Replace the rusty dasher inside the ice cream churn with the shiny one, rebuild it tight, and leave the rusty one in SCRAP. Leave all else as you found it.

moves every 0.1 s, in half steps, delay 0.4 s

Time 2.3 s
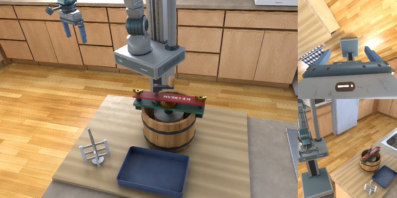C537 R405612515500600500425500566110e462537579

hold
B500500504
B501500515
B502500531
B503500547
R503500499 B503500558
R503500499 B503500567
B504500572
R501500498 B504500575
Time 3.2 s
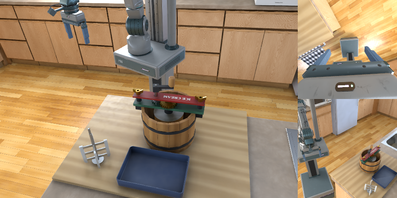C537 R409612510500600500421501562110e463537578

B504500574
B504500570
B504500562
B503500551
R497500501 B502500538
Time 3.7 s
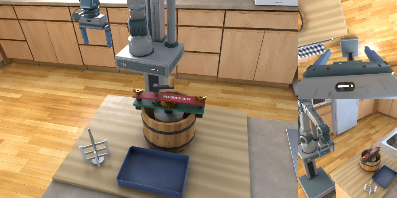C537 R435612493500600500408500540110e469537573

B501500524
B502500509
R497500501 B510500497
B524500490
B540500486
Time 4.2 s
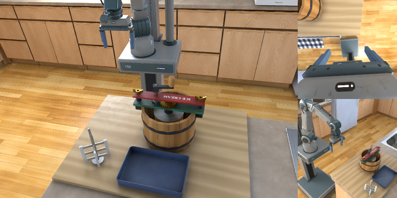C537 R458612486500600500402500521110e476537570

B552499483
B557499481
B556499482
B549499486
B537500488
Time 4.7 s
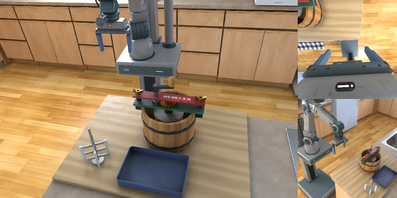C537 R453612475500600500403500523110e474537562

B521500494
hold
hold
hold
hold
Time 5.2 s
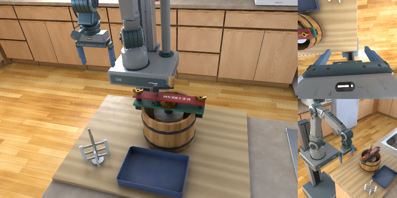C537 R439612451501600500404500529110e465537535

hold
hold
R519498490500488500491
R540496476500470500473
R568494464500444500500
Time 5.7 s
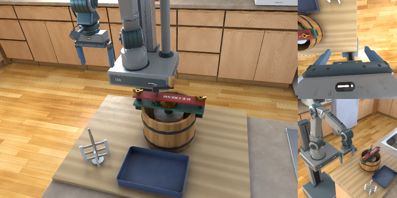C537 R439612451500600500404500529110e464537534

R584492455500424500484
R590494452500412500500
R588494452500406500484
R584494455500404500500
R581492456500406500491
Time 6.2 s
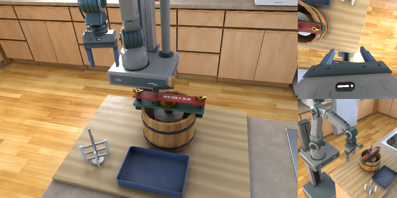C537 R450611446500600500400500500069e466538532

R582494454500406500500
R585494453500406500500
R584492455498416499500
R578494458499430497500
R559496466501450498500
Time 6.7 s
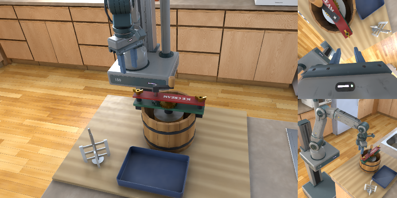C537 R470609435500600500429500430042e470541522

R539498478500470500500
R519498490
hold
R499498502500500500500
hold
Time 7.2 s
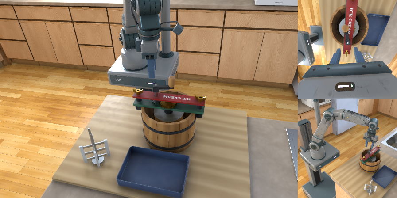C537 R492608423500600501493501400042e475546510

R500502500500500500497
R500520500500500500497
R500540500
R499560502
R499568502498498499495e508502498
R499560502
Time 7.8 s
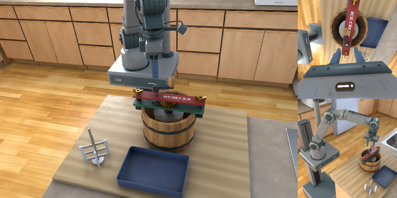C537 R493608423500600500496500400039e476547509

R502546501
R500526500
hold
hold
R499498502500500500466
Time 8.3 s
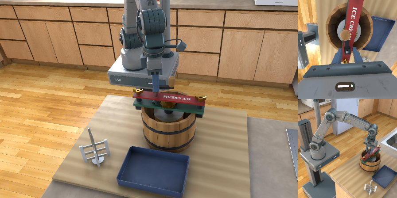C537 R493623423500600500497500400034e477548508

hold
R500500500
hold
hold
hold
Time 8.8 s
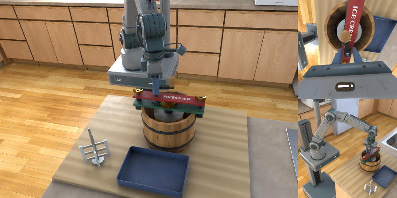C537 R493625423500600500497500400020e477548507

R500484500
R500466500
R499446502
R493440505
R473452520501500503500
R449476536
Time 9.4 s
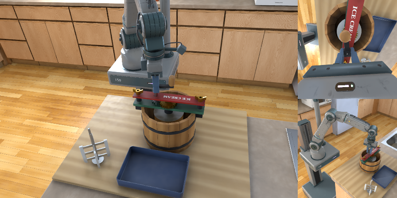C537 R493623423500600500497500400020e477548508

R425512554502500505500
R409542566501500507500
R407562570500500509500
R408574568500500509500
R413584564501500510500
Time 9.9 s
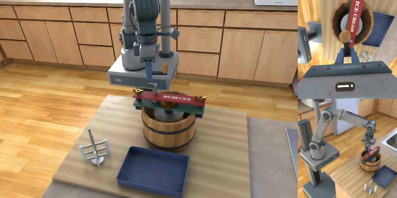C537 R486613428499600500497500400020e475545513

R420590559501500510500
R427598554501500510500
R432604549500500509500
R440610542500500509500
R450612537501500507500
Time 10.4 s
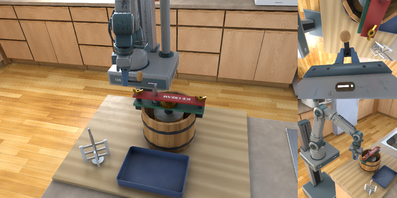C537 R462632445490600500497500400020e468539526

R468604526502500505500e507522442
R482590515500500504500
R494562506
R499538502
R500516500
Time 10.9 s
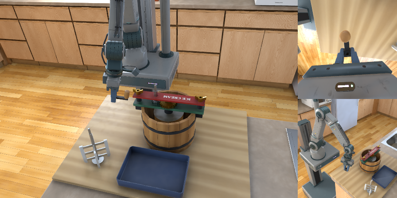C537 R446661457483599501497500400020e466541520

R500504500
hold
hold
hold
R500510500
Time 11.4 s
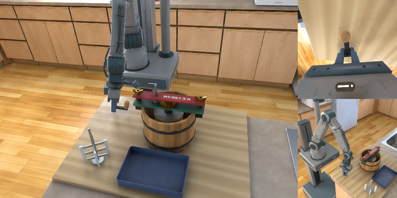C537 R444674458481598500497500400020e468546509

R499520502500498500500
R499522502
R500516500
hold
hold
hold
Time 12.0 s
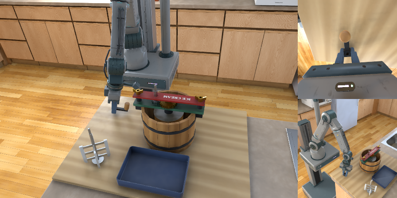C537 R444676458481598500497500400020e468547508

hold
R500502500
R500504500
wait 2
R500502500501500503520
R499500502
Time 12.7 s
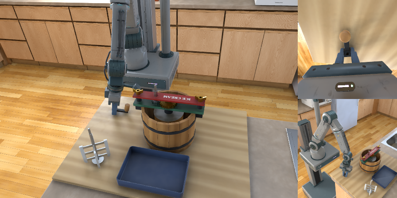C537 R444678458481598500498500400020e468548506

hold
hold
hold
hold
hold
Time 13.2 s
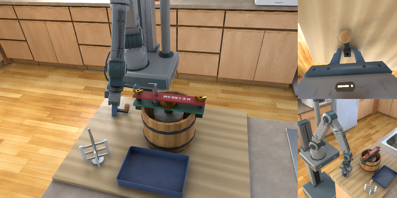C537 R444678458481598501498500400040e468548506

hold
R503484499
R505466498500502500503
R507446499498510499500
R510430499499520497504
R514410492500544496500
R520396484499566493504
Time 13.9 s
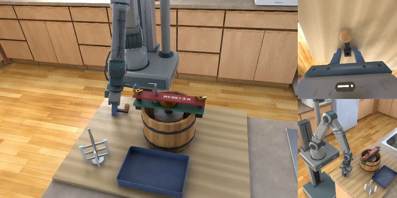C537 R444677458481598501498500400040e468547507

R528398474498578492500
R533406468495584493504
R540416460495586493500
R545422456494586494504
R549430452494584494500
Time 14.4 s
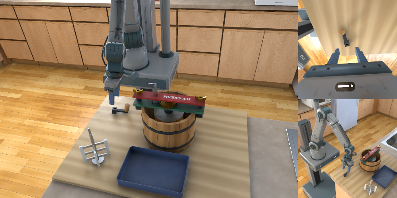C537 R448656456485599505468500405051e468542519

R554434447491584495500
R556436439490584497500
R561440435491582500500
R560452437494568499500e532514470
R553468445496552500500
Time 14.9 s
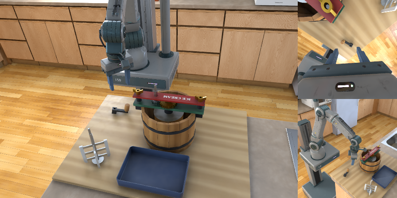C537 R459634446496600507411500455059e470541522

R535486462496534500500
R519500478497518501500
R507502492
R502502496500502500500
hold
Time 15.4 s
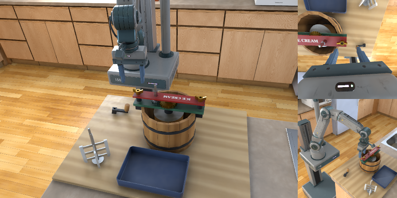C537 R474620430500600501402500519059e477544516

hold
hold
hold
R500520500500500500497
R500542500500500500493
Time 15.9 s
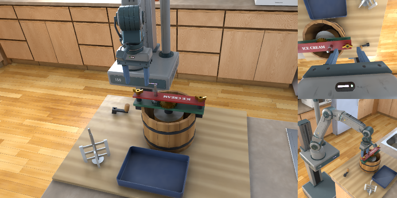C537 R477620427500600500404500528059e478545514

R498550499
R498544499
R499526502
hold
R500500500
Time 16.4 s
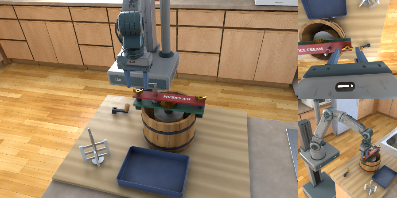C537 R477625427500600501404500528052e479545513

R500500500498500499460
R500500500500500500460
R500500500500500500460
R500498500500500500490
R500498500500500500490
R500498500500500500490
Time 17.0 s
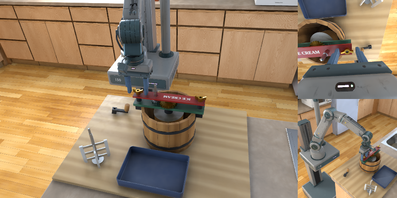C537 R477630427500600500404500528052e479546511

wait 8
R500496500500476500500
R500496500500450500500
R500496500500438500500
R500496500500442500500
R500498500500464500500
hold
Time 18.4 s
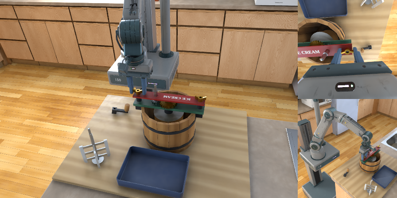C537 R477630427500600500402500522037e479546511

hold
R500498500500500500513
hold
hold
hold
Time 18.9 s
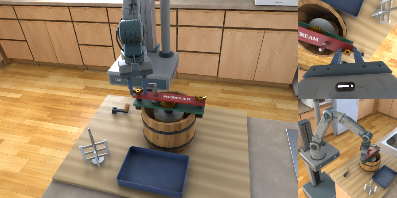C537 R477630427500600500401500483037e477546511

R499500497
R497498476
R494496453
R479498459
R468500483
R484498512
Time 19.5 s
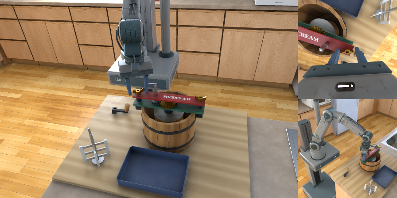C537 R477630427500600500401500483050e477546511

R510498531
R514498544
R500498550
R479500546
R467498535
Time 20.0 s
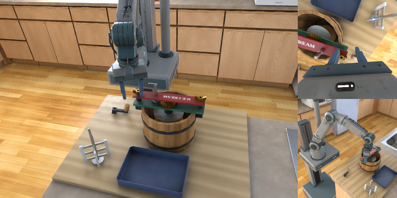C537 R473629422500600500401500483050e476548506

R461500513
R458500493
R465500472
R478500456
R500500450
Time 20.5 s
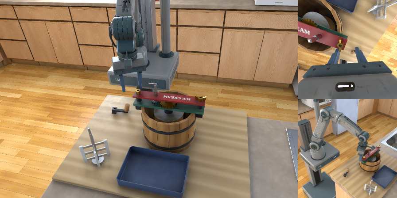C537 R470629432500600500401500483050e474543515

R515500451
R531500464e520518472
R540500481
R541498504
R535498524
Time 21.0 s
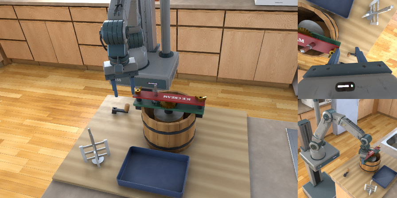C537 R465629423500600500401500483050e473547509

R523498542
R506498551
R486498550
R471498541
R462500520
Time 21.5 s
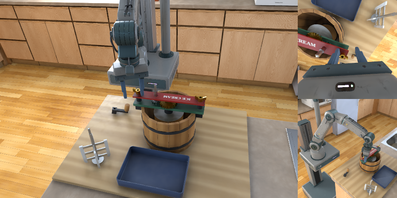C537 R474629423500600500401500483050e477548507

R457500499
R464500478
R473500462
R493500450
R510500448
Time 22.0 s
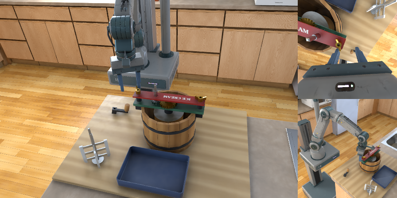C537 R469629432500600500401500483050e474543516

R527500460
R536500476
R541498500
R538498518
R528498536
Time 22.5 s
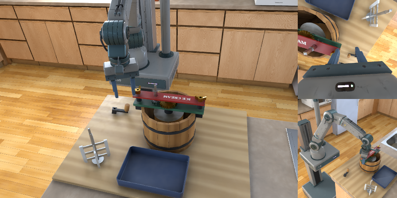C537 R466628422500600500401500483050e474548507

R512498548
R493498551
R477498547
R462498527
R458500506
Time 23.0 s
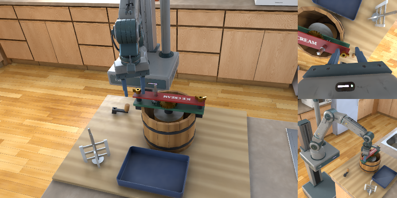C537 R474628425500600500401500483050e476547509

R461500483
R468500467
R485500453
R503500449
R522500455
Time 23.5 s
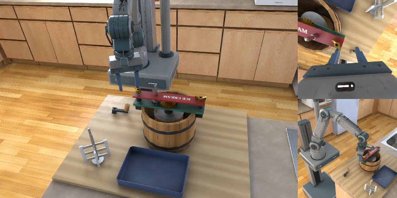C537 R467628432500600500401500483050e473543516

R535500469e521516478
R541498493
R541498513
R531498531
R519500545
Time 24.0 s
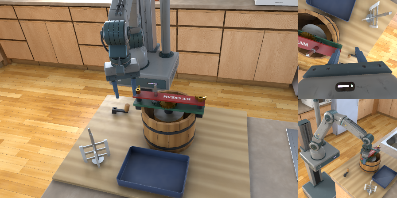C537 R467628421500600500401500483050e474548506

R500500550
R482498549
R466498534
R458498514
R459500491
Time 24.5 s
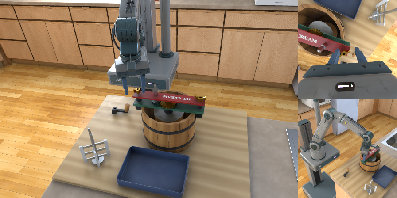C537 R474628426500600500401500483050e477546510

R465498472
R480500457
R497500448
R517500452
R527500460
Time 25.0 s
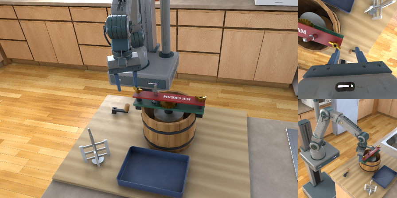C537 R466627431500600500401500483050e473544515

R520500468
R509500471
R519502483
R538500501
R548498522
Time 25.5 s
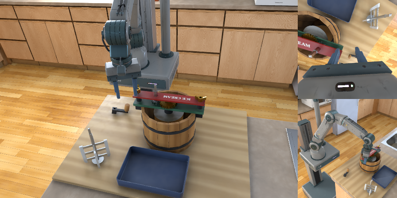C537 R468627419500600500401500483050e475549505

R537498536
R517500548
R502500551
R497500535
hold
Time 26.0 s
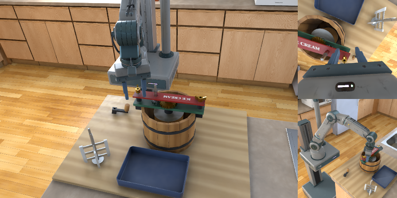C537 R476627419500600500401500483050e477550504

R500500500
hold
R499500502500502500500
R500502500500510500500
R501502498500516500500
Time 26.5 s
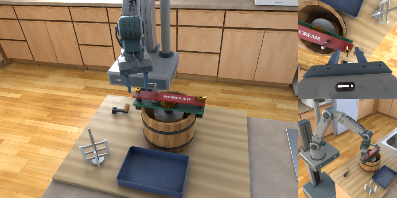C537 R477627427500600500401500483050e477545512

R501502498500512500500
hold
hold
R500500500500500500460
R500500500500500500460
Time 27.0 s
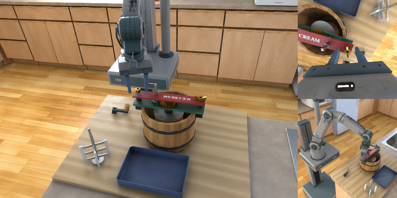C537 R477628427500600500400500491050e477546512

R500500500500500500468
hold
hold
hold
hold
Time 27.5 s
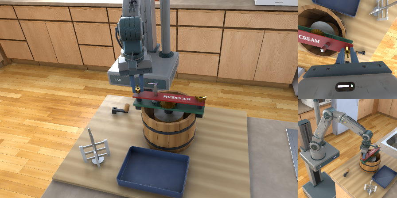C537 R477628427500600500400500491017e477546512

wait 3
R502500501500454500500
R502500501500406500500
R500500500500384500500e489498499
R500500500500382500500
R500500500500382500500
R500500500500382500500
R500500500500382500500
R500500500500382500500
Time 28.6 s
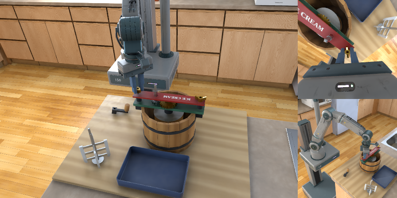C537 R477628427500600500419500441017e475545512

R500500500500382500500
R500498500500390500500
R500496500500432500500
R501496498500474500500
R501496498
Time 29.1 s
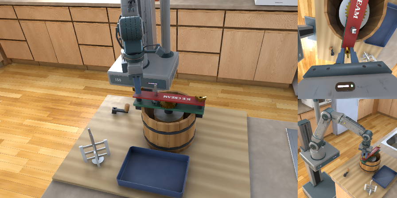C537 R477628427500600500503500400017e471545512

hold
hold
hold
hold
R496486503500502500500
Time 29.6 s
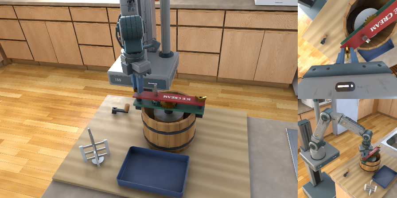C537 R477627427500600500562500421017e468545511

R488474505
R465486515500506500500
R440508526500512500500
R416536536500520500500
R403556540500524500500
R400572541500528500500e484498507
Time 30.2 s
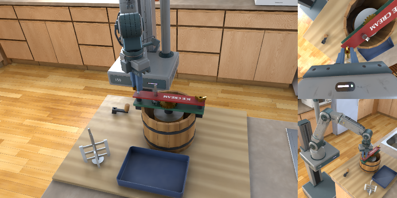C537 R476624428500600500561500421017e468544512

R404580541500530500500
R413586539502530501500
R416592536502530501500
R425600532500528500500
R440602526499526502500
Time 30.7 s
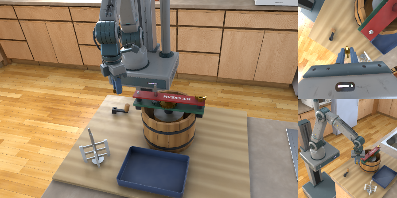C537 R454635436500600500545500411017e463543517

R458594518499520502500
R475580512499514502500
R488556505
R497534501500502500500
R502516501
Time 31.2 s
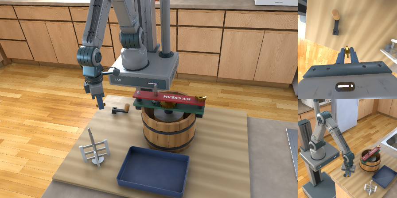C537 R434660445500600500520500402017e457547509

hold
hold
hold
R500510500500502500500
R500520500
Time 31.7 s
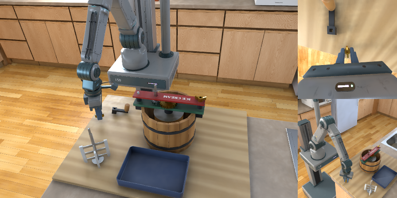C537 R430674446500600500514500401017e454551502

R500522500
R500516500
R500508500
hold
hold
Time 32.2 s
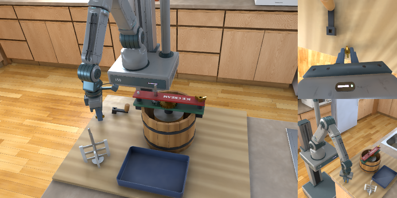C537 R430676447500600500513500401017e453552500

R500502500500500500540
R500500500500500500540
R498498499500500500520
hold
hold
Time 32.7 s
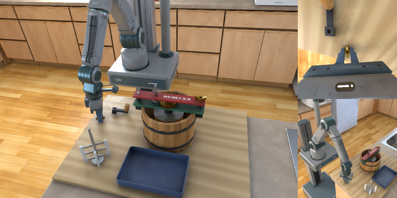C537 R430678446500600500513500401017e453553499

R500500500
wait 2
R500480500
R503454499500502500500e516480525
R511418497500514500500e529468543
R523390492500530500500
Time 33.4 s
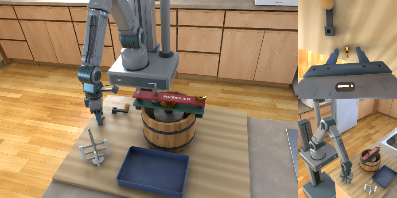C537 R430678446500600500513500401058e453553500

R543378485500544500500
R563380477500550500500
R583390470500556500500
R593402467500562500500
R603412463500564500500
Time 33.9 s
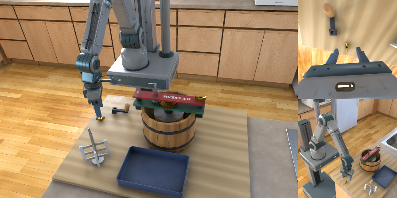C537 R433662445500600500502500400058e458547508

R609420459500566500500
R614428458501570498500
R620436456501572498503
R623444455500570500500
R625452455500570500500
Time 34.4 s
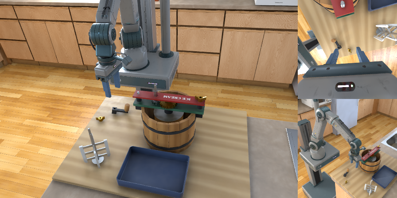C537 R452636439500600499457499410058e467542519

R627458456500568500500e559530459
R628466454498566499500e566538454
R633476452498562499500
R631488453499558497500
R620510456499550497500
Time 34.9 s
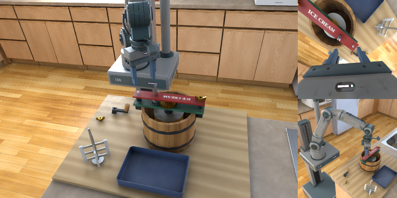C537 R486617427499600500409499458061e478545513

R603528463498542499500
R569540474500530500500
R535540487501518498500
R512528495499508497500
R503512499498504499500
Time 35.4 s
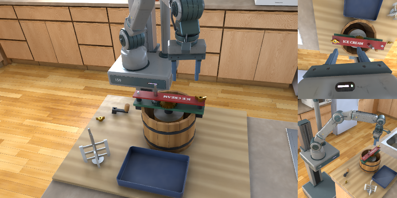C537 R521612415500600500401500511061e496558499

R500504500
hold
hold
hold
hold
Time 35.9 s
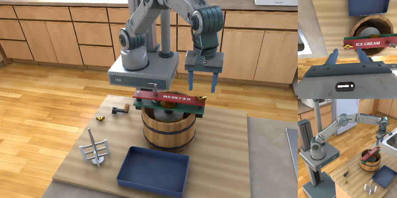C537 R531619412500600500404500527061e502565495

hold
hold
hold
R497500501
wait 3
R500520500500500500495
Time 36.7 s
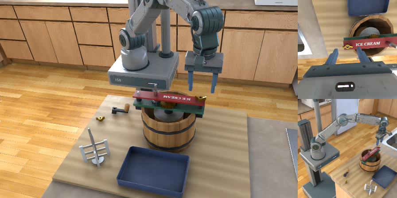C537 R531620412500600500404500527061e502565495

R500542500500500500491
R500552500500502500500
R500546500
R500528500
hold
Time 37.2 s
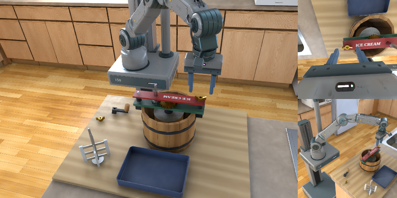C537 R530623412500600500404500527051e502565495

hold
R499500502500500500460
R499500502500500500460
R500498500500500500460
R500498500500500500490
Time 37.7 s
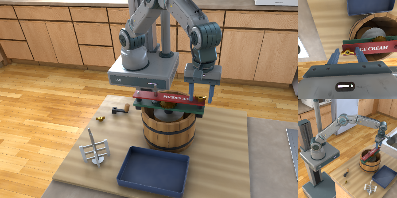C537 R530631411500600500404500528052e502565495

R498498499500500500490
R498498499500500500490
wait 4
R500498500500476500500
R500498500500450500500
R500498500500438500500
R500498500500442500500
R500498500500464500500
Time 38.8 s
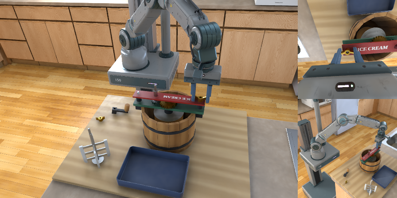C537 R530631412500600500404500528037e502565495

hold
R498498499500498500500
hold
hold
R500498500500500500513
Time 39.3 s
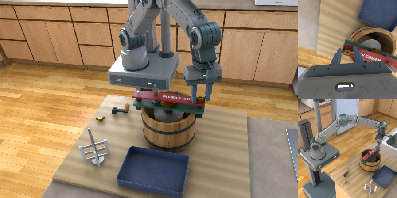C537 R530631412500600500401500485037e500565494

hold
hold
hold
R500500504
R502498526
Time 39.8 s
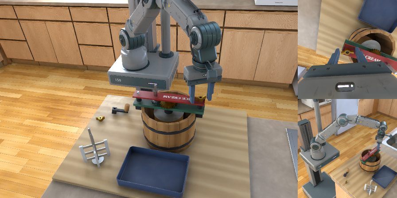C537 R530630411500600499401500483050e500565494

R506496547
R521494541
R529498518
R514502487
R490500469
R485498457
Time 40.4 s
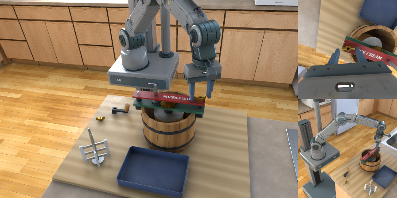C537 R531630416500600500401500484050e499561498

R499500452
R519502453
R531502464
R539498487500500500500
R541498509
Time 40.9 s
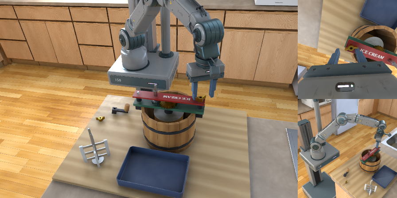C537 R533630414500600500401500484050e501564495

R534500530
R522498544e512464541
R502498551
R485498549
R468498537
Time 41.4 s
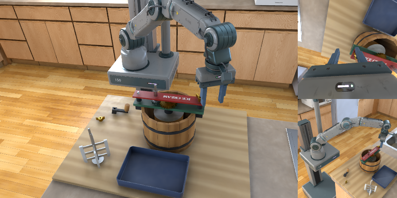C537 R540630407500600500401500484050e505574488

R458496518
R458498493
R463498475
R476500460
R491500450
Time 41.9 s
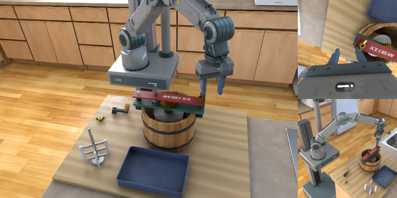C537 R541630418500600500401500483050e504563498

R510500448
R528500458
R538500480
R542500503
R537500525
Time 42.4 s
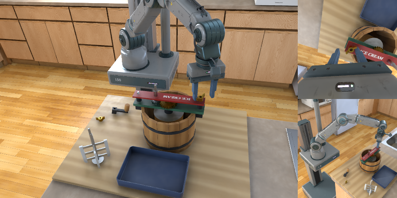C537 R533629412500600500401500484050e502566494

R526500539
R510498549
R491496550
R474498543
R461498526
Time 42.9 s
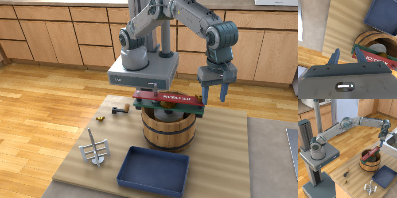C537 R541629408500600500401500484050e506573489

R456498501
R460498481
R472498464
R486500451
R506500448
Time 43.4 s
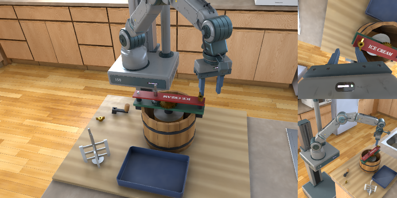C537 R539629419500600500401500483050e503562499

R523500453
R537500475
R541500495
R539500517
R529500534
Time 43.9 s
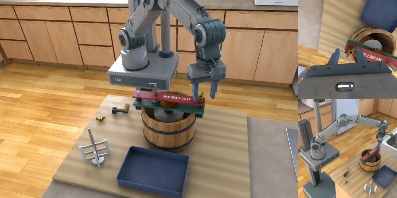C537 R533629410500600500401500484050e502567492

R512498548
R496498553
R479498546
R465498531e485462535
R458498506
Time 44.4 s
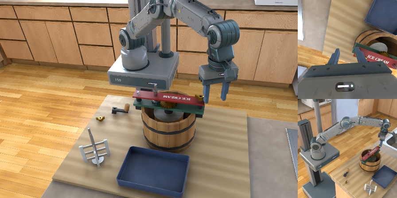C537 R542629410500600500401500484050e506572490

R458498489
R467498468
R479498454
R499500447
R516500450
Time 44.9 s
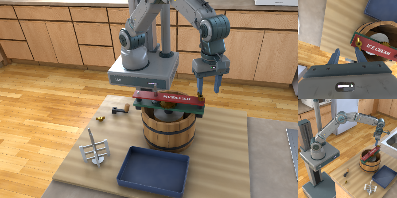C537 R537629419500600500401500483049e503561499

R533502468
R541500488
R542500511
R535500528
R520498543
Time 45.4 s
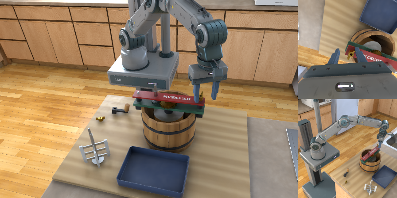C537 R534628408500600500401500484050e503570490

R503496552
R482498549
R471498541
R478498531
R490498526
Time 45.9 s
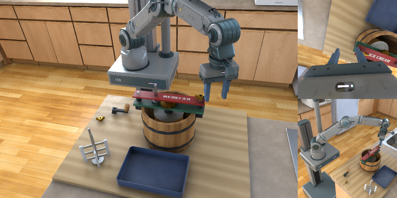C537 R543628411500600500401500484050e506570492

R481498517
R462500502
R452500480
R460500464
R480500453
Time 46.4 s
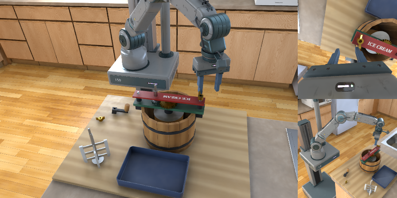C537 R539628422500600500401500484050e503560501

R497500448
R503502465
hold
hold
R499498502
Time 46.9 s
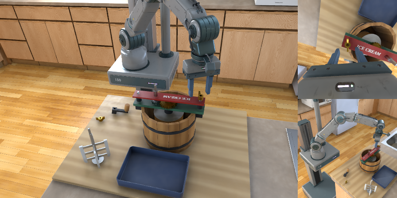C537 R530628416500600500401500484050e499561498

hold
R500502500500508500500
R499502502500514500460
R499502502500512500460
R500500500500504500465
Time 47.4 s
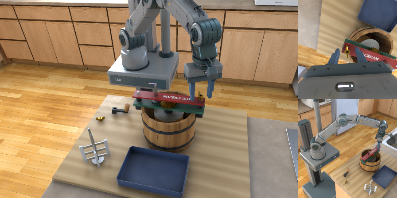C537 R530628412500600500401500484050e500565494

hold
hold
hold
R500500500500454500500
R500500500500406500500e490498497
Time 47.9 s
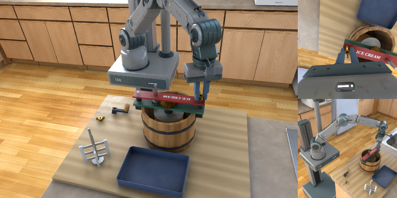C537 R530628412500600500400500491017e501565494

R500500500500384500500
R500500500500384500500
R500500500500384500500
R500500500500384500500
R500500500500382500500
R500500500500382500500
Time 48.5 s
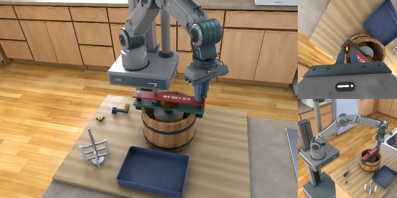C537 R530628412500600500420500440017e499564493

R500498500502384501500
R500496500500392500500
R500496500500432500500
R500496500500474500500
hold
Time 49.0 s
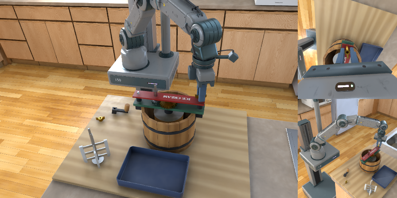C537 R530628412500600500514500401017e493564491

R500498500
hold
hold
R503482504500504500500
R510468508500508500500
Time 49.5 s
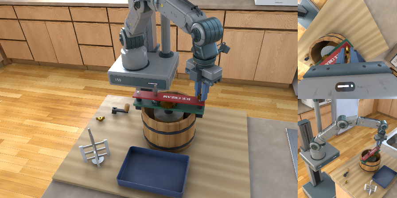C537 R531628412500600500561500421017e490564490

R535474524500518500500
R560498540500530500500
R581538551500546500500e545492529
R586572556500560500500
R576600549500568500500
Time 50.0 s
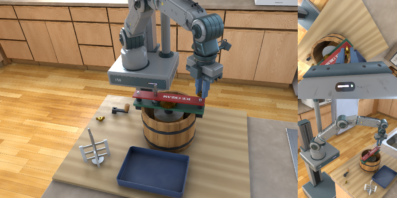C537 R531625412500600500560500420017e491564490

R561616538500570500500
R542628528498570499500
R530630521498564499500
R517618514500552500500
R508600507500540500500
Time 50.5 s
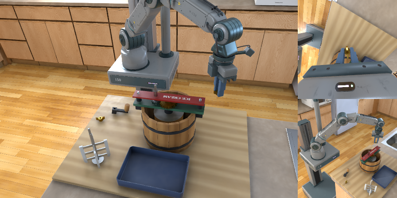C537 R551636425500600500518500402017e502563496

R503570504500524500500
R499542502
R499518502499502497500
hold
R500498500500500500500
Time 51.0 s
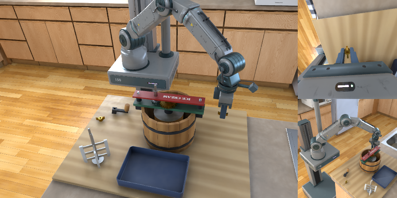C537 R558668429499600500466500406017e512572494

hold
hold
R497510501
R497520501500498500500
R499522502
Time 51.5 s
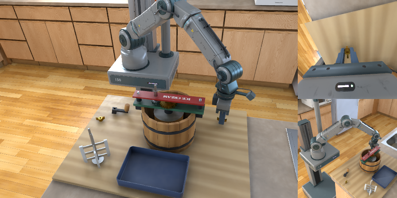C537 R558674430500600500462500408017e513574493

R500514500
hold
R498502499
hold
hold
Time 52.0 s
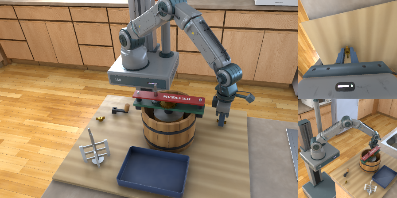C537 R558677430500600500463500407017e514576492

R500502500500500500540
R500500500500500500540
R500500500500500500536
hold
hold
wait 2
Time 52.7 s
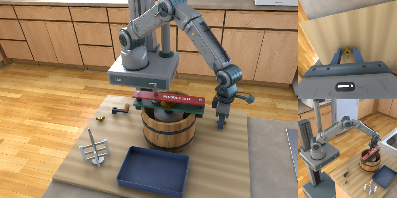C537 R558678430500600500463500407053e514576492

R500482500
R498458499
R498424499e490470522
R496396500500498500500e485460528
R491378500500496500500e476456528
R481372497500496500503e470458525
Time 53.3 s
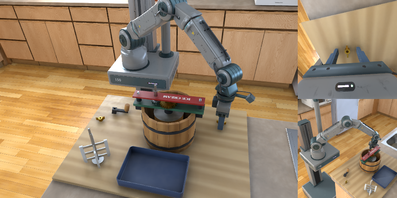C537 R558676430500600500463500407058e514575492

R469372494500496500500
R459374491500496500500
R442384489502496501500
R425396486502496501500
R405416482500496500500
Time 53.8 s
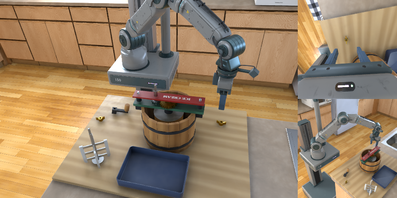C537 R555646429500600500465500406061e508565499

R390438481500496500500
R377468478500496500500
R376494477502496501500
R387512481502496501500
R406520485
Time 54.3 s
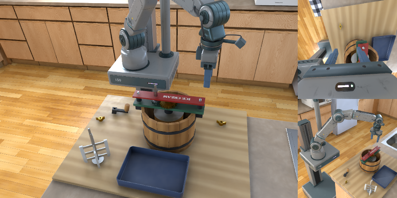C537 R536619425500600500469500405061e496556503

R433520488499498502500
R458516493
R481510497
hold
hold
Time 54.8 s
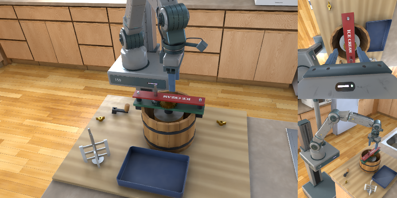C537 R507619420500600500472500404061e483551504

hold
R500522500500500500497e507502499
R499544502500500500493e509504496
R500552500
R498546499
R497528501
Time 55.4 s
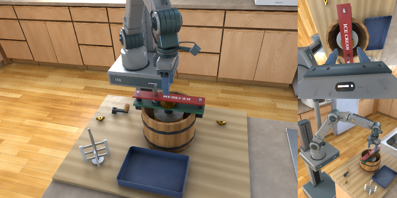C537 R503621420500600500472500404061e482551504

hold
hold
R500498500500500500460
R500500500500500500460
R500500500500500500460
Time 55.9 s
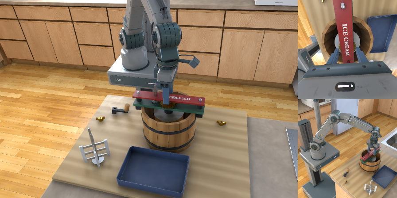C537 R503632420500600500472500404054e483552502

R500500500500500500490
R500500500500500500490
R500500500500500500490
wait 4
R500488500
R500472500
R500448500
R499432502
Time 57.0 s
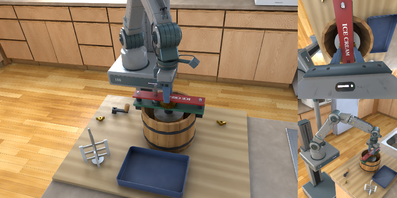C537 R503632420500600500472500404039e483552502

R495428504
R491434513
R473442545
R454454580
R439478608
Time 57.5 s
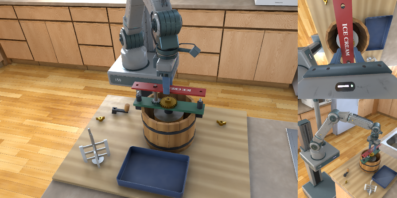C537 R503621420500600500472500404039e482551504

R432508616
R435542610
R441568600
R451592585
R459608571
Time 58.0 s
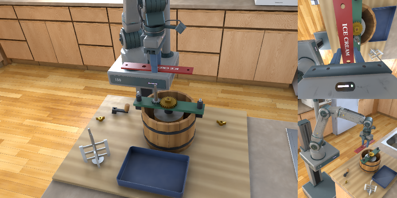C537 R493610438500600499472499404039e476542520

R469620556
R477626542
R484632530
R487632520
R493620512
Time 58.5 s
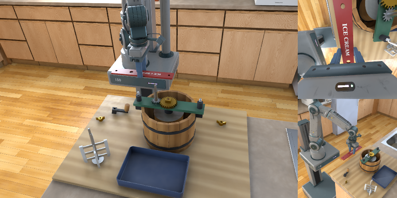C537 R479633461500600500472500404039e468536539

R496600507e522526423
R498570504e517522443
R499542502e510516465
R500518500e502508483
Re500502496
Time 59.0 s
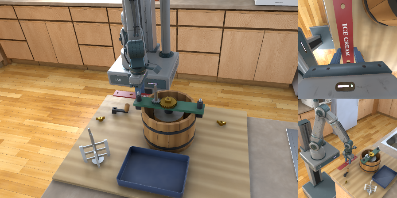C537 R475667467500600500472500404039e471540525

hold
hold
R500508500
R500520500
R499522502
R500514500
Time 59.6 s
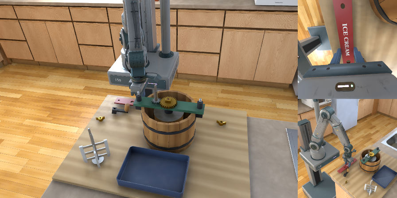C537 R475675467500600500472500404039e474543516

R499506502
hold
hold
R500504500500500500521
R500500500
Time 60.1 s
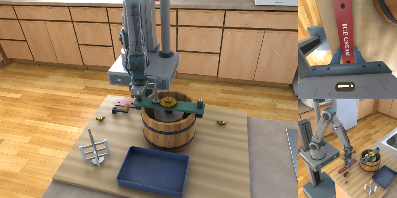C537 R475679467499600500472500404039e474545512

hold
hold
hold
hold
hold
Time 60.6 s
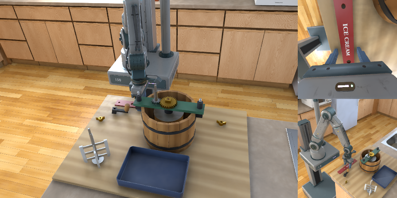C537 R475678467500600500472500404060e474545513

hold
R499478502
R500450500500500500496
R506414494
R512386486500500500492
R523372474
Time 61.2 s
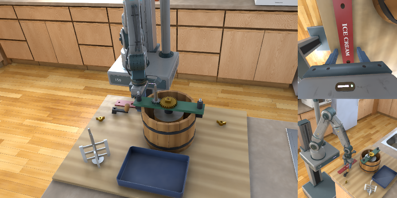C537 R475678467499600500472500404060e474545513

R537372461500500500497
R555384446
R567398432502500501496
R579416418
R589432409500500500497
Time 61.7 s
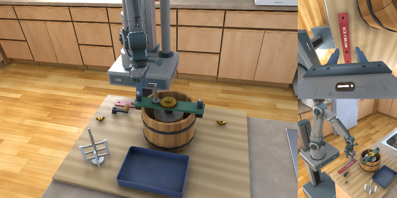C537 R479652463500600500472500404049e471538530

R596450404e549530424
R598464401
R601478398
R600490397499500497500
R592498407
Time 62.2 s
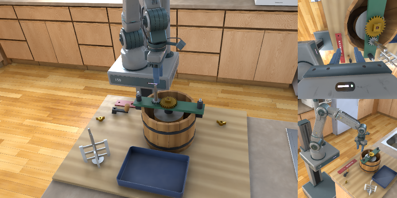C537 R498628444499600500472500404042e475540526

R581504419
R558508440
R537508461
R519504483
hold
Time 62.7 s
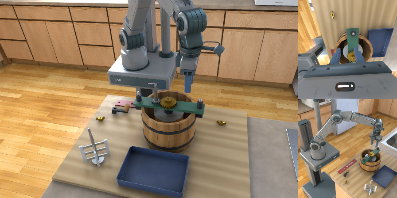C537 R523623419500600500472500404042e489554502

R500500500
hold
R500502500500500500497
R500512500
R500526500500500500495
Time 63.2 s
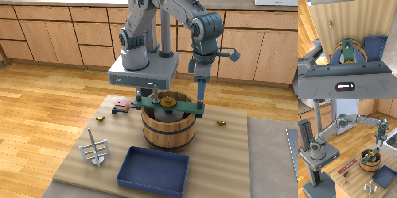C537 R531624412500600500472500404042e495564492

R497542501
R497550501
R499544502
R500530500
R500516500
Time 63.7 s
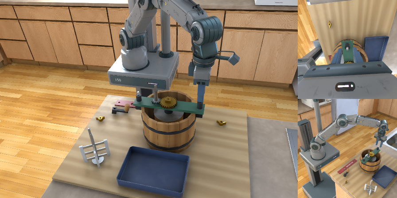C537 R531628412500600500472500404036e495564492

hold
hold
R500500500500500500464
hold
hold
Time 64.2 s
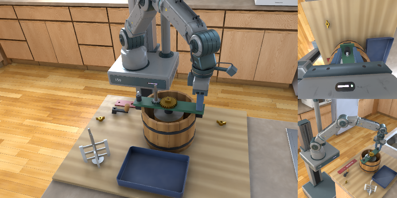C537 R530636412500600500472500404036e496565491

hold
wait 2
R500484500
R500466500
R499446502
R502438501500502500500
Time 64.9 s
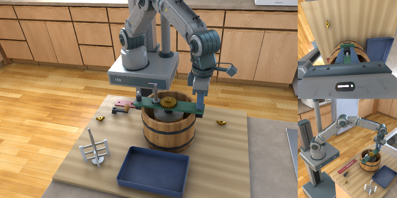C537 R530636412500600500472500404019e496565491

R518450501500504500500
R538480502500510500500
R562528507500518500500
R578568508500526500500
R578598508500534500500e557540492
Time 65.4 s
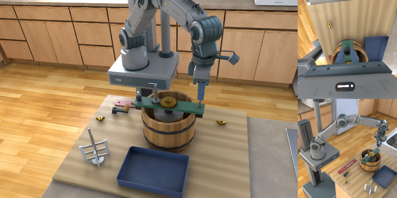C537 R531625412500600500471500404019e495564492

R570614506500540500500
R553624507498540499500
R538628505498536499500
R523616504500530500500
R512598502500522500500
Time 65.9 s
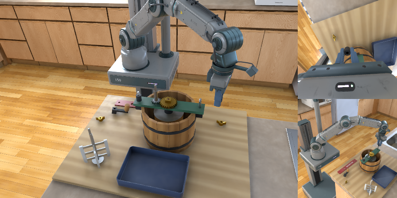C537 R546636413500600500454500411019e505571490

R506568501499512497500
R502540501
R500516500500502500500
hold
hold
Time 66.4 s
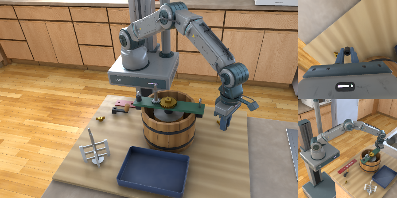C537 R556667414499600500429500429019e514583487

hold
hold
hold
R499510502
R499520502
R499522502
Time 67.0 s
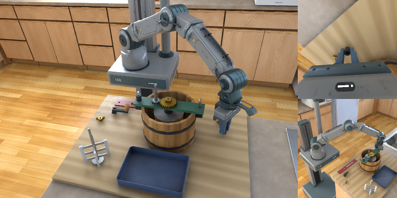C537 R556673414500600500428500431019e515585486

R498516499
R498508499
hold
hold
R500502500500500500521
R500500500
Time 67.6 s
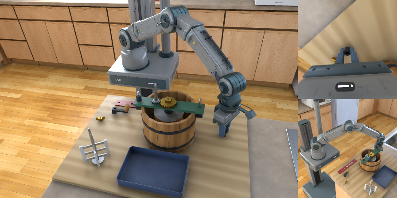C537 R556676415500600500428500431019e516586486

hold
hold
hold
hold
R498482499
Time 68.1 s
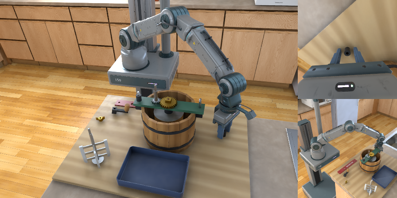C537 R556677414500600500428500431040e516586486

R498460499
R497428501500498500500
R497404501500494500500
R490380501500490500500
R480370503500488500500
R468366505500484500500
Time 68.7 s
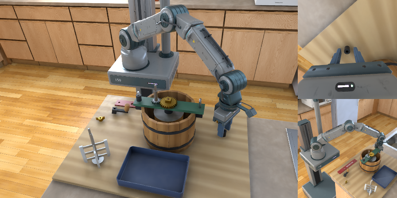C537 R556673414500600500428500431040e515585486

R455370507500482500500e468450526
R435380510500482500500e461446529
R417394514500482500503
R397412517502480501500
R385428519502478501500
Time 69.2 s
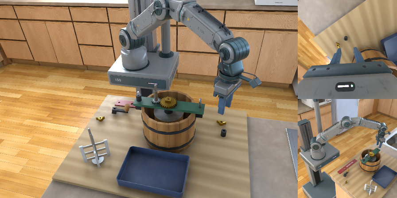C537 R552642415500600500435500424040e509573491

R375450520500480500500
R368470524500480500500
R364490523500480500500
R365506522502482501500
R369524522501484503500
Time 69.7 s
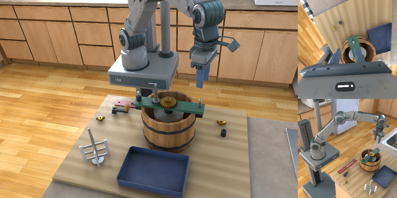C537 R532617418500600500448500415043e494557500

R377536521499484502500
R399540518500488500500
R424540513502492501500
R458534506
R482522504500498500500
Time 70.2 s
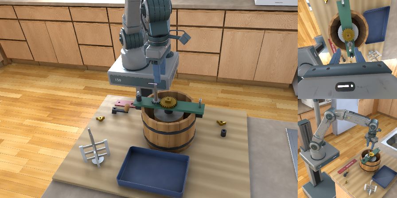C537 R494614425500600500465500406043e478546510

R495510502
hold
hold
hold
R500514500499500502497
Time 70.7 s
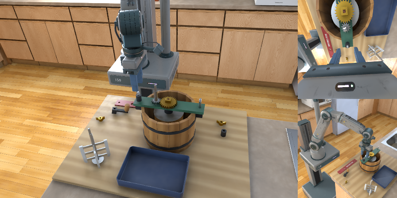C537 R477623427500600500472500404043e472545513

R500530500499500502493e510502494
R502544501500500500500
R502550501
R500544500
R500532500
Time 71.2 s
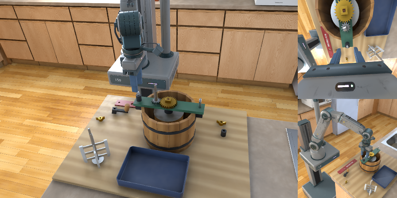C537 R476625427500600500472500404040e472545513

R500516500
hold
R500500500
R500500500500500500464
hold
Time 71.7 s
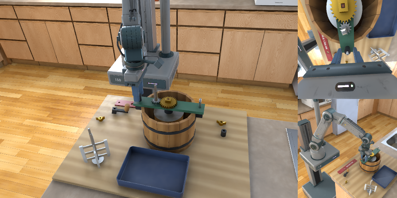C537 R477636427500600500472500404036e473546510

hold
hold
hold
hold
R500486500
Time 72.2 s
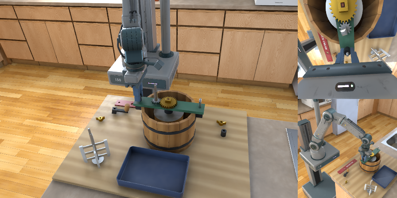C537 R477636427500600500472500404019e473546509

R500470500
R500450500
R499436502
R491434513500506500500
R481442531500510500500
R469470552500514500500
R463506567500518500500
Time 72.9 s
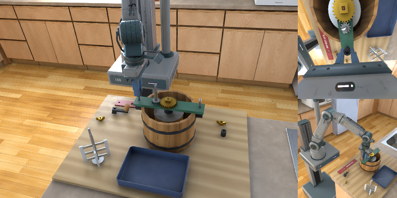C537 R477629427500600500472500404019e473545511

R467554569500524500500
R477592563502528501500
R487616548502532501500
R497626535500534500500
R504628525500532500500
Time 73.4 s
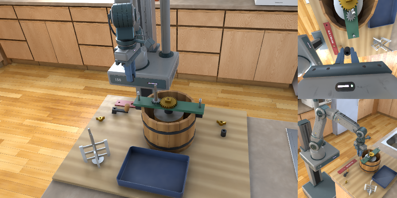C537 R470622439500600499460499408019e470540523

R508624518500528500500e520524443
R511610508500524500500e522528439
R511592504500518500500e519528444
R507564504
R504538502498504499500
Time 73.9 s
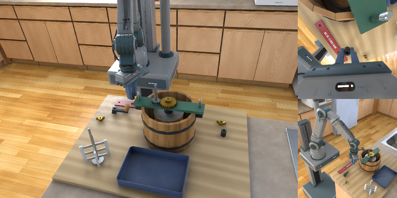C537 R468654449500600500436500423019e470541520

R500516500
R500504500500500500500
hold
hold
R500510500
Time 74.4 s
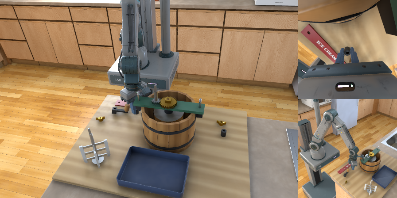C537 R470673450500600500427500431019e474547508

R500520500
R500522500
R500516500
R500508500
hold
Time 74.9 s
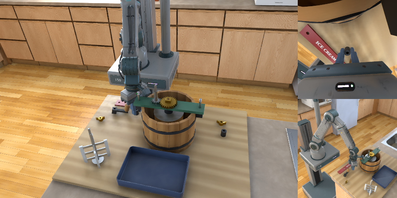C537 R470674450500600500428500431019e475548507

hold
R500502500500500500521
R500500500
hold
hold
hold
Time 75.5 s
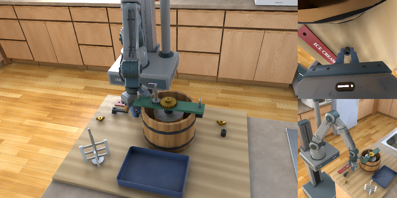C537 R470677450500600500428500431019e475549505

hold
R500484500
R499464502
R496440503500498500500
R496420503500494500500
R496396500500490500500
R498380495500484500500
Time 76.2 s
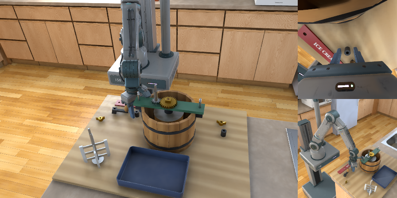C537 R470676450500600500428500431040e475549505

R508374486500478500500
R519374474500476500503
R532382458502474501500
R546390445502474501500
R561406431500474500500
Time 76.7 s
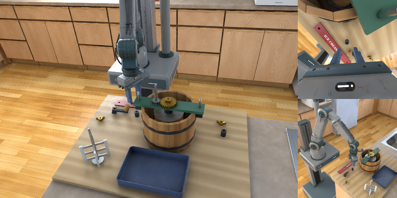C537 R470652450500600500433500426040e471541521

R573426421500472500500
R583454415501474498500e539532425
R590484415501476498500
R585520433500480500500
R569546453500486500500
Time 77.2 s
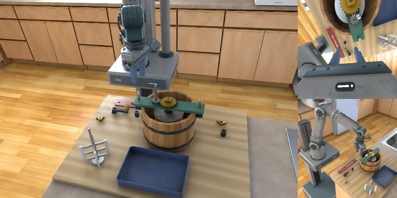C537 R479622439500600500451500413043e472540524

R546550475498490499500
R525540488498494499500
R510524499
R504510500
hold
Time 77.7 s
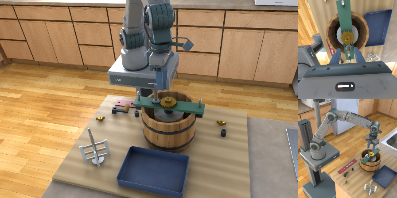C537 R500620421500600501470501405043e481550506

R500502500
hold
hold
R500520500500500500495
R499540502500500500492
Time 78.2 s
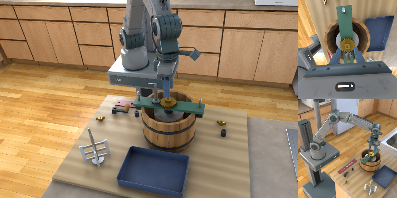C537 R504625419500600500472500404043e483551503

R499548502
R497540501
R499524502
R500510500
hold
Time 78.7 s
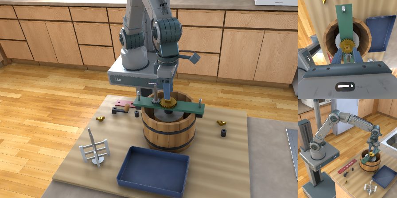C537 R504630420500600500472500404035e483552503

hold
R498498499500500500465
hold
hold
hold
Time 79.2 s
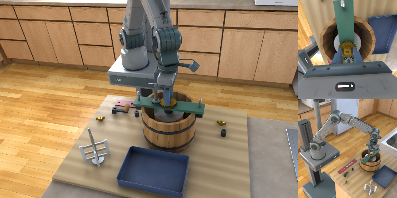C537 R504636420500600500472500404035e484553502

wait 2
R500498500
R500494500
R500490500
R500488500
R499488502
R500490500
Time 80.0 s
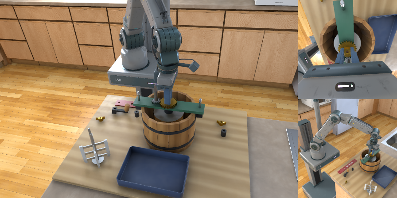C537 R503635419500600500472500404020e483553502

R500490500
hold
hold
hold
R500480500
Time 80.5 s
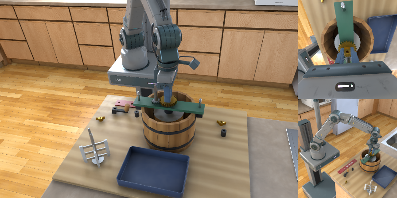C537 R504633419500600500472500404020e483552502

R501462498
R500440488500498500500
R497426473500494500500
R487412457500488500500
R479406447500486500500
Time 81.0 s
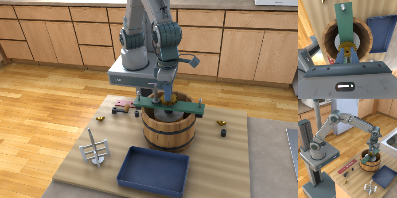C537 R504630419500600500472500404020e483552502

R463428450500486500500
R447462459500486500500
R428508469500486500500
R415548481500484500500
R412580490500480500500
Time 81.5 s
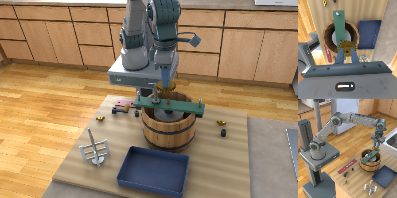C537 R501609410500600500480500402020e482556497

R416594499498478499500e470492504
R424602506498478499500
R429606509500480500500
R435610510500480500500
R439612512500480500500
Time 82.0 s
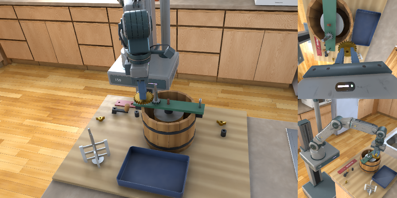C537 R480619404500600500496500400020e474559491

R444612515499480502500
R449610513499484502500
R463600509500488500500
R476582507500490500500
R488556505500494500500
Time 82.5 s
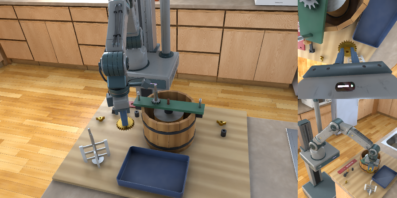C537 R462648406500600500515500401020e467560489

R496532503
R500514500
hold
hold
hold
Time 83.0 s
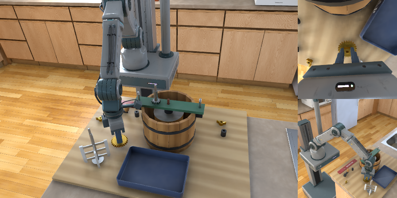C537 R455670408500600500524500403020e461566483

hold
R500508500
R500520500e508508490
R500522500
R500514500
hold
R499502502
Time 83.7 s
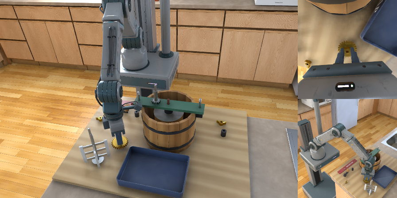C537 R455672408500600500524500403020e461567482

hold
hold
R500502500500498500521
R500500500
R500500500500500500500
R500498500
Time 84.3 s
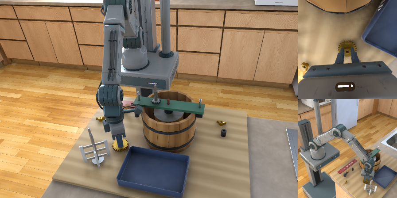C537 R455675408500600500524500403020e462569481

hold
hold
hold
hold
R500480500
R500456500500502500506
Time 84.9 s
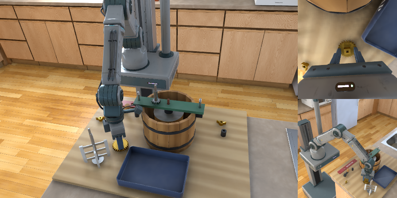C537 R455675408500600500525500403041e462569481

R500420500500506500500
R504392502500512500506
R510374503500518500500
R519368503500520500506
R528370506500522500500
R538374510500524500507
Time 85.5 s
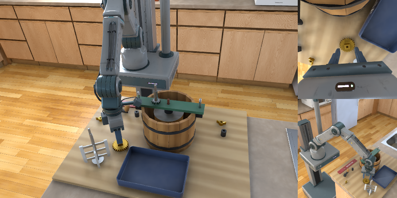C537 R455663408500600500522500402053e462565484

R558382516502526501500
R574394518503526499504
R597422523501526498500
R613454528500524500500e548486529
R620492531500522500500
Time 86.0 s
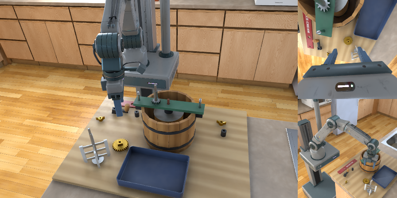C537 R463629410500600499502499400066e466555495

R616524530500520500500
R589542524500516500500
R562548516500510500500
R532538508
R512526502501502498500
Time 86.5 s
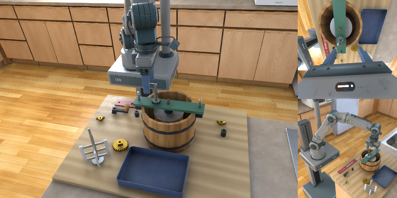C537 R491616417500600500479500402070e476550503

hold
hold
R500500500500500500500
hold
R499502502500500500497
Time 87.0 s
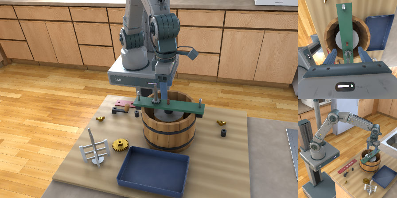C537 R502625420500600500473500404070e482551504

R499516502500500500497
R500534500500500500497
R500552500
R500560500
R500552500
R500538500500502500500
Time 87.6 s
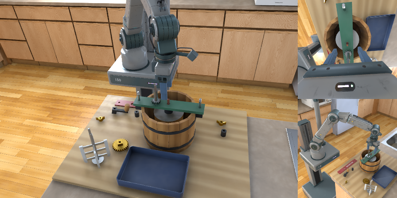C537 R502627420500600500472500404067e482551504

R499520502
hold
hold
R500498500500500500460
R500500500500500500460
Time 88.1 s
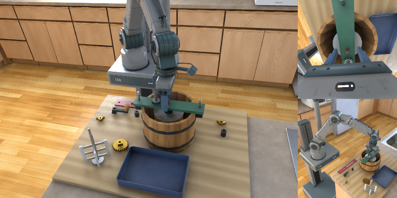C537 R502639420500600500472500404064e483553501

R500500500500500500460
R500500500500500500490
R500500500500500500490
R500500500500500500490
hold
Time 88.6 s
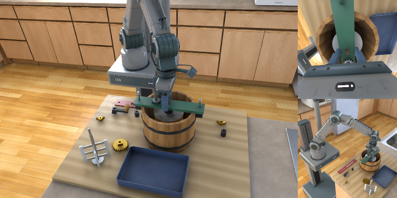C537 R502641420500600500472500404047e483553500

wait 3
R500488500
R500474500
R498454499
R499440502
R500434500
R507434504
R528434520
R556434540
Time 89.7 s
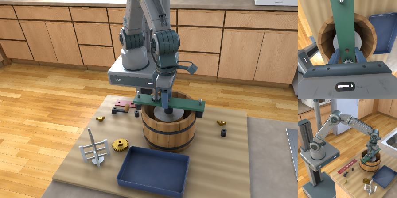C537 R502636420500600501472501404048e482552501

R584448560
R601470569
R606506572
R600540571e534494530
R584574562
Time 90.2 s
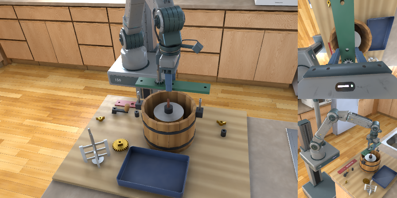C537 R508619424500600500471500404048e482549507

R571596550
R550614537
R536624526
R525628521
R516626513
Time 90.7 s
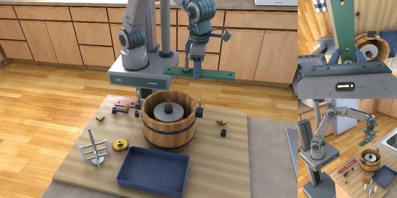C537 R534624442500600500472500404048e490546516

R508614507
R504598505
R501566503
R499538502
R497514501
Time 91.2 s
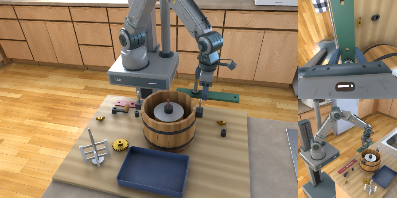C537 R544658449500600500472500404048e499553509

hold
R500496500
hold
hold
hold
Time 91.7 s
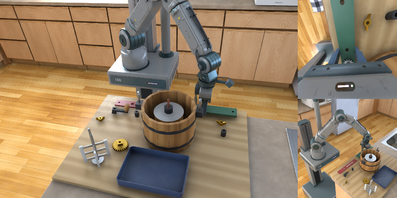C537 R544674449500600501471500404048e504559503

R500508500e511504501
R500520500e513510498
R499520502
R497514501
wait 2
R500502500500500500520
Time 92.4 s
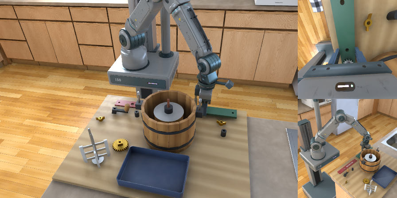C537 R544677449500600500471500404048e505560503

R500500500
hold
hold
hold
hold
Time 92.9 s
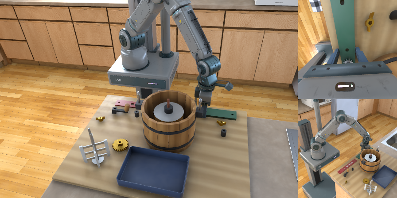C537 R544678449500600500471500404067e506561502

hold
R497482501
R497460501500500500497
R498426499
R496398495500500500497
R489378492
R478372486500500500497
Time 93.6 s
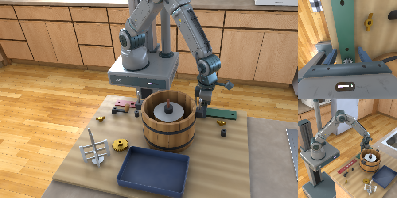C537 R544677449500600500471500404068e505560503

R464376474
R450386461500500500496
R432404449
R416424438
R403452428
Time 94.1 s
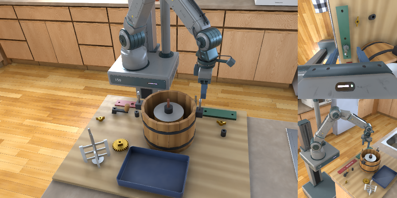C537 R541647447500600500472500404059e496551511

R399476426
R405496432e484514466
R420508442e489516466
R445512459
R463512473
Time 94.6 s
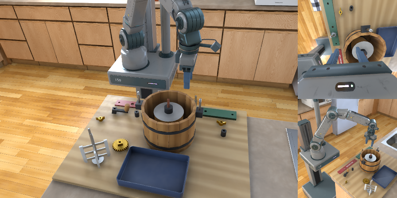C537 R520626432501600500472500404055e486548511

R482506488
R495502497499500502500
hold
hold
R500520500500500500497
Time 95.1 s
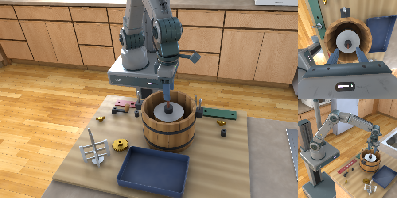C537 R504628420501600500472500404055e483551503

R499544502500500500493
R500564500
R500570500500498500500
R499564502
R499548502
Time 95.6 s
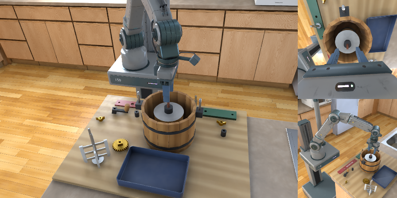C537 R504631420500600500472500404048e483552503

R500524500
R500508500
hold
R499500502500500500460
R499500502500500500460
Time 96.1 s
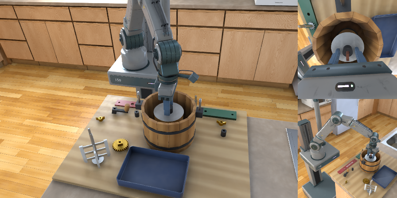C537 R504646420500600500473500404048e484555499

R500500500500500500460
R500498500500500500490
R500498500500500500490
R500498500500500500490
hold
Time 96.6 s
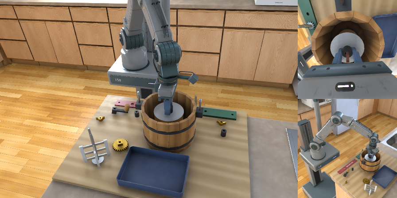C537 R504647420500600500473500404031e484555499

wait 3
R500490500
R500476500
R500452500
R497434501
R498424499
R497424501
R485424506
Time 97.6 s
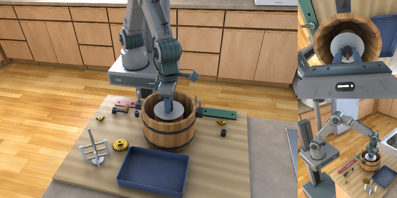C537 R504644420500600500473500404031e484554499

R465422510
R435416519
R408418527
R388436534
R378464536
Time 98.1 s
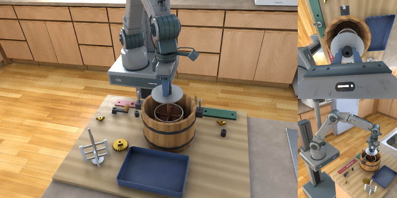C537 R502624420500600500473500404031e481551504

R381508535
R391550532
R414588528e486496508
R434612521
R456628514
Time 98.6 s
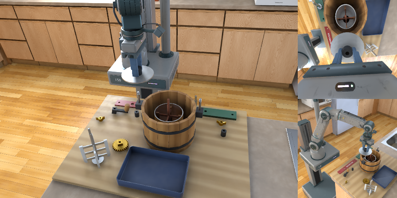C537 R475609428500600500473500404031e471544514

R466634511
R477634508
R485632506
R492622502500502500500
R495604502
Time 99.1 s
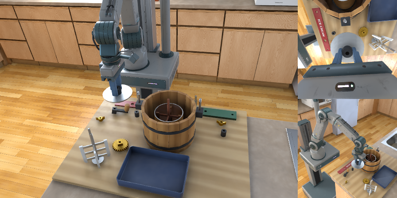C537 R456636434500600500473500404031e467543515

R499572502
R501542503
R500518500
hold
hold
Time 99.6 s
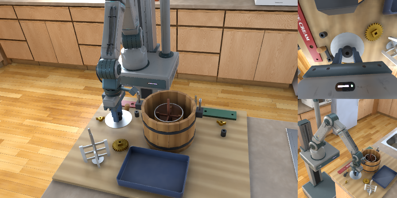C537 R453668434500600501472501404031e465551501

hold
hold
hold
R500510500
R499520502
R499522502
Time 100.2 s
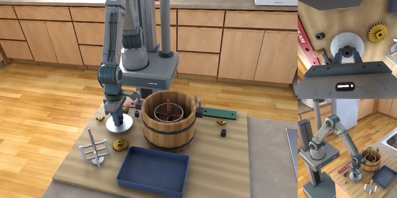C537 R453672434500600500472500404031e465553497

R500516500
hold
hold
R500502500500500500521
R500500500
hold
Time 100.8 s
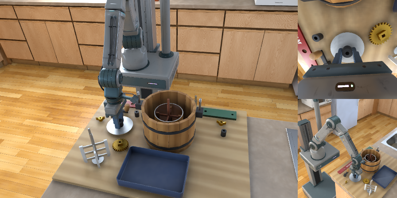C537 R453676434500600500472500404031e464555495

hold
hold
hold
R500480500e509492509
R500458500498502499496
R504422500497512496500
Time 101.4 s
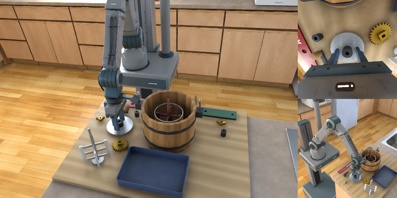C537 R453676434500600500472500404052e464555495

R507392499497524494494
R519374494496536491500
R532370492495544488495
R550374488493550487500
R569384486492554486495
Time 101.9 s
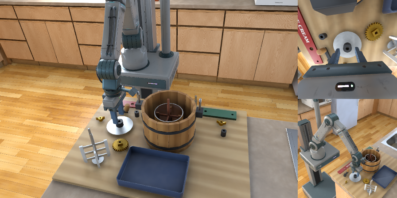C537 R453664434502600499466500406043e465551500

R594406479489556487500
R613430473486556488500
R625462473487554491500
R626486471486550492500
R610510474489540494500
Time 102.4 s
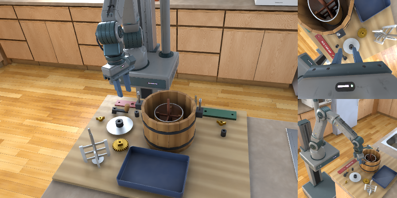C537 R466631432510599489429500429033e467542518

R589524478491530495500
R556526485495520497500
R530520491496510498500
R510512494498504499500
hold
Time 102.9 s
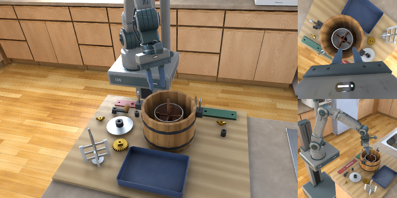C537 R497626425509596474406500466033e475541523

hold
hold
R500514496500500500497
R500530491500500500495
R503546486e518512476
R504554484
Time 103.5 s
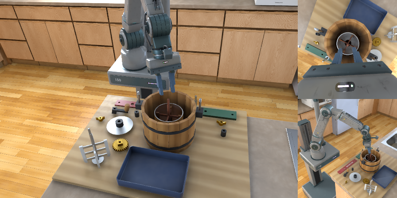C537 R503629423508596472404500472033e479542520

R505558482
R503556481500502500496
R501546485
R502532492
R500516496
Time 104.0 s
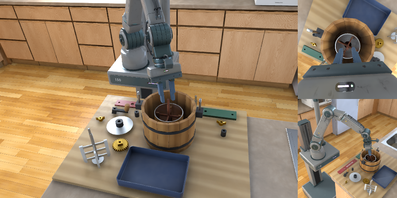C537 R503638420508596472404500472028e482545515

hold
hold
R500498500498500499476
hold
R499500502500500500500
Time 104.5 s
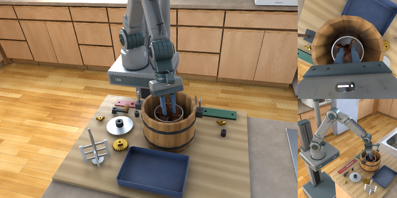C537 R504649417508596472404500473024e485549508

hold
hold
hold
R500494500
R500486500
R500466500
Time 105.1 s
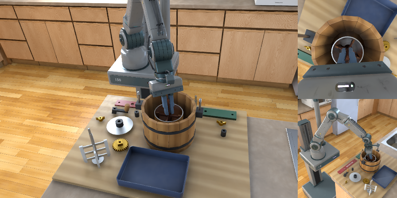C537 R504649417508595471404500473010e485548509

R500448500
R500436500
R500430500
R500428500
R500428500
R498428499
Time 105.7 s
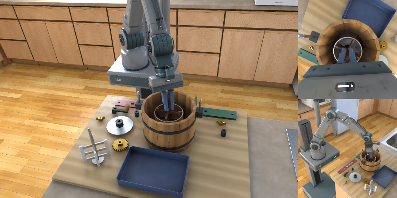C537 R504642417508595471404500473010e484547511

R497426496
R490420485500502500500
R480418466500504500500
R460432435500508500500
R444452407500510500500
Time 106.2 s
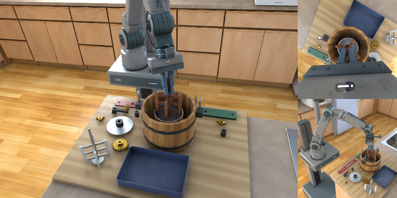C537 R504623417508595471404500473010e481544517

R434484391500510500500
R433516390498510499500
R440552401498512499500
R449578415497512501500
R460600435497510501500e500558438
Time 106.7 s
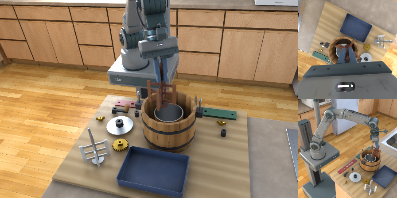C537 R496605405506596472402500478010e480548508

R473612453498510499500
R485608473500508500500
R492592489499506502500
R498562499
R501536503
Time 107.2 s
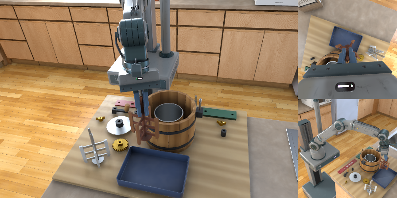C537 R482620380504596471401500488010e478565485

R501516503
hold
R500498500
hold
R500500500
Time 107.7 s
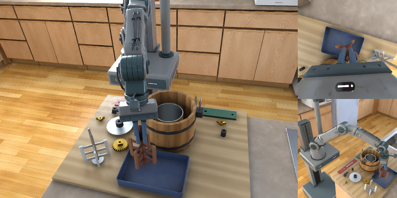C537 R480641376502595470400499492010e479571481

R500514500
R500530500
R500542500498502499500
R499542502
R499530502
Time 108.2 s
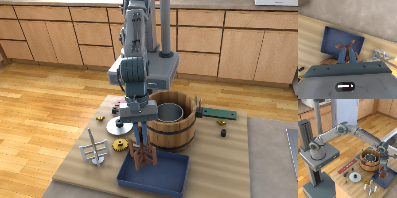C537 R480642376502595470400500492010e479571480

R499518502
R500508500
hold
hold
R500500500500500500521
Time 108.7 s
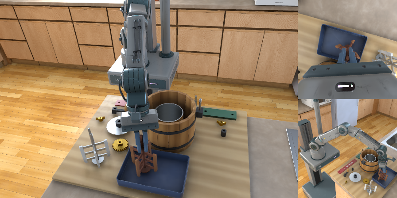C537 R480651376502595469400500493010e480572479

hold
hold
hold
hold
hold
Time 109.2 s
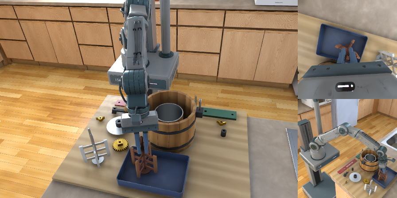C537 R480652376502595469400500493027e480573479

R498488504
R498472508
R499444518
R498426524
R494424524503498499500
R480436519504496500500
R446456519511492501500
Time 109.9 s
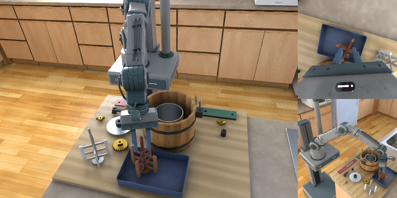C537 R479648377502595469400500493031e480571480

R410472523520488502500
R378490531526482503500
R367504534529480505500
R375510532527480506500
R392512527522484505500
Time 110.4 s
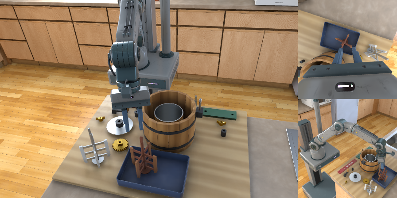C537 R472632383503597475401500489031e476564486

R420510520516490504500
R449506513510494503500
R477504505
R492502502
hold
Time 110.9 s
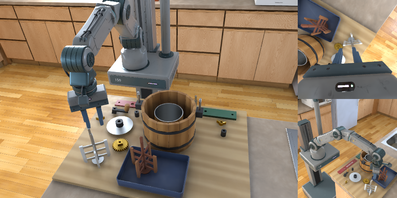C537 R440633391501600497404500473031e460571479

hold
R500514500
R500530500500500500497e509502496
R500546500
R502554501
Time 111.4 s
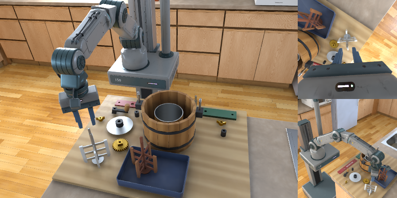C537 R436634392500600500404500471031e457573478

R502560501
R500558500500500500497
R500546500
R500532500
R500516500
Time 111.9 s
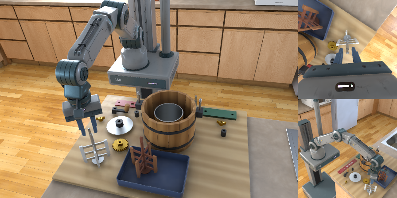C537 R436644392500600500404500471028e458574477

hold
hold
R500498500500500500476
hold
hold
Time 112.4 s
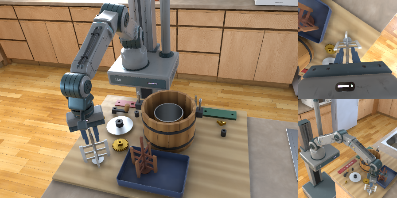C537 R436653392500600500404500471025e458576475

hold
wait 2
R499480502
R502454501500496500500
R513418505498486499500
R530394512500476500500
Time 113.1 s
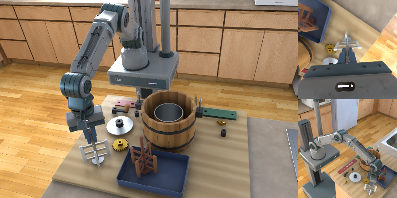C537 R436653392500600500404500471009e458576475

R556386522500468500500
R578394529500462500500
R593408538500458500500
R605420542500454500500
R613434544500452500500
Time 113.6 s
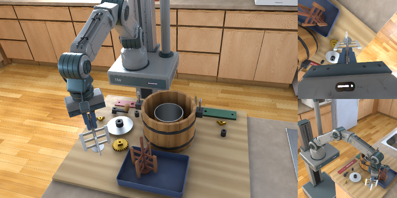C537 R440635394500600500409500459009e459572479

R618446547500454500500
R620460548500454500500
R623472550500454500500
R624494548501458498500
R616516546501464498500
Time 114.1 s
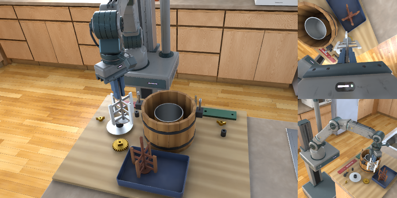C537 R467613405500600500432500426009e468558491

R588542535500472500500e532492520
R558558523500478500500
R528552511501488498500
R507536504501494498500
R497516501
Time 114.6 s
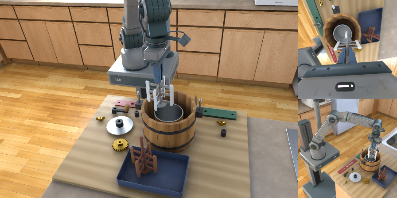C537 R498612417500600500465500407009e477551502

hold
hold
R499508502501500503500
R498518504
R499528502
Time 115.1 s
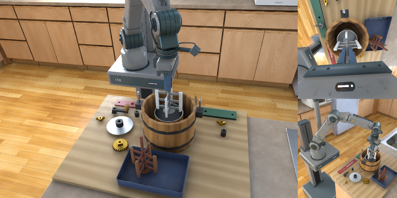C537 R504622419501600500473500404009e480551503

R497536501
R497550501
R500562500
R502568501
R502568501
R499556502
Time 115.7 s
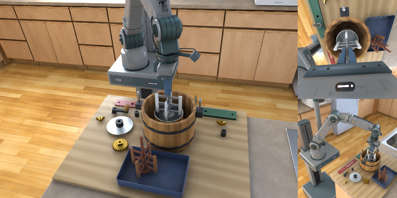C537 R503627419499600500473500404009e481552502

R499540502
R499524502
R500516500
R500508500
hold
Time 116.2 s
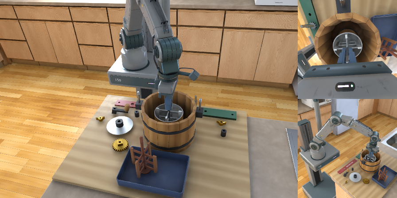C537 R504645419499600500472500404009e482554498

hold
R500500500500500500521
hold
hold
hold
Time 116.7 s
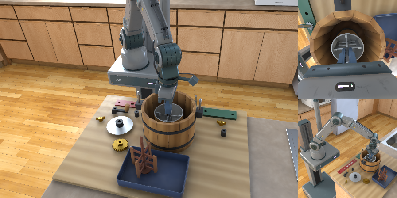C537 R503648420499600500472500404009e482555497

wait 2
R500486500
R500470500
R500444500
R500426500
R495424502
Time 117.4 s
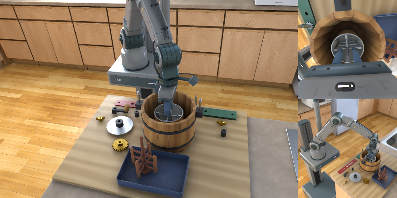C537 R503649420499600500472500404030e482555497

R484438505500500500507
R453464515
R419490524500500500508
R389516532
R377534537500500500508
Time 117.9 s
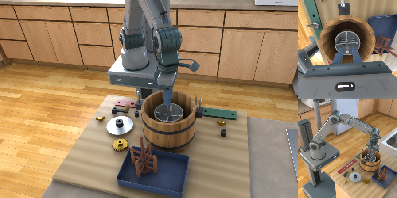C537 R503634420500600500472500404030e480552501

R374550538e467484523
R380560537
R392570534
R407576529500502500500
R434572521
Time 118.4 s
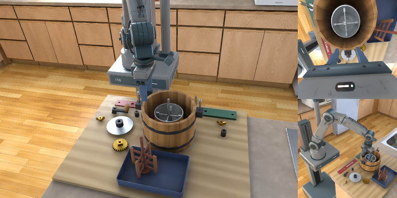C537 R481633426500600500472500404053e471546509

R462560511
R484538505
R495520502
hold
R502502501
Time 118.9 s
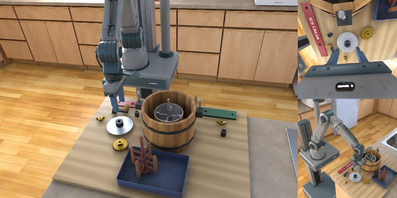C537 R455651434500600500471500404053e464546508

hold
hold
R500520500
R500544500500500500495
R500564500
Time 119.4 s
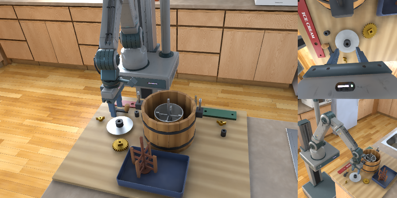C537 R453657434500600500472500404053e463548506

R499570502
R499564502
R500548500
R500526500
R499508502500500500497
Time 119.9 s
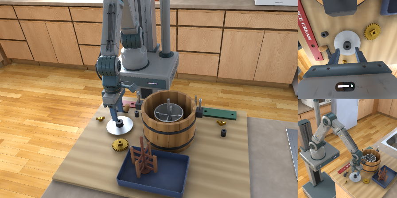C537 R453665434500600500472500404048e463550502

hold
R500500500500500500460
R500500500500500500460
R500500500500500500490
R500500500500500500490
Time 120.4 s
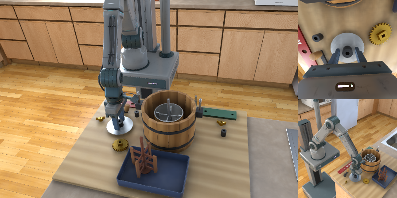C537 R453676435500600500472500404048e462554496

R500500500500500500490
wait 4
R500476500
R500448500
R503408499
R505378498
R509362496e515464565
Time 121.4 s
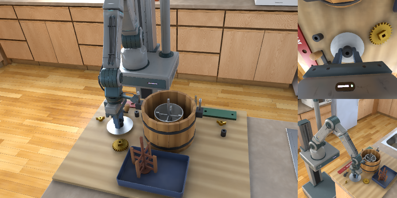C537 R453676435500600500472500404031e462554496

R515360494
R523360492
R531362490
R544368486
R558374482
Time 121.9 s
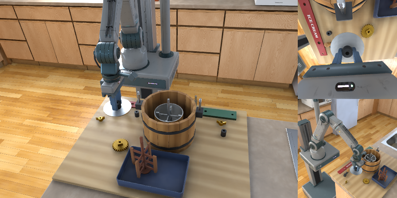C537 R454647434500600500472500404031e463546509

R578392474
R597414469
R616458463
R624504461
R616550463
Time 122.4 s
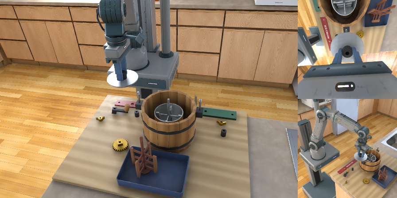C537 R466611431500600500472500404031e466542518

R600580468
R569594478
R541592488
R515568497
R503540499e510504494
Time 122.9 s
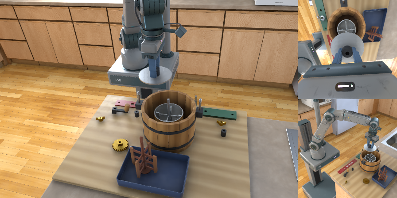C537 R495610422499600500472500404031e475547508

R499518502
hold
hold
hold
hold
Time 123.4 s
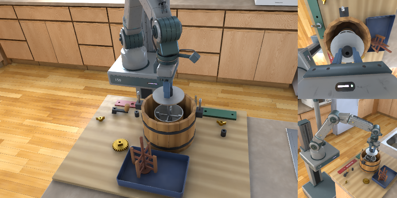C537 R503628419500600500472500404031e480551502

R500508500
R501518503
R501530503
R499536502
R499534502
R500526500
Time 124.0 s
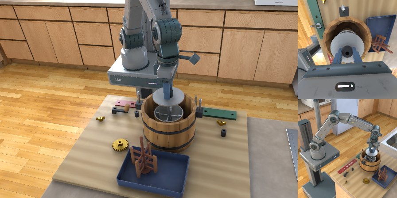C537 R503629419500600500472500404031e480552502

R500514500
hold
hold
hold
R500516500
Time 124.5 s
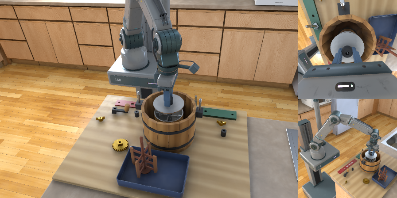C537 R504637420500600500472500404031e481553501

R500534500
R500540500
R499530502
R499522502
R500516500
R500508500
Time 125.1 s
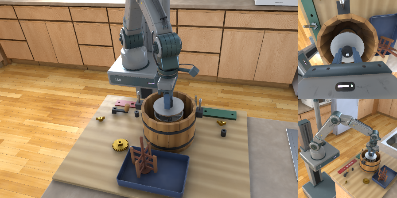C537 R504641420500600500472500404031e481554499

R500502500
hold
hold
R500500500500500500521
hold
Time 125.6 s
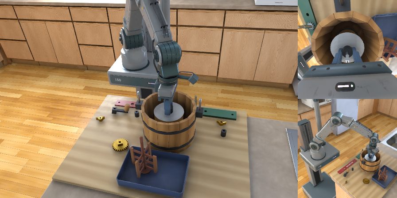C537 R504647420500600500472500404031e481555498

hold
hold
hold
hold
R500480500
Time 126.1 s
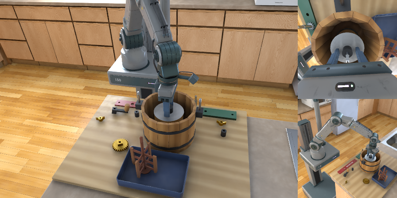C537 R504647420500600500472500404052e481555498

R502456501500500500503
R510430508
R524416518500500500508
R556426540
R584452560500500500506
R601490574
R605520578500500500504
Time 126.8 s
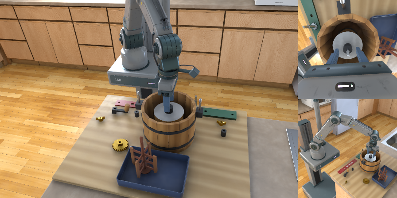C537 R504639420500600500472500404055e481553500

R605548576
R595568568
R577584556
R555588541
R530572524501500498500e531516490
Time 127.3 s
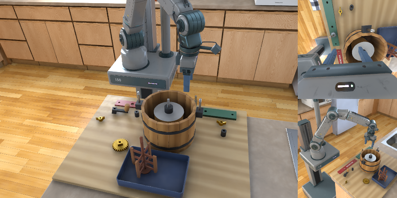C537 R526630436500600499472499404070e486548511

R515554510
R504530502
R500514500
hold
hold
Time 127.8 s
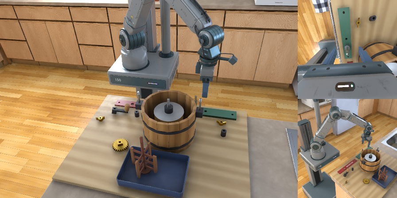C537 R544650449500600500472500404070e495551510

hold
R497516501
R499536502500500500496
R499556502
R500566500500500500497
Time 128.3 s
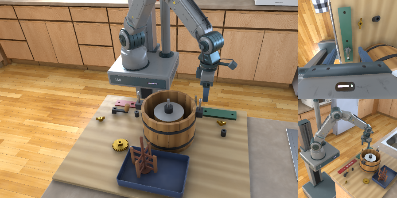C537 R544654449500600500472500404070e497552509

R500570500
R499568502
R499556502
R499540502
R497522501
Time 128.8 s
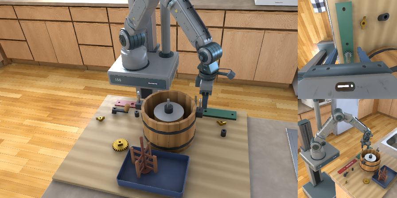C537 R544667449500600500471500404063e499556505

hold
R500500500
R500498500500500500460
R500498500500498500460
R500498500500500500460
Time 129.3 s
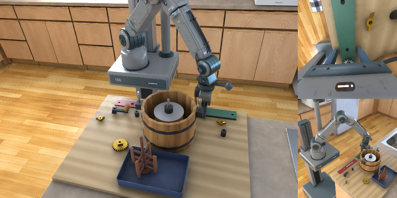C537 R544678450500600500472500404063e503561500

R500500500500500500490
R500500500500500500490
R500500500500500500490
hold
hold
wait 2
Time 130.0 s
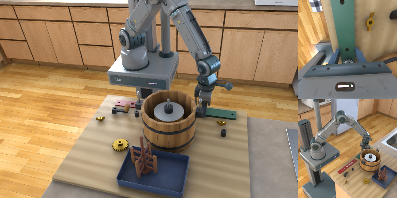C537 R544678450500600500472500404048e503561500

R500478500
R500454500
R497416496
R493384496
R489366492
R483364489
R472366480
R463370473
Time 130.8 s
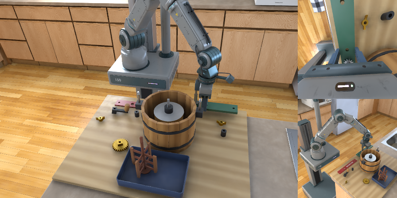C537 R544666449500600500472500404048e500557503

R448380462
R435392453
R416416440
R402442433e478504481
R396478427
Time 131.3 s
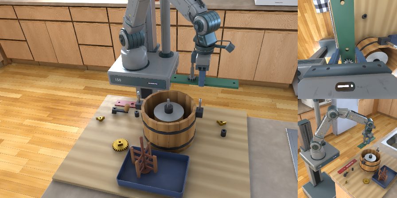C537 R537631445500600500472500404048e490548513

R398508428
R414536441
R439548457
R470542479
R489530494
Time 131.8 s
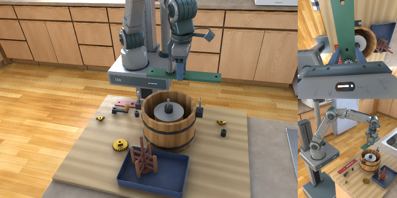C537 R513616428500600500472500404048e483547510

R499514502
hold
hold
hold
hold
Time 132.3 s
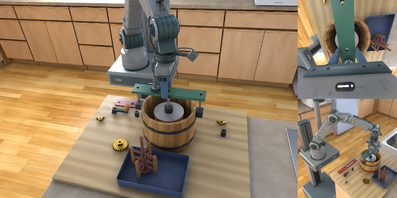C537 R502627420500600500472500404048e479551503

hold
R499500502
R499504502
R499506502
R499508502
R499510502
R499510502
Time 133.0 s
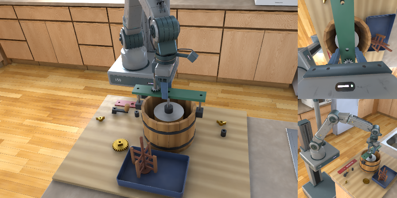C537 R502627420500600500472500404048e479551503

R500508500
R500508500
R500508500
R499508502
R500498500
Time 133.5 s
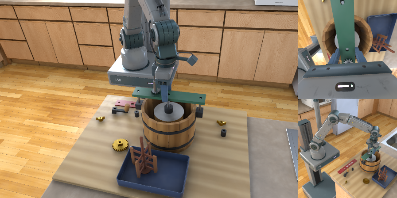C537 R502630420500600500472500404048e479551503

hold
hold
R499498502
hold
hold
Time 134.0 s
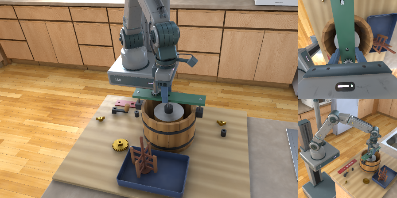C537 R502631420500600500472500404048e480551502

hold
hold
R499498502
R499502502
R500504500
R500502500
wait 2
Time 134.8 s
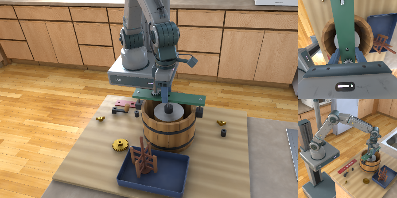C537 R502632420500600500472500404048e480551502

R499498502
R499502502
R499506502
R499508502
R499510502
R499510502
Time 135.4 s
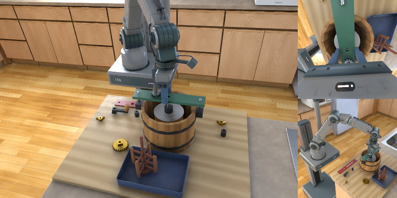C537 R502633420500600500472500404048e480551502

R499508502
R499508502
R500508500
R500508500
R499508502
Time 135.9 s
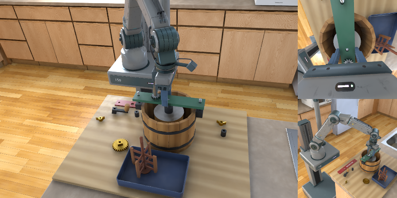C537 R502636420500600500472500404048e480552501

R499508502
R499508502
R502510501
R502510501
hold
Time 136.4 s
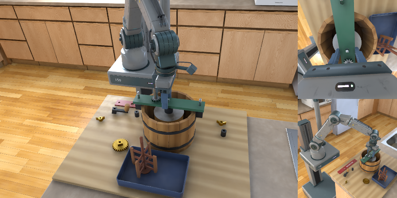C537 R502639420500600500472500404048e480552501

R499498502
hold
hold
hold
hold
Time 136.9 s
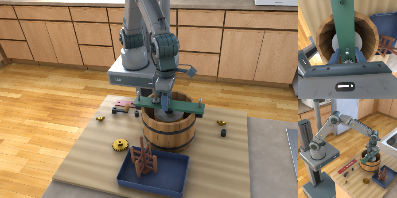C537 R502641420500600500472500404048e480553500

hold
R499500502500500500506
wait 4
R499502502500500500520
R499500502
R500498500
hold
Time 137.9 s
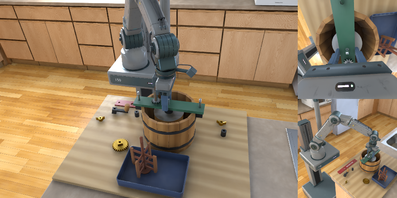C537 R502641420500600500472500404048e480553500

hold
R500484500
R500464500500498500497
R498432499500496500500
R492410498500494500495
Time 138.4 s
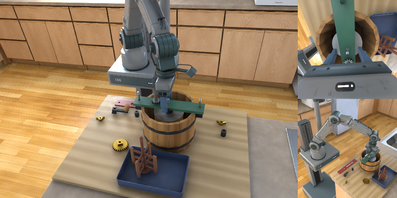C537 R502641420500600500472500404068e480553500

R478398495500490500500
R460404490500486500496
R438434484500484500500
R418474478500482500495
R404520475502480501500
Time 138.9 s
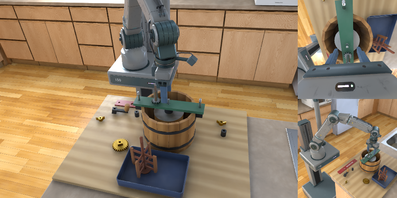C537 R501628420500600500474500403060e479551503

R399556472500478500495
R404582475500476500500
R413594480500476500496
R426604482500476500500
R436610483499476502500
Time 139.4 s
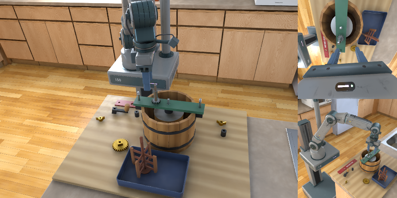C537 R484615416500600500489500401051e472550502

R446614486499478502500
R457612490500482500500e483534461
R473596494500486500500
R486576497498490499500
R494548499498494499500
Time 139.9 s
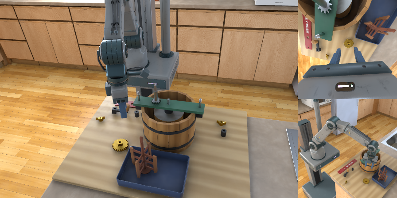C537 R462641410500600500512500401042e462557493

R496526500
R500512500
R502508501
hold
hold
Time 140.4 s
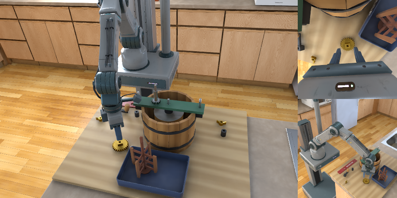C537 R455664408501600500523500403042e459564485

hold
R499520502500498500496
R497540501500498500492
R498548499
R500540500
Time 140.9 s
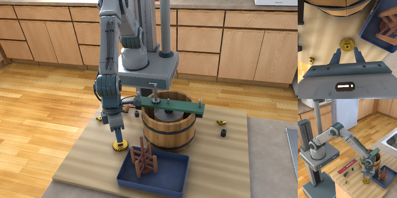C537 R456666408500600500523500403042e459565485

R501524503
R500508500
hold
R500500500500500500466
hold
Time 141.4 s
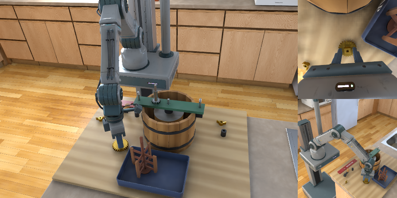C537 R455675408500600500524500403034e458568481

hold
hold
hold
hold
R500480500
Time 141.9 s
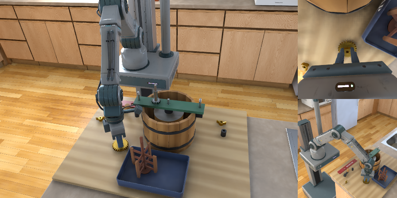C537 R455676408500600500524500403020e458569481

R502458501500502500500
R506422501499506502500
R514394503500510500500
R527378506500514500500
R536378509500516500500
R545378509500518500500
R551380512500518500500
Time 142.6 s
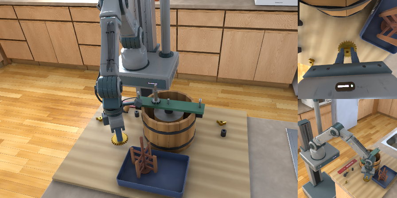C537 R456667408500600500522500403020e459565484

R557384513502518501500
R563386514500520500500e535480528
R569392515500522500500
R576398519500520500500
R582410520500518500500
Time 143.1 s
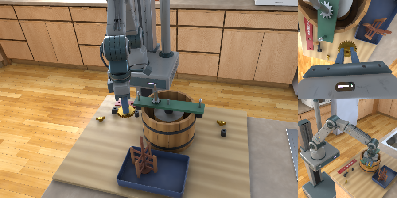C537 R467632411500600500506500400020e464554496

R587430520500518500500
R583468518500516500500
R573508517501512498500
R554554514501512498500
R538588510500512500500
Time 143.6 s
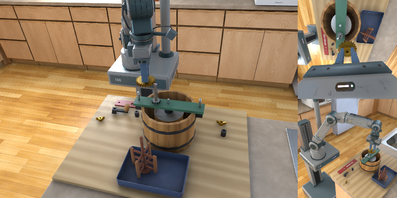C537 R487606416500600500488500401020e473550502

R522598505500510500500
R510586503500508500500
R501560503
R499536502500502500500
R499516502
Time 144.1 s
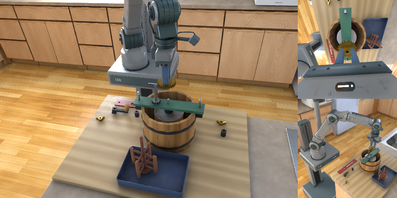C537 R503616419500600500476500403020e479550504

hold
hold
R500496500
R500498500
R500504500
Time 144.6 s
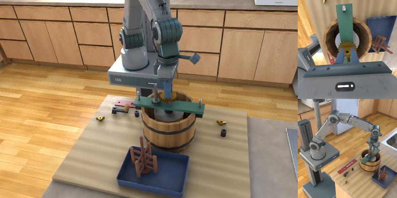C537 R504629420500600500473500404020e480552502

R499508502
R499510502
R500510500
R500510500
R500510500
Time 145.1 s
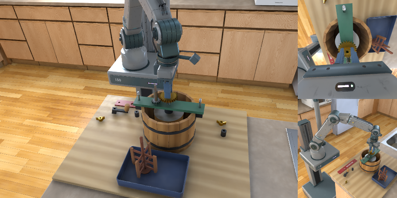C537 R504629420500600500473500404020e480552502

R499510502
R499510502
R500510500
R500510500
R500510500
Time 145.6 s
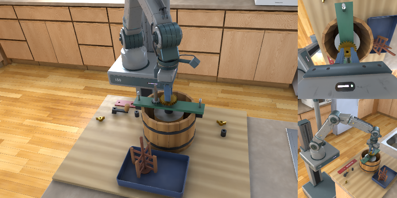C537 R504632420500600500473500404020e480552501

R499510502
R499508502
R500498500
hold
R500498500
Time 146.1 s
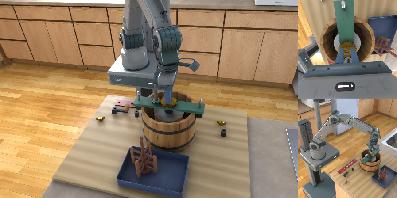C537 R504635420500600500473500404020e480552501

hold
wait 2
R500500500500500500506
hold
R499502502
hold
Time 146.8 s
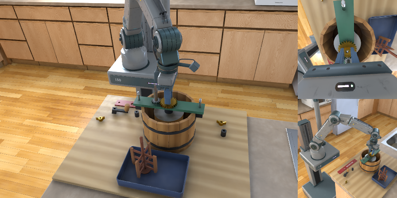C537 R504635420500600500473500404020e480553500

hold
R500502500500500500500
hold
hold
R500502500500500500520
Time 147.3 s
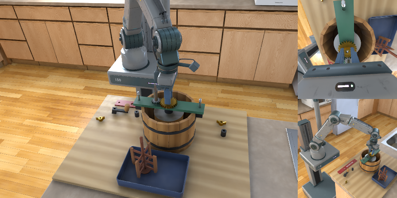C537 R504636420500600500473500404020e480552501

R500500500
hold
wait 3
R498480499
R497454501500502500500
R491420509500506500500
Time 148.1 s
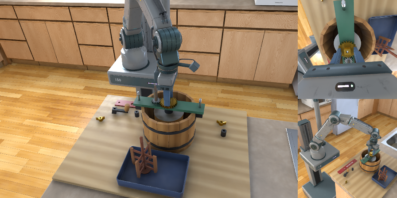C537 R504636420500600500473500404040e480552501

R480396519500512500500
R458400539500518500500
R437424557500520500500
R421468573500520500500
R416514579500522500503
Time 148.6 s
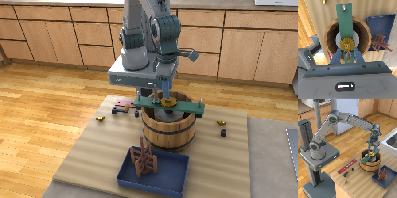C537 R502624421500600500470500405040e479551503

R420558575502524501500
R429590566502526501500
R444612552502526501500
R457622540500526500500
R468628528500522500500
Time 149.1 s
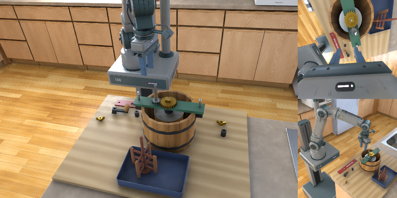C537 R484614438500600499452499412043e471541521

R478628520500520500500
R486612513500516500500
R493588508500512500500
R498556504500508500500
R499532502
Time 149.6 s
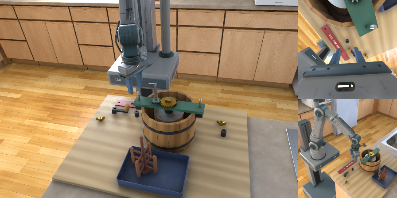C537 R472645449500600500434500425043e468540525

R500514500
R500506500
R500504500
R500506500500502500500
hold
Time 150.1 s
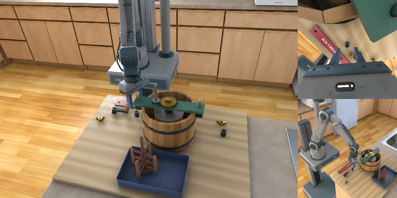C537 R470663450500600500428500431043e469544514

R500500500500500500500
hold
hold
R500514500500500500497
R500528500500500500493
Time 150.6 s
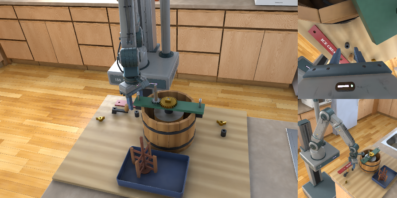C537 R470664450500600500427500431043e469544513

R500544500e509514471
R500550500
R502544501
R499532502
R499516502
R500504500500500500497
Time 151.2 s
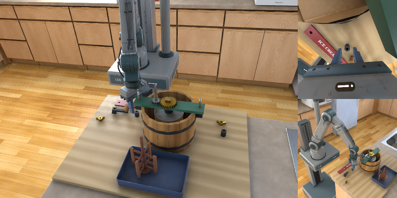C537 R470671450500600500427500431036e470546509

R500500500500500500497
R500500500500500500467
hold
hold
hold
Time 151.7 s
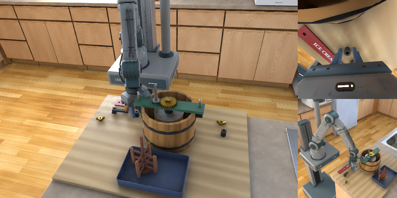C537 R470677450500600500427500431033e471549504

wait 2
R497476501500498500500
R495448502500496500500
R487410502500490500500
R482384504500484500500
R479366500500478500500
R481362497500474500500
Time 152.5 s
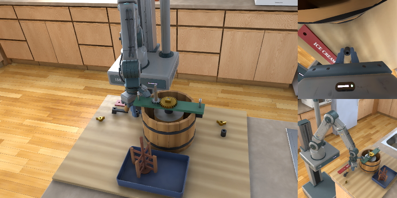C537 R470675450500600500428500431019e471548505

R486360488500470500500
R491362479502470501500
R504368463502470501500
R515380447500472500500
R531418430500476500500
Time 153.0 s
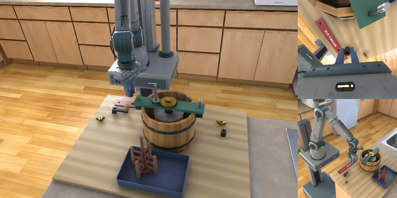C537 R466648451500600499438500422019e467539525

R543460421500480500500
R548510426501484498500
R540542440501488498500
R524548465500492500500
R509536487
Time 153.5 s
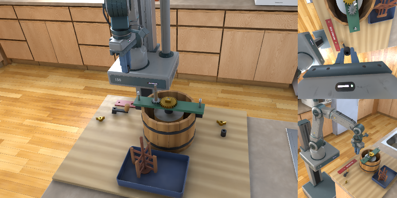C537 R468612440500600500462499407019e466539527

R503520499498498499500
hold
hold
hold
R500502500
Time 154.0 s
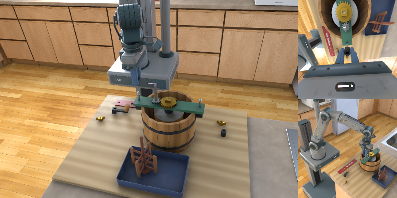C537 R477619427500600501472501404019e469544513

R498506499
R498510499
R499512502
R499512502
R500510500
R500510500
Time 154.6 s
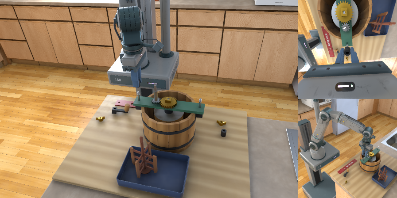C537 R477621427500600500472500404019e469544513

R500512500
R500512500
R500510500
R500510500e508502498
R500512500
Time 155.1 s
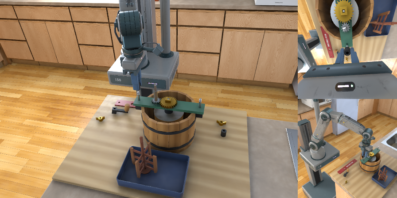C537 R477624427500600500472500404019e469544512

R502512501
R499512502
R497510501
R500510500
R500512500
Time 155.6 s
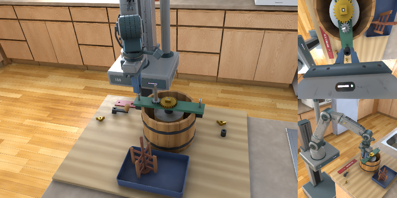C537 R477627427500600500472500404019e470545512

R500512500
R500510500
R500510500
R500512500
R500512500
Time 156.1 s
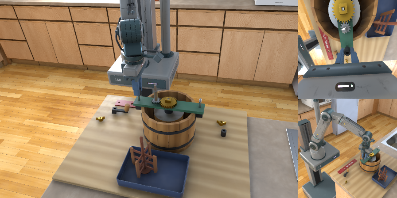C537 R477630427500600500472500404019e470545511

R499510502
R499510502
R500510500
R500512500
R500512500
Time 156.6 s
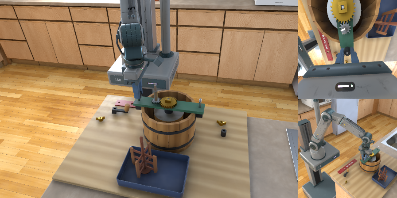C537 R477633427500600500472500404019e470546510

R500510500
R500506500
hold
R500500500
hold
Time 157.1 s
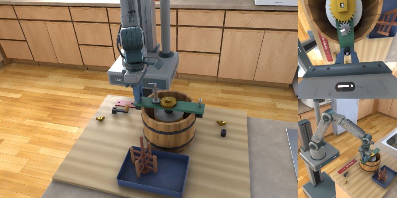C537 R477636427500600500472500404019e470546509

hold
hold
hold
hold
R500500500500500500521
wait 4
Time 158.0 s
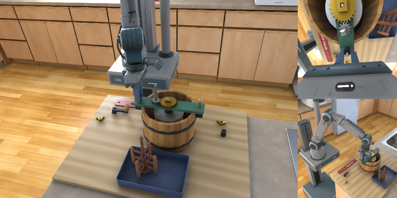C537 R477637427500600500472500404019e470546509

hold
R499484502
R500464500
R504436500500502500500
R515416497500504500500
R549412490500508500500
R584424484500512500500
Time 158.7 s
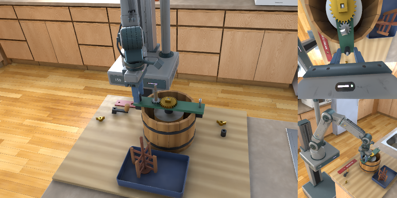C537 R477635427500600500472500404040e470546509

R614448480500516500500
R628470479500518500500
R635492478500518500500
R635510478500518500503
R633528477500520500500
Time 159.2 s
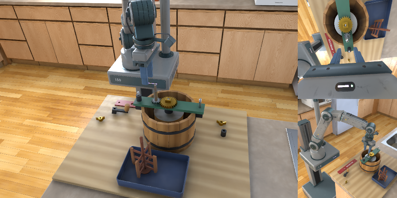C537 R489614425500600500465500406040e472545512

R628544479500520500500
R620562481500520500500
R611576481500520500500
R595592484499520497500
R583606486499520497500
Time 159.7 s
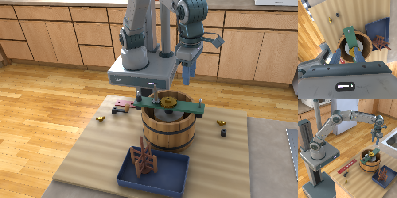C537 R525616420500600500449500414043e487554501

R562616491498518499500
R545620493498514499500e543550480
R525608496500512500500
R513586498500510500500
R505554498
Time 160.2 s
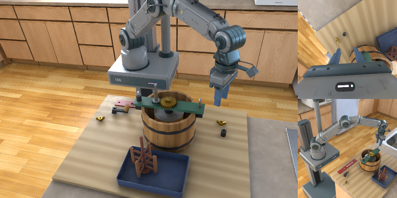C537 R551639416500600500434500425043e503570490

R502530501
R500512500498500499500
R500506500
R500504500
R499504502
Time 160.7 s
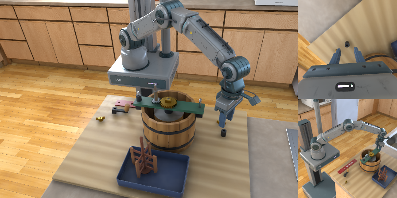C537 R556662414499600500428500430043e511581486

hold
R498500499
hold
hold
R499514502500502500497
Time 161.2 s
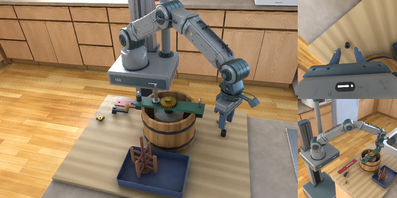C537 R556664415500600500428500430043e511581486

R499528502500502500493
R500544500
R500550500
R499544502
R499532502
hold
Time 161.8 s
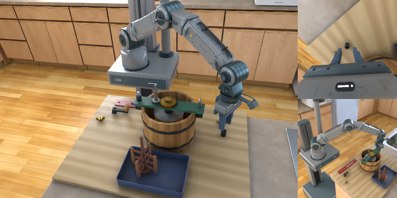C537 R556667415500600500428500431036e511582485

R500504500
hold
R500500500500500500464
hold
hold
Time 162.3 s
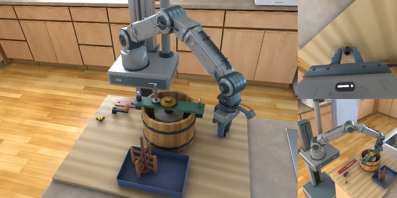C537 R556676415500600500428500431036e512586484

hold
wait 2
R500478500501498498500
R498452499501494498500
R491414500500488500500
R485386499499480502500
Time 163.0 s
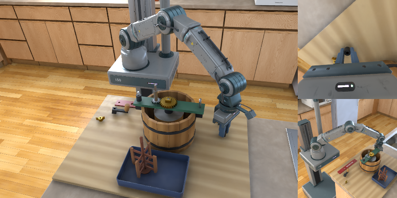C537 R556676415500600500428500431019e513586484

R474368497500472500500
R462368495500466500500
R451370494500464500500
R442374493502466501500
R436386492502468501500
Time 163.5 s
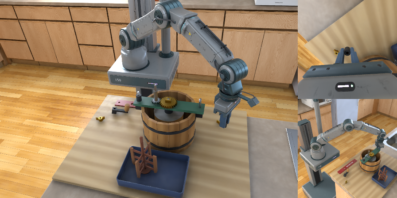C537 R555660414500600500434500425019e509579486

R430402491500472500500
R436434492500480500500
R446466495500486500500
R470500497
R489520499
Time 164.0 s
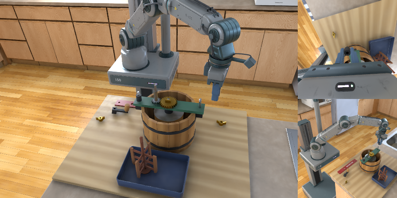C537 R542627413500600500460500408019e498568489

R500518500
hold
R500500500500498500500
hold
R500500500500500500500
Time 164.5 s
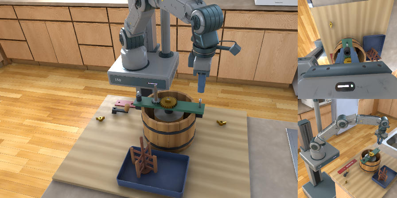C537 R530619412500600500471500404019e492564491

hold
R497504501
R497508501
R499510502
R499510502
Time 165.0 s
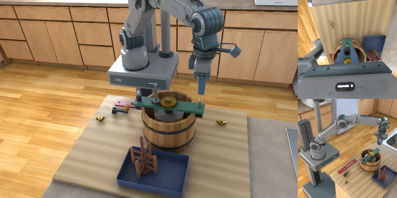C537 R531620412500600500471500404019e492564490

R500512500
R500512500
R500512500
R499510502
R499510502
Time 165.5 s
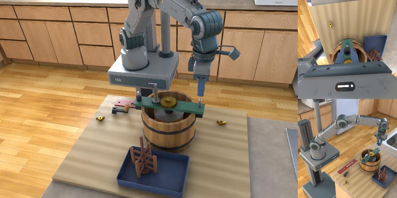C537 R530623412500600500471500404019e492564491

R500510500
R500512500
R500512500
R500510500
R500510500
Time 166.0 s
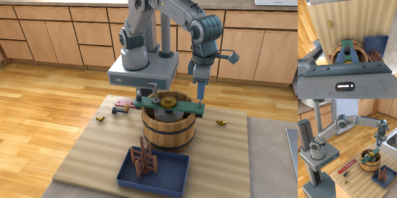C537 R530626412500600500471500404019e492564491

R499512502
R499512502
R500510500
R500510500
R500512500
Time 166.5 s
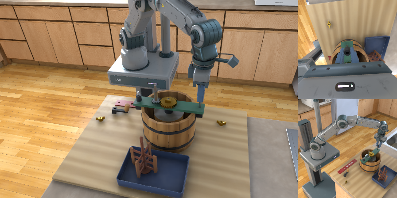C537 R530629412500600500471500404019e492564490

R498512499
R498512499
R499510502
R499510502
R500510500
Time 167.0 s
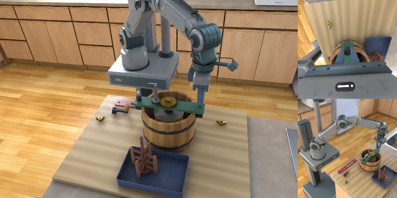C537 R530632412500600500471500404019e492564490

R500512500
R500512500
R500510500
R500506500
hold
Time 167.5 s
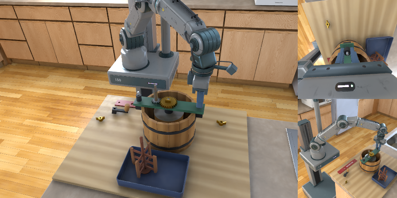C537 R530635412500600500471500404019e492565490

R500500500
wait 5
R500500500500500500521
hold
hold
hold
hold
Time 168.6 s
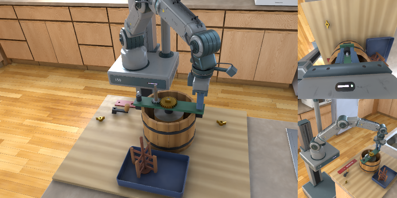C537 R530637412500600500471500404019e492565489

hold
R499484502
R499466502
R496450503
R491446509500500500504
R470452529
R444466556500500500504
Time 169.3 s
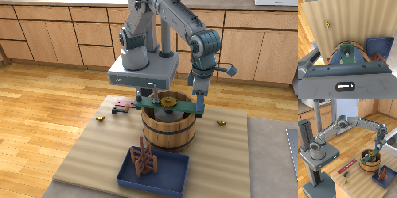C537 R530636412500600500471500404040e492565490

R423482578
R409496591500500500505
R407510595
R407522595502498501504
R408534593
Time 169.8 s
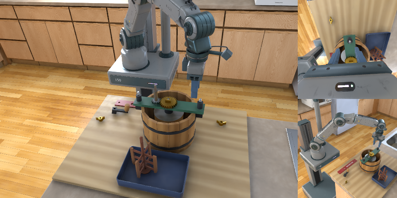C537 R524624418500600500471500404048e487557497

R411544592502500501505
R415556588
R421568582
R428584572
R438598564
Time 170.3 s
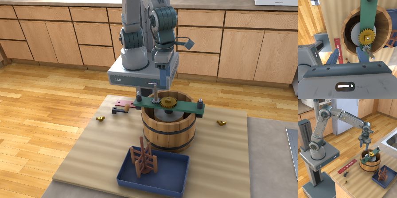C537 R500628442500600500472500404057e473541521

R453602547
R469598531
R484580516
R493558508
R498532504
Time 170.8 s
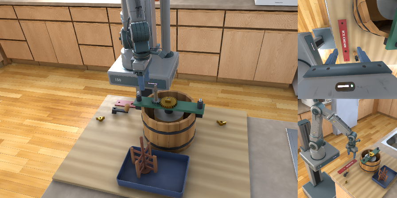C537 R480648462500600500472500404062e468538533

R499514502
R500506500
R500504500
hold
R500502500
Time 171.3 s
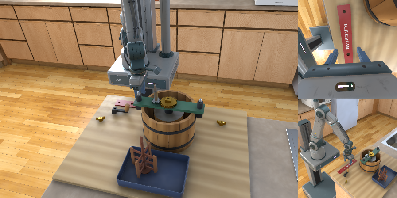C537 R475666467500600500472500404062e468540523

hold
hold
R500510500500500500497
R500524500500500500494
R500538500
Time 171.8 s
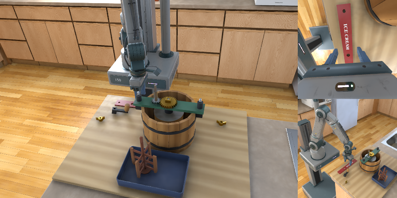C537 R475668467500600500472500404062e468541522

R498546499
R499540502
R499528502
R500514500
R500504500500500500497
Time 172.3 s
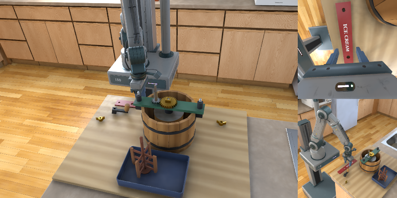C537 R475672467500600500472500404056e469542518

hold
R500500500500500500460
R500500500500500500460
R500500500500500500490
R500500500500500500490
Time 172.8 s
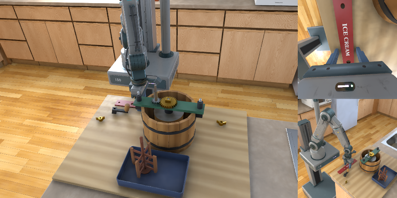C537 R475679467500600500472500404056e469545512

R500500500500500500490
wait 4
R500476500e504490523
R500448500e502480547
R502410496e497470576
R502380492
R507364483
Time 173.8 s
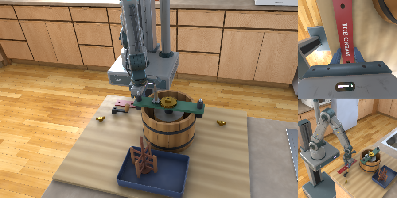C537 R475678467500600500472500404039e469545512

R513362477
R518364467
R524368456500498500500
R534376443
R542388427
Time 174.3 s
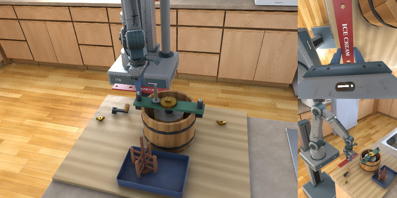C537 R476650465500600500472500404039e468538531

R551406412
R559426398
R566454388
R568482384
R559514398
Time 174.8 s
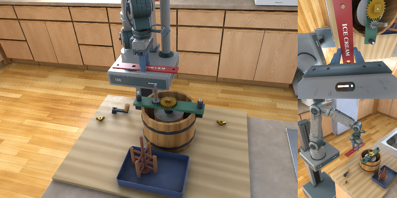C537 R484620453500600500473500404039e468537536

R545534422
R526540457
R509532484
R501518498
hold
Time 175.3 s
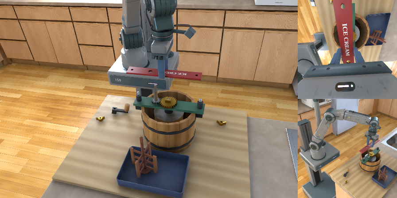C537 R501611423499600501473501404039e475547509

hold
hold
R499508502
R498518504500502500500
R499526502
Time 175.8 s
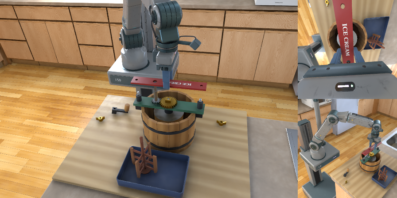C537 R503617419500600500473500404039e477551503

R500530500
R500526500
R499518502
R499508502
hold
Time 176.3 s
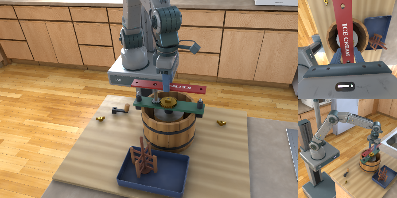C537 R503621420500600500472500404039e477551503

hold
R500502500
R500506500
R500510500
R500510500
R500510500
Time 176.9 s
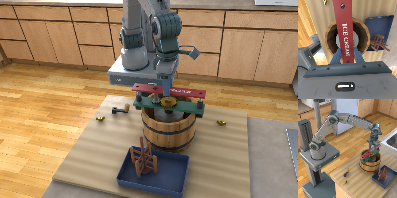C537 R503625420500600500472500404039e477551502

R500510500
R499512502
R499510502
R500510500
R500510500
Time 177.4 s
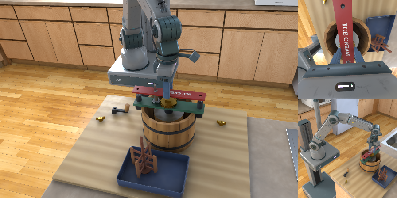C537 R503627420500600500472500404039e477551502

R500510500
R499510502
R499510502
R500508500
R500506500
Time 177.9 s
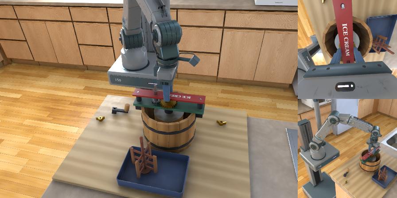C537 R503630420500600500472500404039e478552501

R500498500
hold
hold
hold
hold
hold
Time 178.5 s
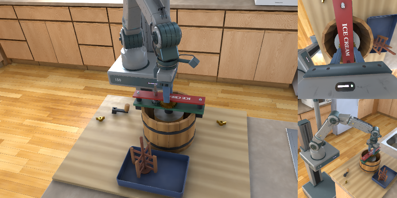C537 R503632420500600500472500404039e477552501

R500500500501500498506
R500502500
hold
hold
hold
hold
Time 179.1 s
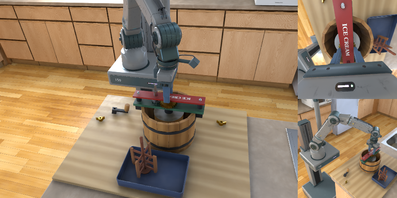C537 R503632420500600500472500404040e478552501

hold
R500502500498500499520
hold
R499500502
hold
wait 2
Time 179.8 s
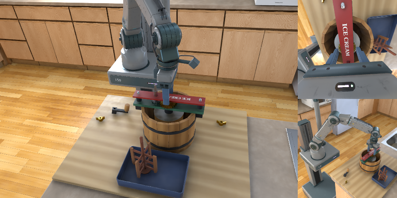C537 R503632420500600500472500404060e478552501

R501482498
R504464500500496500500
R527452506500486500500
R556452510500474500500
R592462516500458500500
R616478521502446501500
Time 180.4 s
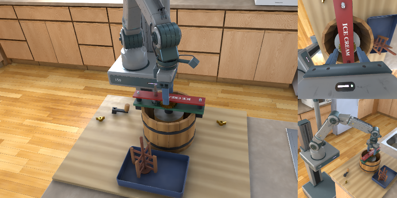C537 R503631420500600500472500404060e477552501

R627500522502436501500
R627524522500432500500
R616552521498428499500
R603574520498428499500
R583596516500428500500
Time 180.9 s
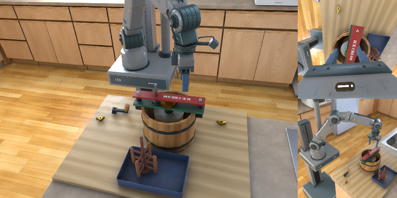C537 R521621423500600500501500400060e482553501

R567610512500430500500
R547616510501436498500
R530614507501444498500
R516600504499456497500
R508578502498470499500
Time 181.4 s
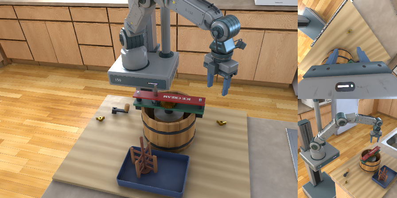C537 R550636428499600500562500421060e494562494

R504548502498484499500
R502524501500492500500
R498510499
R498506499500498500500
R498504499
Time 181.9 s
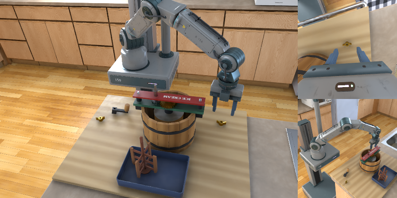C537 R558663430500600500591500458060e498572485

R499504502
hold
R500500500
hold
hold
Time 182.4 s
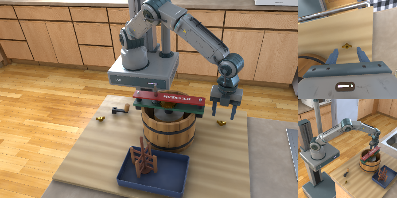C537 R558667430500600500592500462060e499574484

R499520502500500500496
R496542503500500500492
R496552503
R499544502
R499526502
hold
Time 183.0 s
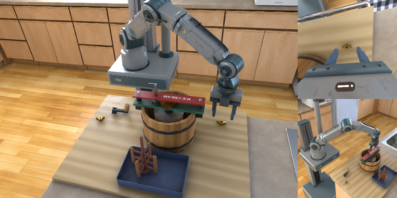C537 R558669430500600500592500462056e499575484

hold
R500498500500500500460
R500500500500500500460
R500500500500500500460
hold
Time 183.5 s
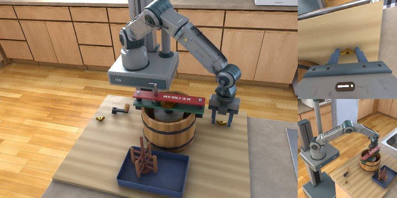C537 R558678430500600500592500462052e500578482

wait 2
R500482500
R498460499500502500500
R495426497500504500500e492466523
R489400494500508500500
R480386487500510500500
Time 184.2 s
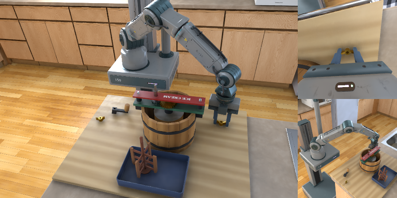C537 R558678430500600500592500462037e500578482

R468384480500510500500
R460384473500512500500
R453386470500512500500
R447392464500512500500
R441398458502512501500
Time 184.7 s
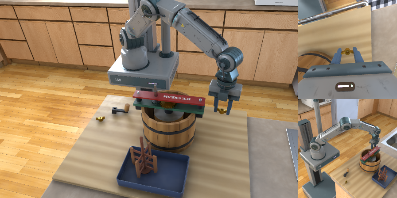C537 R556658429500600500590500457037e497570487

R436412458502512501500
R438430459500510500500
R446460466
R458488472500504500500
R476510485
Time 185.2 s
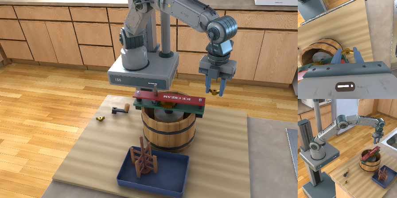C537 R543628420500600500585500447037e490564490

R491520495
R500514500
hold
R500500500
hold
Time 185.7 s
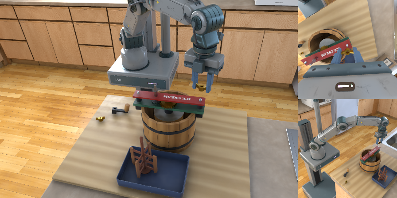C537 R530620412501600500582500443037e485565487

R499502502
R500512500
R500522500
R500528500
R499528502
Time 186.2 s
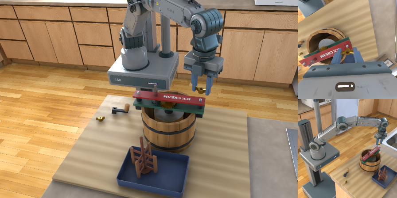C537 R530621412500600500582500443037e485565487

R499522502
R500514500500506500500
R500506500500544500500
R500506500500584500500
R499506502500604500500
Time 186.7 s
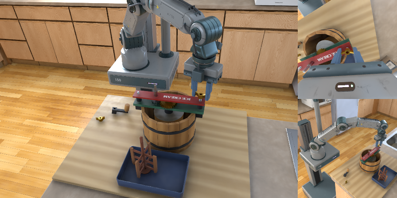C537 R530628412500600500582500443037e485565487

R499506502500606500500
R497506501500608500500
R497506501500608500500
R496506503500608500500
R498506504500602500500
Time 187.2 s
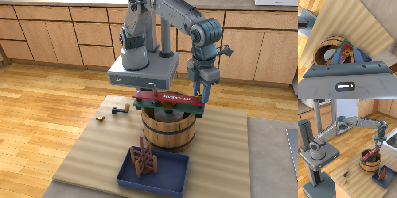C537 R531628412500600500536500407037e487564488

R498502504502566501500
R498498504
R498496504
hold
hold
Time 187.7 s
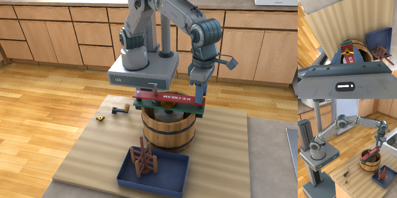C537 R531628412500600499447500415037e491564490

R499498502500500500500
hold
hold
hold
R499498502500500500513
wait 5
R509500496
R532500488
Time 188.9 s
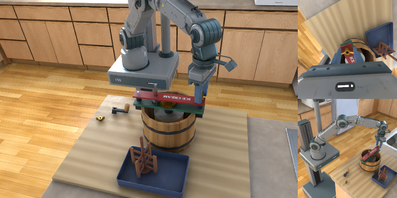C537 R531628412500600500443500418038e492564491

R547500489
R544500508502502501500
R521498520
R486498513500500500500
R461500504
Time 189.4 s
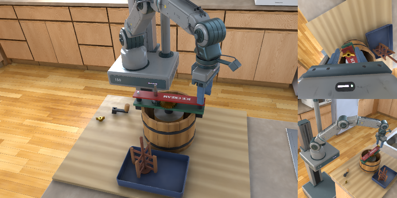C537 R535628410500600500443500418050e493566489

R452502512
R457498529
R470498543
R489498544
R513500539
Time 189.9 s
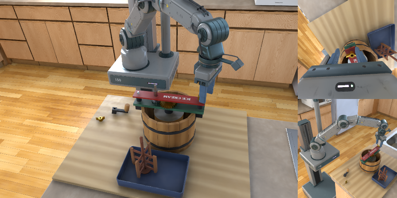C537 R534628413500600500443500418050e494565490

R531500526
R544500511
R550502493
R544502474
R531502460
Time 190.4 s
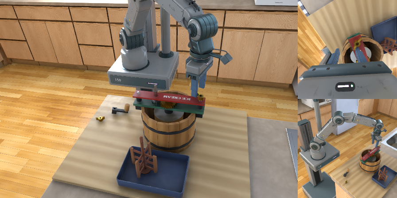C537 R531628422500600500443500418050e489556498

R509502455
R488500459
R468500471
R458500486
R450500507
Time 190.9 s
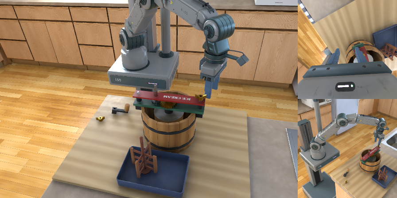C537 R541628417500600500443500418050e496563493

R454500525
R466500541
R484498546
R509498542
R528500532
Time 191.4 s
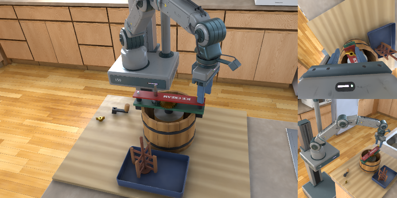C537 R532629414500600500443500418050e493564491

R542500514
R548502496
R547502478
R535502465
R515502456
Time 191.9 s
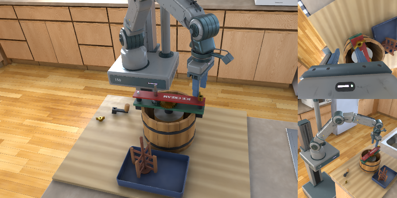C537 R532629423500600500443500418050e490556499

R492500457
R473500467
R461500483
R452500504
R452500521
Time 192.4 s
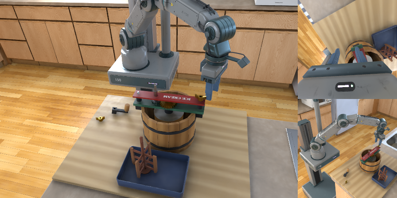C537 R541629416500600500443500418050e496564492

R462500536
R480498544
R505498544
R525500534
R540500519
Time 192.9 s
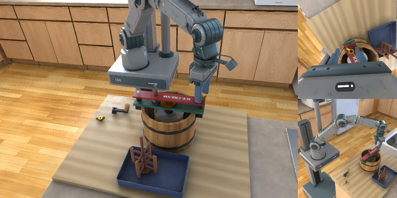C537 R531629415500600500443500418050e491562492

R547500501
R549502481
R537502466
R520502456
R498500458
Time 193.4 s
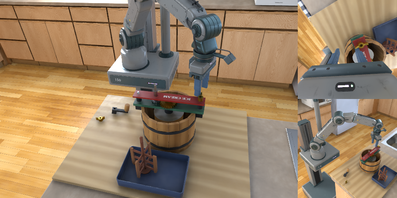C537 R534629423500600500443500418050e490557498

R477500467
R463500480
R453502499
R450500516
R460500535
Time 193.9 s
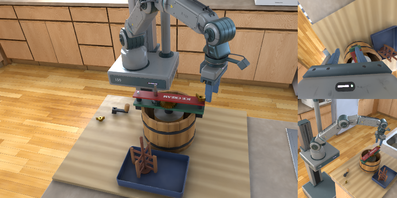C537 R540629414500600500443500418049e496566490

R476500544
R500498546
R519498536
R536500522
R542500514
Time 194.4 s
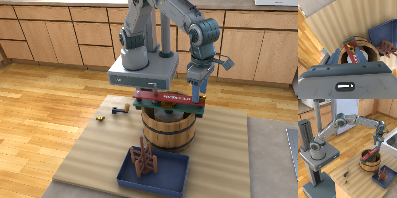C537 R529630417500600500443500418050e490561493

R532500517
R506500522
R469498515
R448500499
R445500479
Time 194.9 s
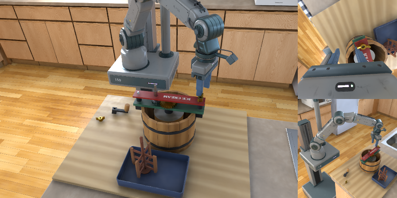C537 R536630424500600500443500418050e491557498

R461500463
R480500450
R500502445
R523502449
R534500464
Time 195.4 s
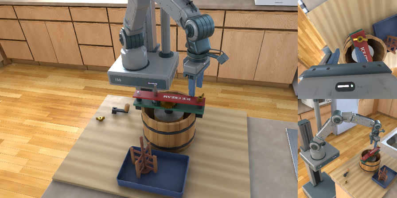C537 R527630424500600500443500418050e487554500

R523500483
hold
hold
R500500500
R501500498500504500500
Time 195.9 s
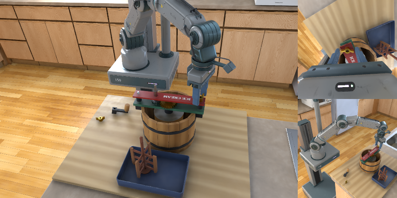C537 R530630412500600500443500418050e490564490

R500502500500518500500
R497502501500524500500
hold
R500500500500504500500
R500500500
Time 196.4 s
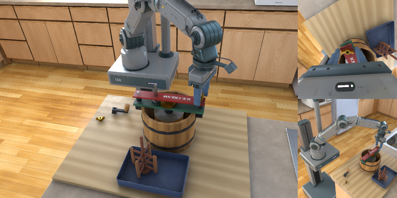C537 R531630412500600500442500419050e491564490

R500500500500500500460
R498500499500500500460
R498500499500500500460
R499500502500500500490
R499500502500500500490
R499500502500500500490
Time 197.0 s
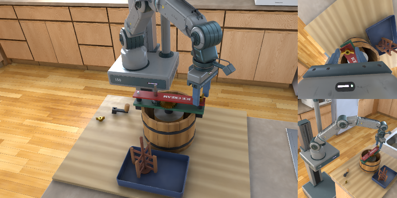C537 R531630412500600500433500425050e492564490

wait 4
R499500502500536500500
R499500502500574500500
R499500502500590500500
R499500502500592500500
R499500502500592500500e521500512
R499500502500592500500
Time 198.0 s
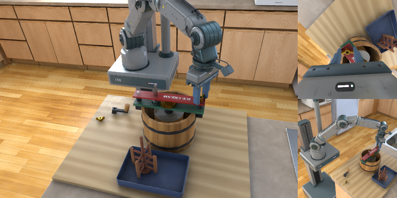C537 R531630411500600500422500438037e492564490

R499500502500592500500
R499500502500588500500
R502500501500574500500
R502500501500558500500
R502500501500550500500
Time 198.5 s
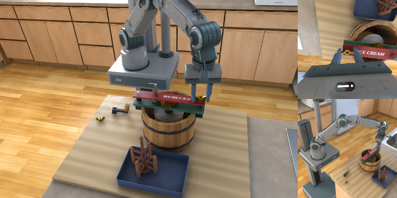C537 R530630411500600500401500516037e496564492

R502500501500546500500
R502500501500528500500
R502500501500512500500
hold
hold
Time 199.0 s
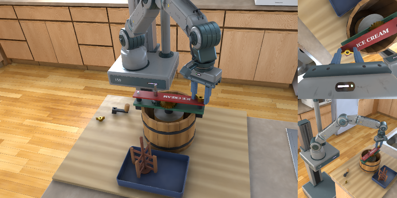C537 R530630411500600500425500566037e499565493

R502500501500500500521
hold
hold
hold
hold
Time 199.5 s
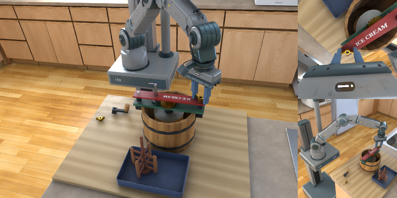C537 R530630412500600500433500575037e500565494

hold
R500482500
R497460501
R486434504500496500500
R469418510500490500500
R436422522500484500500
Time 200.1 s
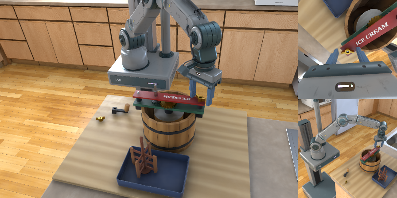C537 R531630412500600500433500575058e500565494

R405440532500480500500
R384468541500476500500
R377490545500474500500
R377508545500472500500
R376518544501470503500
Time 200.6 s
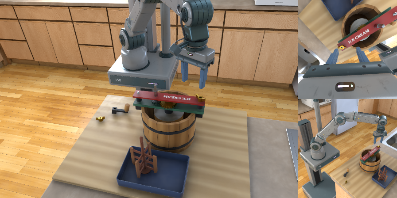C537 R521613415500600500427500569058e495560497

R376530544501470503500
R378538543500468500500
R383546543500468500500
R386552542502468501500
R389560540502468501500
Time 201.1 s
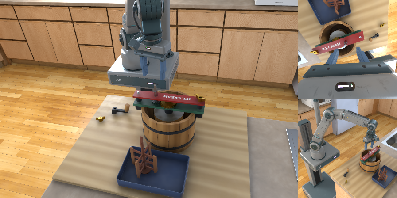C537 R489613426500600500412500548058e479546512

R393566537500470500500
R397576537500470500500
R404584534500470500500
R415594531501472503500e481512472
R424600527501476503500e483516461
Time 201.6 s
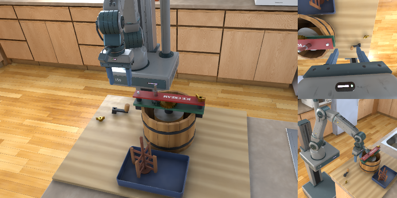C537 R458627437501600500402501521058e468542520

R443602521500478500500
R457596515500482500500
R476578510500488500500
R491554504499492502500
R497530501
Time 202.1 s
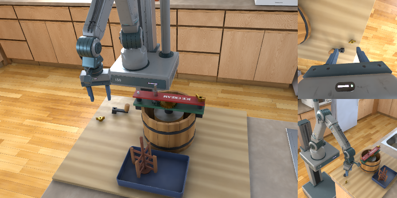C537 R435651445500600500400500496058e462544514

R500512500500498500500
R500504500
R500504500
hold
hold
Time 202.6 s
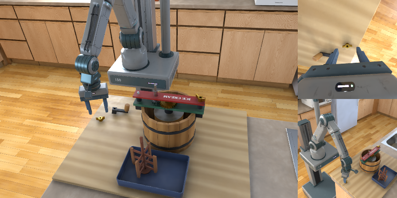C537 R430667446500600500401500487058e458549505

hold
R500520500500500500497
R500542500500500500494
R500552500
R500544500
R499526502
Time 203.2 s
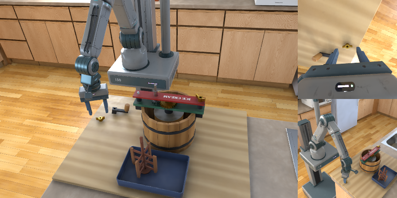C537 R430668446500600500401500487058e458549504

hold
R500500500
R502500501500502500460
R501500498500502500460
R500500500500500500463
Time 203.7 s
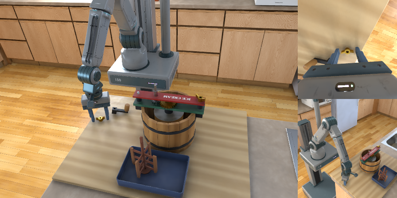C537 R430678446500600500401500487052e456553498

R500500500
hold
hold
R501480498500496500500
R506458497500490500500
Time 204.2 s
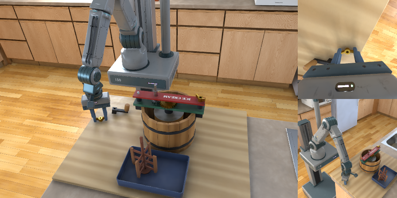C537 R430678446500600500401500487037e456553498

R524430490500472500500
R544412483500448500500
R562398475500426500500
R571394471500412500500
R575396468500406500500
R576402466500404500500
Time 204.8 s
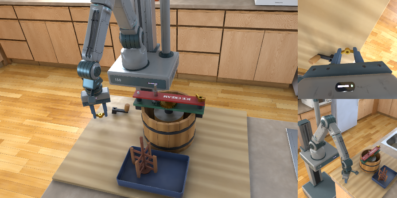C537 R432670445500600500403500478037e457550503

R578404465500402500500
R580406466501402498500
R583408466501410498500
R581418465500420500500
R574440470500440500500
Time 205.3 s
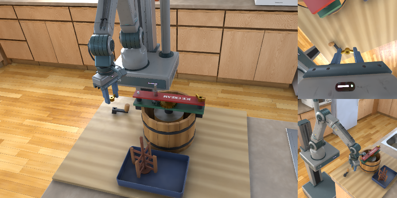C537 R451643438500600500447500415037e461543515

R558464477500458500500e519508483
R533494486501478498500
R513514493498490499500
R501516498
R499506502500500500500
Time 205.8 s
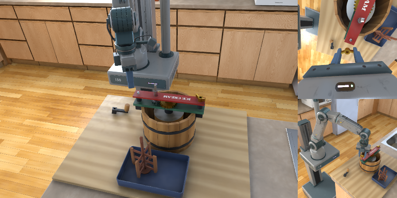C537 R472620429499600500521500402037e464543515

hold
hold
R498512499
R499524497
R499530497500498500500
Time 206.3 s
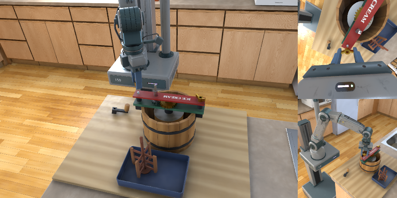C537 R477621428500600500532500405037e466544513

R500528500
R499522502
R500514500500508500500
R500508500500544500500
R500504500500584500500
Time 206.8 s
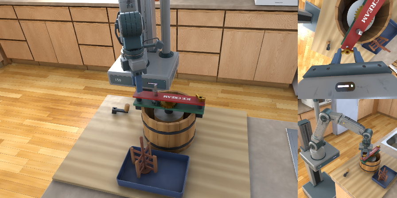C537 R477625427500600500532500405037e466545512

R499504502500604500500
R499504502500608500500
R499504502500608500500
R499504502500608500500
R499504502500608500500
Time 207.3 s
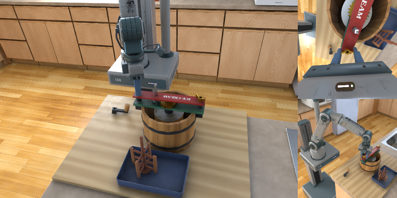C537 R477628427500600500502500400037e467545511

R499504502500602500500
R499500502500566500500
R499496502
hold
hold
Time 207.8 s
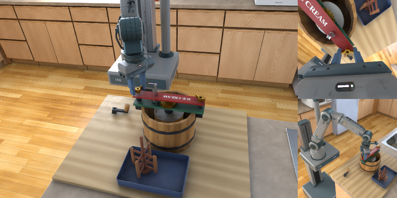C537 R477628427500600500418500442037e471545511

R499500502
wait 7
R500500500500500500513
hold
hold
hold
R497498505
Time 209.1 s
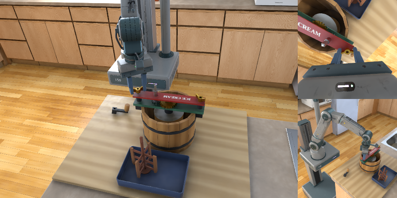C537 R477628427500600500405500468037e472545511

R485496524
R471494536
R462494523
R467498498
R496502482
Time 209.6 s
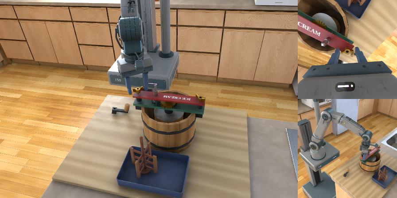C537 R476628428500600500405500468050e472545512

R524502477
R532500467
R521500454
R503502449
R486502456
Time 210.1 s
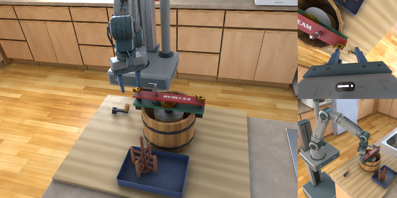C537 R471628430500600500405500468050e469544515

R469500474
R459500491
R458500514
R463500534
R478500549
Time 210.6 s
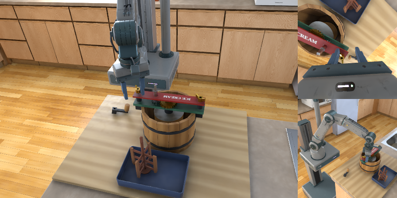C537 R473628419500600501405500467050e471549505

R494500552
R513500543
R529500530
R541500509
R543500492
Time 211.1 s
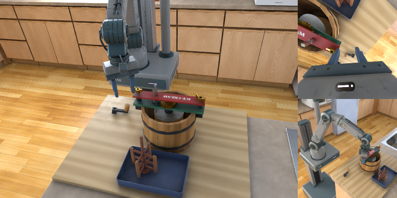C537 R465628426500600500405500468050e468546509

R537500470
R527502455500500500500
R508502448
R489502453
R472500468
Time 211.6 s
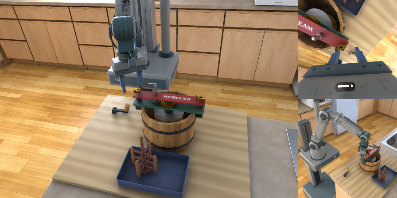C537 R472628429500600500405500468050e469544514

R459500487
R457500508
R461500529
R475500546
R490500552
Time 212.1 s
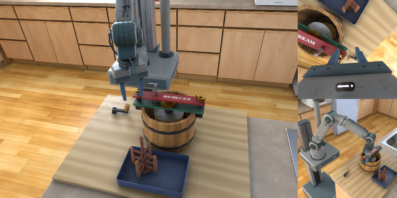C537 R472628419500600500405500468050e470549504

R508500548
R527498533
R541500513
R544500495
R539500476
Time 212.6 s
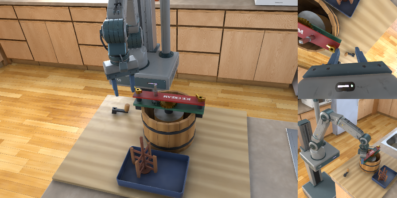C537 R465629428500600500405500468050e468545511

R528502458
R510502448
R493502450
R474500465
R461500483
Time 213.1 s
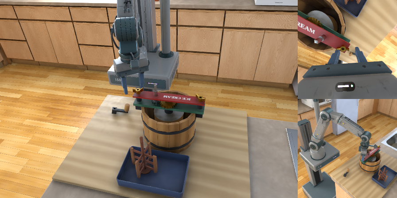C537 R474629428500600500405500468050e470545512

R456500505
R459500525
R472500542
R486500550
R505500549
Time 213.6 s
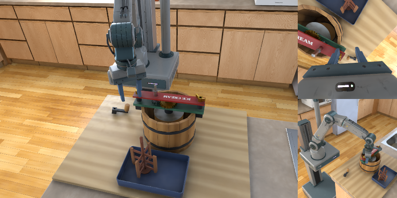C537 R470629419500600500405500468050e469549504

R523500538
R538500518
R542500498
R540500476
R533502461
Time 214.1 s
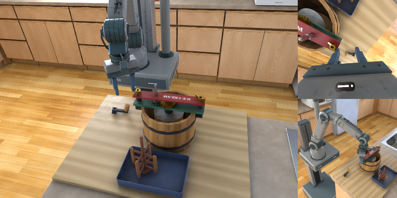C537 R465629429500600500405500468050e467545512

R515502451
R496502450
R476500461
R464500478
R457500499
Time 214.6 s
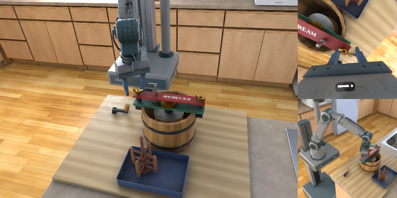C537 R475629425500600500405500468050e470546511

R456500514
R462500507
R478500490e500506491
R510502474e513514477
R540500469
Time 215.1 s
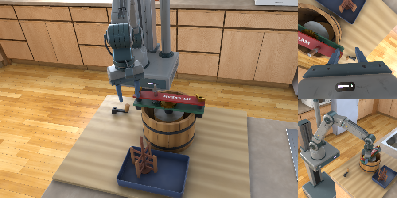C537 R468630419500600500405500468050e469549504

R553500483
R554500502
R546498525
R536498543
R514498553
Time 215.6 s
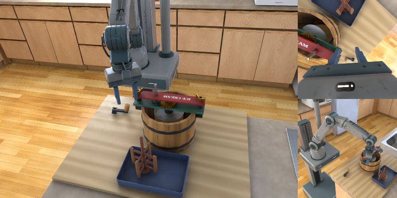C537 R469630415500600500405500468050e469551501

R498500554
R492500535
hold
hold
hold
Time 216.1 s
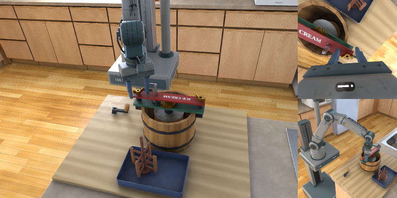C537 R477629424500600500405500468050e472547507

R500502500500502500500
R500502500500504500460
R500502500500502500460
R500500500500500500463
hold
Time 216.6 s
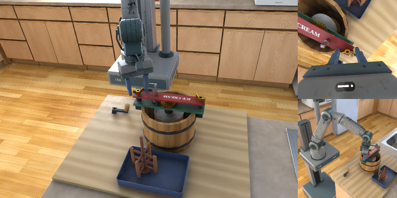C537 R477629427500600500405500468050e471545511

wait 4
R500500500500540500500
R500502500500580500500
R500502500500598500500
R500502500500598500500
R500502500500598500500
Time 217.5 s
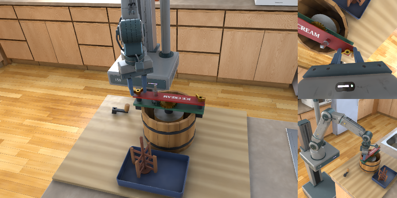C537 R477630427500600500404500472037e472545511

R500502500500598500500
R500502500500598500500
R500502500500594500500
R501502498500578500500
R501500498500560500500
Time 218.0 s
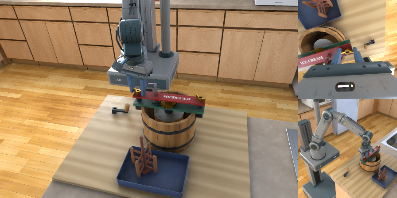C537 R477630427500600500418500557037e475546511

R501500498500550500500
R501500498500546500500
R501500498500530500500
hold
hold
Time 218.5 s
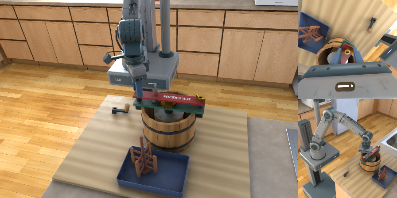C537 R476630427500600500475500597037e478546511

R501500498500502500521
hold
hold
hold
hold
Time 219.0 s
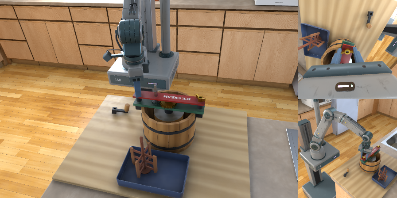C537 R477630427500600500491500600039e479546511

hold
R500482500
R498460504500496500497
R489446512499474497500
R480444523500448496500
R463466542502426496500
R454494555503412495496
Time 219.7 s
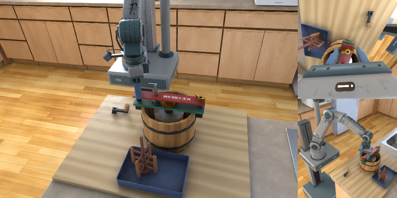C537 R477629427500600500492500600058e479546511

R453518556506406494500
R458528552506406494500
R463536546506406497500
R465538543508406498495
R465542538508406498500
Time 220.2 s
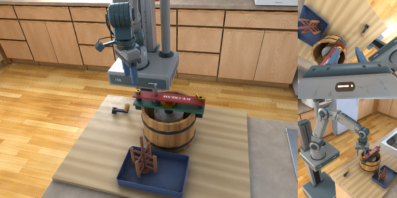C537 R470619435503600502445500583051e472542520

R467544535507404499500
R470546534506404501500
R471550532508406502497
R471554528507406504500
R474558522507406504500e504500497
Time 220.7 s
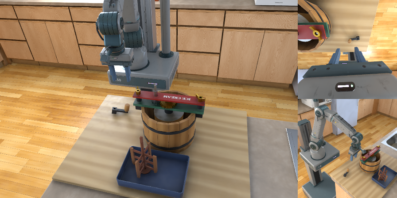C537 R460629447501599510401500512046e467540523

R477562521504406505500e505502496
R481568517503406506500
R484572512503412506500
R489570508502424505500
R494552503501448503500
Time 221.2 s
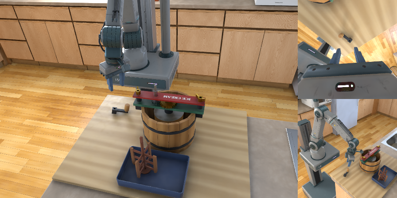C537 R452643455489599512427500432043e466540523

R497530501499470502500
R500516500499486502500
R500508500499494502500
R500502500500498500500
R500500500
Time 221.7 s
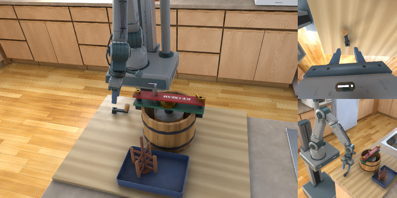C537 R448660458478598502490500401043e466542519

hold
hold
R495518502500500500497
R490536501500500500494
R486554501
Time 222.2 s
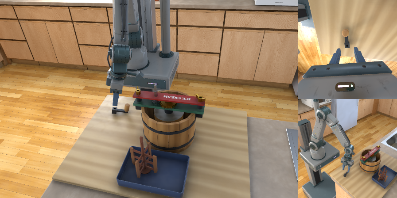C537 R448662458477597500497500400043e466542518

R486560501
R487554502
R490542501
R493522501
R497506501500500500497
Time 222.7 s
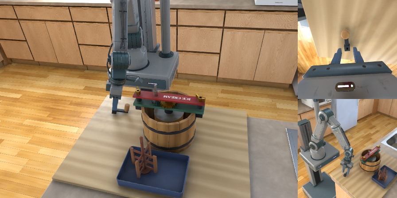C537 R446671458477597501497500400037e466544513

hold
R500500500500500500465
R500500500
hold
hold
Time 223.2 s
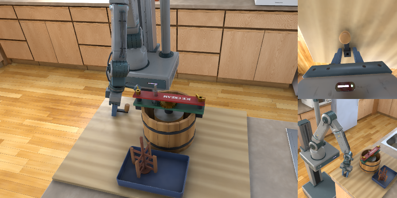C537 R444678458477597501497500400034e466548506

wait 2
R500480500
R501454498
R507416495500502496500
R515390490499502493500
R528376479499500493500
R541376470500500491500
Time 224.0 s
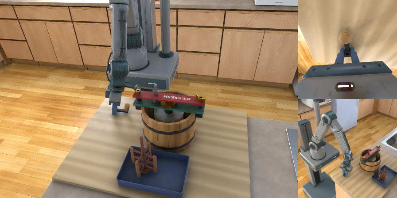C537 R444677458477597501497500400020e466547507

R553380461501500489500
R562386454500500488500
R571396445500500488500
R578404440500502488500
R586414435501502489500
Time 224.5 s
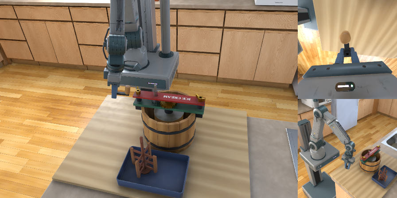C537 R450649454483599500496500400020e465540525

R589422433499500490500
R593436430499500490500e525520445
R592450432500500491500
R580474441499500493500
R559496455
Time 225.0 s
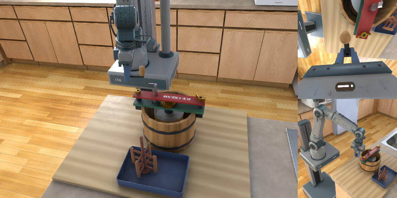C537 R469621440493600501496500400020e467540524

R532514474
R512522491499500497500
R500516500
R497504501
hold
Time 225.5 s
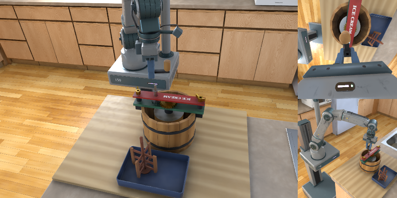C537 R491611424499600500496500400020e473546510

R500500500
hold
R497504501499500502500
R497508501499498502500
R499510502
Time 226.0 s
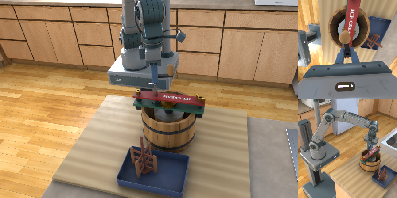C537 R493614423500600500496500400020e474547508

R499510502
R500510500
R500512500
R500512500
R500510500
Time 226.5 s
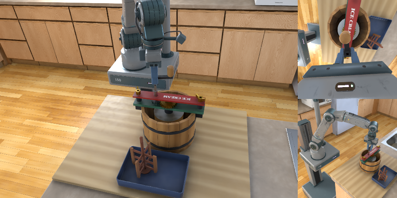C537 R492616423499600500497500400020e474547508

R500510500
R500510500
R499510502
R499510502
R500510500
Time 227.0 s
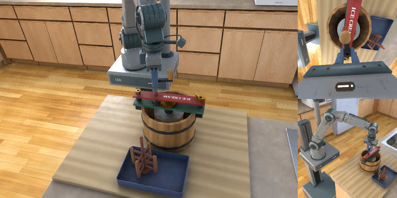C537 R492619423499600500497500400020e474547508

R500512500
R500512500
R500510500
R500510500
R499512502
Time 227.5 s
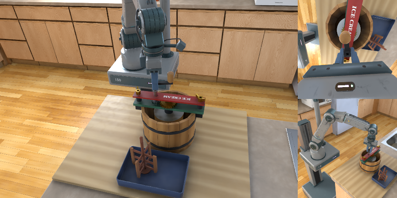C537 R492622423499600500497500400020e474547507

R499512502
R500508500
R500500500
hold
hold
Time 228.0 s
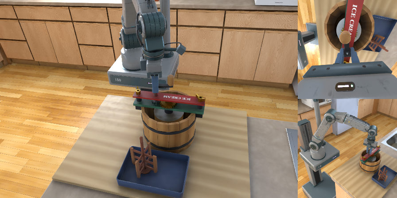C537 R493625423499600500497500400020e474548507

hold
hold
hold
R498500499500500500506
hold
R498502499
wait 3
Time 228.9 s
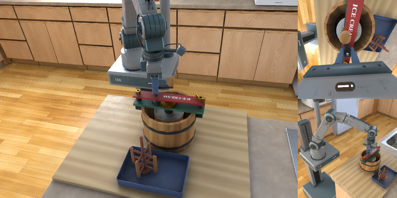C537 R493625423499600500497500400020e474548507

hold
R500502500500500500520
R500500500
hold
hold
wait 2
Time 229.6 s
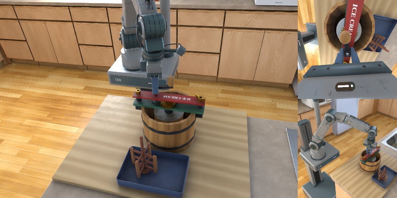C537 R493626423499600500497500400035e474548506

hold
R500488500
R500474500
R499458502
R499448502500500500515
R499440502
R500434504502500501540
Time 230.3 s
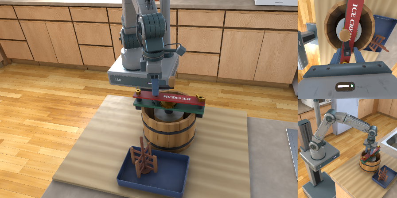C537 R493625423499600500497500400040e474548507

R497426514500500500538
R495420525500500500525
R492422535
R491432536
R493450530
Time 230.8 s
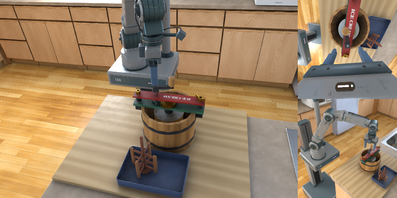C537 R492611423499600500497500400085e473547509

R495468522
R499486511
hold
hold
hold
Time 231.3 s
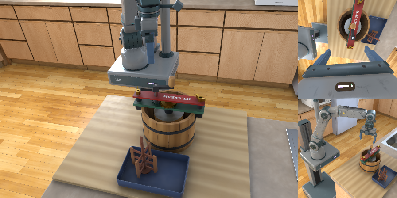C537 R491592431499600500497500400110e472543516

hold
hold
hold
hold
hold
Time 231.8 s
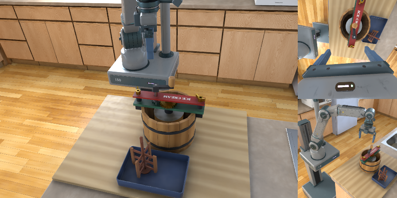C537 R490590433499600500497500400110e472542518

hold
hold
hold
hold
hold
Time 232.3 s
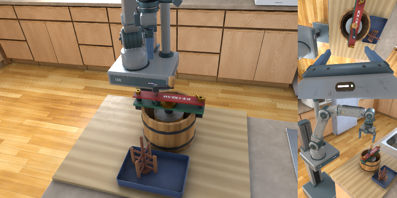C537 R490591433499600500497500400110e472542518

done
